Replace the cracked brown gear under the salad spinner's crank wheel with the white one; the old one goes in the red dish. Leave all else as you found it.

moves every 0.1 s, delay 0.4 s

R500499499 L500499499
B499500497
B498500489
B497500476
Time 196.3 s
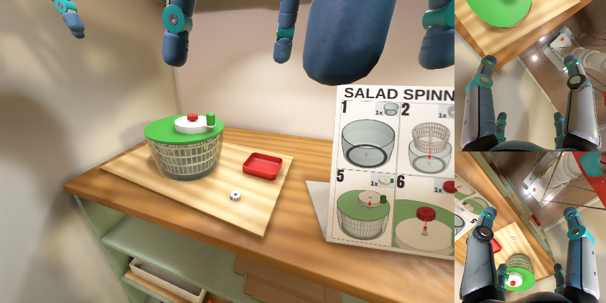C528 R509501281500600499402500518126t500427623i572500623m500572623r428500623e581447280 L436493319499600500598501482126t500573623i573500623m500427623r427500623e374450284 E510528

B495500464
L501498499 B493499454
B491497445
R501499500 B490496436
L501499500 B489495426
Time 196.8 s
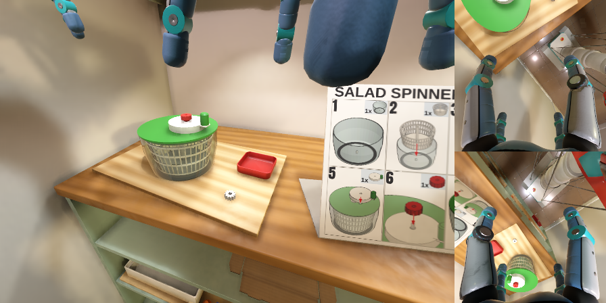C528 R509501281500600499402500518126t500427623i572500623m500572623r428500623e580447282 L436493319499600500598501482126t500573623i573500623m500427623r427500623e373450282 E510528

B488493418
B488491412
B488489408
B488488406
B488486406
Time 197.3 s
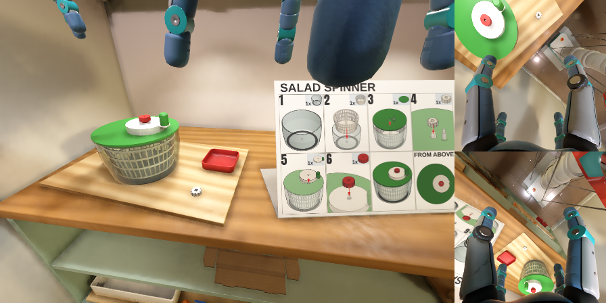C528 R509501281500600499402500518126t500427623i572500623m500572623r428500623e580447283 L436493320499600500598501482126t500573623i573500623m500427623r427500623e373450282 E510528

R500499499 B489483409
B491481412
B493479417
L501499500 B495478426
B498476439
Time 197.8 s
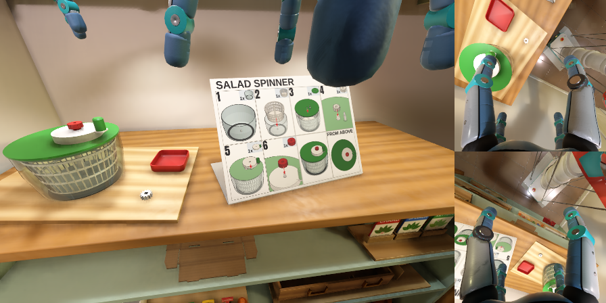C528 R509501281500600499402500518126t500427623i572500623m500572623r428500623e580447283 L436493320499600500598501482126t500573623i573500623m500427623r427500623e373450282 E510528

L499499500 B500474455
L499499500 B501473476
hold
R498498497
L499498497
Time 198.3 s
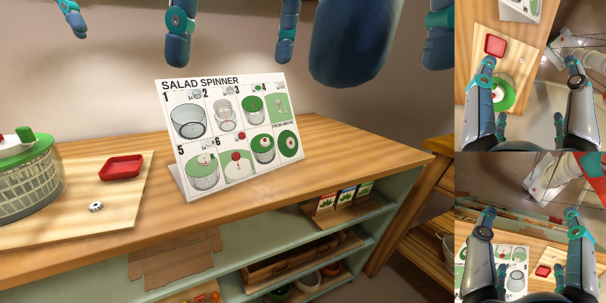C528 R509501281500600499402500518126t500427623i572500623m500572623r428500623e580447282 L436493320499600500598501482126t500573623i573500623m500427623r427500623e373450282 E510528

hold
hold
hold
hold
B500500500
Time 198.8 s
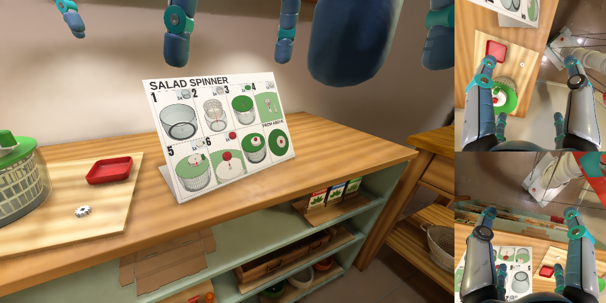C528 R509501281500600499402500518126t500427623i572500623m500572623r428500623e581447281 L436492319499600500598501482126t500573623i573500623m500427623r427500623e374450284 E510528

E513497
E540491
E574483
L499499500 E605475
R499499500 E625471
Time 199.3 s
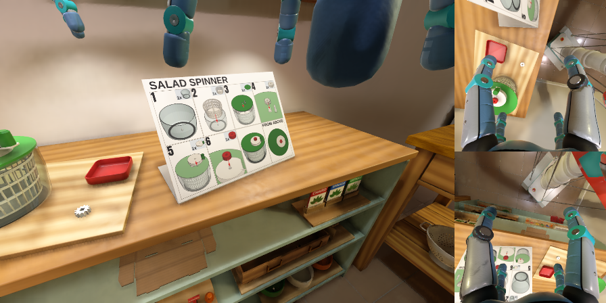C528 R509501281500600499402500519126t500427623i572500623m500572623r428500623e581447280 L436493319499600500598501482126t500573623i573500623m500427623r427500623e374450284 E510528

E630470
E619472
E593478
E557487
hold
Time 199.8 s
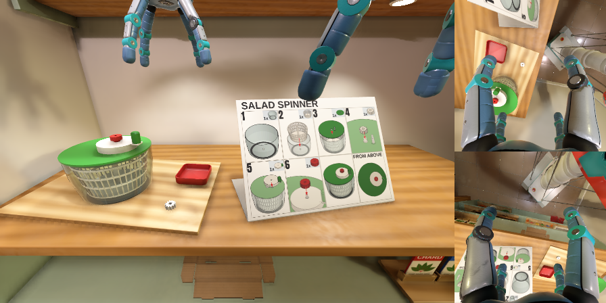C522 R531503270500600499421500561126t500427623i572500623m500572623r428500623e595449237 L483495338499600501580501440126t500573623i573500623m500427623r427500623e412452334 E537522

hold
hold
hold
R500499499
L500499499
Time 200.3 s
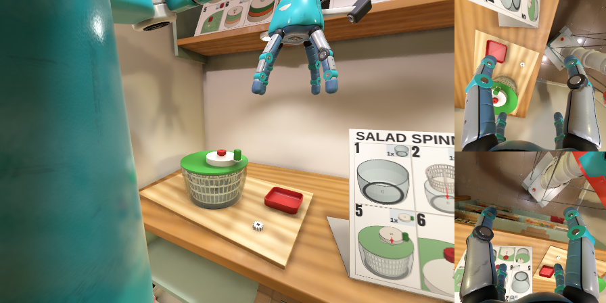C517 R545505254499600499451500587126t500427623i572500623m500572623r428500623e591451199 L527497335500600501550501413126t500573623i573500623m500427623r427500623e460454359 E560517

L499499500t500496500i496500500m500504500r504500500
L497500503500503500500t500488500i488500500m500512500r512500500
L494503507500506500500t500488500i488500500m500512500r512500500
L492505511500509500500t500490500i489500500m500511500r511500500
L490507514500511500500t500493500i489500500m500511500r511500500
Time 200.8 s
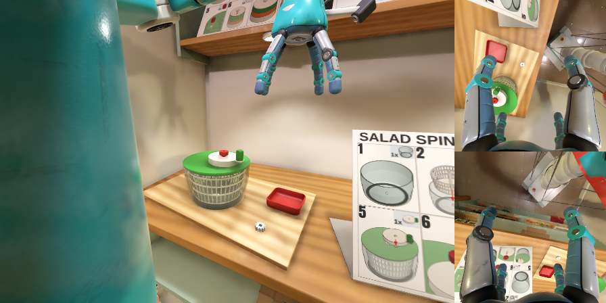C517 R545505254499600499451500587126t500427623i572500623m500572623r428500623e591451198 L528497335500600501549501413126t500573623i573500623m500427623r427500623e461454359 E560517

L489508517500512499500t500495500i489500500m500511500r511500500
L487509519500512499500t500495500i489500500m500511500r511500500
L487510519500512500500t500495500i489500500m500511500r511500500
L487510519500512500500t500493500i489500500m500511500r511500500
L488509519500512500500t500492500i488500500m500512500r512500500
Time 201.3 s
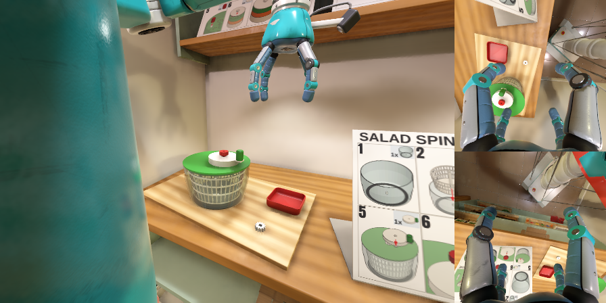C517 R545505254499600499451500587126t500427623i572500623m500572623r428500623e591451198 L524500340500600501536501407100t500557624i556500624m500444624r444500624e456455360 E560517

L487509520500512500500t500491500i488500500m500512500r512500500
L487509520500512500500t500491500i488500500m500512500r512500500
L487509519500512500500t500491500i489500500m500511500r511500500
L487510519500513499500t500488500i494500500m500506500r506500500
L488510519500513499500t500487500i495500500m500505500r505500500
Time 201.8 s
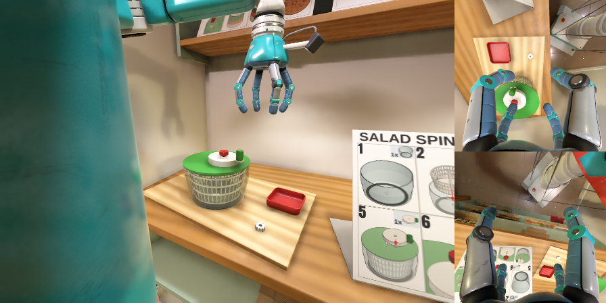C517 R545505254499600499451500587126t500427623i572500623m500572623r428500623e591451198 L518506351500600500514500401075t500548624i540500624m500460624r460500624e447457360 E560517

L487509520501512500500t500495499i497500499m500503499r503500499
L487509519501512500500t500492497i486500495m500514495r514500495
L487510519500512500500t500496500i499500500m500501500r501500500
L488510519500512500500t500493498i492500497m500508497r508500497
L488509519500512500500t500488496i486500494m500514494r514500494
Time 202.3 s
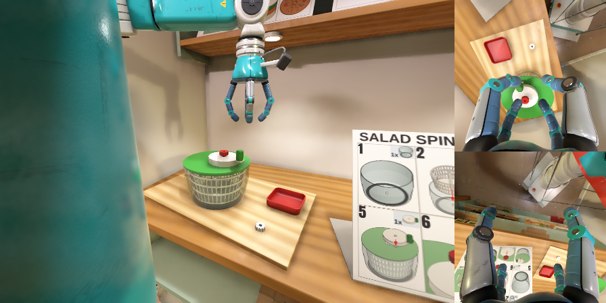C517 R545505254499600499451500587126t500427623i572500623m500572623r428500623e591451198 L511512362501600500490500400046t500531624i528500624m500472624r472500624e439458358 E560517

L487510519500513500500t500500501i504500501m500496501r496500501
L487510520500513500500
L487509519501512500500
L489508517501512500500
L491507514500512500500i503500501m500497501r497500501
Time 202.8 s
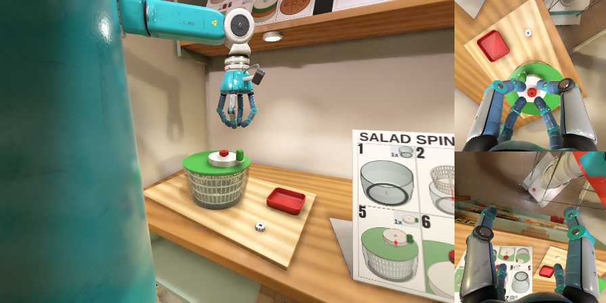C517 R545505254499600499451500587126t500427623i572500623m500572623r428500623e591451198 L505518373500600500468500405023t500521620i515500619m500485619r485500619e434459357 E560517

L493505510500510500500
L495502507500507500500
L497500503
hold
hold
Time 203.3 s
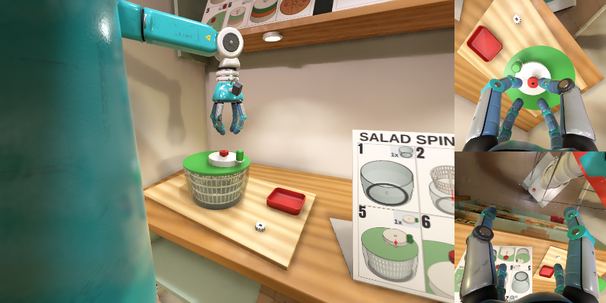C517 R545505254499600499451500587126t500427623i572500623m500572623r428500623e591451198 L499523382500600500447500415039t500526623i526500623m500474623r474500623e432460357 E560517

hold
hold
hold
hold
L500497499
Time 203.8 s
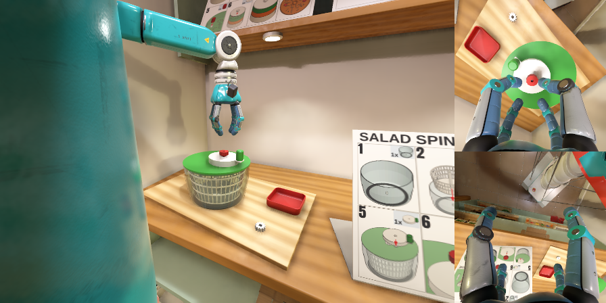C517 R545505254499600499451500587126t500427623i572500623m500572623r428500623e591451198 L498524383500600500443499418040t500526623i526500623m500474623r474500623e431460357 E560517

hold
hold
hold
L498505501t500499500i499500500m500501500r501500500
L497511503
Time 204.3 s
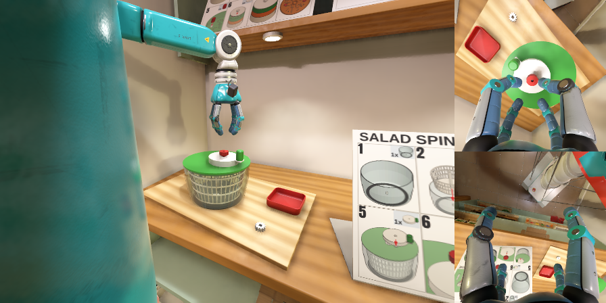C517 R545505254499600499451500587126t500427623i572500623m500572623r428500623e591451198 L498523383500600500443500417040t500526623i526500623m500474623r474500623e431460357 E560517

L496516504
L496518504
L497519503
L498520502
L498517501
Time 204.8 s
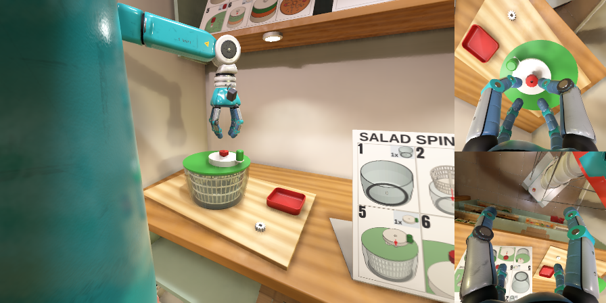C517 R545505254499600499451500587126t500427623i572500623m500572623r428500623e591451198 L497527384500600500443500418038t500525623i526500623m500474623r474500623e432460357 E560517

L499514500e502501501
L499510500
R499499499 L500506500
hold
L499500499
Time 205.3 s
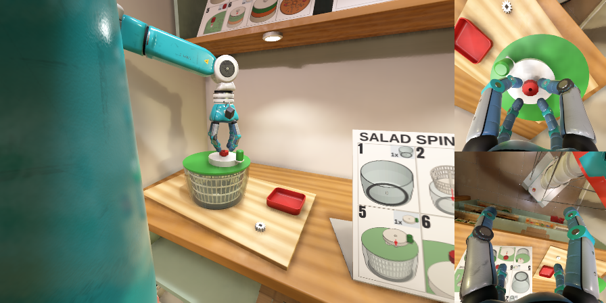C517 R545505254499600499451500587126t500427623i572500623m500572623r428500623e591451198 L496537385499600500443499418038t500525623i526500623m500474623r474500623e432463358 E560517

hold
hold
hold
Lt500495500i495500500m500505500r505500500
hold
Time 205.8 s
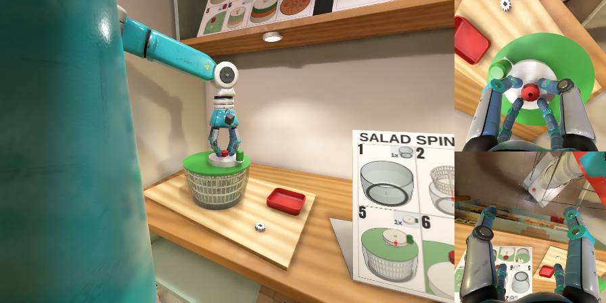C517 R545506254499600499451500587126t500427623i572500623m500572623r428500623e591451198 L496540385500600500443500418038t500525623i525500623m500474623r474500623e433464358 E560517

Lt500495500i495500500m500505500r505500500
Lt500495500i495500500m500505500r505500500
L500499500t500495500i495500500m500505500r505500500
Lt500498500i495500500m500505500r505500500
Lt500496498i495500498m500505498r505500498
Lt500490495i487500493m500514493r514500493
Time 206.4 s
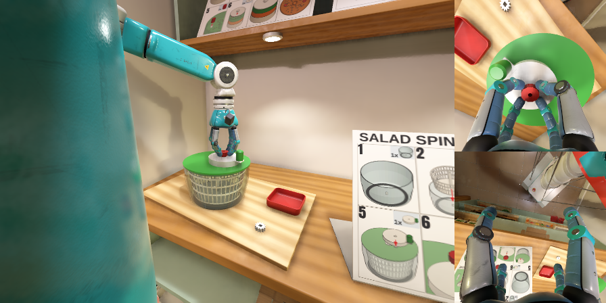C517 R545506254499600499451500587126t500427623i572500623m500572623r428500623e591451198 L496540385500600500443500418028t500520623i521500623m500479623r479500623e433464358 E560517

Lt500484491i479500487m500521487r522500487
Lt500483491i478500487m500522487r523500487
L499499500
L499501500
L499501500500496499500
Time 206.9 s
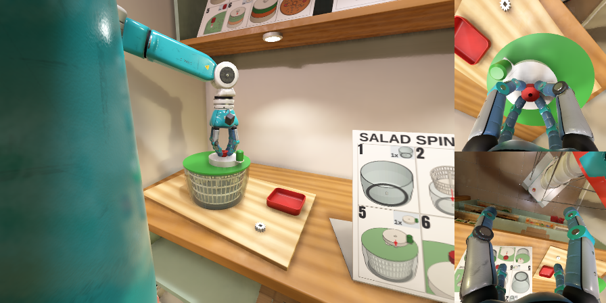C517 R545506254499600499451500587126t500427623i572500623m500572623r428500623e591451198 L496540385500600500443499418023t500518623i518500623m500482623r481500623e433464358 E560517

L499501500500488500500
L499501500500481500500
L499501500500476500500
L499501499500471500500
L499501499499465500500
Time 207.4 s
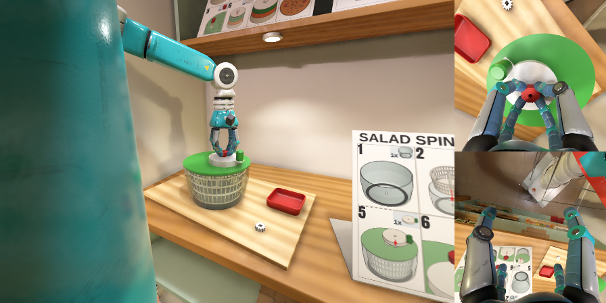C516 R545506254499600499451500587126t500427623i572500623m500572623r428500623e591451198 L496541386500600500447500415022t500517623i517500622m500482623r482500623e433464358 E560517

L499501499499460500500
L498501499499456501500
L498500499499452501500
L498500499500449501500
L498500499500447500500
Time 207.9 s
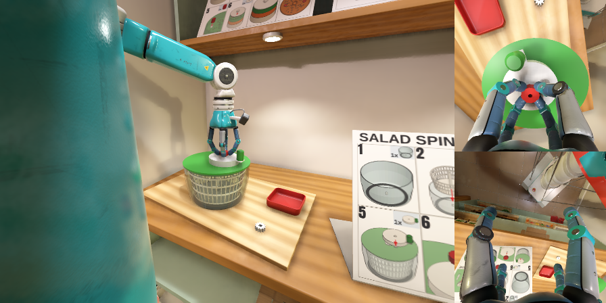C517 R545506254499600499451500587126t500427623i572500623m500572623r428500623e591451198 L496541386501600500504500400022t500517623i517500622m500482622r482500623e433464358 E560517

L498500498499447500500
L498500498499447501500e502498500
L498500498499447501500
L498499498500447500500
L498499498500447500500
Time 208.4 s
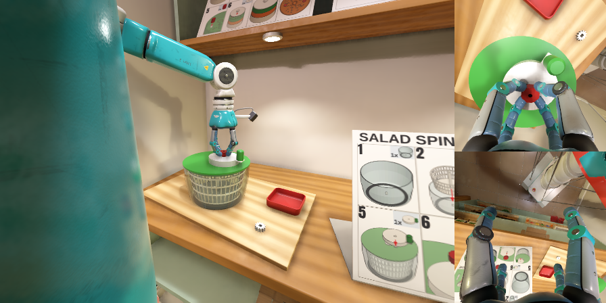C517 R545506254499600499451500587126t500427623i572500623m500572623r428500623e591451198 L496540386501600500577500436022t500517623i517500622m500482622r482500623e433464358 E560517

L498499498499447501500
L498499498499447501500
L499499497499447501500
L499499497499447500500
L499499498499447500500
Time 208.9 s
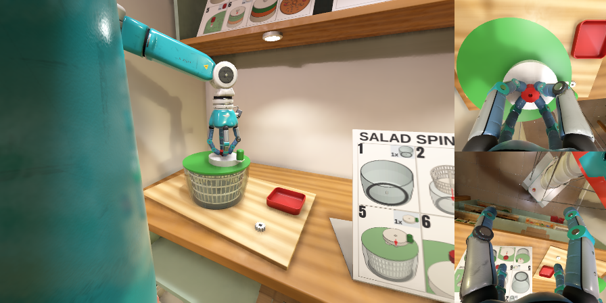C517 R545505254499600499451500587126t500427623i572500623m500572623r428500623e591451198 L496540386501600501596499528022t500517623i517500622m500482622r482500623e433463358 E560517

L499499498499446501500e502497500
L499499498499447501500
L499499498500447501500i480501489m500521489r522501488
L499499498500447500500
L500499498499447500500
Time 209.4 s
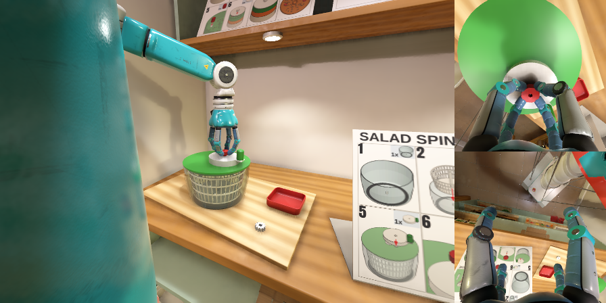C517 R545505254499600499451500587126t500427623i572500623m500572623r428500623e591451198 L496540386500600500531500595022t500517623i517500622m500482622r482500623e433463358 E560517

L500499498499448500500
L500499498499448500500
L500499498499459500500
L500499499500480500500
hold
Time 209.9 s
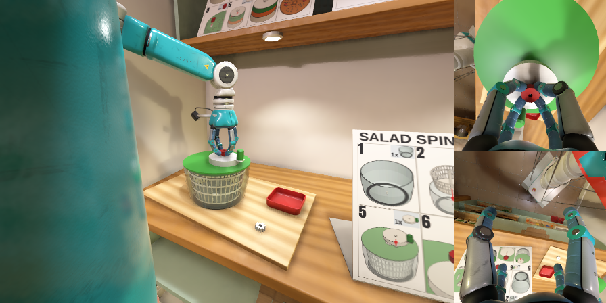C517 R545505254499600499451500587126t500427623i572500623m500572623r428500623e591451198 L496540385500600500437500578022t500517623i517500622m500482623r482500623e434463358 E560517

L500499499500500500500
Li480501489r522501487
Lt500492496i489501495m500511495r512501494
L500499499500501500500t500499500i499500500m500501500r501500500
L500499499500503500500t500502500i501500500m500499500r499500500
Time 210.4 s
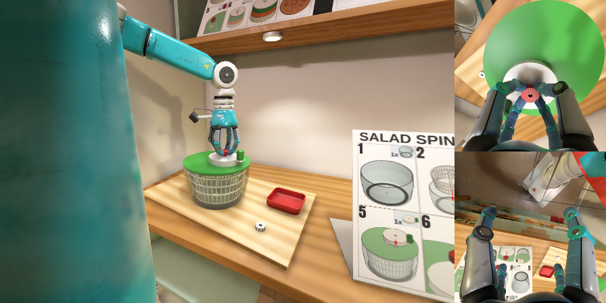C517 R545505254499600499451500587126t500427623i572500623m500572623r428500623e591451198 L496540385500600500409500541022t500517623i517500622m500482623r482500623e434463358 E560517

L500499499500505500500t500503500i503500500m500497500r498500500
L500500499500517500500t500503500i503500500m500496500r497500500
L499499499500536500500
L499499500500549499500t500502500i502500500m500498500
L499499500500553499500
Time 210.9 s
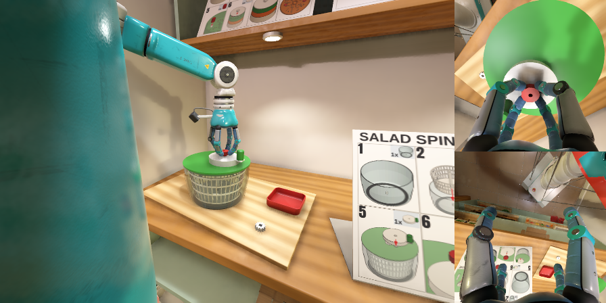C517 R545505254499600499451500587126t500427623i572500623m500572623r428500623e591451198 L496540385500600500411500545027t500520623i519500623m500480623r480500623e434463358 E560517

L499498500501554500500i501500500r499500500e501498500
L499498500501554500500i501500500m500499500
L500498499500554499500i501500500
L499499499500554499500i501500500
L499499500501554500500
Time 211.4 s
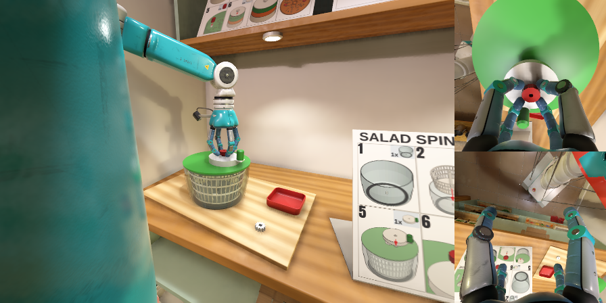C517 R545505254499600499451500587126t500427623i572500623m500572623r428500623e591451198 L496540385500600500465500594032t500523623i522500623m500478623r478500623e434463358 E560517

L499499500501553500500
L500499499500554499500
L499499499500554499500
L499499500501554500500
L499499500501554500500e501498500
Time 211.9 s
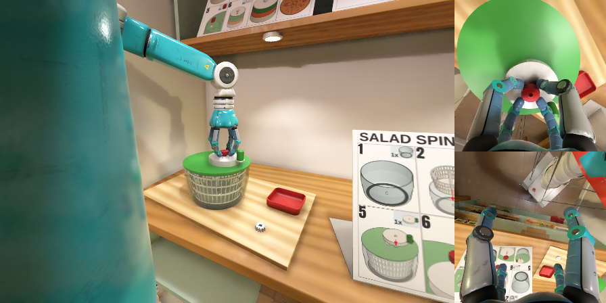C517 R545505254499600499451500587126t500427623i572500623m500572623r428500623e591451198 L496540385500600500561500579033t500523623i523500623m500477623r477500623e434463358 E560517

L500499499500554500500
L500498500500553499500
L499499500500553499500
L499499500500554499500
L500499499501554500500
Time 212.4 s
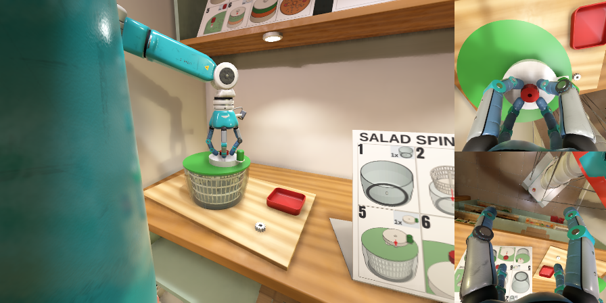C517 R545505254499600499451500587126t500427623i572500623m500572623r428500623e591451198 L496541385500600500600500491033t500523623i523500623m500477623r477500623e433464358 E560517

L500499499501554500500
L499499500500554500500
L499498500500554499500
L499499499500554499500
L499499499501554500500e501499500
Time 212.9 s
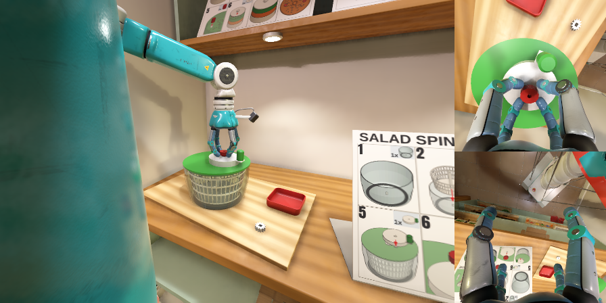C517 R545506254499600499451500587126t500427623i572500623m500572623r428500623e591451198 L497541385500600500537500407033t500523623i523500623m500477623r477500623e433464358 E560517

L500499500501542500500
L500498500500520500500
Li501500500
hold
hold
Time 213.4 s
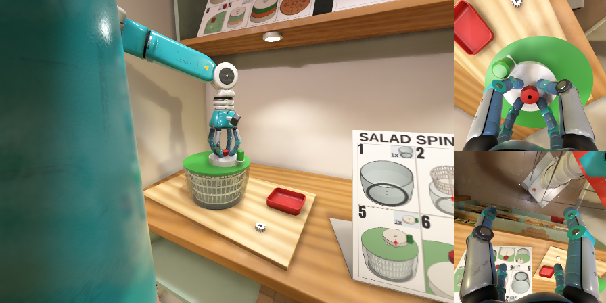C517 R545505254499600499451500587126t500427623i572500623m500572623r428500623e591451198 L496541385500600500451500413033t500523623i523500623m500477623r477500623e433464358 E560517

Lt500495500i496500501m500505500r505500500
hold
Lt500495500i496500500r506500500
Lt500495500i494500500m500505500r501500500
Lt500499500i494500500m500500499
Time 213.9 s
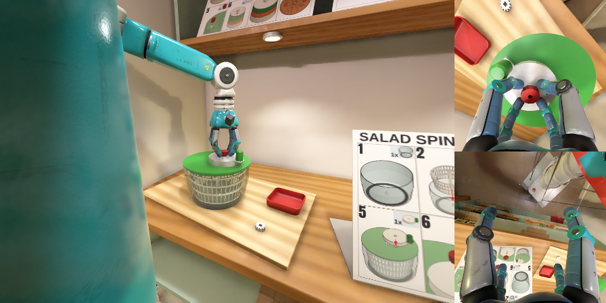C517 R545505254499600499451500587126t500427623i572500623m500572623r428500623e591451198 L496540385500600500443500418033t500523623i523500623m500477623r477500623e433464358 E560517

hold
Lt500495497i494500497m500508497r510500496
Lt500490496i490500494m500513495r515500494
L499500500500488500500t500490495i489500493m500514494r516500493
L499500500500467500500t500491496m500513495
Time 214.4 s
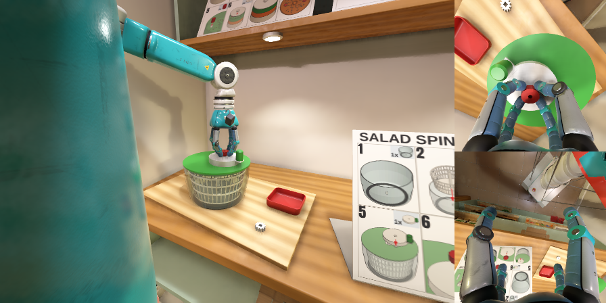C517 R545505254499600499451500587126t500427623i572500623m500572623r428500623e591451198 L497540385500600500443500418026t500518624i518500624m500480624r479500624e433464358 E560517

L499499500500451500500
L499499500500446500500
L499499500499446500500
L499499500499445500500
L499499500499445501500e502497500
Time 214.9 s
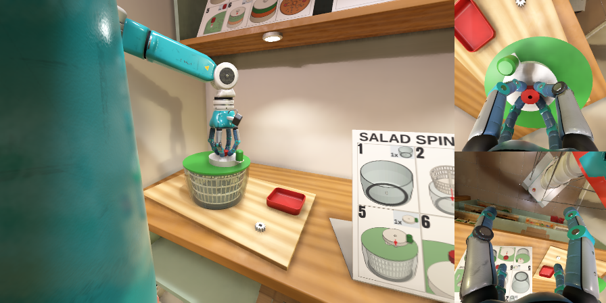C517 R545505254499600499451500587126t500427623i572500623m500572623r428500623e591451198 L497541385500600500473500404023t500517623i517500623m500481623r481500623e433464358 E560517

L499499500500446501500
L499499500500446500500t500490496i487500494m499514494r515500493
L499499500500445500500t500490495i486500493m499515493r516500492
L498499500500445500500t500489495m499516493r517500492
L498499499500445500500t500488494i484500492m499517492r519500491
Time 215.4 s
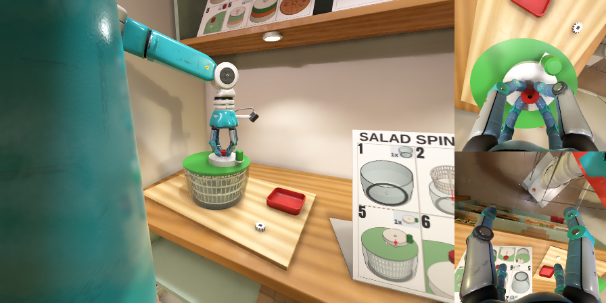C517 R545505254499600499451500587126t500427623i572500623m500572623r428500623e591451198 L497540385500600500567500426023t500517623i517500623m500481623r481500623e434464358 E560517

L498499499499445500500m499517492
L499499499499445500500m499517492r518500491
L499499499500446501500m499517492
L499499499500446501500
L499499499499445500500
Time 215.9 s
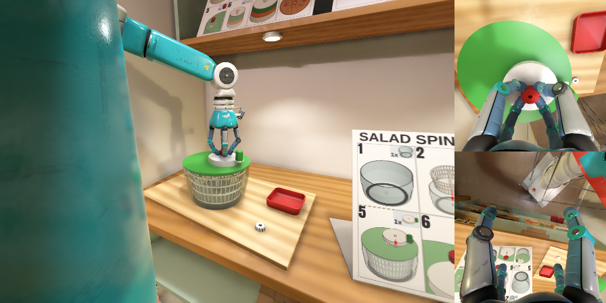C517 R545505254499600499451500587126t500427623i572500623m500572623r428500623e591451198 L496541386500600500598500518022t500517623i517500623m500481623r481500623e433463358 E560517

L499499499499445500500e500496499
L499499498500446500500
L499499498500445501500
L499499498499445501500
L499499499499446500500
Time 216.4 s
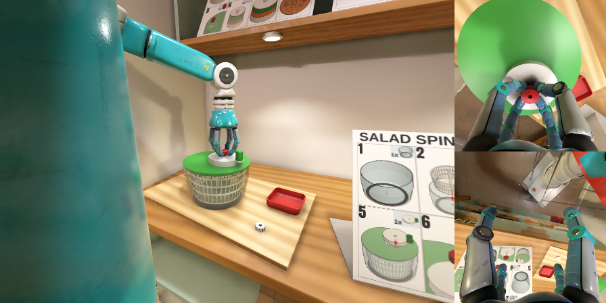C517 R545505254499600499451500587126t500427623i572500623m500572623r428500623e591451198 L496541386500600500536500593022t500517623i517500623m500481623r481500623e433464358 E560517

L500499499500446500500
L500499498500445500500
L500499499500457500500
L500499499500479500500
hold
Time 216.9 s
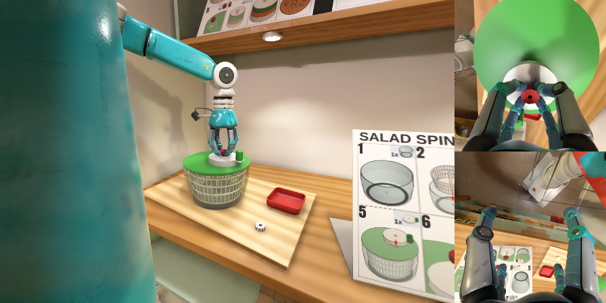C517 R545505254499600499451500587126t500427623i572500623m500572623r428500623e591451198 L496540386500600500440500580022t500517623i517500623m500481623r481500623e434463358 E560517

hold
L500499499499501500500t500491496i488500495m499513495r514500494
L500499499499502500500t500497498i496500498m500504498r505500498
L500499499500504500500t500501500i501500500m500499500r499500500
L500499499500509500500t500502500i502500500m500498500r498500500
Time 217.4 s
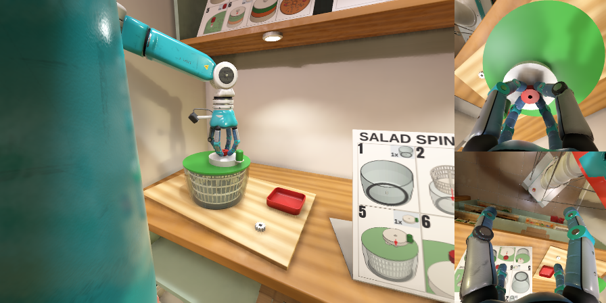C517 R545505254499600499451500587126t500427623i572500623m500572623r428500623e591451198 L496540385500600500409500542022t500517623i517500623m500481623r481500623e433463358 E560517

L500499499500526500500t500503500i503500500m500497500r497500500
L499499500501544500500t500504500i504500500m500496500r496500500
L499498500501552499500m500497500
L499498500500554499500r498500500
L500498500500554500500i502500500e502497500
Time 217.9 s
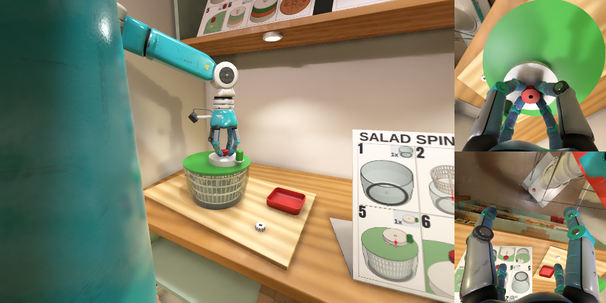C517 R545505254499600499451500587126t500427623i572500623m500572623r428500623e591451198 L496540385500600500415500552027t500520624i519500623m500480623r479500624e434463358 E560517

L500499500501554500500r501500499
L500498500501553499500
L499499500500554500500
L499498500500554500500
L499498499500554499500
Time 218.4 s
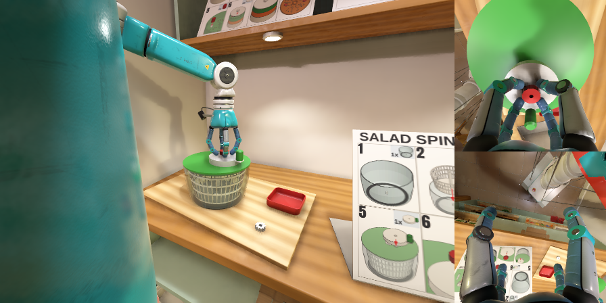C517 R545505254499600499451500587126t500427623i572500623m500572623r428500623e591451198 L496540385500600500495500600033t500523623i522500623m500477623r476500624e434463358 E560517

L499498499501554499500
L499499500501554499500
L500499500500554500500
L500499500500554500500
L500498500500554499500
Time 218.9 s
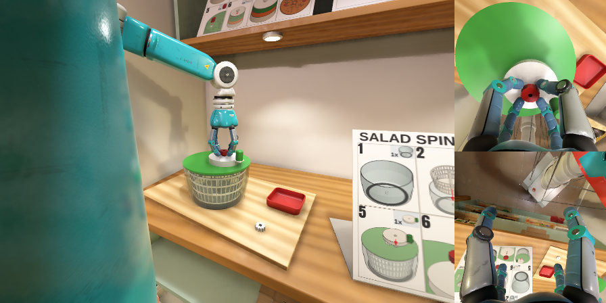C517 R545505254499600499451500587126t500427623i572500623m500572623r428500623e591451198 L496540385500600500582500558033t500523623i523500623m500477623r477500623e433463358 E560517

L499498500501554499500
L499499499501553500500e502497500
L499498499500553500500
L500498500500554499500
L499499500500554499500
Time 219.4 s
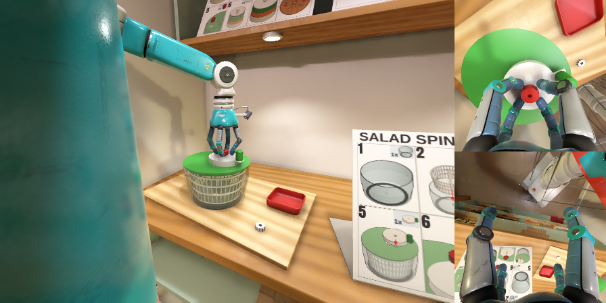C517 R545505254499600499451500587126t500427623i572500623m500572623r428500623e591451198 L496540386500600500592500462033t500523623i523500623m500477623r477500623e433464358 E560517

L499498500501554500500
L500498499501554500500
L500499499500554500500
L500499500500550500500
L499499500500532500500
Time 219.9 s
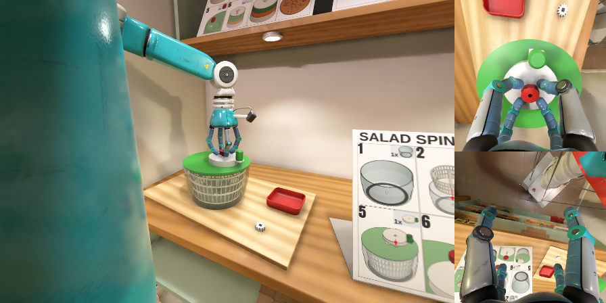C517 R545505254499600499451500587126t500427623i572500623m500572623r428500623e591451198 L496540385500600500518500402033t500523623i523500623m500477623r477500623e433463358 E560517

hold
hold
hold
Lt500494500i495500500m500505500r504500500
hold
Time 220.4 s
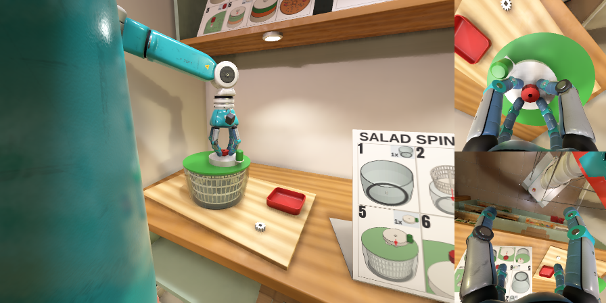C517 R545505254499600499451500587126t500427623i572500623m500572623r428500623e591451198 L496540385500600500443500418033t500523623i523500623m500477623r477500623e433464358 E560517

Lt500494500m500505500r504500500
Lt500498500i495500500m500505500r504500500
Lt500499499i497500500m500501500r505500500
Lt500497499i499500499m500502499r501500500
Lt500492497i493500496m500508496r507500497
Lt500488495i486500493m500515493r512500494
Lt500486493i483500491m500518491r516500491
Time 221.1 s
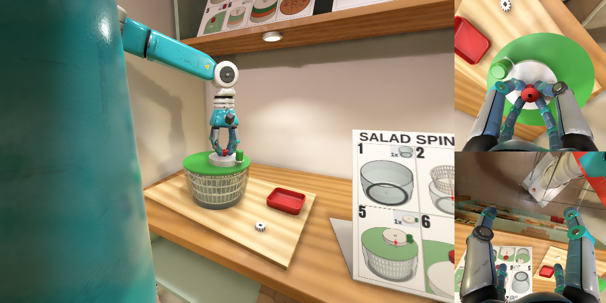C517 R545505254499600499451500587126t500427623i572500623m500572623r428500623e591451198 L496540385500600500443500418025t500519624i519500624m500481624r480500623e433464358 E560517

hold
L500498500500488499500i484500492r515500492
L500499500500467500500
L500499500500451500500r515500493
L499499500500446500500
L499499500500446500500
L499499500499445500500e502497500
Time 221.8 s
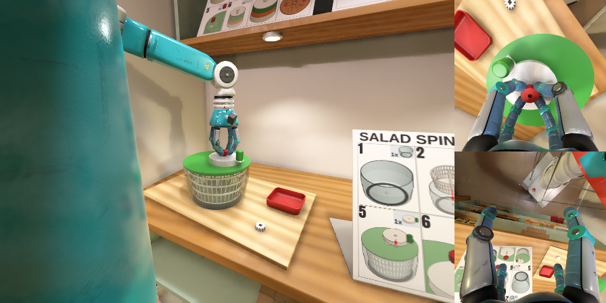C517 R545505254499600499451500587126t500427623i572500623m500572623r428500623e591451198 L496540386500600500455500411022t500517623i517500622m500482623r482500622e433464358 E560517

L499499500499445500500
L499499500500445501500
L499499500500445501500
L499499499500446500500
L498499499499446500500
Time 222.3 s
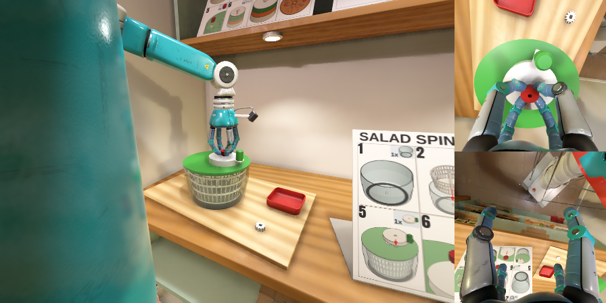C517 R545505254499600499451500587126t500427623i572500623m500572623r428500623e591451198 L497540386501600500551500414022t500517623i517500622m500482623r482500622e433463358 E560517

L498499499499445500500
L499499499500445501500
L499499499500446501500
L499499499499446500500
L499498499499445500500
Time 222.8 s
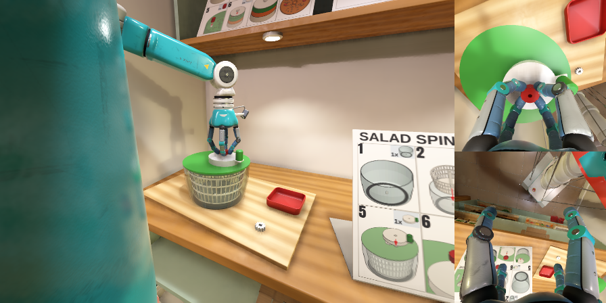C517 R545505254499600499451500587126t500427623i572500623m500572623r428500623e591451198 L496540386500600500600500498022t500517623i517500622m500482623r482500622e433463358 E560517

L499498499500445501500e502497500
L499499499500446501500
L499498499500445500500
L499498499500445500500
L500499499499445500500
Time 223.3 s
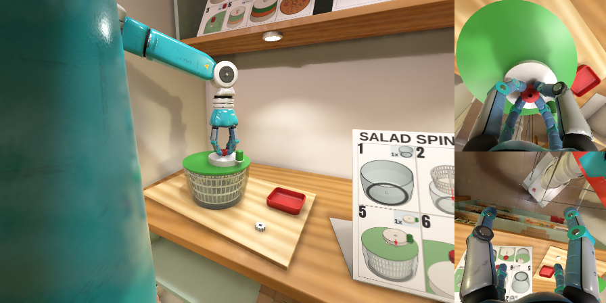C517 R545505254499600499451500587126t500427623i572500623m500572623r428500623e591451198 L496540386500600500554500584022t500517623i517500622m500482623r482500623e433463358 E560517

L500499499499446500500
L500498499500446500500
L500498499500445500500
L500499499500457500500
L500499499499479500500
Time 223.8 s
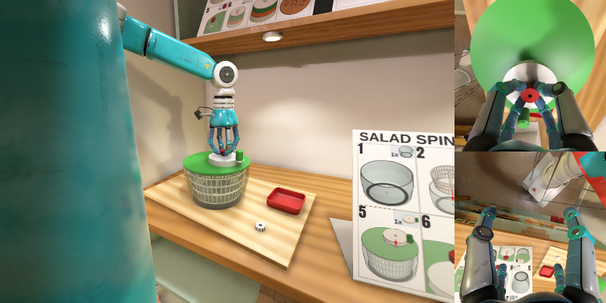C517 R545505254499600499451500587126t500427623i572500623m500572623r428500623e591451198 L496540386500600500457500590022t500517623i517500622m500482623r482500623e434463358 E560517

hold
hold
L500498499500501500500t500491496i489500495m500513494r512500495
L500498499500502500500t500497499i496500499m500505499r504500499
L500499499500504500500t500501500i501500500m500499500r499500500
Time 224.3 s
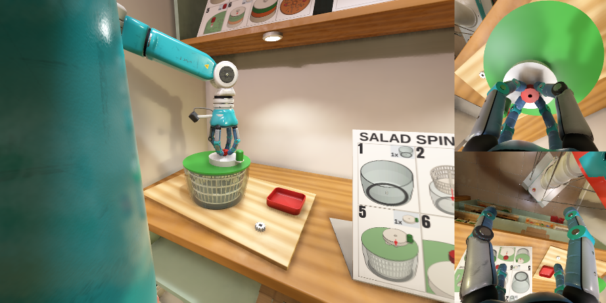C517 R545505254499600499451500587126t500427623i572500623m500572623r428500623e591451198 L496540385500600500409500542022t500517623i517500622m500482623r482500623e433463358 E560517

L500499499501509500500t500502500i502500500m500498500r498500500
L500499499501526500500t500503499i503500499m500497499r497500499
L499499500500544500500t500503500i504500500m500496500r496500500e502497500
L499499500500552499500t500503500r497500500
L500498500500554499500t500503500i502500500m500498500
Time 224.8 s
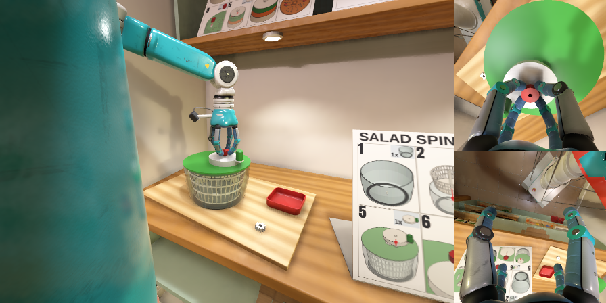C517 R545505254499600499451500587126t500427623i572500623m500572623r428500623e591451198 L496540385500600500411500546025t500519624i519500623m500481624r481500623e434463358 E560517

L499499499501554500500i501500500
L499499500501554500500
L499499500500554500500
L499498500500553499500
L499498499500554499500
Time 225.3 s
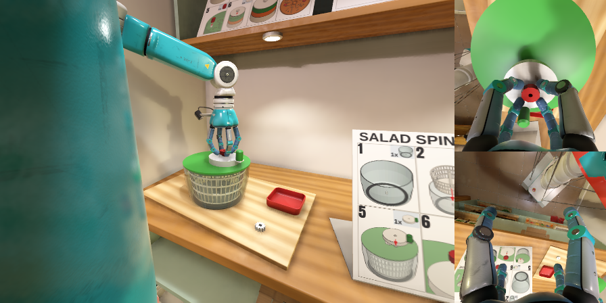C517 R545505254499600499451500587126t500427623i572500623m500572623r428500623e591451198 L497540385500600500475500597033t500523624i522500623m500477623r477500623e434462358 E560517

L499499499501554500500
L500499500501554500500
L500499500500554499500
L499499499500554499500
L499498500500553499500
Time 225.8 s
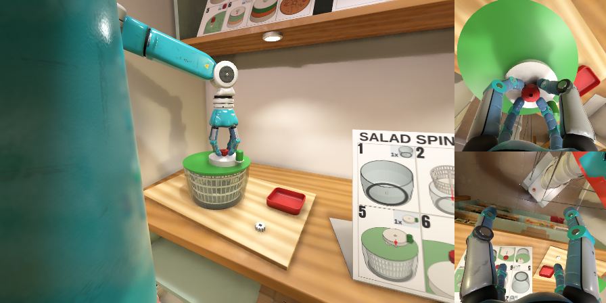C517 R545505254499600499451500587126t500427623i572500623m500572623r428500623e591451198 L496540385500600500569500573034t500524623i523500623m500477623r477500623e433463358 E560517

L499498500501553500500e502497500
L500499499501554500500
L500498499500554499500
L499499499500554500500
L499499500501554500500
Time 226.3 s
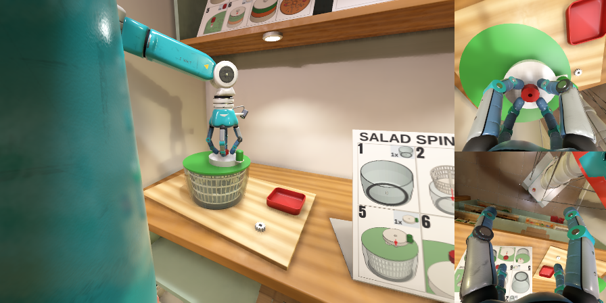C517 R545505254499600499451500587126t500427623i572500623m500572623r428500623e591451198 L496540386500600500598500482034t500524623i523500623m500477623r477500623e433464358 E560517

L499499500500554500500
L499499500500553500500
L500498500500553499500
L500499499500554499500
L499499499500551499500
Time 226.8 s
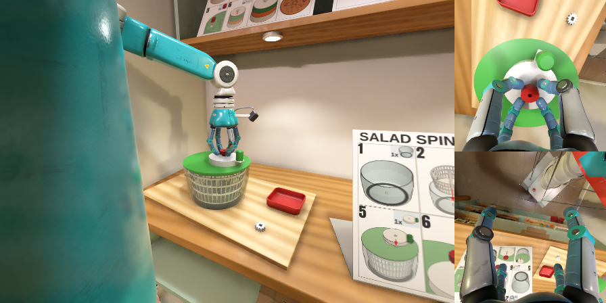C517 R545505254499600499451500587126t500427623i572500623m500572623r428500623e591451198 L496540385500600500527500404034t500524623i523500623m500477623r477500623e433463358 E560517

L499498500501532500500
L499498500
L500499499500501500500
hold
Lt500495499i497500500m500504500r504500500
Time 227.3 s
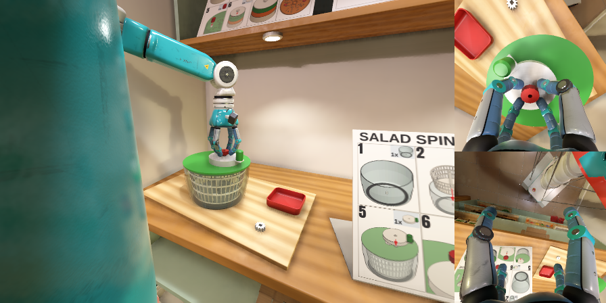C517 R545505254499600499451500587126t500427623i572500623m500572623r428500623e591451198 L496540385500600500446500416034t500524623i523500623m500477623r477500623e433464358 E560517

L499499500
Lt500495500i496500501m500504500r505500500
Lt500496500i496500500m500505500r505500500
Lt500496500i496500500m500500501r505500500
Lt500499500i499500500m500501500r501500500
Lt500495498i493500497m500508497r507500497
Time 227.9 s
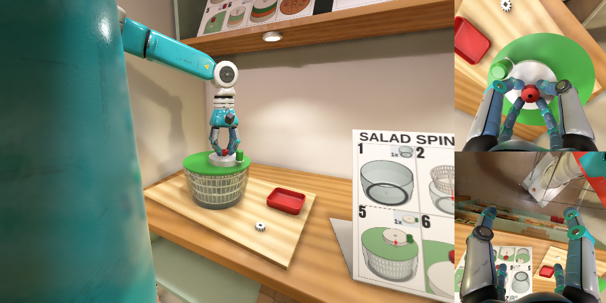C517 R545505254499600499451500587126t500427623i572500623m500572623r428500623e591451198 L496540385500600500443500418028t500521623i521500623m500479623r479500623e433464358 E560517

Lt500491495i486500493m500515492r513500493
L499499500500497500500t500489494i483500491m500518491r517500491
L500499500500478500500
L500499499500457500500m500516492
L500499499500447500500i485500493e502496500
L499499500499446500500
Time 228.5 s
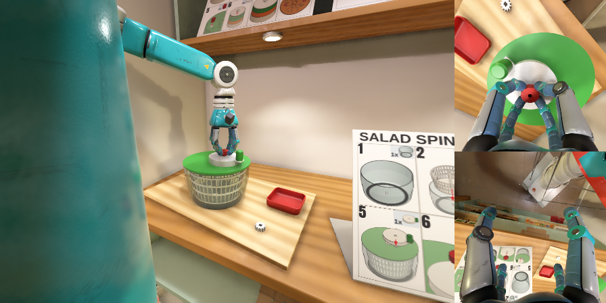C517 R545505254499600499451500587126t500427623i572500623m500572623r428500623e591451198 L496540385500600500444500417023t500518623i518500623m500482623r482500623e433464358 E560517

L499499500499446500500
L499499500500446500500
L499499500500445501500
L499499500499445501500
L500499500500445500500
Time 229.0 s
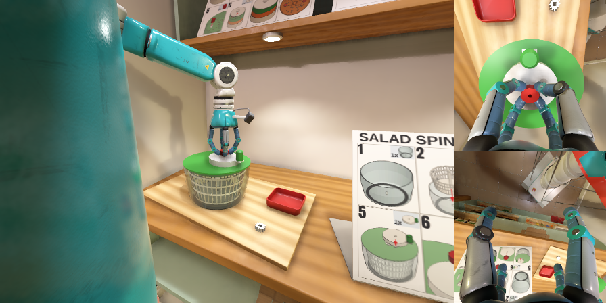C517 R545505254499600499451500587126t500427623i572500623m500572623r428500623e591451198 L496540386500600500522500403022t500517622i518500622m500482623r482500623e433463358 E560517

L500498500500445500500
L499498499500445500500
L499499500500446500500
L500498500499446500500
L499498500499445500500
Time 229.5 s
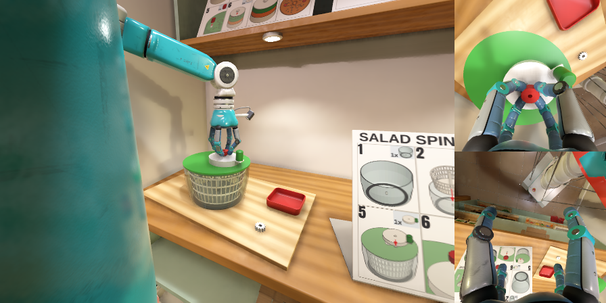C517 R545506254499600499451500587126t500427623i572500623m500572623r428500623e591451198 L497540386500600500595500468022t500517622i518500622m500482623r482500623e433464358 E560517

L499499499500445501500
L499499499500446501500e502497500
L499498499499446500500
L499498499499445500500
L499499499500445500500
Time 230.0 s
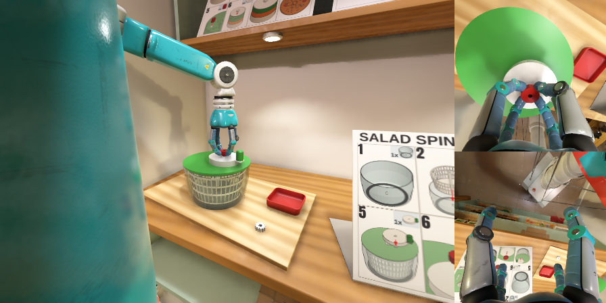C517 R545505254499600499451500587126t500427623i572500623m500572623r428500623e591451198 L496540386500600500577500564022t500517622i518500622m500482623r482500623e433464358 E560517

L499498499500445501500
L499498499499445501500
L499499499499445500500
L499498499500445500500
L499498499500450500500
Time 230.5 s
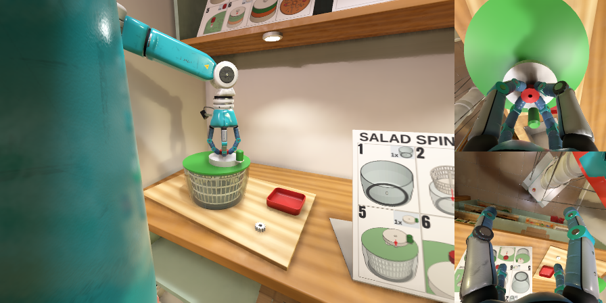C517 R545505254499600499451500587126t500427623i572500623m500572623r428500623e591451198 L496540386500600500486500599022t500518622i518500622m500482623r482500623e433463358 E560517

L499497499500468500500
L500496500
L500495500
L499494499
L499495499500500500500
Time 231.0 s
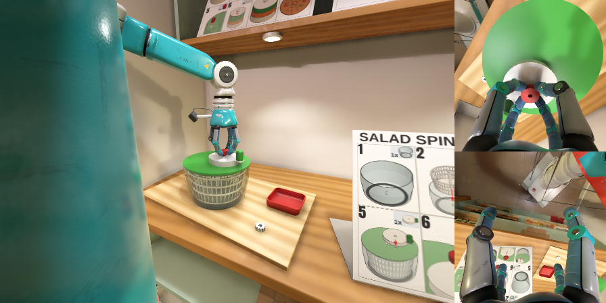C517 R545505254499600499451500587126t500427623i572500623m500572623r428500623e591451198 L496540386500600500411500546022t500517622i518500622m500482623r482500623e433463358 E560517

hold
hold
hold
hold
L499495500
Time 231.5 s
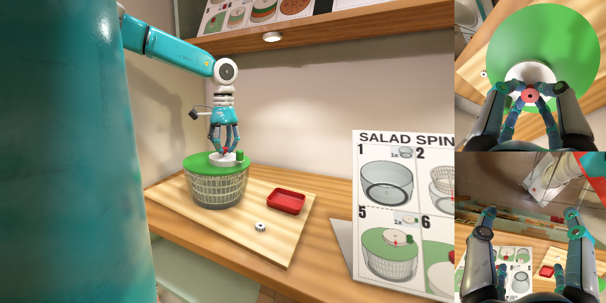C517 R545505254499600499451500587126t500427623i572500623m500572623r428500623e591451198 L496538385500600500409500542022t500517622i518500622m500482623r482500623e433462358 E560517

L498490501
L493489504
L486491509
L478494515
L473497519
L468500522
L467503522
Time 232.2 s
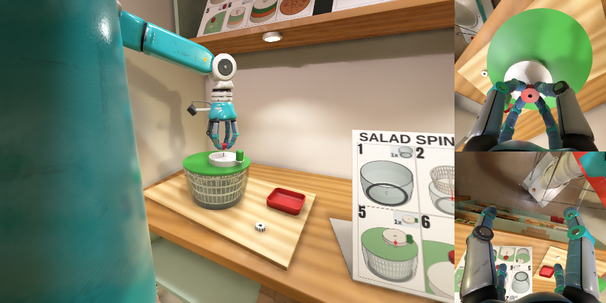C517 R545505254499600499451500587126t500427623i572500623m500572623r428500623e591451198 L494535387500600500409500542022t500517622i518500622m500482623r482500623e432461357 E560517

L473511518
L482519512
L492521506
L497518502
L499512499
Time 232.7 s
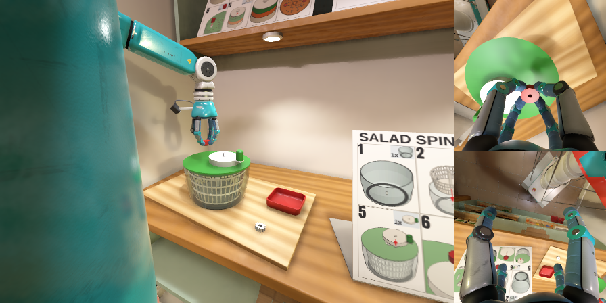C517 R545505254499600499451500587126t500427623i572500623m500572623r428500623e591451198 L479535398500600500409500542022t500517622i518500622m500482623r482500623e426459355 E560517

L500507499
L500503499
hold
hold
hold
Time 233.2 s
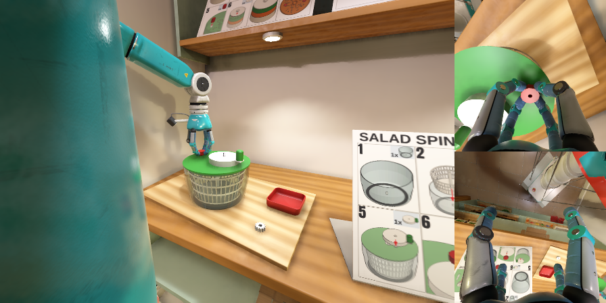C517 R545505254499600499451500587126t500427623i572500623m500572623r428500623e591451198 L476545400500600500409500542022t500517622i518500622m500482623r482500623e427462355 E560517

hold
L499499500t500495498i492500497m500508497r508500497
L499498500t500499500i499500500m500501500r501500500
L499497500t500502500i501500500m500499500r499500500
L500496499t500503500i503500500m500498500r497500500
L500490499t500504499i504500499m500497499r497500499
L500485499t500508500i508500500m500492500r492500500
L500483499500499500500t500516500i516500500m500484500r484500500
L501484499500497500500t500522501i523500501m500477501r477500501
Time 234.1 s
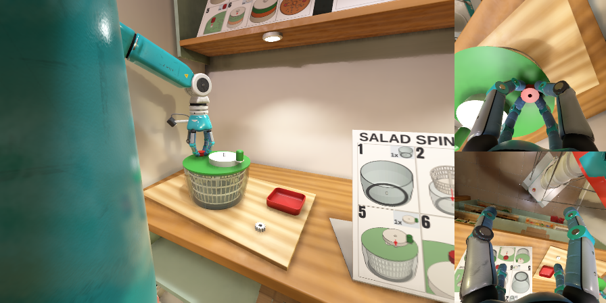C517 R545505254499600499451500587126t500427623i572500623m500572623r428500623e591451198 L476545400500600500409500542026t500519623i519500623m500480623r481500623e427462356 E560517

L502483498500495500500t500526500i527500500m500473500r473500500
L505481495500494500500t500528500i529500500m500471500r471500500
L509481492500494500500m500478499r478500499
L512484490500494500500i513500499
L515489489500494500500
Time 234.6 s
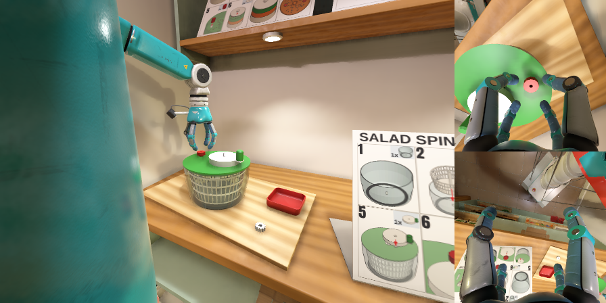C517 R545505254499600499451500587126t500427623i572500623m500572623r428500623e591451198 L477538400500600500408500539062t500538623i537500623m500463624r463500624e426460355 E560517

L517493487500494500500r498500500
L517496486499494500500i501500500
L517497486499494500500
L517498487500494500500
L517499487500494500500e509499503
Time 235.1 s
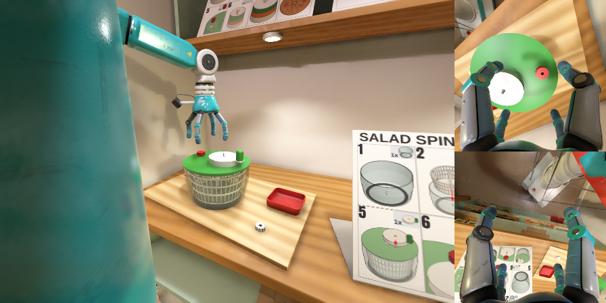C517 R545505254499600499451500587126t500427623i572500623m500572623r428500623e591451198 L483530395500600500404500528111t500562623i562500623m500438623r438500623e426458354 E560517

L515500488500494500500
L513499490500494500500
L508500492500495500500
L505500495500496500500
L502500497
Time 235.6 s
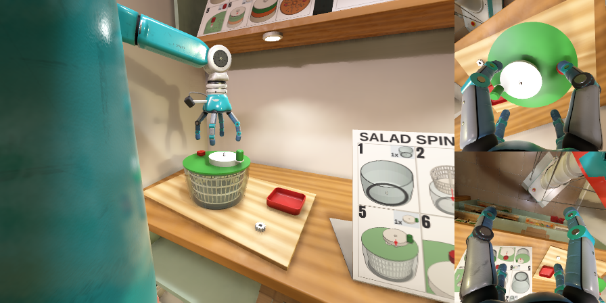C517 R545505254499600499451500587126t500427623i572500623m500572623r428500623e591451198 L492530388500600500401500517112t500562623i563500623m500437623r437500623e429459356 E560517

hold
hold
hold
hold
L500506500
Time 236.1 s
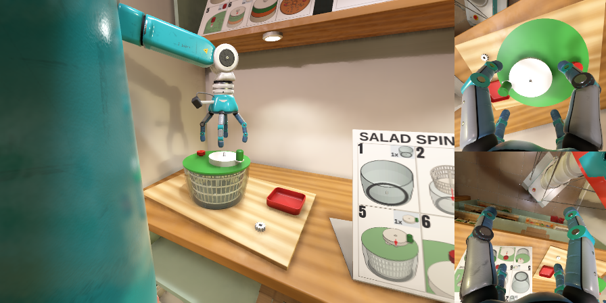C517 R545505254499600499451500587126t500427623i572500623m500572623r428500623e591451198 L496530385499600500401499510112t500562623i563500623m500437623r437500623e432459357 E560517

L501514501
L501520501
L501522501500499499500
L500520500
L499516500
L500512500
L500508500
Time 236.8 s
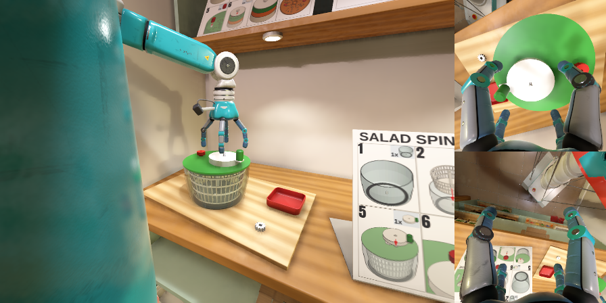C517 R545505254499600499451500587126t500427623i572500623m500572623r428500623e591451198 L496536385499600500401499510112t500562623i563500623m500437623r437500623e433461358 E560517

L499504499
L499500499
hold
L500498500500499500500
hold
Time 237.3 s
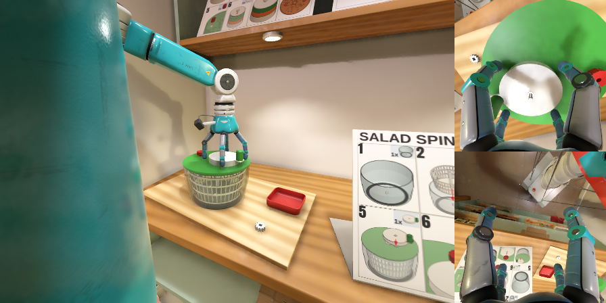C517 R545505254499600499451500587126t500427623i572500623m500572623r428500623e591451198 L497545386500600500400500509112t500562623i563500623m500437623r437500623e435464359 E560517

hold
hold
L499499499t500494500i495500500m500506500r505500500
hold
Li495500500
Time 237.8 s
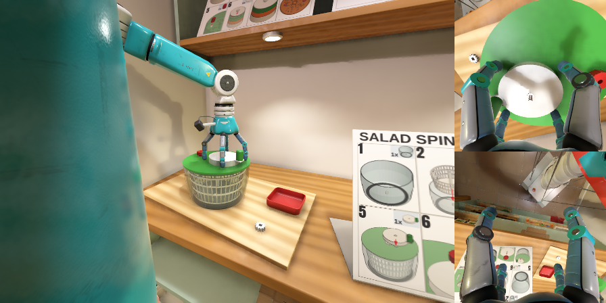C517 R545505254499600499451500587126t500427623i572500623m500572623r428500623e591451198 L497545386500600500400500508112t500562623i563500623m500437623r437500623e435464359 E560517

Li495500500m500506500r505500500
Lt500499500i495500500m500506500r505500500
Lt500502500i495500500m500506500r505500500
Lt500504500i495500500m500506500r505500500
Li494500500m500506500r505500500
Lt500498500i498500500m500502500r501500500
Lt500493500i492500500m500508500r507500500
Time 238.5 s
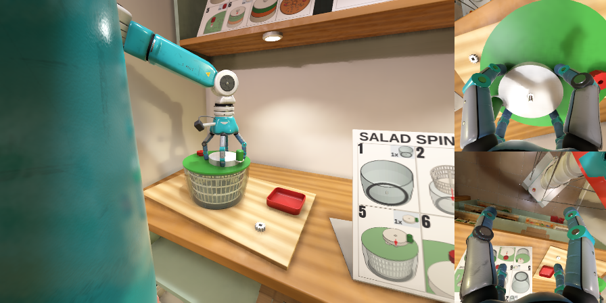C517 R545505254499600499451500587126t500427623i572500623m500572623r428500623e591451198 L497545386500600500400500508097t500556623i555500623m500447623r445500623e435464359 E560517

Lt500487501i484500500m500515500r515500500
Lt500484500i476500498m500523498r524500498
Lt500485500m500523498
hold
L499497500i477500498
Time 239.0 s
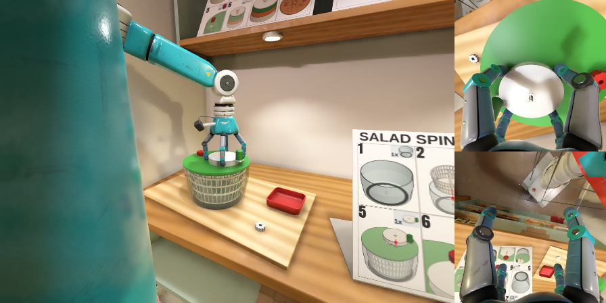C517 R545505254499600499451500587126t500427623i572500623m500572623r428500623e591451198 L497545386500600500400500508093t500556623i553500623m500449623r447500623e435464359 E560517

L499493500
L499489500
L499487499
L499486499
L499484500
L496481502
L491479505
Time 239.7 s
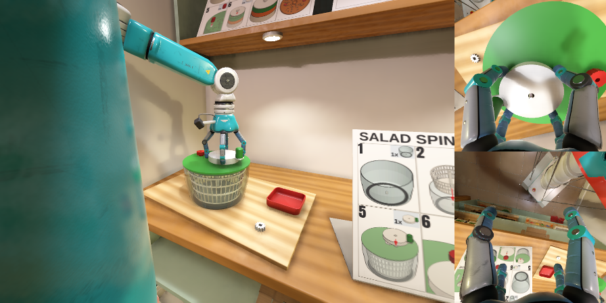C517 R545505254499600499451500587126t500427623i572500623m500572623r428500623e591451198 L497543386500600500400500508091t500554623i552500623m500450623r448500623e435463358 E560517

L482480512
L471485521
L462491527
L457496529
L456498530
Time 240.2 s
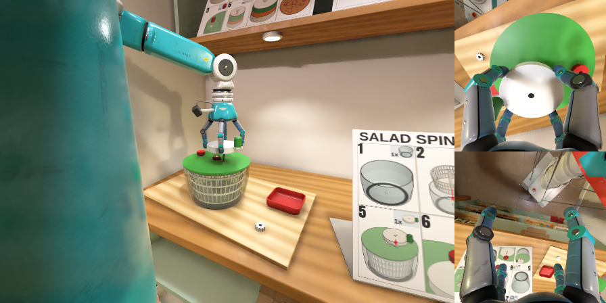C517 R545505254499600499451500587126t500427623i572500623m500572623r428500623e591451198 L495534387500600500400500508091t500554623i552500623m500451623r448500623e432461357 E560517

L455499531
L456501531
L457506530
L462517527
L469531521
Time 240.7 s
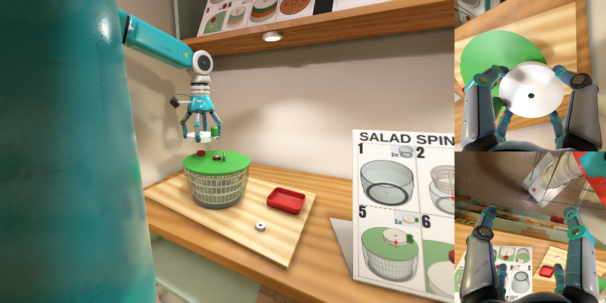C517 R545505254499600499451500587126t500427623i572500623m500572623r428500623e591451198 L476530401500600499400500508090t500554623i552500623m500451623r448500623e425458353 E560517

L480542514501500500500
L490549506
L496551501
L499551500e516524509
L500546500
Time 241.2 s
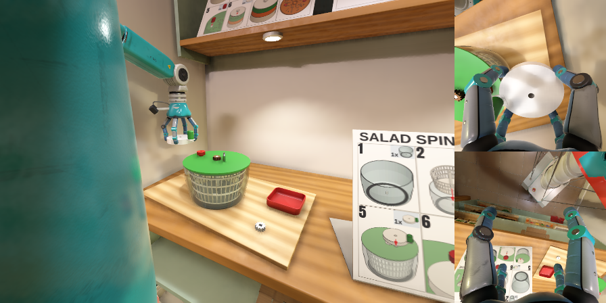C517 R545505254499600499451500587126t500427623i572500623m500572623r428500623e591451198 L454538416500600499400500509090t500554623i551500623m500451623r448500623e425461355 E560517

L500538500
L498529499
L499518499
L500509499
L500503499
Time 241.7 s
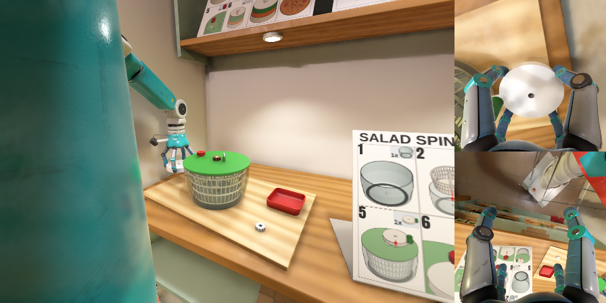C517 R545506254500600499451500587126t500427623i572500623m500572623r428500623e591451198 L452566418500600499400500509090t500554623i551500623m500451623r448500623e433474359 E560517

hold
hold
hold
L500500500
L500502500
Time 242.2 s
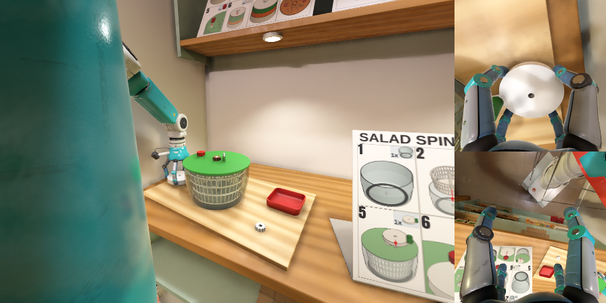C517 R545506254499600499451500587126t500427623i572500623m500572623r428500623e591451198 L452576418500600500400500509090t500554623i551500623m500451623r448500623e435481360 E560517

L500503499
L499503499
L499503499
L500502500
hold
L499499500
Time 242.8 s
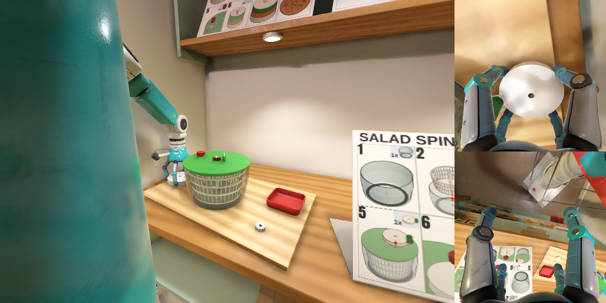C517 R545506254499600499451500587126t500427623i572500623m500572623r428500623e591451198 L452577418500600500400500509090t500554623i551500623m500451623r448500623e436482360 E560517

hold
hold
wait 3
L500498500t500492500i486499500m500513499r514499500
Lt500499500i498500500m500502500r502500500
L500497500t500501500i501500500m500499500r499500500
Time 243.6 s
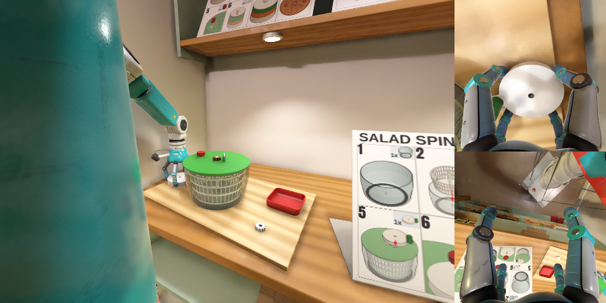C517 R545506254499600499451500587126t500427623i572500623m500572623r428500623e591451198 L452578418500600499400500509091t500554623i551500623m500451623r448500623e436483361 E560517

L499494499t500503500i502500500m500498500r498500500
L499488499t500503500i503500500m500497500r497500500
L500481499t500506500i506500500m500492500r494500500
L500471500t500506500i508500500m500490500r492500500
L500466500t500504500r494500500
L499476500t500501500
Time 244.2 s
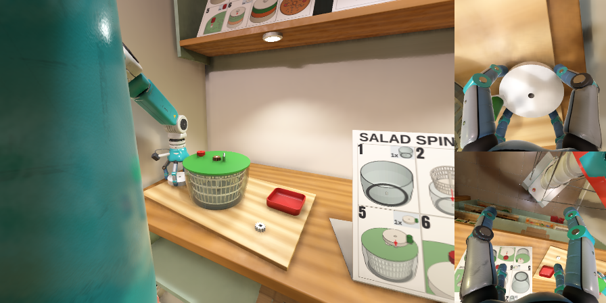C517 R545506254499600499451500587126t500427623i572500623m500572623r428500623e591451198 L452577418500600500400500509095t500556623i554500623m500448623r446500623e436482360 E560517

L499491499
hold
hold
hold
hold
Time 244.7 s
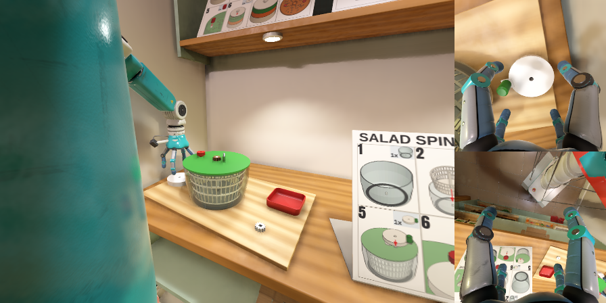C517 R545506254499600499451500587126t500427623i572500623m500572623r428500623e591451198 L452564418500600500400500509110t500562623i561500623m500439623r439500623e432473359 E560517

Le496504499
Le493507498
Le493507498
Le494506498
Le494507498
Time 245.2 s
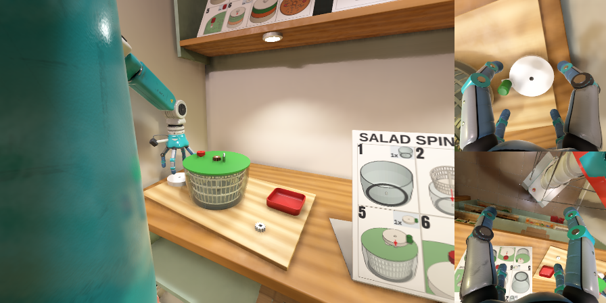C517 R545506254499600499451500587126t500427623i572500623m500572623r428500623e591452198 L452564418500600500400500509111t500562623i562500623m500438623r438500623e432473359 E560517

hold
Le495507499
Le493509498
Le493510498
Re500500500 Le494510498
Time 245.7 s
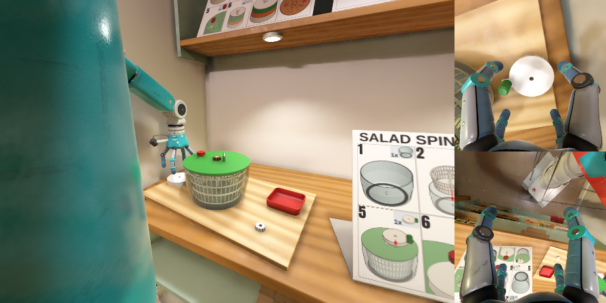C517 R545505254499600499451500587126t500427623i572500623m500572623r428500623e591451198 L452564418500600500400500509111t500562623i562500623m500438623r438500623e428476358 E560517

hold
hold
hold
L500489499500504500500t500495500i496500500m500504500r504500500
L500478499500508500500t500487500i488500500m500512500r511500500
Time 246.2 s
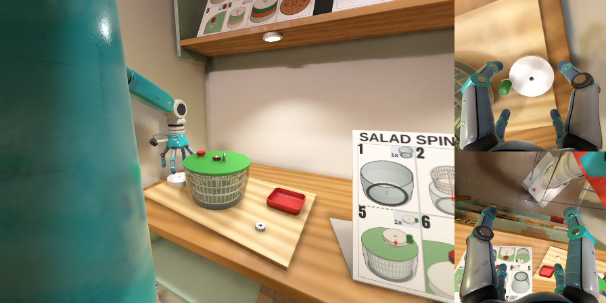C517 R545505254499600499451500587126t500427623i572500623m500572623r428500623e591451198 L452564418500600500400500509111t500562623i562500623m500438623r438500623e425481357 E560517

L499469500500513500500i488500500m500512500r512500500
L500465499500517500500i488500500m500512500r511500500
L503462498500518499500t500496500i488500500m500512500r512500500
L506462495500518499500t500497500i488500500m500512500r512500500
L511465490500518500500t500495500i488500500m500512500r512500500
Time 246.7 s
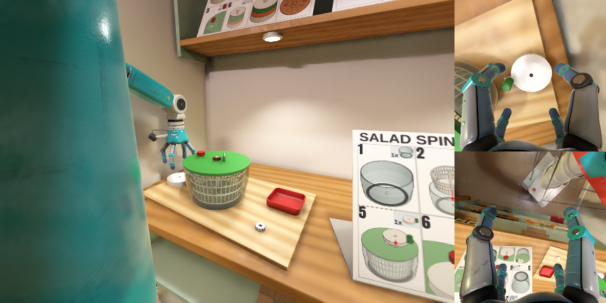C517 R545506254499600499451500587126t500427623i572500623m500572623r428500623e591451198 L452558418500600500401500517096t500554624i555500623m500445623r444500623e424478357 E560517

L518470486500518500500t500493500i488500500m500512500r512500500
L524479482500518500500t500492500i488500500m500512500r512500500
L528487480500518500500t500489500i489500500m500511500r512500500
L530492478500518500500t500488500i495500500m500505500r506500500
L530496477500518500500t500488500i495500500m500505500r505500500
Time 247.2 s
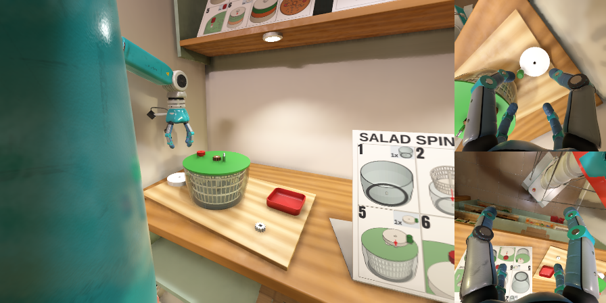C517 R545506254499600499451500587126t500427623i572500623m500572623r428500623e591451198 L456539415500600500413500549072t500546623i539500623m500461623r461500623e422466354 E560517

L530498477500518500500t500498499i496500499m500504499r505500499
L530499477499518500500t500495498i488500497m500512497r512500497
L531499477499518499500t500497499i498500499m500502499r503500499
L530500478500518499500t500491498i493500497m500507497r507500497
L526500481500517500500t500499501i505500501m500495501r495500501
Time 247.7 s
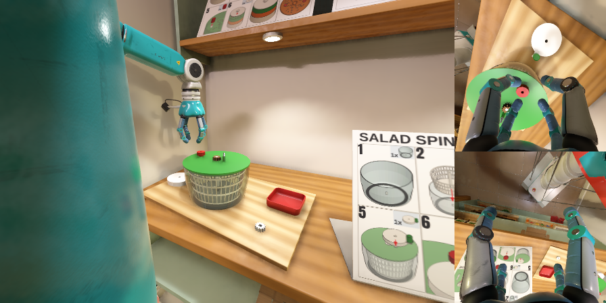C517 R545506254499600499451500587126t500427623i572500623m500572623r428500623e591451198 L471534403500600500434500575044t500530624i527500623m500473623r473500623e422462353 E560517

L521500483500517500500t500500501i500500501m500500501r499500500
L515501488500514500500t500501501i505500502m500495502r494500502
L510502492500510500500
L505502496500506500500
hold
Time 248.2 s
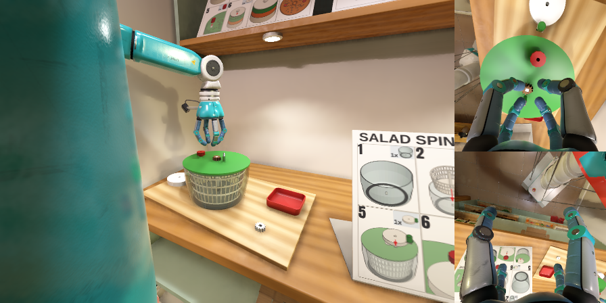C517 R545506254499600499451500587126t500427623i572500623m500572623r428500623e591451198 L487535392500600499462500593034t500525622i522500621m500478621r479500622e425467356 E560517

hold
hold
hold
L498503500500510499500t500498499i497500499m500503499r503500499
L498508499500518499500t500495498i492500497m500508497r509500497
L498511499500514500500t500499500i498500500m500502500r503500500
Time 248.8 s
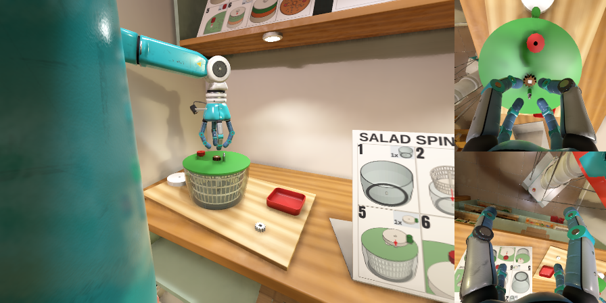C517 R545506254499600499451500587126t500427623i572500623m500572623r428500623e591451198 L491536389499600500475500597038t500526623i525500623m500475623r475500623e427470357 E560517

L499513499t500501501i502500501m500498501r498500501
L499513500i505500502m500495502
L499511500
L499508500
L499506499
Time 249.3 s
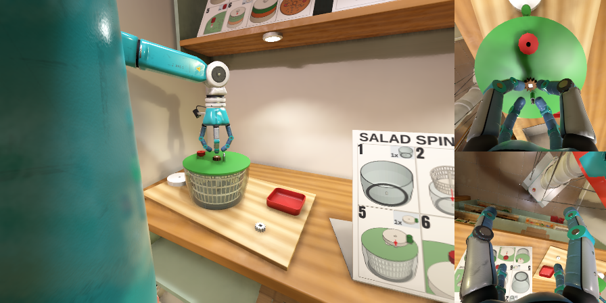C517 R545506254499600499451500587126t500427623i572500623m500572623r428500623e591451198 L490540389500600499493501600031t500523622i521500622m500479622r479500622e427471357 E560517

L500503499
hold
hold
hold
hold
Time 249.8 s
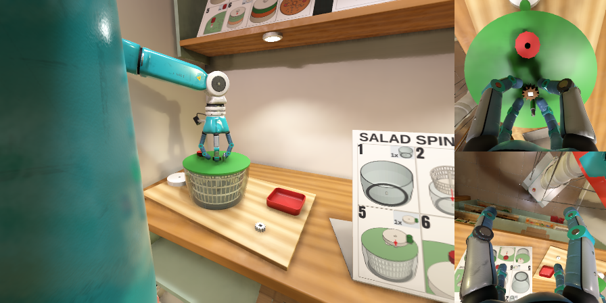C517 R545506254499600499451500587126t500427623i572500623m500572623r428500623e591451198 L490545389500600499493501600037t500525623i525500623m500475623r475500623e428474358 E560517

Lt500496500i495500500m500505500r505500500
L499499500
Lt500496500i495500500m500505500r505500500
Lt500496500i495500500m500505500r505500500
Lt500496500i495500500m500505500r505500500
Lt500496500i495500500m500505500r505500500
Li499500500m500501500r501500500
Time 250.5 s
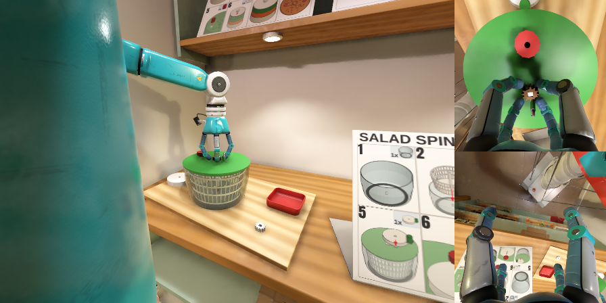C517 R545506254499600499451500587126t500427623i572500623m500572623r428500623e591451198 L490546389500600499493500600031t500522623i522500623m500478623r478500623e428474358 E560517

Lt500497498i494500497m500506497r506500497
Lt500494497i489500495m500511495r511500495
Li489500495m500511495r511500495
L499497499
L499494499
L500491500
L500489500
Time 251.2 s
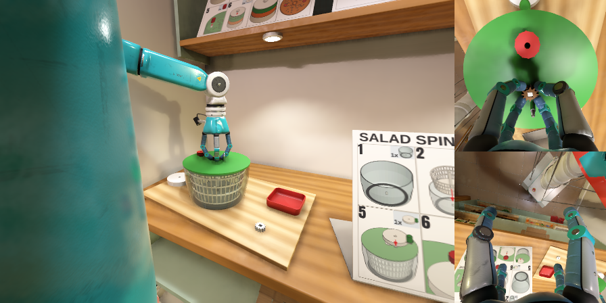C517 R545506254499600499451500587126t500427623i572500623m500572623r428500623e591451198 L490546389500600499493500600022t500518623i518500623m500482623r483500623e428474358 E560517

L499487500
L499485499
L505484498
L515484496500499500500
L527487494
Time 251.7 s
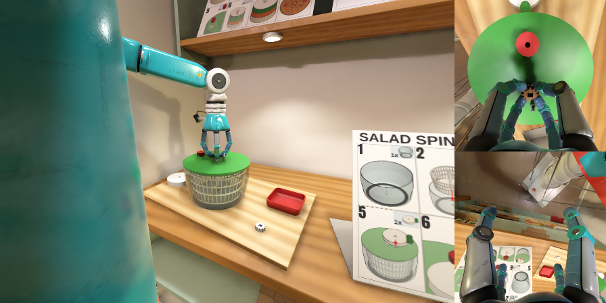C517 R545506254499600499451500587126t500427623i572500623m500572623r428500623e591451198 L490543389500600499493501600022t500518623i517500623m500483623r483500623e428473358 E560517

L539491491500499500500
L547495489500498500500
L552498488500498500500
L554500487500498500500
L555501487500498500500
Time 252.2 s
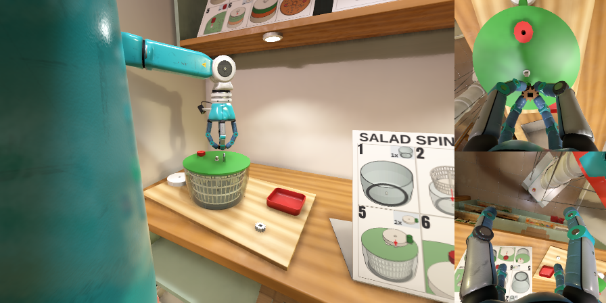C517 R545506254500600499451500587126t500427623i572500623m500572623r428500623e591451198 L497535388500600500492500600022t500518623i517500623m500483623r483500623e431474359 E560517

L552508488500498500500
L548519489501498500500
L539532490501498500500
L527543493500498499500
L516546496500498499500
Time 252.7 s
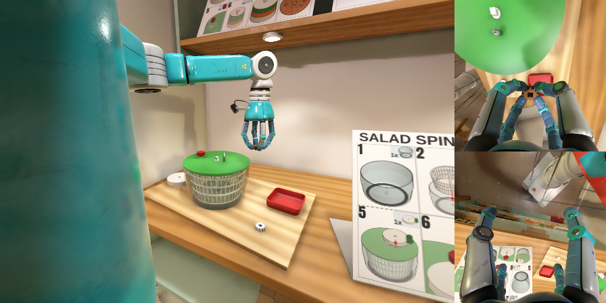C517 R545506254500600499451500587126t500427623i572500623m500572623r428500623e591451198 L525535381499600499488501599022t500518623i517500623m500483623r483500623e455486362 E560517

L509542497501498499500
L505533498501498499500
L502525499
L500514500500499500500
hold
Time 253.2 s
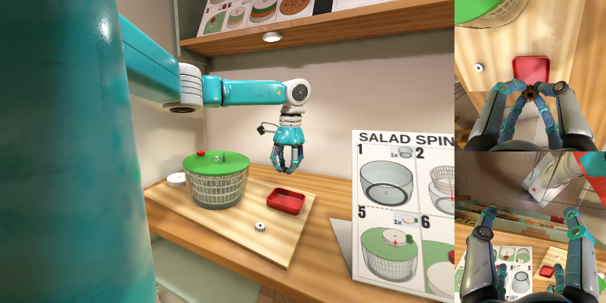C517 R545506254499600499451500587126t500427623i572500623m500572623r428500623e591451198 L543554377499600499484501599022t500518623i517500623m500483623r483500623e474497358 E560517

L499499499
hold
hold
hold
L499505498
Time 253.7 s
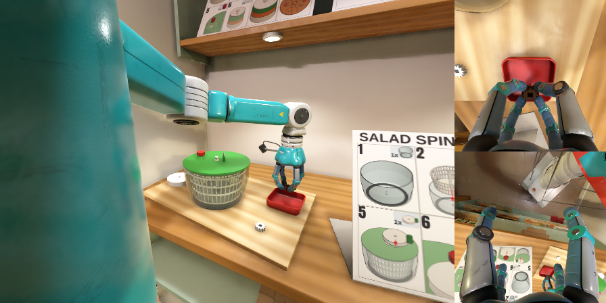C517 R545506254499600499451500587126t500427623i572500623m500572623r428500623e591451198 L545566377500600500482500598022t500518623i517500623m500483623r483500623e476503356 E560517

L498512497
L498517498
L499518499
L499516499
L499513499
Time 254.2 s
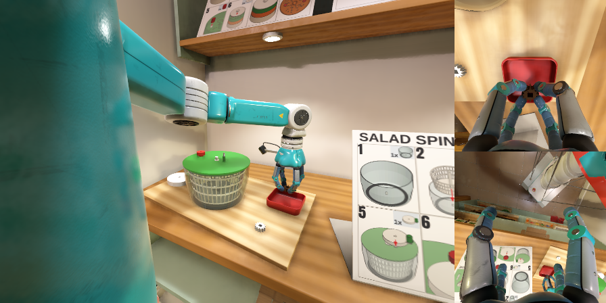C517 R545506254499600499451500587126t500427623i572500623m500572623r428500623e591451198 L545567376500600500482500598022t500518623i517500623m500483623r483500623e476503356 E560517

L499508499
L499504500
L500501500
hold
hold
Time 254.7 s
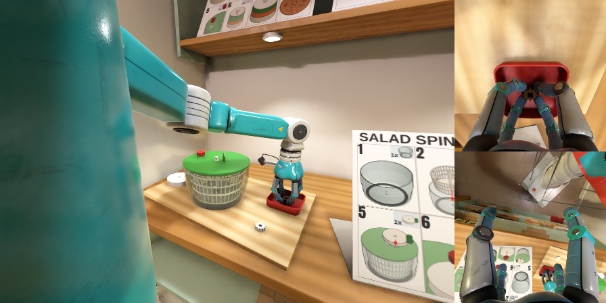C517 R545506254499600499451500587126t500427623i572500623m500572623r428500623e591451198 L545576376499600500482500598022t500518623i517500623m500483623r483500623e477508354 E560517

hold
Lt500497499i495500498m500505498r505500498
L499498499t500501500i499500500m500501500r501500500
L499496499t500502500i502500500m500498500r498500500
L499495500t500503500i503500500m500497500r497500500
L500490500t500504500i504500500m500496500r496500500
L500484500t500506500i507500500m500493500r493500500
L499479500
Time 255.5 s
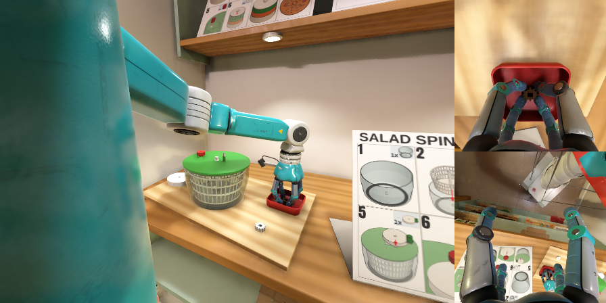C517 R545506254499600499451500587126t500427623i572500623m500572623r428500623e591451198 L545577376500600500482500598023t500518623i518500623m500482623r482500623e478508354 E560517

L497477498500502500500i504500500
L491480491500511500500
L484484482500522500500
L474491472500536500500
L467496465500547500500
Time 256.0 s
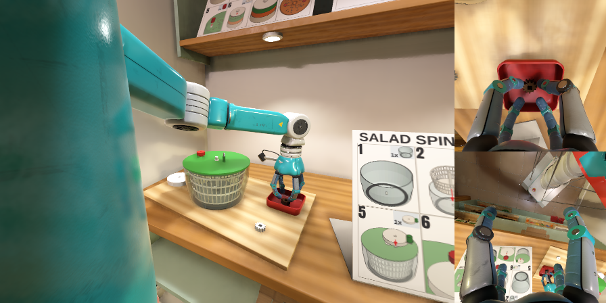C517 R545506254499600499451500587126t500427623i572500623m500572623r428500623e591451198 L545571376500600500482500598035t500525623i524500623m500476623r476500623e476505355 E560517

L464498461500552500500
L464499461500552500500
L469503465499552500500
L475507472499550500500
L484511483500541500500
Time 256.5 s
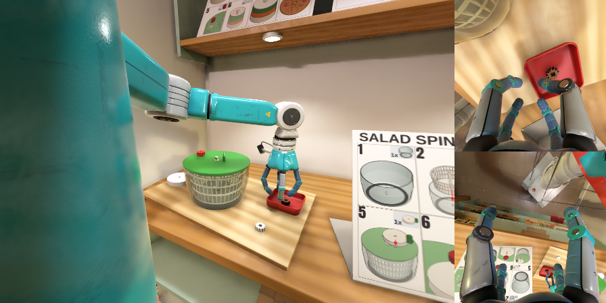C517 R545506254499600499451500587126t500427623i572500623m500572623r428500623e591451198 L535565365499600500533500594038t500526623i526500623m500474623r474500624e463501359 E560517

L493512492500530499500
L498507497499516500500
L499502499
L499499500500500500500
hold
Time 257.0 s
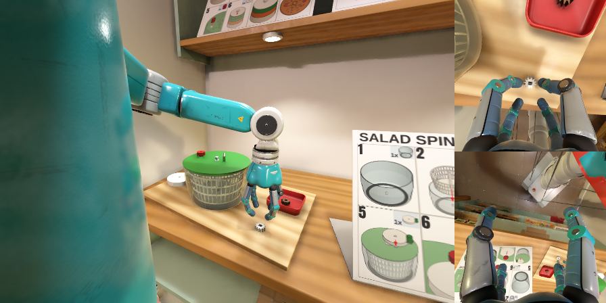C517 R545506254499600499451500587126t500427623i572500623m500572623r428500623e591451198 L520568349499600501595500532038t500526623i526500623m500474623r474500624e451498361 E560517

hold
hold
L500505499
L500511499
L500514499
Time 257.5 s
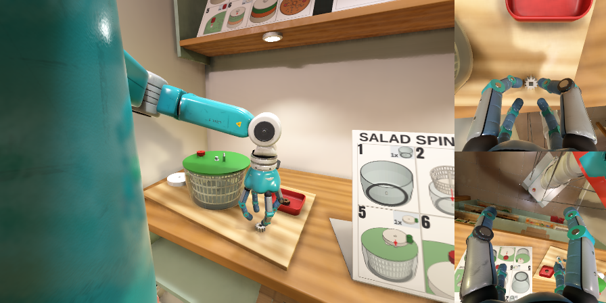C517 R545506254499600499451500587126t500427623i572500623m500572623r428500623e591451198 L519570348499600500598501518038t500526623i526500623m500474623r474500624e451498360 E560517

L500513500
L500510500
L500506500
L499503499
hold
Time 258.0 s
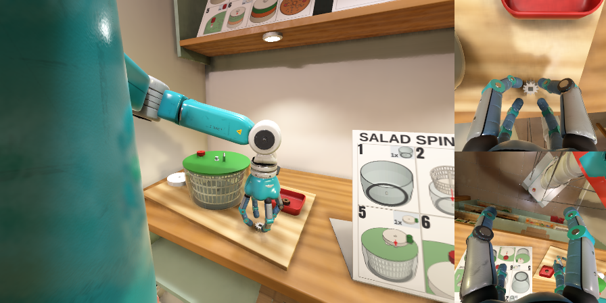C517 R545506254499600499451500587126t500427623i572500623m500572623r428500623e591451198 L520575348499600500598501518038t500526623i526500623m500474623r474500624e451501360 E560517

hold
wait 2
Lt500496501i494500500m500506500r506500500
Lt500496501
Lt500495500r506500500
L500499499t500494499i493500499m500506499r506500499
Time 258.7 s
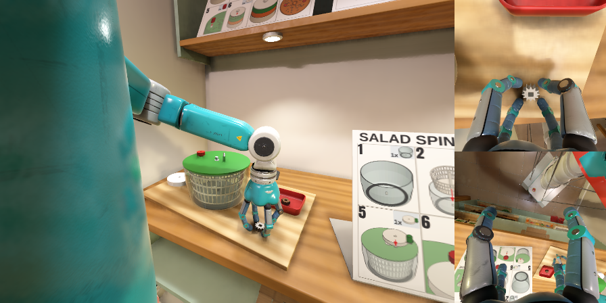C517 R545506254499600499451500587126t500427623i572500623m500572623r428500623e591451198 L520578348499600500598501518038t500526623i526500623m500474623r474500624e452503359 E560517

Lt500494500i494500500m500506500r506500500
Lt500495500i494500500r506500500
Lt500499499i498500499m500502499r502500499
Lt500496497i493500496m500507496r507500496
Lt500493496i489500494m500511494r511500494
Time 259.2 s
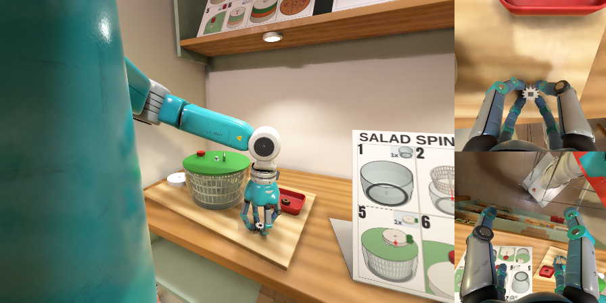C517 R545506254499600499451500587126t500427623i572500623m500572623r428500623e591451198 L520578348499600500598501518025t500519623i519500623m500481623r481500623e452503359 E560517

Lm500510495
L499496500i491500496
L499490500
L500482500
L500474500
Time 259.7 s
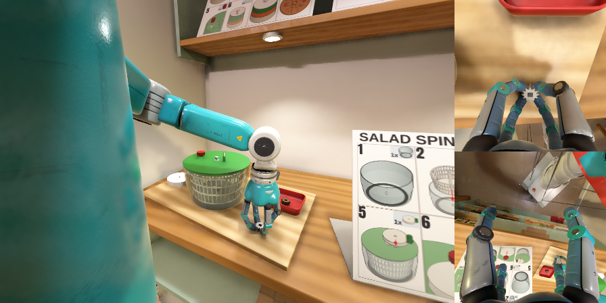C517 R545506254499600499451500587126t500427623i572500623m500572623r428500623e591451198 L520578348499600500598501518022t500518623i517500623m500483623r483500623e452503359 E560517

L499465501500501500500
L498457501500502500500
L498451501500502500500
L498448501500502500500
L494448507500502500500
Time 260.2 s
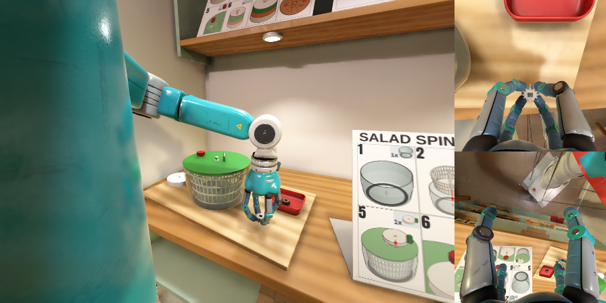C517 R545506254499600499451500587126t500427623i572500623m500572623r428500623e591451198 L520570348500600500598500518021t500517623i517500623m500483623r483500623e451499360 E560517

L489452515500502500500
L482461524
L475474533500502500500
L471486539
L469493542500502500500
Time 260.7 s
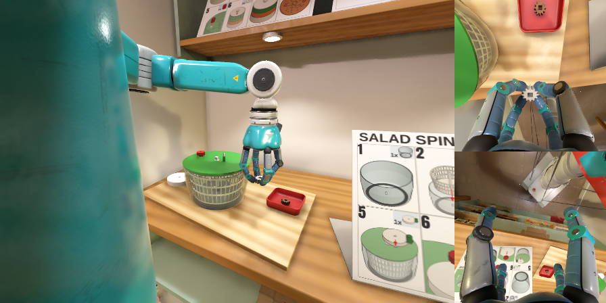C517 R545506254499600499451500587126t500427623i572500623m500572623r428500623e591451198 L518544351500600501599500514021t500517623i517500623m500483623r483500623e447485362 E560517

L469498542
L469500542500502500500
L471501539
L475503534501502500500
L481506525
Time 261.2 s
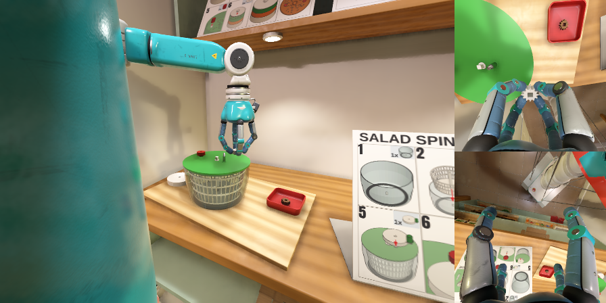C517 R545506254499600499451500587126t500427623i572500623m500572623r428500623e591451198 L504534370500600500599500511021t500517623i517500623m500483623r483500623e434472360 E560517

L489509514
L495508506500501500500
L498504502
hold
hold
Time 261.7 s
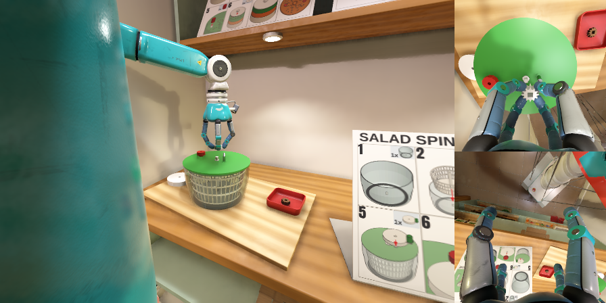C517 R545506254499600499451500587126t500427623i572500623m500572623r428500623e591451198 L491536388500600500600500508021t500517623i517500623m500483623r483500623e428467357 E560517

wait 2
L499500500500499500500
L499502500500497500500
L499503500500496500500
L499504500
L499504499
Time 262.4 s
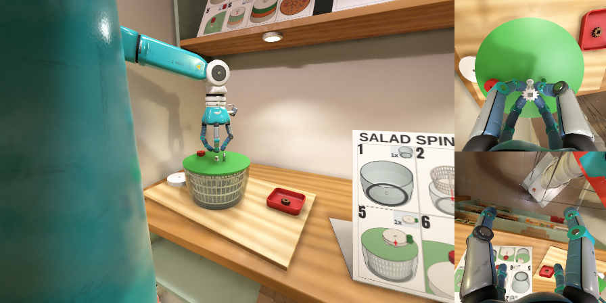C517 R545506254499600499451500587126t500427623i572500623m500572623r428500623e591451198 L490538389500600500600500507021t500517623i517500623m500483623r483500623e428468357 E560517

L499504499
L500504500
L500504500
L499503500
L499503499
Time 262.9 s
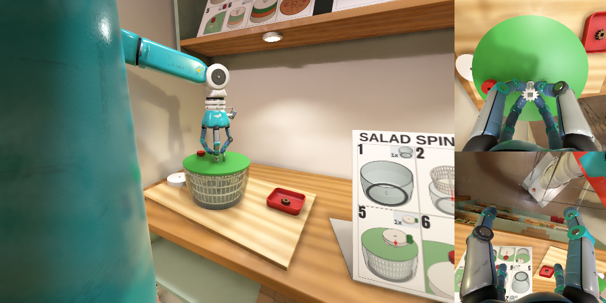C517 R545506254499600499451500587126t500427623i572500623m500572623r428500623e591451198 L490541389500600500599500511021t500517623i517500623m500483623r483500623e428469357 E560517

L499504499
L499504499
L500504500
L500504500
L499503500
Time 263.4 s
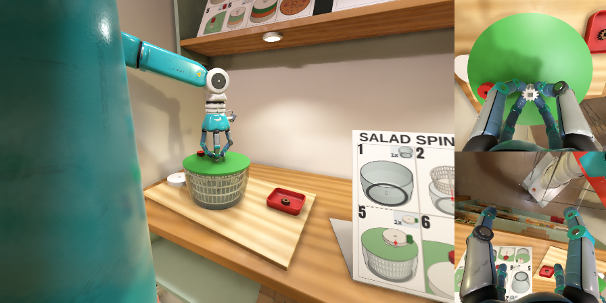C517 R545506254499600499451500587126t500427623i572500623m500572623r428500623e591451198 L490544389500600500599500511021t500517623i517500623m500483623r483500623e428470357 E560517

hold
L499500499
hold
hold
hold
Lt500497499i496500498m500504498r505500498
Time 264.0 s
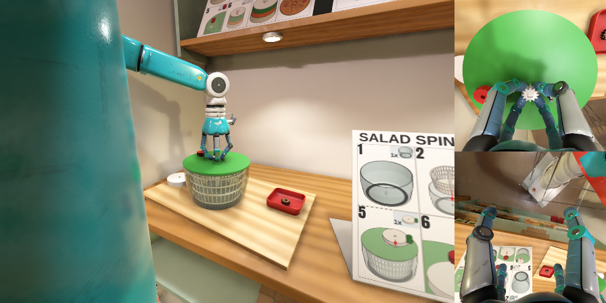C517 R545506254499600499451500587126t500427623i572500623m500572623r428500623e591451198 L490546389500600500599500511021t500517623i517500623m500483622r483500623e428472358 E560517

L499499500t500499500i499500500m500501500r501500500
L499497500t500502500i501500500m500499500r498500500
L500496500t500503500i503500500m500497500r497500500
L500490500t500504500i504500500m500496500r496500500
L499484500t500508500i508500500m500492500r491500500
L493480504t500515500i516500500m500484500r484500500
L486479509t500522500i522500500m500477500r477500500
L475482518500499500500t500526500i527500500m500473500r473500500
L465488525t500528500i529500500m500471500r471500500
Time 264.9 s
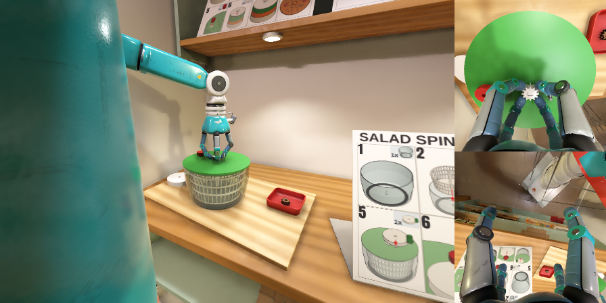C517 R545506254499600499451500587126t500427623i572500623m500572623r428500623e591451198 L490544389500600500599500511027t500521623i520500623m500480623r480500623e428471357 E560517

L460494528500499500500t500521500i523500500m500478500r478500500
L458497529
L459500530500499500500r494500499
L460503530
L462512527501499500500
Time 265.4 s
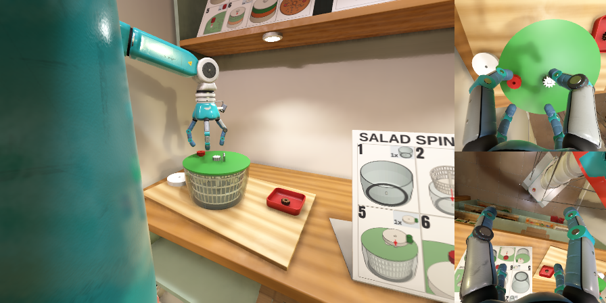C517 R545506254499600499451500587126t500427623i572500623m500572623r428500623e591451198 L480535397500600500599500512086t500551624i549500624m500451624r451500624e424463355 E560517

L465522524m500499500
L475534518500499500500
L485542510
L493541504501499500500
L497535501
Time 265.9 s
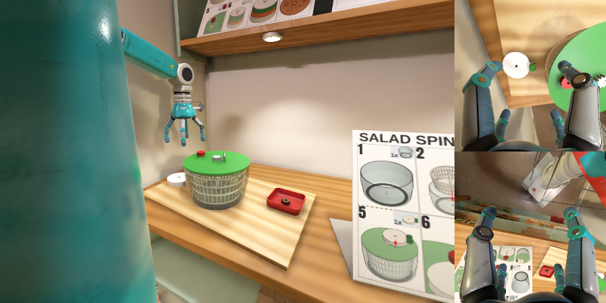C517 R545506254499600499451500587126t500427623i572500623m500572623r428500623e591451198 L459537413500600500599500513112t500563624i563500624m500438623r437500623e422463354 E560517

L499525500501499501500
L500517499500499501500
L500508500
L500502500
hold
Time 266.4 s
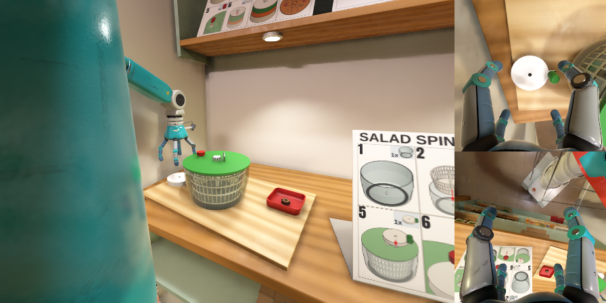C517 R545506254499600499451500587126t500427623i572500623m500572623r428500623e591451198 L451558418500600500599500515113t500563623i563500624m500437623r437500623e424476357 E560517

hold
hold
L499505499
L498513499500500499500
L497520499
L498523499
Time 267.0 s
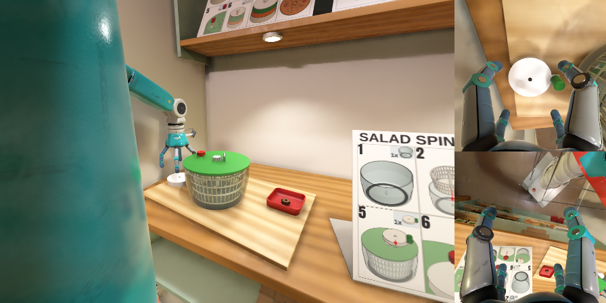C517 R545506254499600499451500587126t500427623i572500623m500572623r428500623e591451198 L451563418499600500599501516113t500563623i563500624m500437623r437500623e426480357 E560517

L499521499500501500500
L499517499
L499512500
L499508500
L500504499
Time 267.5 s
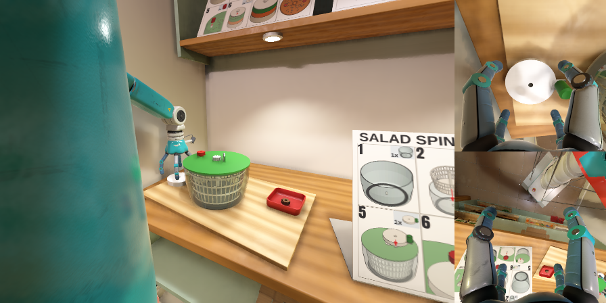C517 R545506254499600499451500587126t500427623i572500623m500572623r428500623e591451198 L451571418500600500599500516113t500563623i563500624m500437623r437500623e427485357 E560517

hold
hold
hold
hold
Lt500495500i496500500m500504500r505500500
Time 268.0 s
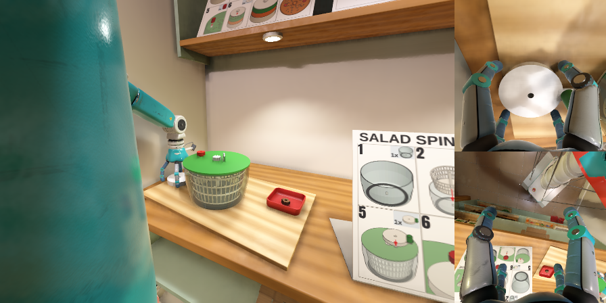C517 R545506254499600499451500587126t500427623i572500623m500572623r428500623e591451198 L451577418500600500599500515113t500563623i563500624m500437623r437500623e428490358 E560517

hold
Lm500504500r505500500
Lt500497500i496500500m500504500r505500500
Li496500500m500504500r505500500
Li496500500m500504500r505500500
Lt500498500i496500500m500505500r505500500
Lt500497500i496500500m500505500r505500500
Lt500497500i496500500m500505500r501500500
Lt500496500i501500500m500505500
Lt500499500i499500500m500501500r503500500
Lt500493500i489500500m500511500r513500500
Lt500486500i478500499m500521499r523500499
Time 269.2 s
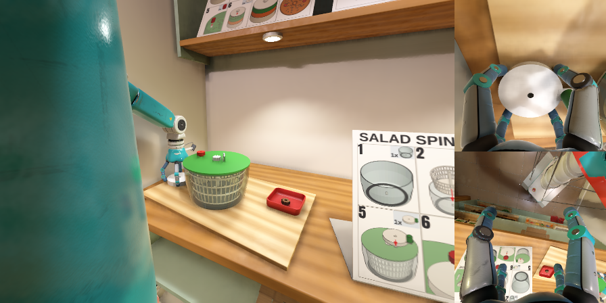C517 R545506254499600499451500587126t500427623i572500623m500572623r428500623e591451198 L451578418500600500599500515094t500555623i554500623m500448623r447500623e428490358 E560517

Lt500482499i472500497m500527497r528500497
L500495500t500482499
L500490500
L500482500
L499474499
L499463500
L499453500500499499500
L501447499
L501444498500499500500
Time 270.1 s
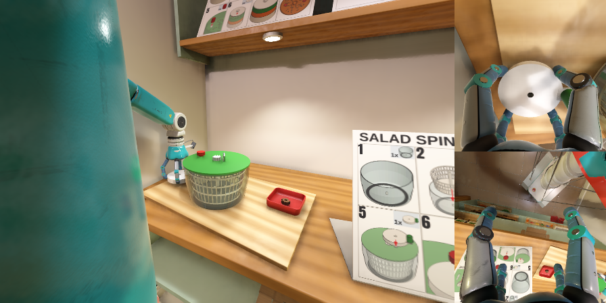C517 R545506254499600499451500587126t500427623i572500623m500572623r428500623e591451198 L451574418500600500599500515090t500553623i553500623m500450623r450500623e427487357 E560517

L508446494500499500500
L518451487
L529463479499499500500
L538477473
L542489470499499500500
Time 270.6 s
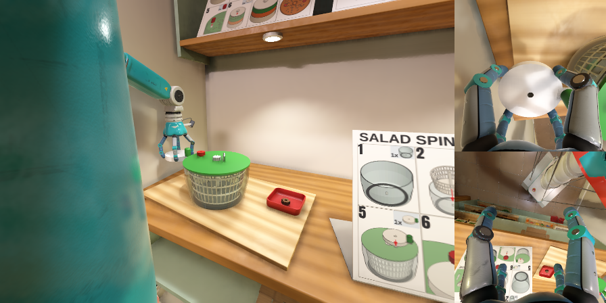C517 R545506254499600499451500587126t500427623i572500623m500572623r428500623e591451198 L451550418500600500599499516090t500553623i553500623m500450623r450500623e423470355 E560517

L545495469500499500500
L546498468500499500500
L546499467499499500500
L542499470499499500500
L536500474500499499500e513512508
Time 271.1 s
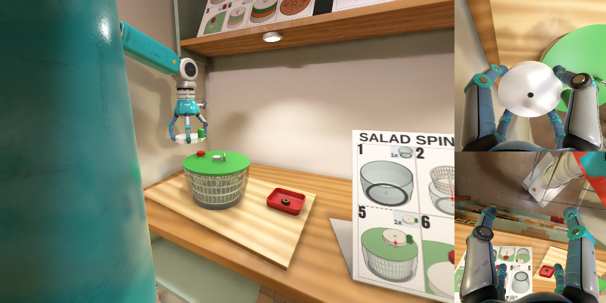C517 R545506254499600499451500587126t500427623i572500623m500572623r428500623e591451198 L467533406500600500598500518090t500553623i553500623m500450623r450500623e422460353 E560517

L527501480500499499500
L518503486i473501497m501525496r526501496
L510505492499499500500i473501497m501525496r526501496
L504505497i473501497m501525496r526501496
L500503499i473501497m501524496r526501496
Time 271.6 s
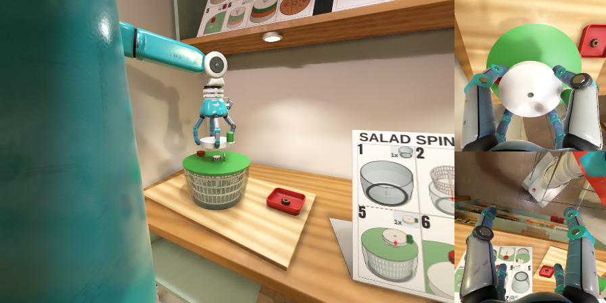C517 R545506254499600499451500587126t500427623i572500623m500572623r428500623e591451198 L491533390500600500598500520090t500553623i553500623m500450623r450500623e427467356 E560517

Li473501497m501524496r526501496
L499499499i473501497m502524496r526501496
Li473501497m502524496r526501496
L499499500501500500500i473501497m502524496r526501496
Li473501497m502524497r526501496
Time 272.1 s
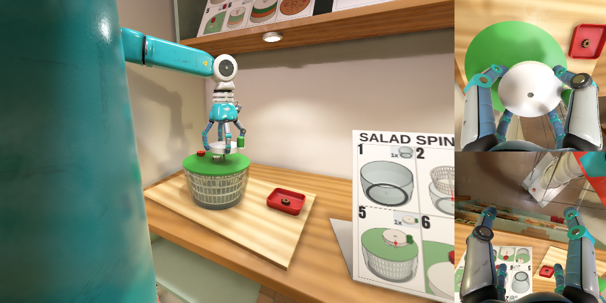C517 R545506254499600499451500587126t500427623i572500623m500572623r428500623e591451198 L496536386500600499598500521090t500554623i553500623m500450623r450500623e430470358 E560517

Li473501497m502524497r526501496
Li473502497m502524497r526501496
Li473502497m502524497r526502496
Li473502497m502524497r526502496
L499498499i473502497m502524497r526502496
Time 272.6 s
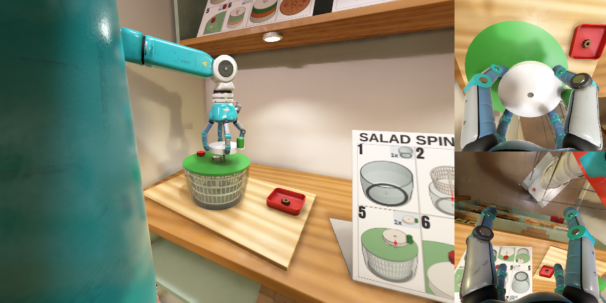C517 R545506254499600499451500587126t500427623i572500623m500572623r428500623e591451198 L496536386500600500598499521090t500554623i553500623m500450623r450500623e430470358 E560517

L498498498i473502497m502524497r526502496
L497498498i473502497m502524497r526502496
Li473502497m502524497r526502496
L499499499i473502497m502524497r526502496
Li473502497m502524497r526502496
Li473502497m502524497r526502496
Li473502497m502524497r526502496
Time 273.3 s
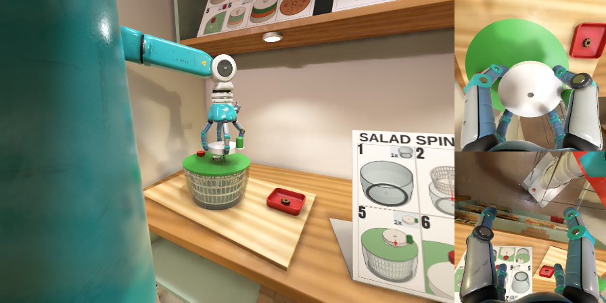C517 R545506254499600499451500587126t500427623i572500623m500572623r428500623e591451198 L495536386500600500598499521090t500554623i553500623m500450623r450500623e429469358 E560517

Li473502497m503524497r526502496
Li473502497m503524497r526502496
Li473502497m503524497r526502496
Li473502497m503524497r526502496
L500500499i473502497m503524497r526502496
L501502500i473502497m503524497r526502496
L501503500i473502497m503524497r526502496
L501503500i473502497m503524497r525502496
L500504499i473503497m503524497r525503496
L499504499i473503497m503524497r525503496
L499504499i473503497m503524497r525503496
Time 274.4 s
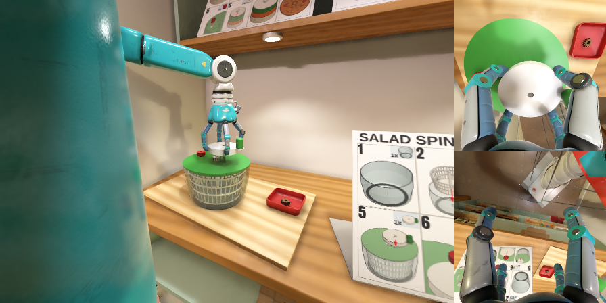C517 R545506254499600499451500587126t500427623i572500623m500572623r428500623e591451198 L496537386500600500598499521090t500554623i553500623m500450623r450500623e430470358 E560517

L499504500i473503497m503524497r525503496
L499504500i473503497m503524497r525503496
L500504500i473503497m503524497r525503496
L500504499i473503497m503524497r525503496
L499506499i473503497m503524497r525503497
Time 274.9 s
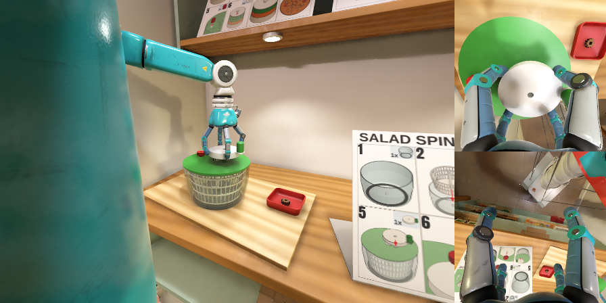C517 R545506254499600499451500587126t500427623i572500623m500572623r428500623e591451198 L496540386500600500598499521090t500554623i553500623m500450623r450500623e430471358 E560517

L499499500i472503497m503524497r525503497
Li472503497m503524497r525503497
L500499500i473503497m503524497r525503497
L500499499i473503497m503524497r525503497
Li472503497m503524497r525503497
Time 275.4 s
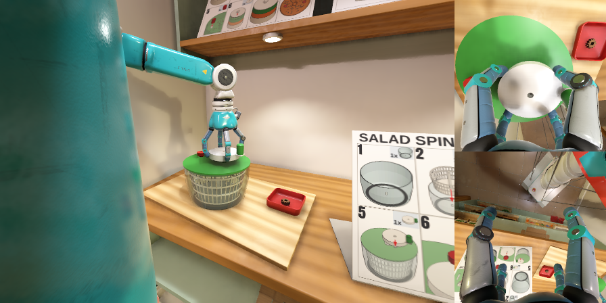C516 R545506254500600499451500587126t500427623i572500623m500572623r428500623e591451199 L496541386501600501598499521090t500553623i553500623m500450623r450500623e430472359 E560517

Li472503497m504524497r525503497
Li472503497m504524497r525503497
L500499499i472503497m504524497r525503497
L501501499i472503497m504524497r525503497
L501503499i472503497m504524497r525503497
L500505500i472503497m504524497r525503497
L499499500i472503497m504524497r525503497
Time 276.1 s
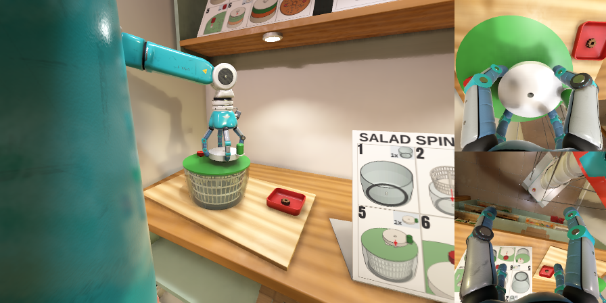C517 R545506254499600499451500587126t500427623i572500623m500572623r428500623e591451198 L496541386500600500598499521090t500553623i553500623m500450623r450500623e430472358 E560517

Li472503497m504524497r525503497
L500499500i472503497m504524497r525503497
Li472503497m504524497r525503497
Li472503497m504524497r525503497
Li472503497m504524497r525503497
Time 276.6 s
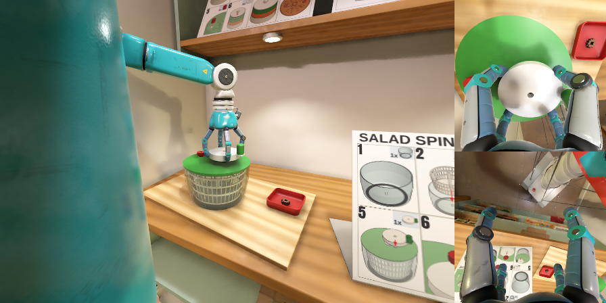C517 R545506254499600499451500587126t500427623i572500623m500572623r428500623e591451198 L496541386500600500598500521090t500553623i553500623m500450623r450500623e431472359 E560517

Li472503497m504524497r525503497
L499499500i472503497m504524497r525503497
L499500500t500482499i472503497m504524497r524503497
L499502500i472503497m504524497r524503497
L499505500i472503497m504524497r524503497
L499507500i472503497m504524497r524503497
L499498500i472503497m504523497r524503497
L499498500i472503497m504523497r524503497
Li472503497m504523497r524503497
Li472503497m504523497r524503497
Li472503497m504523497r524503497
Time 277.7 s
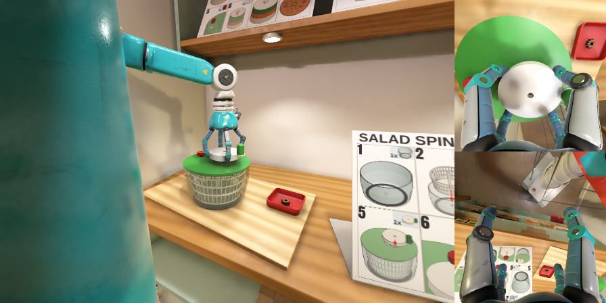C516 R545506254500600499451500587126t500427623i572500623m500572623r428500623e591451199 L496541386501600501598499521090t500553623i553500623m500450623r450500623e431473359 E560517

Li472503497m504523497r524503497
Li472503497m504523497r524503497
Li472503497m504523497r524503497
L499501500i472504497m504523497r524503497
L499503500i472504497m504523497r524504497
L499505500i471504497m504523497r524504497
L499499500i471504497m504523497r524504497
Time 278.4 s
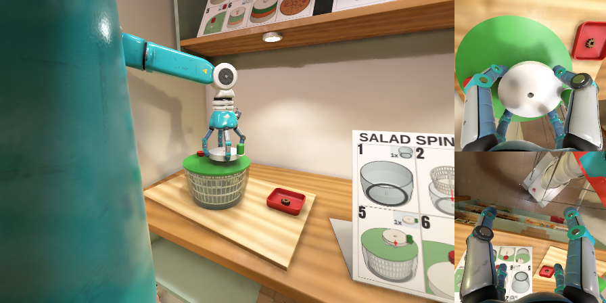C517 R545506254499600499451500587126t500427623i572500623m500572623r428500623e591451198 L496541386500600500598499521090t500553623i553500623m500450623r450500623e430472358 E560517

Li471504497m504523497r524504497
Li473504497m504523497r524504497
Li472504497m504523497r524504497
Li473504497m504523497r524504497
Li472504497m504523497r524504497
Li472504497m504523497r524504497
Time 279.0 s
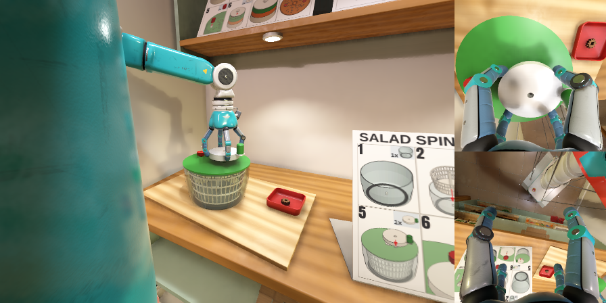C517 R545506254499600499451500587126t500427623i572500623m500572623r428500623e591451198 L496541386500600500598499521090t500553623i553500623m500450623r450500623e430472358 E560517

L499500499i472504497m504523497r524504497
Li472504497m504523497r524504497
Li473504497m504523497r524504497
L499498500i473504497m504523497r524504497
L499499500i473504497m505523497r524504497
L500498501t501481499i472504497m505523497r524504497
L501497500i472504497m505523497r524504497
L501498499i472504497m505523497r523504497
L500500499i472504497m505523497r523504497
L500501499i472504497m505523497r523504497
L499501499i472504497m505523497r523504497
Li473504497m505523497r523504497
L499501500i472504497m505523497r523504497
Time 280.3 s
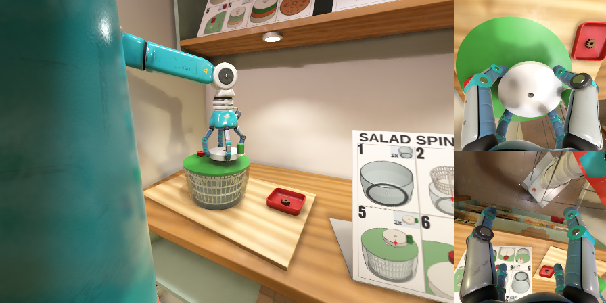C517 R545506254499600499451500587126t500427623i572500623m500572623r428500623e591451198 L496541386500600500598500521090t500553623i553500623m500450623r450500623e431472358 E560517

L499500499i472504497m505523497r523504497
L497499498i472504497m505523497r523504497
Li472504497m505523497r523504497
L498498500t501482499i472504497m505523497r523504497
Li472504497m505523497r523504497
L499499501t501481499i472504497m505523497r523504497
L499500500i472504497m505523497r523504497
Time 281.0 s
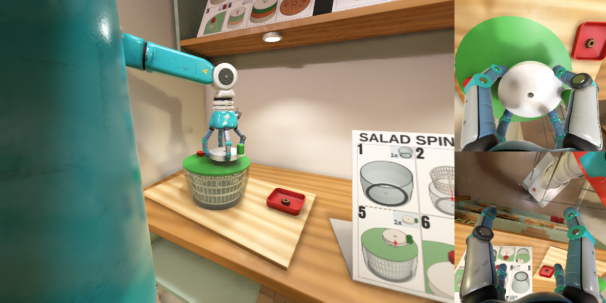C517 R545506254499600499451500587126t500427623i572500623m500572623r428500623e591451198 L496541385500600500598499521090t500553623i553500623m500450623r450500623e430472358 E560517

L499501500i472504497m505523497r523504497
L499502499i473504497m505522497r523504497
Li472504497m505522497r523504497
L500500500i472504497m505522497r523504497
L499499501i472504497m505523497r523504497
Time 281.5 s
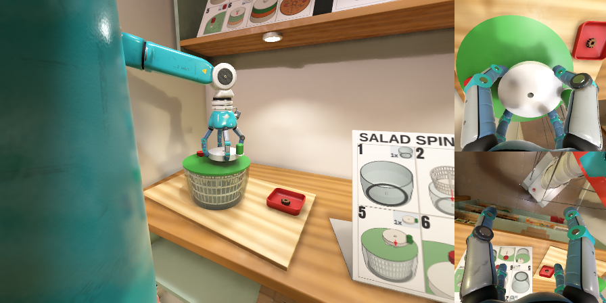C517 R545506254499600499451500587126t500427623i572500623m500572623r428500623e591451198 L496541386501600501598499521090t500553623i553500623m500450623r450500623e430472358 E560517

Li472504497m505523497r523504497
L500499501i472504496m505523497r523504497
L501498501i472504496m505523497r523504497
Li472504497m505523497r523504497
L500500501i473504497m505523497r523504497
Lt501482499i473504497m505523497r523504497
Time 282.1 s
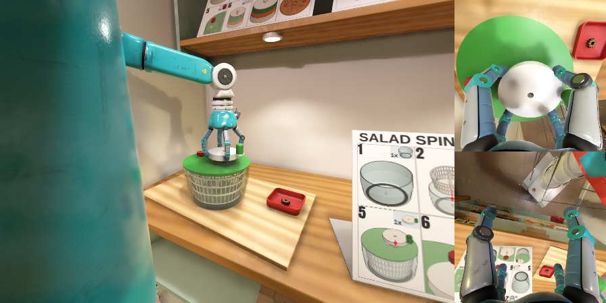C517 R545506254499600499451500587126t500427623i572500623m500572623r428500623e591451198 L496541386501600500598499521090t500553623i553500623m500450623r450500623e430472358 E560517

L499501500i472504497m505523497r523504497
L499502500i472504497m505522497r523504497
L499502500t501481499i473504497m505522497r523504497
Li473504497m505522497r523504497
Li473504497m505522497r523504497
Li472504497m505522498r523504497
L499501500i472504497m505522498r523504497
L499501499i473504497m505522498r523504497
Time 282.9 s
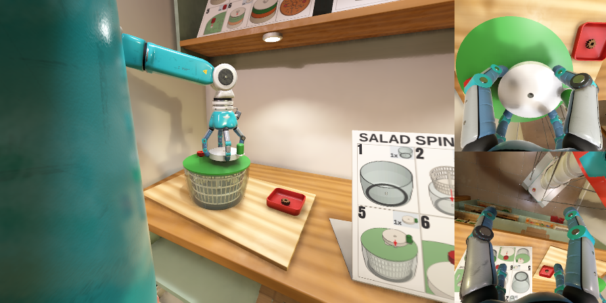C517 R545506254499600499451500587126t500427623i572500623m500572623r428500623e591451198 L496541386501600501598499521090t500553623i553500623m500450623r449500623e430472359 E560517

Lt501482499i473504497m505522497r523504497
L500500500i473504497m505522498r523504497
L501499500t501481499i473504497m505522498r523504497
Li473504497m505522498r523504497
L500498499i473504497m505523497r523504497
L501498498i473504497m505523497r523504497
Lt501482499i473504497m505523497r523504497
L500497498t501482499i473504497m505523497r523504497
Li473504497m505523497r523504497
L499498499i473504497m505522497r523504497
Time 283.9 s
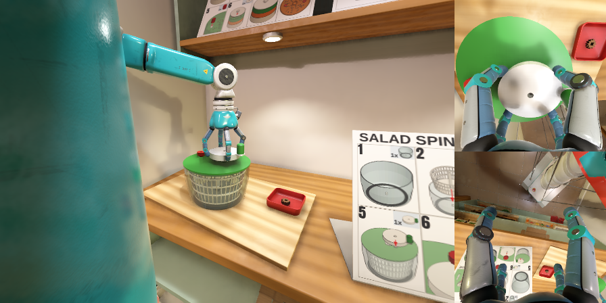C517 R545506254499600499451500587126t500427623i572500623m500572623r428500623e591451198 L496541386500600500598499521090t500553623i553500623m500450623r449500623e431473359 E560517

L499500499i473504497m505522497r523504497
L499501500i473504497m505522498r523504497
L500502500t501482499i473504497m505522498r523504497
Lt501481499i473504497m505522498r523504497
L499502499i473504497m505522497r522504497
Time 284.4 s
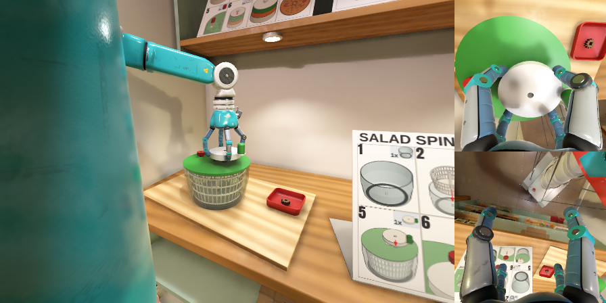C517 R545506254499600499451500587126t500427623i572500623m500572623r428500623e591451198 L497541385500600500598499521090t500553623i553500623m500450623r449500623e431472359 E560517

L498501500i473504497m505522498r522504497
L498500499t501482499i473504497m505522498r522504497
L499500498i473505497m505522497r522504497
Lt501482499i473505497m505522497r522504497
Lt501482499i473505498m505522498r522504498
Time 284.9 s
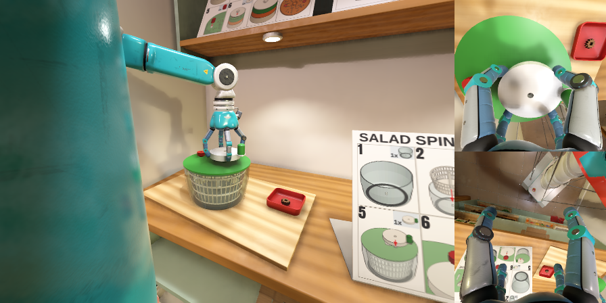C517 R545506254499600499451500587126t500427623i572500623m500572623r428500623e591451198 L497541386501600501598499521090t500553623i553500623m500450623r449500623e431473359 E560517

L500501499t501482499i473505497m505522498r522505497
L500502500t501482499i473505497m506522498r522505497
L498501500t501481499i472505497m506522498r522505498
L497500499t501481499i472505497m506522498r522505498
L499500500t501482499i472505497m506522498r522505498
Lt501483499i472505497m506522498r522505498
Lt501482499i472505497m506522498r522505498
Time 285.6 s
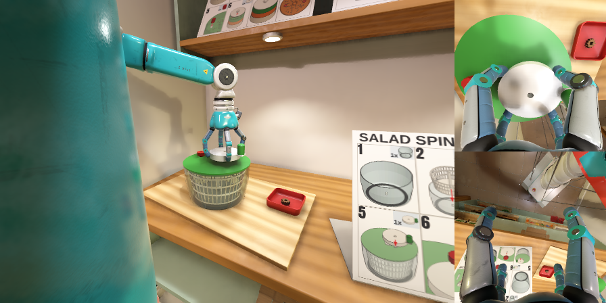C517 R545506254499600499451500587126t500427623i572500623m500572623r428500623e591451198 L497541385501600501598499521090t500553623i553500623m500450623r450500623e431473359 E560517

L499501499t501481499i472505497m506522498r522505498
L499502500t501481499i472505497m506522498r522505498
L498501500t501482499i472505497m506522498r522505498
L497500501t501482499i471505497m506522498r522505498
L496500501t501482499i472505497m506522498r522505498
L496499501i472505497m506522498r522505498
L498497501t501482499i472505497m506522498r522505498
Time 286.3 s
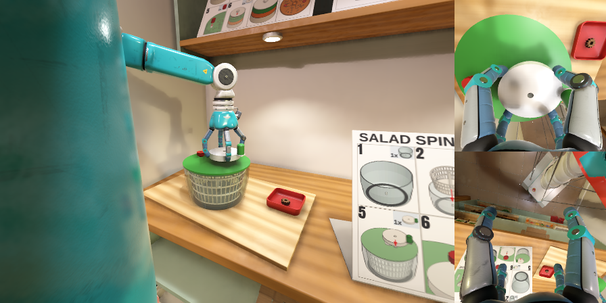C517 R545506254499600499451500587126t500427623i572500623m500572623r428500623e591451198 L496541385501600501598499521090t500553623i553500623m500450623r449500623e430472359 E560517

L500498501t501483499i472505496m506522497r522505497
L500500501t501482499i472505496m506522497r522505497
L499501500t501481499i472505497m506522498r522505498
L499501500i473505497m506522498r522505498
L499501500t501482499i474505497m506522497r522505497
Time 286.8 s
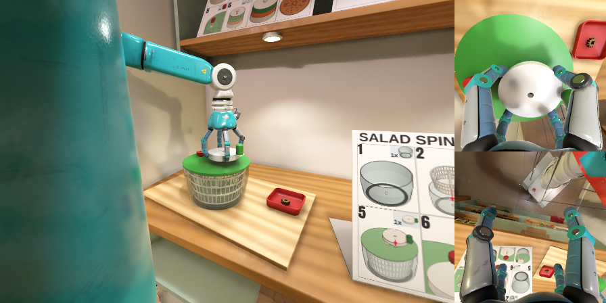C517 R545506254499600499451500587126t500427623i572500623m500572623r428500623e591451198 L496541386501600500598499521090t500553623i553500623m500450623r449500623e430472358 E560517

L499501500t501482499i473505497m506522497r522505497
L500501500t501482499i473505497m506522498r522505498
L500501500t501482499i473505497m506522498r522505498
L499501500t501482499i473505497m506522498r522505498
L499501500i473505497m506522498r522505498
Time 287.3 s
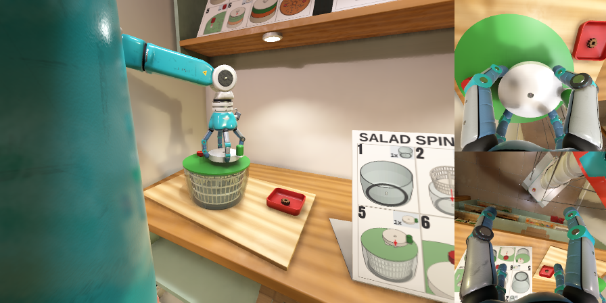C517 R545506254499600499451500587126t500427623i572500623m500572623r428500623e591451198 L496542386500600500598499521090t500553623i553500623m500450623r449500623e430473358 E560517

L499501499t501482499i473505497m506522498r522505498
Li473505497m506522498r522505498
L500501500499500500500t501481499i473505497m506522498r522505498
L500501500t501482499i473505497m506522498r522505498
L499501499t501482499i473505497m506522498r522505498
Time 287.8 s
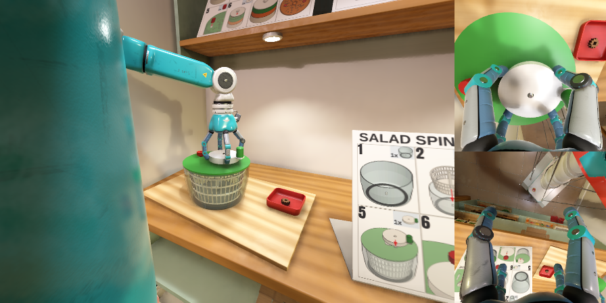C517 R545506254499600499451500587126t500427623i572500623m500572623r428500623e591451198 L496543386500600500598499521090t500553623i553500623m500450623r449500623e430473359 E560517

L499501499t501482499i473505497m506522498r522505498
Lt501481499i474505498m506522498r522505498
L500501500t501481499i474505498m506522498r522505498
L500501500t501482499i473505497m506522498r522505498
L499501499t501481499i470505496m506522498r522505498
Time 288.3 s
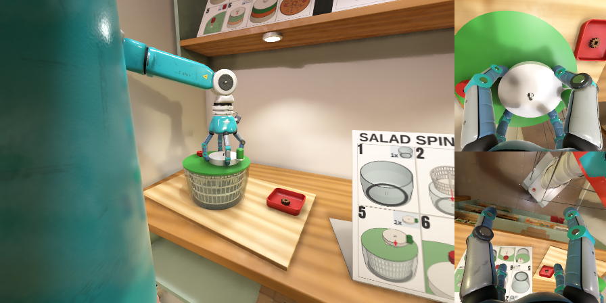C517 R545506254499600499451500587126t500427623i572500623m500572623r428500623e591451198 L496545386500600499598500521090t500553623i553500623m500450623r449500623e431474359 E560517

L499502499t501481499i471505497m506522498r522505498
Lt501482499i472505497m506522498r522505498
L499502500500500500500t501482499i473505497m506522498r522505498
Lt501482499i472505497m506522498r522505498
L499502499501500500500t501481499i471505497m506522498r522505498
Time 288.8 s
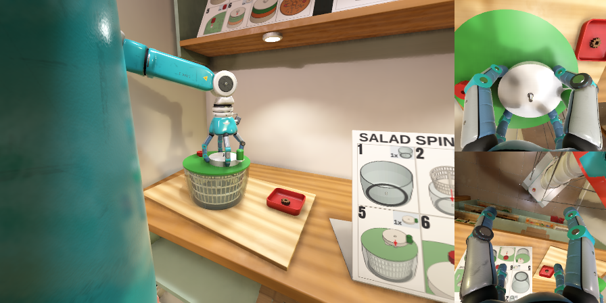C517 R545506254499600499451500587126t500427623i572500623m500572623r428500623e591451198 L496545386501600500598500521090t500553623i553500623m500450623r449500623e431474359 E560517

L499501499t501481499i471505497m506522498r522505498
Lt501482499i472505497m506522498r522505498
Lt501482499i473505497m506522498r522505498
Lt501482499i472505497m506522498r522505498
L499499500t501482499i472505497m506522498r522505498
Lt501482499i472505497m506522498r522505498
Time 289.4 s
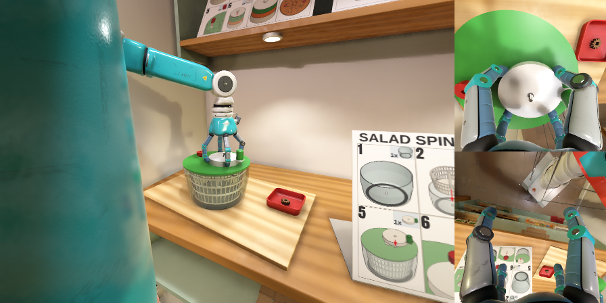C517 R545506254499600499451500587126t500427623i572500623m500572623r428500623e591451198 L496545386501600501598499521090t500553623i553500623m500450623r449500623e430474359 E560517

Lt501482499i472505497m506522498r522505498
Lt501482499i472505497m506522498r522505498
Lt501482499i472505497m506522498r522505498
Lt501484499i475503497m503520498r520503498
Lt500493500i488502500m503509500r509502500
L500498500t500501500i501500500m500499500r499500500
L500497500t500502500i502500500m500498500r498500500
L500496500t500503500i503500500m500497500r497500500
L499490500t500503500i503500500m500496500r496500500
L499483499t500508500i508500500m500491500r491500500
L499474499t500506500i506500500
L499466499t500503500i504500500
L499472500r498500500
L500487500
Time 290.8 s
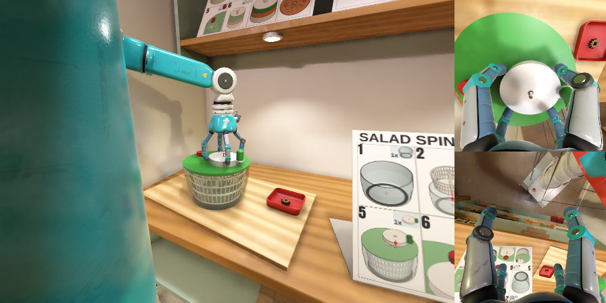C517 R545506254499600499451500587126t500427623i572500623m500572623r428500623e591451198 L496543386501600501598499521099t500557623i557500623m500446623r445500623e430473359 E560517

hold
hold
L499499499
hold
hold
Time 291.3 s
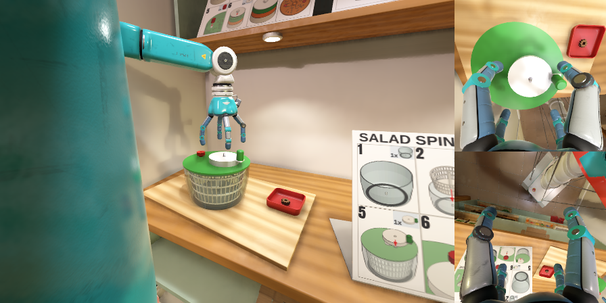C517 R545506254499600499451500587126t500427623i572500623m500572623r428500623e591451198 L496532386501600501598499521110t500562623i561500623m500439623r438500623e429468358 E560517

hold
L497498502500491500500t500493500i495500500m500506500r507500500
L494496504500481500500t500487500i489500500m500512500r513500500
L490496506500470500500i489500500m500512500r513500500
L488497508500462500500i489500500m500512500r513500500
L488499508500459500500t500496500i489500500m500512500r513500500
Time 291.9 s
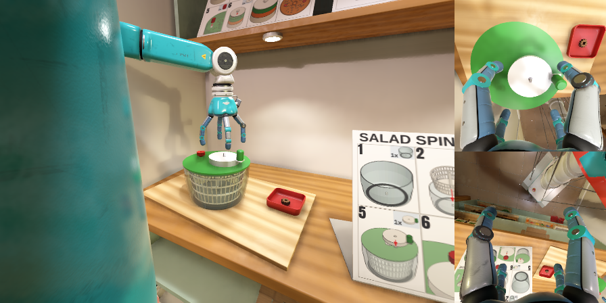C517 R545506254499600499451500587126t500427623i572500623m500572623r428500623e591451198 L496532386501600501598499521110t500562623i561500623m500439623r438500623e429468358 E560517

L487499508499458500500t500497500i488500500m500512500r512500500
L487498509499457500500t500495500i488500500m500512500r512500500
L488498509500458501500t500493500i488500500m500512500r512500500
L488499508500458501500t500491500i488500500m500512500r512500500
L487499508499458500500t500488500i489500500m500505500r505500500
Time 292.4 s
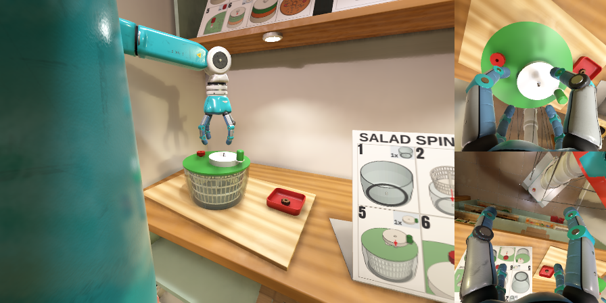C517 R545506254499600499451500587126t500427623i572500623m500572623r428500623e591451198 L491531390500600501565499576079t500548623i546500623m500456623r457500623e427465356 E560517

L487499508499458500500t500488500i494500500m500505500r505500500
L487500509500457500500t500491500i498500500m500501500r501500500
L487501508500458500500t500496499i492500498m500510498r509500498
L488503508500458500500t500497500i498500500m500502500r501500500
L489505508500458500500t500495498i493500498m500507498r506500498
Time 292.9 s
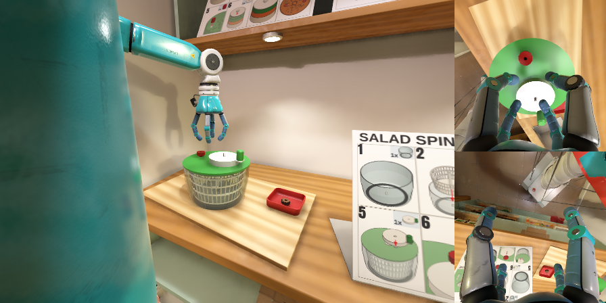C517 R545506254499600499451500587126t500427623i572500623m500572623r428500623e591451198 L485531394499600500499500600055t500538623i531500623m500470623r471500623e425463355 E560517

L490506507500458500500t500489496i487500495m500512495r512500495
L493507505500457500500t500499500i502500500m500498500r498500500
L496508502499459500500m500495502r495500502
L498507500499467500500
L499504500500476500500
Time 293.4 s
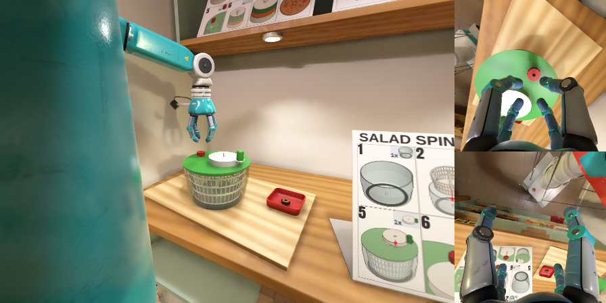C517 R545506254499600499451500587126t500427623i572500623m500572623r428500623e591451198 L478533399500600500428500569040t500528623i525500623m500475623r475500622e424462354 E560517

L499501500500487500500
L500500499500496500500
L500499499
hold
hold
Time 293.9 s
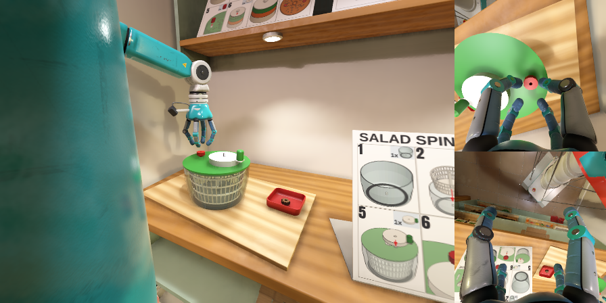C517 R545506254499600499451500587126t500427623i572500623m500572623r428500623e591451198 L476537400500600500401500510040t500527623i526500623m500474623r474500623e424463354 E560517

L499505500t500498500i498500500m500504499r503500499
L499512500t500495498i493500498m500509497r508500497
L499515500t500499500i498500500m500503499r503500499
L499514500i501500501m500498501r498500501
L499511499
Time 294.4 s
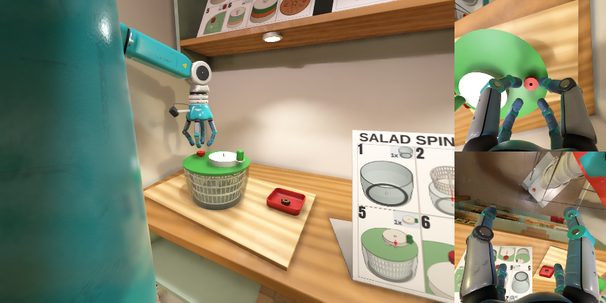C517 R545506254499600499451500587126t500427623i572500623m500572623r428500623e591451198 L476537400500600500400500507040t500527623i526500623m500474623r474500623e424463354 E560517

L499507499
L499503500i501500500
Lm500499500
hold
hold
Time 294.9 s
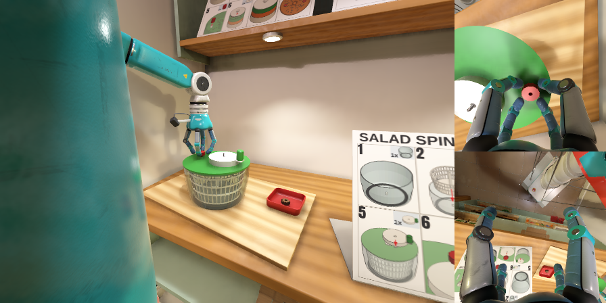C517 R545506254499600499451500587126t500427623i572500623m500572623r428500623e591451198 L476545400500600500400500507037t500525623i525500623m500476623r475500623e425467355 E560517

hold
Lt500496500i495500500m500505500r505500500
hold
Lt500496500i495500500m500505500r505500500
Lt500496500i495500500m500506500r505500500
Lt500496500i495500500m500506500r505500500
Lt500496500i495500500m500506500r505500500
Lt500499500i497500499m500504499r503500499
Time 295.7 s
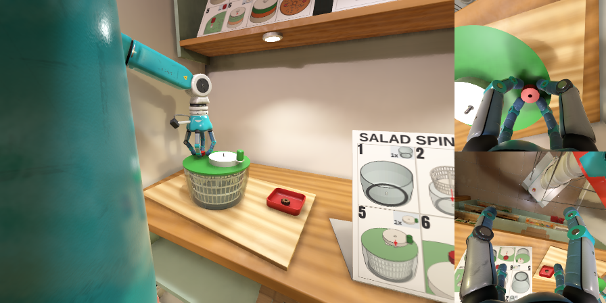C517 R545506254499600499451500587126t500427623i572500623m500572623r428500623e591451198 L476545400500600500400500507031t500522623i522500623m500478623r478500623e425467356 E560517

Lt500495497i491500495m500510495r509500495
Lt500490495i485500492m500516491r515500492
Lt500489494i483500491m500517490r517500491
L500496499i484500492m500516492r516500492
L500490499m500515492
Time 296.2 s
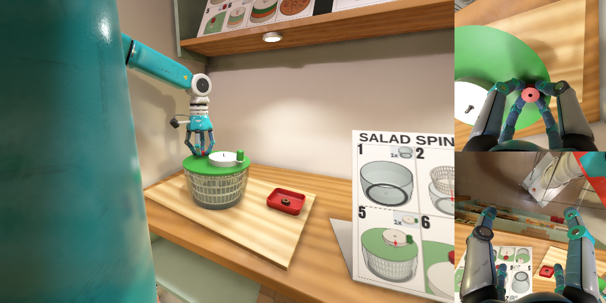C517 R545506254499600499451500587126t500427623i572500623m500572623r428500623e591451198 L476545400500600500400500507025t500520624i519500624m500481624r481500624e425467356 E560517

L502482498500501500500
L506476496500504500500
L515476488500508500500
L528482479500511500500
L534489475500513500500
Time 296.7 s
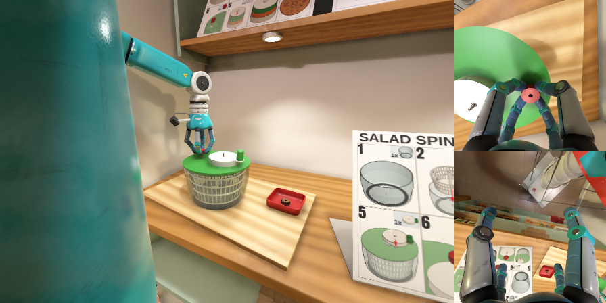C517 R545506254499600499451500587126t500427623i572500623m500572623r428500623e591451198 L476543400500600500400500507023t500519622i518500622m500483623r482500623e424466355 E560517

L533496475500514500500
L527500480500512500500
L519503486500510500500
L510503492500506499500
hold
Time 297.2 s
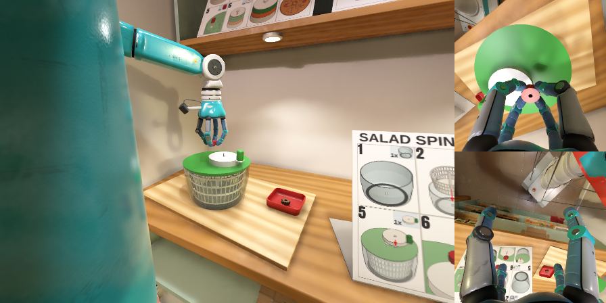C517 R545506254499600499451500587126t500427623i572500623m500572623r428500623e591451198 L489534391500600500403500525023t500519622i518500622m500483623r482500623e426466356 E560517

L500499499
L499498499500500500500
hold
hold
hold
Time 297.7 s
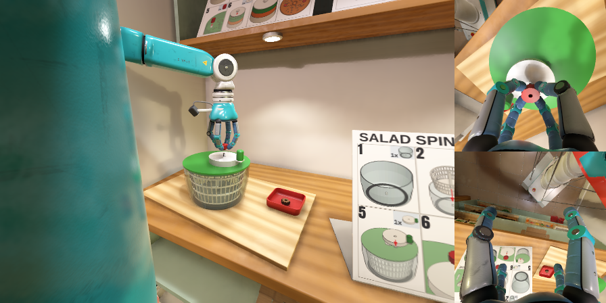C517 R545506254499600499451500587126t500427623i572500623m500572623r428500623e591451198 L496536386500600500407500537023t500519622i518500622m500483623r482500623e430470358 E560517

L500500500
L500502500
L500503500
L500504500
L500504499
L499504499i485501492r516501492
L499504499i485501492r516501492
L499503499i485501493r516501493
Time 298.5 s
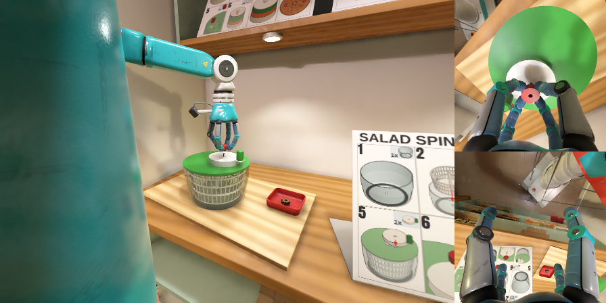C517 R545506254499600499451500587126t500427623i572500623m500572623r428500623e591451198 L496537386500600500407500537023t500519622i518500622m500483623r482500623e430471358 E560517

L499503500i485501493r516501492
L499504500i485501493r516501492
Li485501493r516501492
L499500500i485501493r516501492
Li485501493r515501492
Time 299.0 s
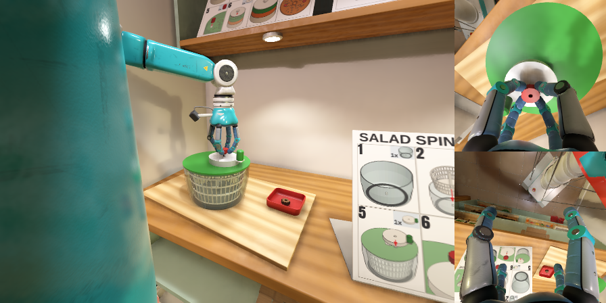C517 R545506254499600499451500587126t500427623i572500623m500572623r428500623e591451198 L496539386500600500407500537023t500519622i518500622m500483623r482500623e431472358 E560517

Li485501493r515501493
Li485501493r515501493
Li485501493r515501493
Li485501493r515501493
Li485502493r515502493
Li485502493r515502493
L499500499500512500500i485502493r515502493
L499500499500533500500i485502493r515502493
L499500499500548500500i485502493r516502492e501497500
L499500499501552500500i485502493r516502492
L499500499501553500500t500490496i485502493r516502492
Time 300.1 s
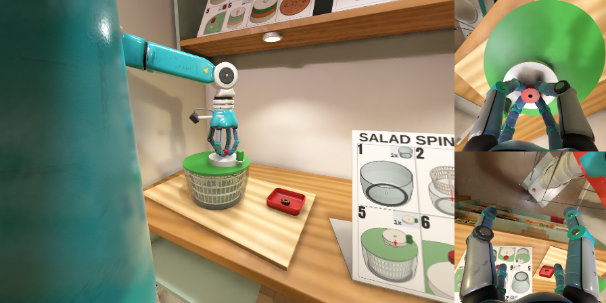C517 R545506254499600499451500587126t500427623i572500623m500572623r428500623e591451198 L496540386500600500407500537023t500518622i518500622m500483623r482500622e431472359 E560517

L499500499500553500500i485502493r516502493
L499500500500553499500i485502493r516502493
L499500500500553499500i485502493r516502492
L499500499501553500500i485502493r516502492
L499500500501553500500i485502493r516502492
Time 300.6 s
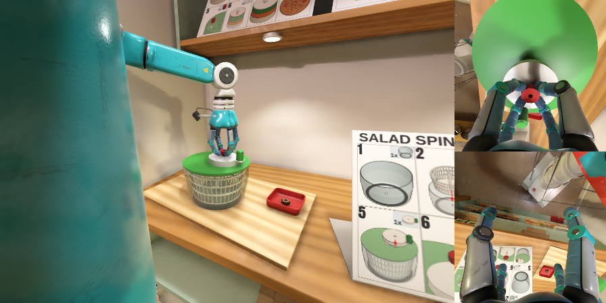C517 R545506254499600499451500587126t500427623i572500623m500572623r428500623e591451198 L496540386500600501462499592023t500519622i518500622m500483623r482500623e431472359 E560517

L499500500500553500500t500490495i485502493r516502492
L499500500500553500500i485502493r516502492
L499500500500553499500i485502493r516502492
L499500500500553499500i485502493r516502492
L499500500500553500500i485502493r516502492
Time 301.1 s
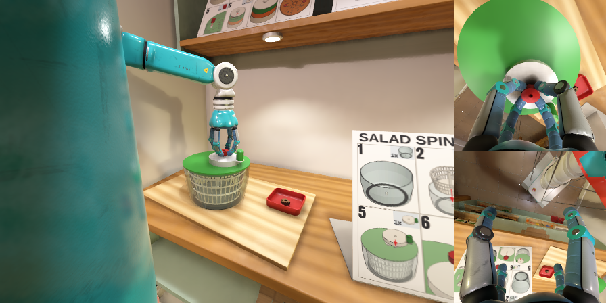C517 R545506254499600499451500587126t500427623i572500623m500572623r428500623e591451198 L496540386500600501556499583023t500519622i518500622m500483623r482500623e431472359 E560517

L499500500500553500500i485502493r516502492
L499500500500553499500i485502493r516502492
L499500500500553499500i485502493r516502492
L499500500501552499500i485502493r516502492
L499500500501553500500i485502493r515502492
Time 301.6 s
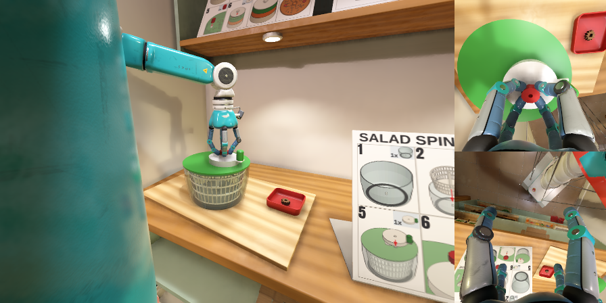C517 R545506254499600499451500587126t500427623i572500623m500572623r428500623e591451198 L496540386500600500600500499023t500519622i518500622m500483623r482500623e431473359 E560517

L499500500500553500500i485502493m500515493r515502492
L500500500500553500500i485502493r515502492
L499500499500553499500i485502493r515502493
L499500499500553499500i485503493r515502493
L499500500500541500500i485503493r515503493
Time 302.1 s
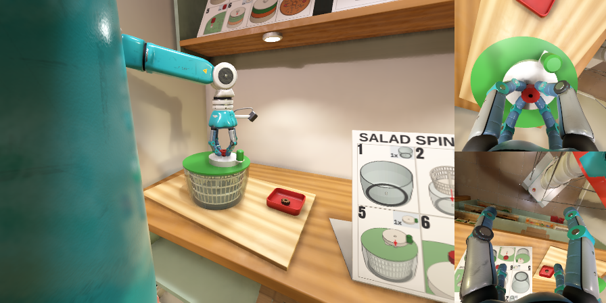C517 R545506254499600499451500587126t500427623i572500623m500572623r428500623e591451198 L496541386500600500547500411023t500519622i518500622m500483623r482500622e430473359 E560517

L499500500500520500500i485503493r515503493
Li485503493r515503493
Li485503493r515503493
Li485503493r515503493
Lt500495498i492501497m500508497r508501497
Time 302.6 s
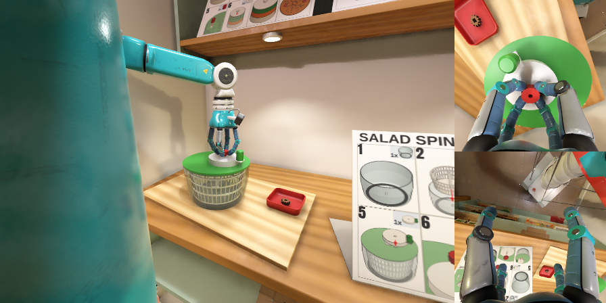C517 R545506254499600499451500587126t500427623i572500623m500572623r428500623e591451198 L496541386500600500464500407023t500519622i518500622m500483623r482500622e430474359 E560517

L499500500500499500500t500499500i499500500m500501500r501500500
L499500500500497500500t500502500i501500500m500499500r499500500
L499501500500494500500t500503500i503500500m500497500r497500500
L499501500500483500500
L499499499500465501500
L499498499500452501500t500499500i501500500m500498500
L500498499500448500500t500499500i501500500m500497500r499500500
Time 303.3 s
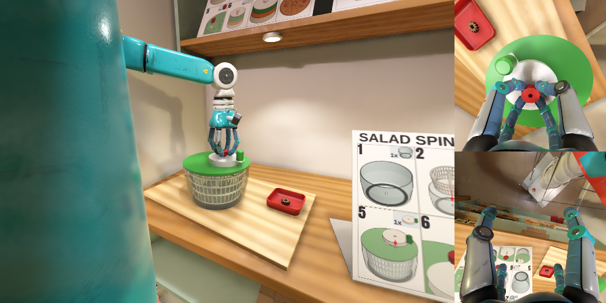C517 R545506254499600499451500587126t500427623i572500623m500572623r428500623e591451198 L496541386500600500464500407025t500520623i519500623m500482623r481500623e430474359 E560517

L500498500500448500500t500501500i501500500r499500500
L499498500499448500500i501500500r498500500e501496500
L500498499499448500500i501500500
L500498499500448500500i501500500
L499499499500449500500
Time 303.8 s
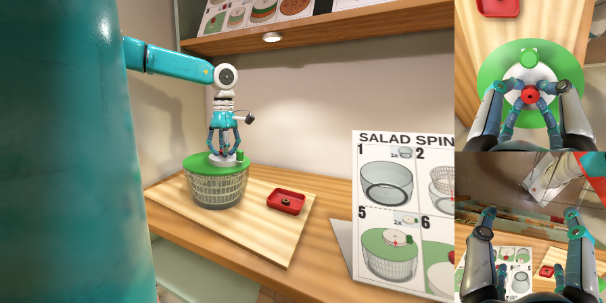C517 R545506254499600499451500587126t500427623i572500623m500572623r428500623e591451198 L496541386500600500528500404029t500521623i522500623m500479623r479500623e430474359 E560517

L499499500500448500500
L499498500500448501500
L500498499500448501500
L500498499500448500500
L499499499499448500500
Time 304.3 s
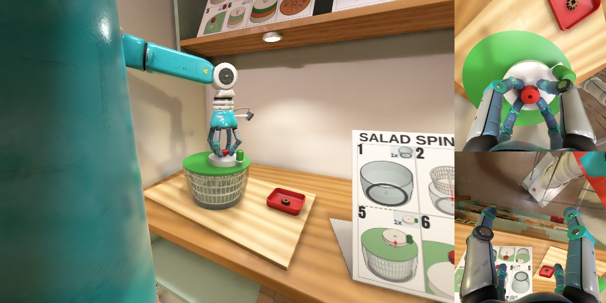C517 R545506254499600499451500587126t500427623i572500623m500572623r428500623e591451198 L496541386500600500595500468033t500523623i523500623m500477623r477500623e430473359 E560517

L499499500499448500500
L499499500500448500500
L500498500500448501500
L499498499499448501500
L499498499500448500500
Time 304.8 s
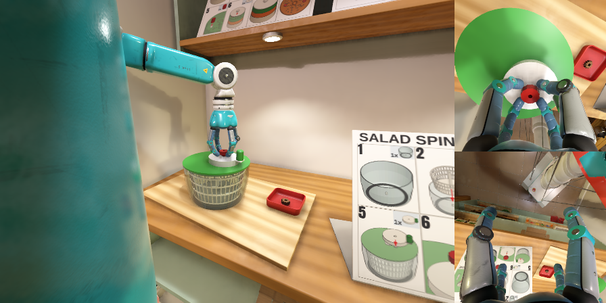C517 R545506254499600499451500587126t500427623i572500623m500572623r428500623e591451198 L496541386500600500580500560033t500523623i523500623m500477623r477500623e430472359 E560517

L499499499500448500500
L500499499500448500500
L500499500499448500500
L500498500499449500500
L499498499499449501500
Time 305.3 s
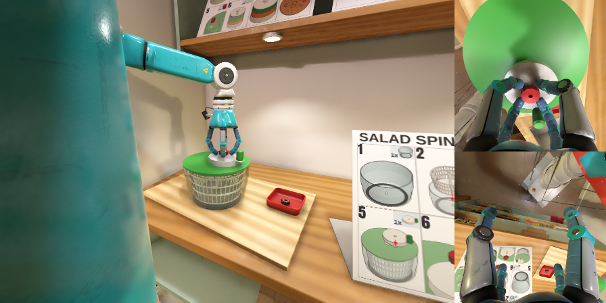C517 R545506254499600499451500587126t500427623i572500623m500572623r428500623e591451198 L496540386500600500495500600033t500523623i523500623m500477623r477500623e430472358 E560517

L499498499500460501500
L499499500500480500500
hold
hold
hold
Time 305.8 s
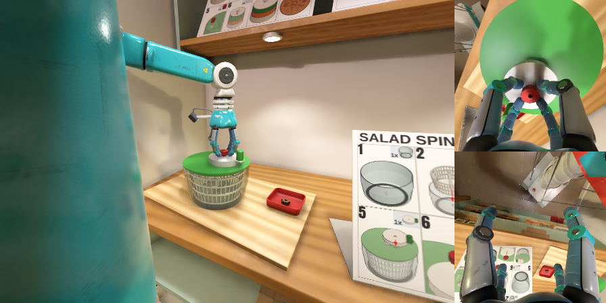C517 R545506254499600499451500587126t500427623i572500623m500572623r428500623e591451198 L496540386500600500415500553033t500523623i523500623m500477623r477500623e431472358 E560517

Lt500496500i495500500m500505500r504500500
hold
Lm500505500r504500500
Lt500496501i495500500m500501500r504500500
Li499500500r505500500
Lt500500499i498500499m500503499r501500499
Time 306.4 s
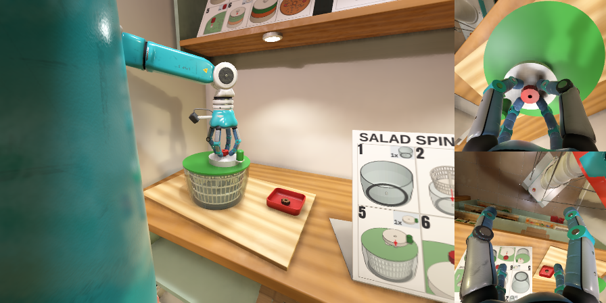C517 R545506254499600499451500587126t500427623i572500623m500572623r428500623e591451198 L496540386500600500407500537032t500522623i523500623m500477623r477500623e431472359 E560517

L500499499t500496497i492500496m500510496r508500496
L500499499t500492495i485500492m500517492r513500493
Lt500489495i483500491m500518491r516500492
Li484500492
L499498500500511500500
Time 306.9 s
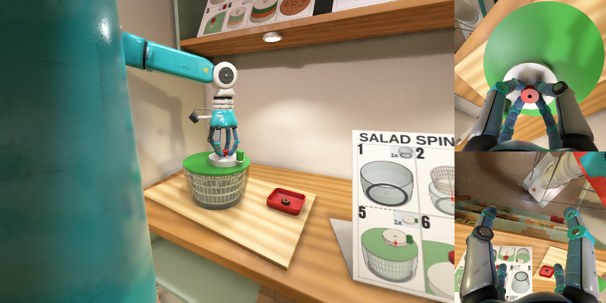C517 R545506254499600499451500587126t500427623i572500623m500572623r428500623e591451198 L496540386500600500407500537026t500519623i519500623m500480624r480500623e431472358 E560517

L499499500501532500500
L499499500501547500500
L499499500500552499500
L499499500500553499500
L499499500501553500500
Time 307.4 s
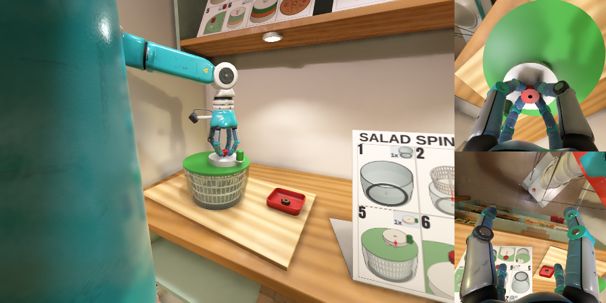C517 R545506254499600499451500587126t500427623i572500623m500572623r428500623e591451198 L496541386500600500413500549023t500517622i517500622m500482623r482500622e431472359 E560517

L499499500501553500500e501497500
L499499500500553500500
L499499500500553499500
L499499500501553499500
L499499500501552500500
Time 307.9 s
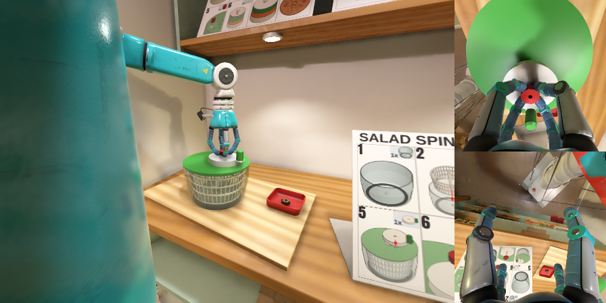C517 R545506254499600499451500587126t500427623i572500623m500572623r428500623e591451198 L496541386500600500501500600023t500517622i517500622m500482623r482500622e431472359 E560517

L500499500500552500500
L500499500500553499500
L500499500500553499500
L500499500501553499500
L500499500501553499500
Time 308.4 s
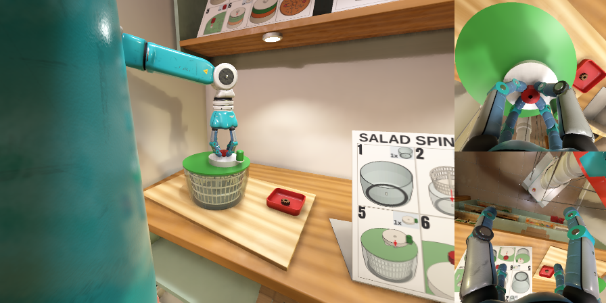C517 R545506254499600499451500587126t500427623i572500623m500572623r428500623e591451198 L496541386500600500578500563023t500518622i517500622m500482623r482500622e431472359 E560517

L500499500501552500500
L500499500500552500500
L500499500500553499500
L499499499500553499500
L499499499501553500500
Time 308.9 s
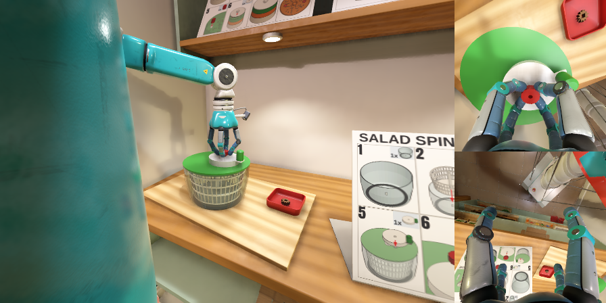C517 R545506254499600499451500587126t500427623i572500623m500572623r428500623e591451198 L496541386500600500595500470023t500518622i517500622m500482623r482500622e431473359 E560517

L500499499501553500500
L500499499500553499500
L500499499500552499500
L499499499500541500500
L499499500500521500500t500490495i485500494m500516493
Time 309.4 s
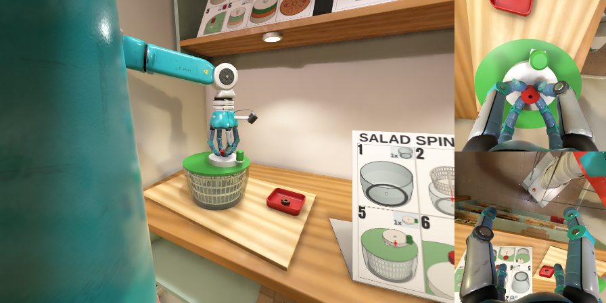C517 R545506254499600499451500587126t500427623i572500623m500572623r428500623e591451198 L496541386500600500528500404023t500518622i517500622m500482623r482500622e431474359 E560517

hold
hold
hold
hold
hold
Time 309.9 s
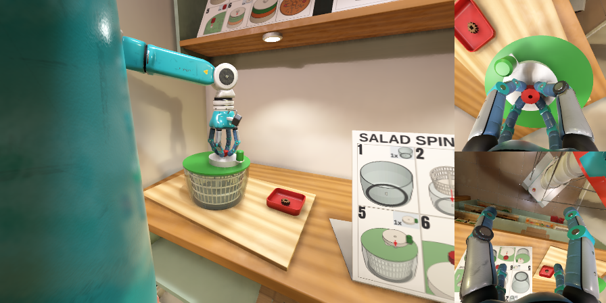C517 R545506254499600499451500587126t500427623i572500623m500572623r428500623e591451198 L496541386500600500462500407023t500518622i517500623m500482623r482500622e430474359 E560517

L499500500
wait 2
L499500500500499500500t500495498i492500497m500508497r508500497
L499500500500498500500t500501500i499500500m500501500r501500500
L499500500500496500500t500502500i501500500m500499500r498500500
L499500500500491500500t500503500i503500500m500497500r497500500
L499500500500474501500t500503500i503500500m500497500r497500500
L499499500500458501500t500502500
L500498499500450500500r499500500
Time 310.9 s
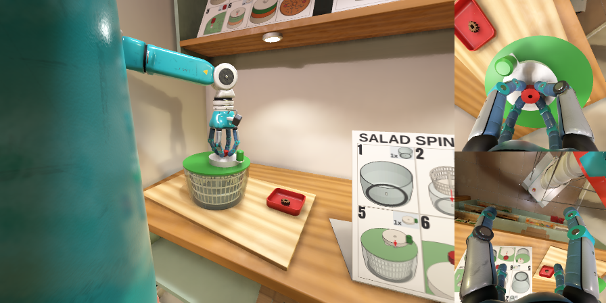C517 R545506254499600499451500587126t500427623i572500623m500572623r428500623e591451198 L496541386500600500465500406025t500519623i518500624m500481623r481500623e430474359 E560517

L500498499500448500500i502500500m500498500
L499498500499448500500t500501500r499500500
L499499500499449500500
L500499500500449500500
L500498499500448500500e501496500
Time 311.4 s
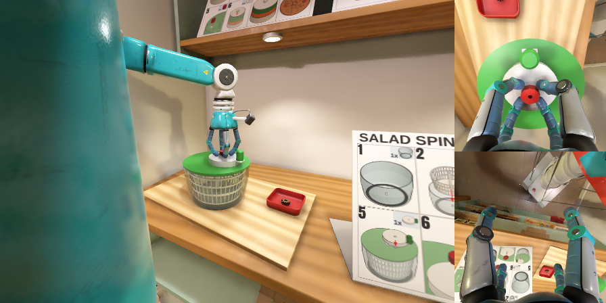C517 R545506254499600499451500587126t500427623i572500623m500572623r428500623e591451198 L496541386500600500528500404031t500522623i522500624m500478623r478500623e431474359 E560517

L500498499500448500500
L499498499500448500500
L499499500499448501500
L499499500499448501500
L500499499500448500500
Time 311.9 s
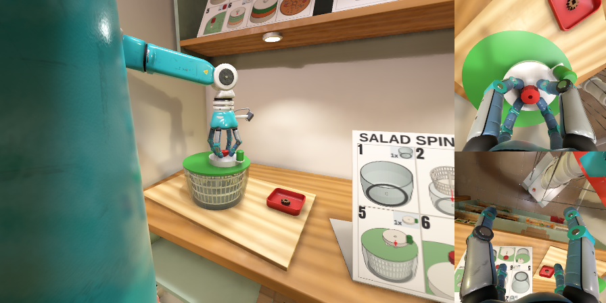C517 R545506254499600499451500587126t500427623i572500623m500572623r428500623e591451198 L496541386500600500595500469033t500523623i523500624m500477623r477500623e431473359 E560517

L499498499500449500500
L499498499500448500500
L499499500500448501500
L500499500499448501500
L500498500499449500500
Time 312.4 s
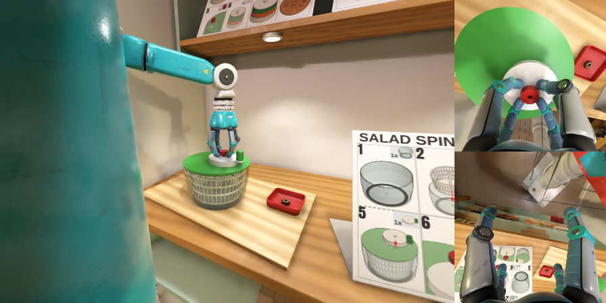C517 R545506254499600499451500587126t500427623i572500623m500572623r428500623e591451198 L496541386500600500579500561033t500523623i523500624m500477623r477500623e431473359 E560517

L499498500500448500500
L499499499500448500500
L499499499500448500500
L500498500499448501500
L500498500499448501500
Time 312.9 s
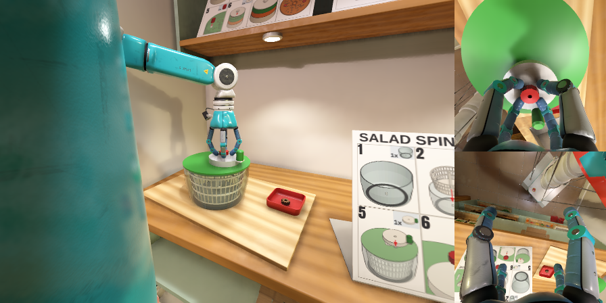C517 R545506254499600499451500587126t500427623i572500623m500572623r428500623e591451198 L496541386500600500496500600033t500523623i523500624m500477623r477500623e431473359 E560517

L500499499500452500500
L499499499500470500500
L499499500500489500500
L499499500
hold
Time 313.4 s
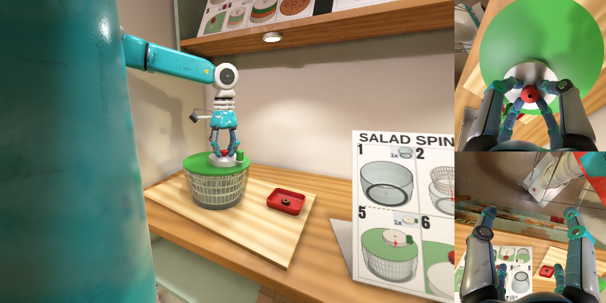C517 R545506254499600499451500587126t500427623i572500623m500572623r428500623e591451198 L496541386499600500415500553033t500523623i523500624m500477623r477500623e431473359 E560517

hold
hold
L500498499
hold
L500498499
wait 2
Lt500497501i494500500m500505500r503500501
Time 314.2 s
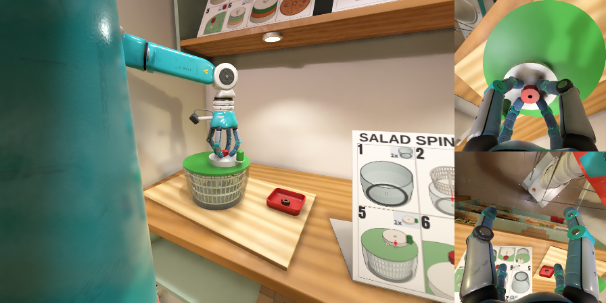C517 R545506254499600499451500587126t500427623i572500623m500572623r428500623e591451198 L496541386500600500407500537033t500523623i523500624m500477623r477500623e431473359 E560517

Lt500496501m500506500r504500501
Lt500496500i494500499r505500500
Lt500494500i493500500m500506500r506500500
Lt500499499i498500499m500502499r502500499
Lt500495497i491500496m500508496r508500496
Lt500491495i485500492m500514493r514500493
Lt500487494i482500490m500518491r518500491
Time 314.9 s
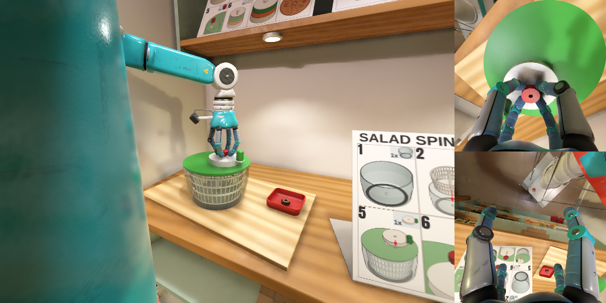C517 R545506254499600499451500587126t500427623i572500623m500572623r428500623e591451198 L496541386500600500407500537025t500520624i519500624m500481624r480500624e431473359 E560517

L499498500500503500500t500488495
L499499500500522500500m500516492
L499499500500542500500
L499499500500550499500
L499499500501552499500
L499499499501553499500
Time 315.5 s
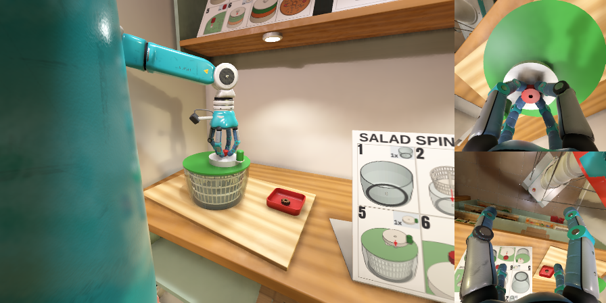C517 R545506254499600499451500587126t500427623i572500623m500572623r428500623e591451198 L496541386500600500408500539022t500518623i517500623m500483623r482500623e431473359 E560517

L500499499501553500500
L500499500500552500500
L500499499500553500500e501497500
L499499499500553499500
L499499500500553499500
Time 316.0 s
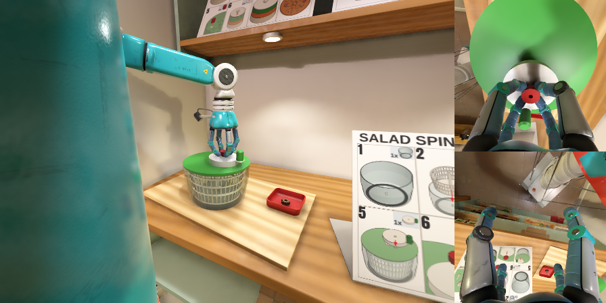C517 R545506254499600499451500587126t500427623i572500623m500572623r428500623e591451198 L496541386500600500472500596022t500518623i517500623m500483623r482500623e431473359 E560517

L499499500501552499500
L499499500501552500500
L499499500501553500500
L500499500500553499500
L500499499500553499500
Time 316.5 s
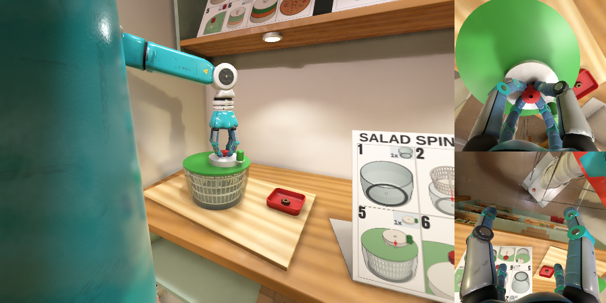C517 R545506254499600499451500587126t500427623i572500623m500572623r428500623e591451198 L496541386500600500564500577022t500518623i517500623m500483623r482500623e431472359 E560517

L500499499500553500500
L499499500501553500500
L499499500501552499500
L499499500500552499500
L499499500500552500500
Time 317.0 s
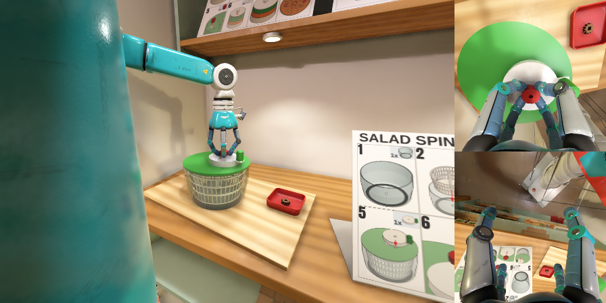C517 R545506254499600499451500587126t500427623i572500623m500572623r428500623e591451198 L496541386500600500598500479022t500518623i517500623m500483623r482500623e431473359 E560517

L500499500500553500500
L500499499501553500500
L499499499501553499500
L499499500500549499500
L500499500500531500500
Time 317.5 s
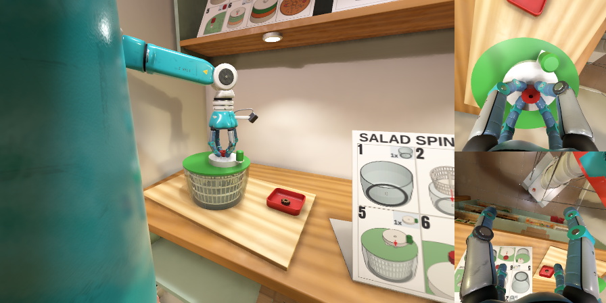C517 R545506254499600499451500587126t500427623i572500623m500572623r428500623e591451198 L496541386500600500547500412022t500518623i517500623m500483623r482500623e431473359 E560517

hold
hold
hold
hold
hold
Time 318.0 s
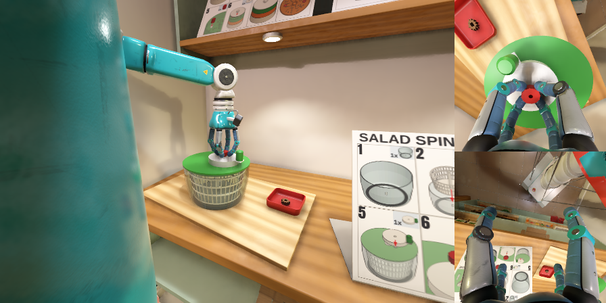C517 R545506254499600499451500587126t500427623i572500623m500572623r428500623e591451198 L496541386500600500464500407022t500518623i517500623m500483623r482500623e431474359 E560517

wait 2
Lt500494497i491500496m500509496r509500496
L500500500500498500500t500501500i499500500m500501500r501500500
L500500500500496500500t500502500i501500500m500499500r499500500
L499500500500491500500t500502500i503500500m500497500r497500500
L499500500500475500500t500503500i504500500m500496500r496500500
L499499500499458500500t500503500
L500498499499450500500r498500500
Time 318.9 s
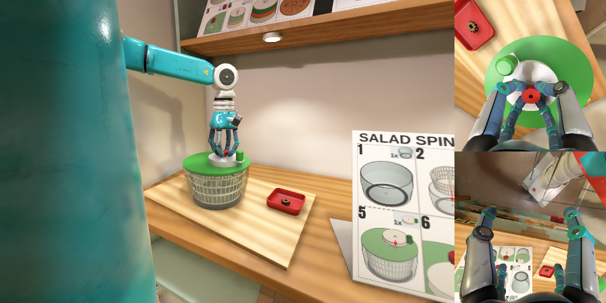C517 R545506254499600499451500587126t500427623i572500623m500572623r428500623e591451198 L497541386500600500465500406024t500520623i518500623m500482623r481500623e431474359 E560517

L500498499500448500500t500501500
L499498499500448500500i502500500m500499500
L499498500500448500500m500499500
L499499500500448501500m500499500
L500499499499448501500m500499500
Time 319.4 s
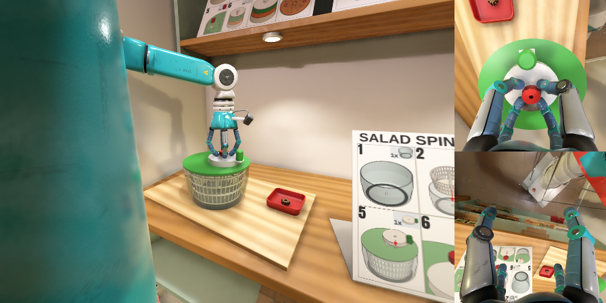C517 R545506254499600499451500587126t500427623i572500623m500572623r428500623e591451198 L496541386500600499519499402032t500523623i522500624m500478623r477500623e431474359 E560517

L500498499499448500500
L499498500500448500500
L499498500500449500500
L499499499500448500500
L499499499500448501500e501496500
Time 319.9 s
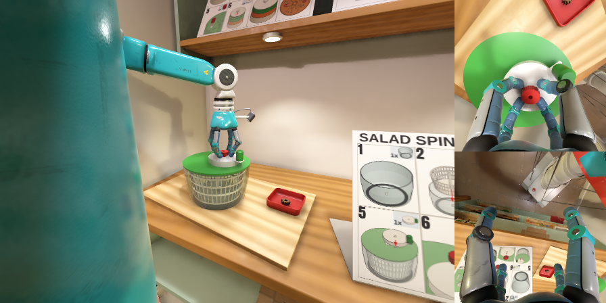C517 R545506254499600499451500587126t500427623i572500623m500572623r428500623e591451198 L496541386500600500592500460033t500524623i523500624m500477623r477500623e431474359 E560517

L499498499499448501500
L500498500500448500500
L499499500500448500500
L499498499500448500500
L500498499499448500500
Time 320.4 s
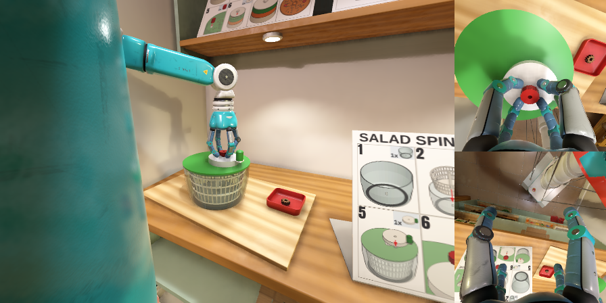C517 R545506254499600499451500587126t500427623i572500623m500572623r428500623e591451198 L496541386500600500585500553034t500524623i524500624m500477623r477500623e431473359 E560517

L500498499499448500500
L499499499499449501500
L499499500500449501500
L500499500500448501500
L500498499500448500500
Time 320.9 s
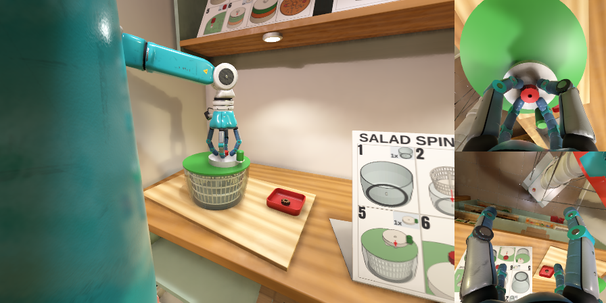C517 R545506254499600499451500587126t500427623i572500623m500572623r428500623e591451198 L496541386500600500505500600034t500524623i524500624m500477623r477500623e431472359 E560517

L499498499499451500500
L499499500499470500500
L499499500500489500500
hold
hold
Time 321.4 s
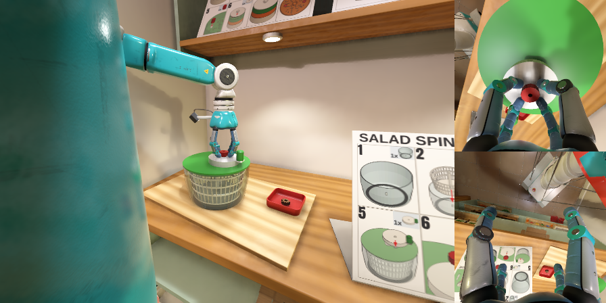C517 R545506254499600499451500587126t500427623i572500623m500572623r428500623e591451198 L497541386500600500421500561034t500524623i524500624m500477623r477500623e431472359 E560517

Lt500495500i495500500m500504500r504500500
Li494500500m500505500r505500500
Lt500495500m500505500r505500500
Lt500495500i494500500m500506500r505500500
Lt500500499i498500500m500506500r501500500
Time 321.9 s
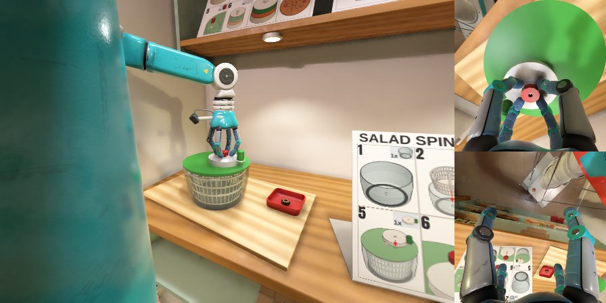C517 R545506254499600499451500587126t500427623i572500623m500572623r428500623e591451198 L496541386500600500407500537033t500523623i523500624m500477623r477500623e431472359 E560517

Lt500494497i490500495m500509496r509500496
Lt500488494i482500490m500517491r517500491
Lt500482491i476500485m500523485r524500486
L499499500500504500500i477500487m500522487r523500487
L499499499500523500500m500521487
L499499499500543500500t500484492r522500488
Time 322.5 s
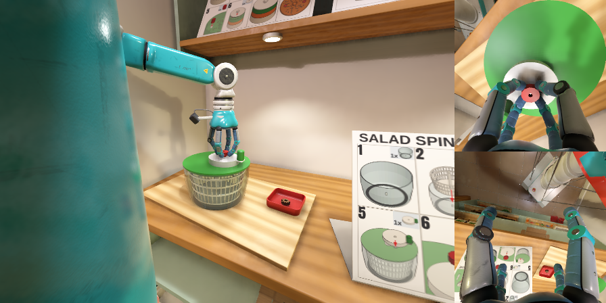C517 R545506254499600499451500587126t500427623i572500623m500572623r428500623e591451198 L496541386500600500407500537024t500519623i518500624m500482624r481500623e431472359 E560517

L499499499501552499500
L499499499501554499500
L499499499500555500500
L500499500500555500500
L500499500500555499500
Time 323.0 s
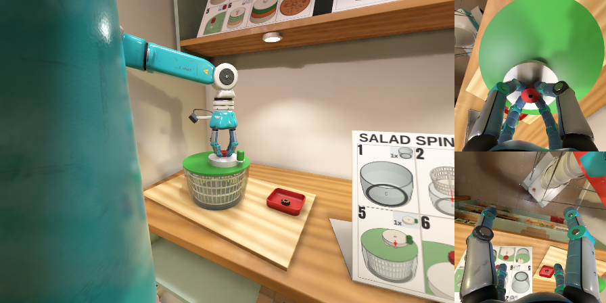C517 R545506254499600499451500587126t500427623i572500623m500572623r428500623e591451198 L496541386500600500431500572022t500518623i517500623m500483623r482500623e431473359 E560517

L499499500501554499500
L499499500501555499500
L499499500500555500500
L499499500500554500500
L499499500501555499500
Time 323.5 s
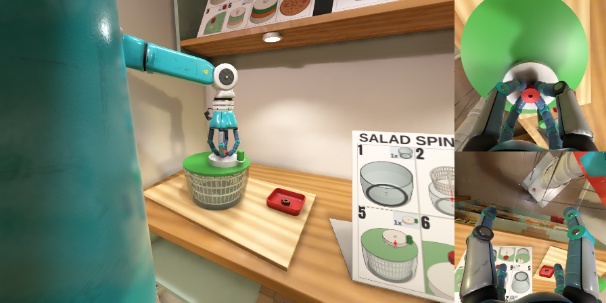C517 R545506254499600499451500587126t500427623i572500623m500572623r428500623e591451198 L496541386500600500525500597022t500518623i517500623m500483623r482500623e431473359 E560517

L499500500501555499500
L499500500500555500500e501498500
L499501500500555500500
L499501500500554500500
L499501500500555499500
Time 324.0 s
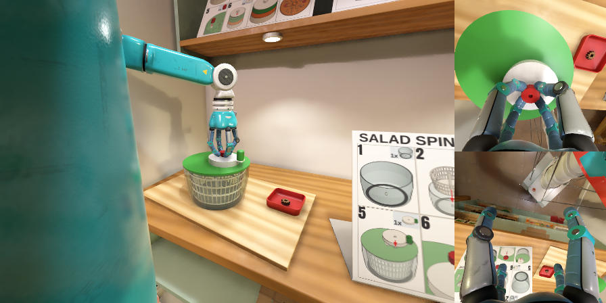C517 R545506254499600499451500587126t500427623i572500623m500572623r428500623e591451198 L496541386500600500596499529022t500518623i517500623m500483623r482500623e430473359 E560517

L499502500500554499500
L500502500501549500500
L500502500501544500500
L500502500500539500500
L500502500500534500500
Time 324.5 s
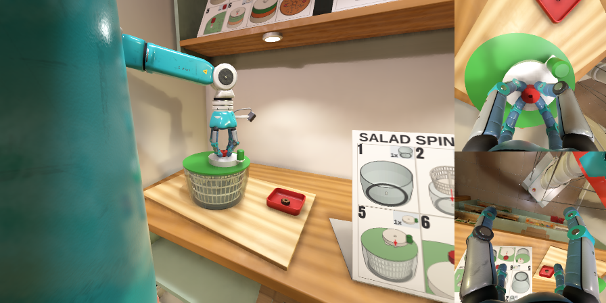C517 R545506254499600499451500587126t500427623i572500623m500572623r428500623e591451198 L496541386501600500575499434022t500518623i517500623m500483622r482500623e430473359 E560517

L500502500500529500500
L499502500500525500500
L499502500500521500500
L500502500500517500500
L500502500500514500500
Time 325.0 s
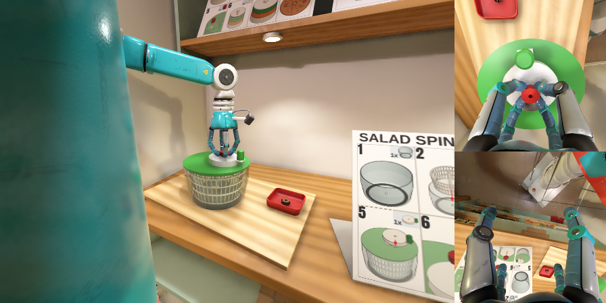C516 R545506254499600499451500587126t500427623i572500623m500572623r428500623e591451198 L496541386500600500510500401022t500518623i517500623m500483622r482500623e431473359 E560517

L500502500500512500500
L500502500500509500500i478501488r522501488
L500502500500506500500
L500502500500504500500i478501488r522501488
L499502500500504500500i478501488m499521489r522501488
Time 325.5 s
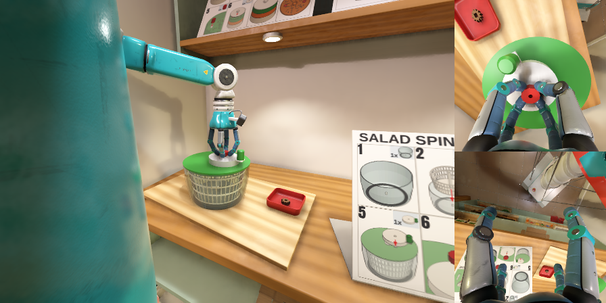C516 R545506254499600499451500587126t500427623i572500623m500572623r428500623e591451198 L496541386500600500477500403022t500518623i517500623m500483622r482500623e431474359 E560517

L499502500500504500500i478501488r522501488
L500502500500504500500i478501488r522501488
L500502500500504500500i478501487m499521488r522501487
L500502500500504500500i478501487m499521488r522501487
L500502500500504500500i478501487m499521488r522501487
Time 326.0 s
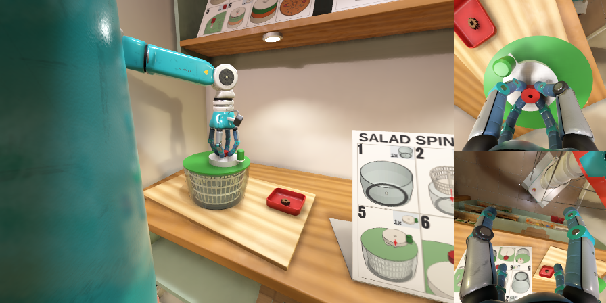C516 R545506254499600499451500587126t500427623i572500623m500572623r428500623e591451198 L496541386500600500466500406022t500518623i517500623m500483623r482500623e431474359 E560517

L499502500500504500500i478502488m499521488r522502488
L499502500500504500500t500484491i478502488m499521488r522502488
L500502500500505500500i478502488m499521488r522502488
L500502500500508500500i478502488m499521488r522502488
L499499500500500500500i478502488m499521488r522502488
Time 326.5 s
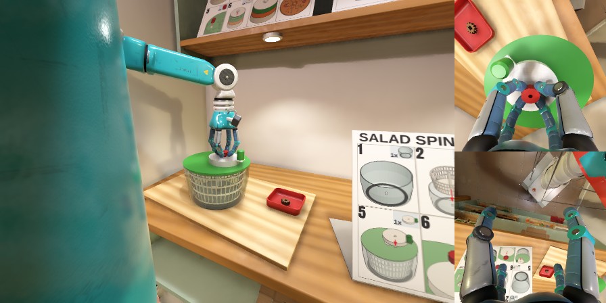C516 R545506254499600499451500587126t500427623i572500623m500572623r428500623e591451198 L496541386500600500461500408022t500518623i517500623m500483623r482500622e431474359 E560517

Li478502488m499521488r522502488
Li478502488r522502488
Li478502488r522502488
Li478502488r522502488
Lt500485492i479502488m499520489r521502488
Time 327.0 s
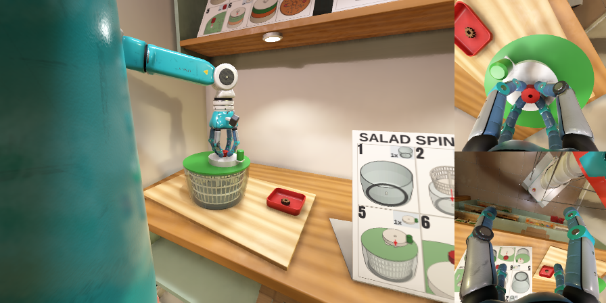C517 R545506254499600499451500587126t500427623i572500623m500572623r428500623e591451198 L496541386500600500457500410022t500518623i517500623m500483623r482500623e431474359 E560517

Lt500492497i489501496m500510496r510501496
Lt500501500i500500501m500500501r500500501
Lt500502500i502500500m500498500r499500500
Lt500503500i503500500m500497500r498500500
Lt500503499i503500499m500496499r497500499
L500500500t500505500i507500500m500494500r494500500
Li505500500
Li504500500m500496500
hold
Li502500500r498500500
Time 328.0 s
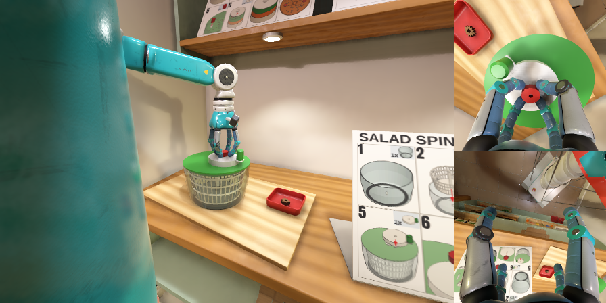C517 R545506254499600499451500587126t500427623i572500623m500572623r428500623e591451198 L496541386500600500457500410030t500522623i521500623m500479623r479500623e431474359 E560517

L500494499r498500500
L500488499i503500500r498500500
L499480500i502500500r499500500
L499475500i501500500
L497476495i499500500r501500500
L495481486i499500500
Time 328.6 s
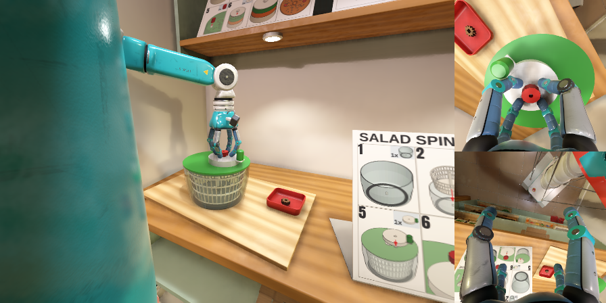C517 R545506254499600499451500587126t500427623i572500623m500572623r428500623e591451198 L496541386500600500457500410038t500526623i525500623m500475623r475500623e431474359 E560517

L491486477
L488488469
L485489464
L485490461
L486492463
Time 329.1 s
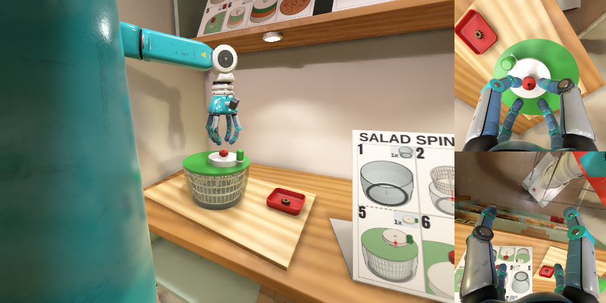C517 R545506254499600499451500587126t500427623i572500623m500572623r428500623e591451198 L495530383500600500457500410038t500526623i526500623m500475623r474500623e428468357 E560517

L488493468
L490494475
L493495482
L496497489
hold
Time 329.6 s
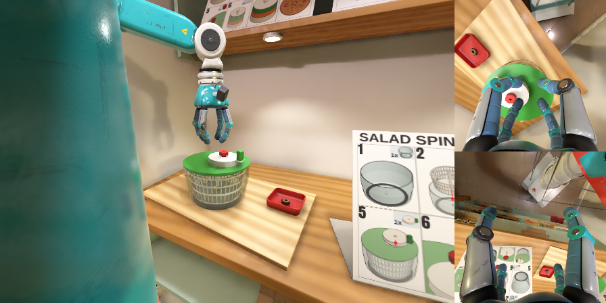C517 R545506254499600499451500587126t500427623i572500623m500572623r428500623e591451198 L489525365500600501457501410038t500526623i526500623m500475623r475500623e421452349 E560517

hold
hold
hold
hold
hold
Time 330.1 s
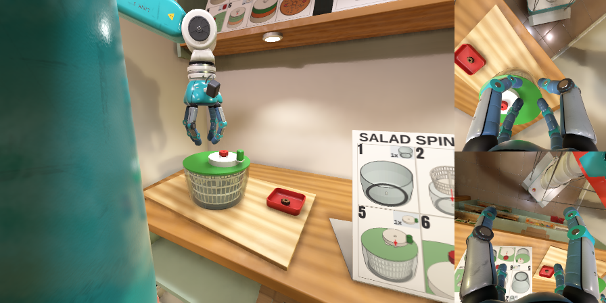C517 R545506254499600499451500587126t500427623i572500623m500572623r428500623e591451198 L485524357500600500457500410038t500526623i526500623m500475623r475500623e419445344 E560517

hold
hold
hold
hold
hold
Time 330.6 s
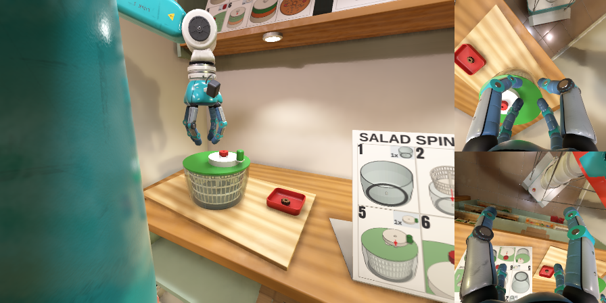C517 R545506254499600499451500587126t500427623i572500623m500572623r428500623e591451198 L485524357500600500457500410038t500526623i526500623m500475623r475500623e419445344 E560517

hold
hold
hold
hold
hold
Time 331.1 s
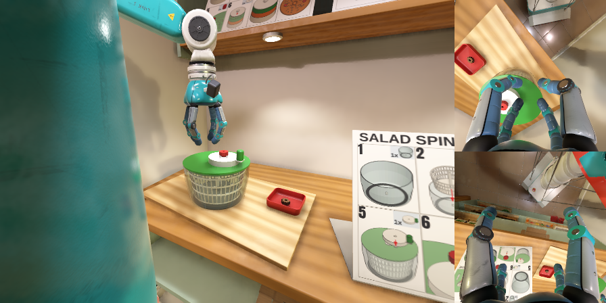C517 R545506254499600499451500587126t500427623i572500623m500572623r428500623e591451198 L485524357500600500457500410038t500526623i526500623m500475623r475500623e419445344 E560517

done
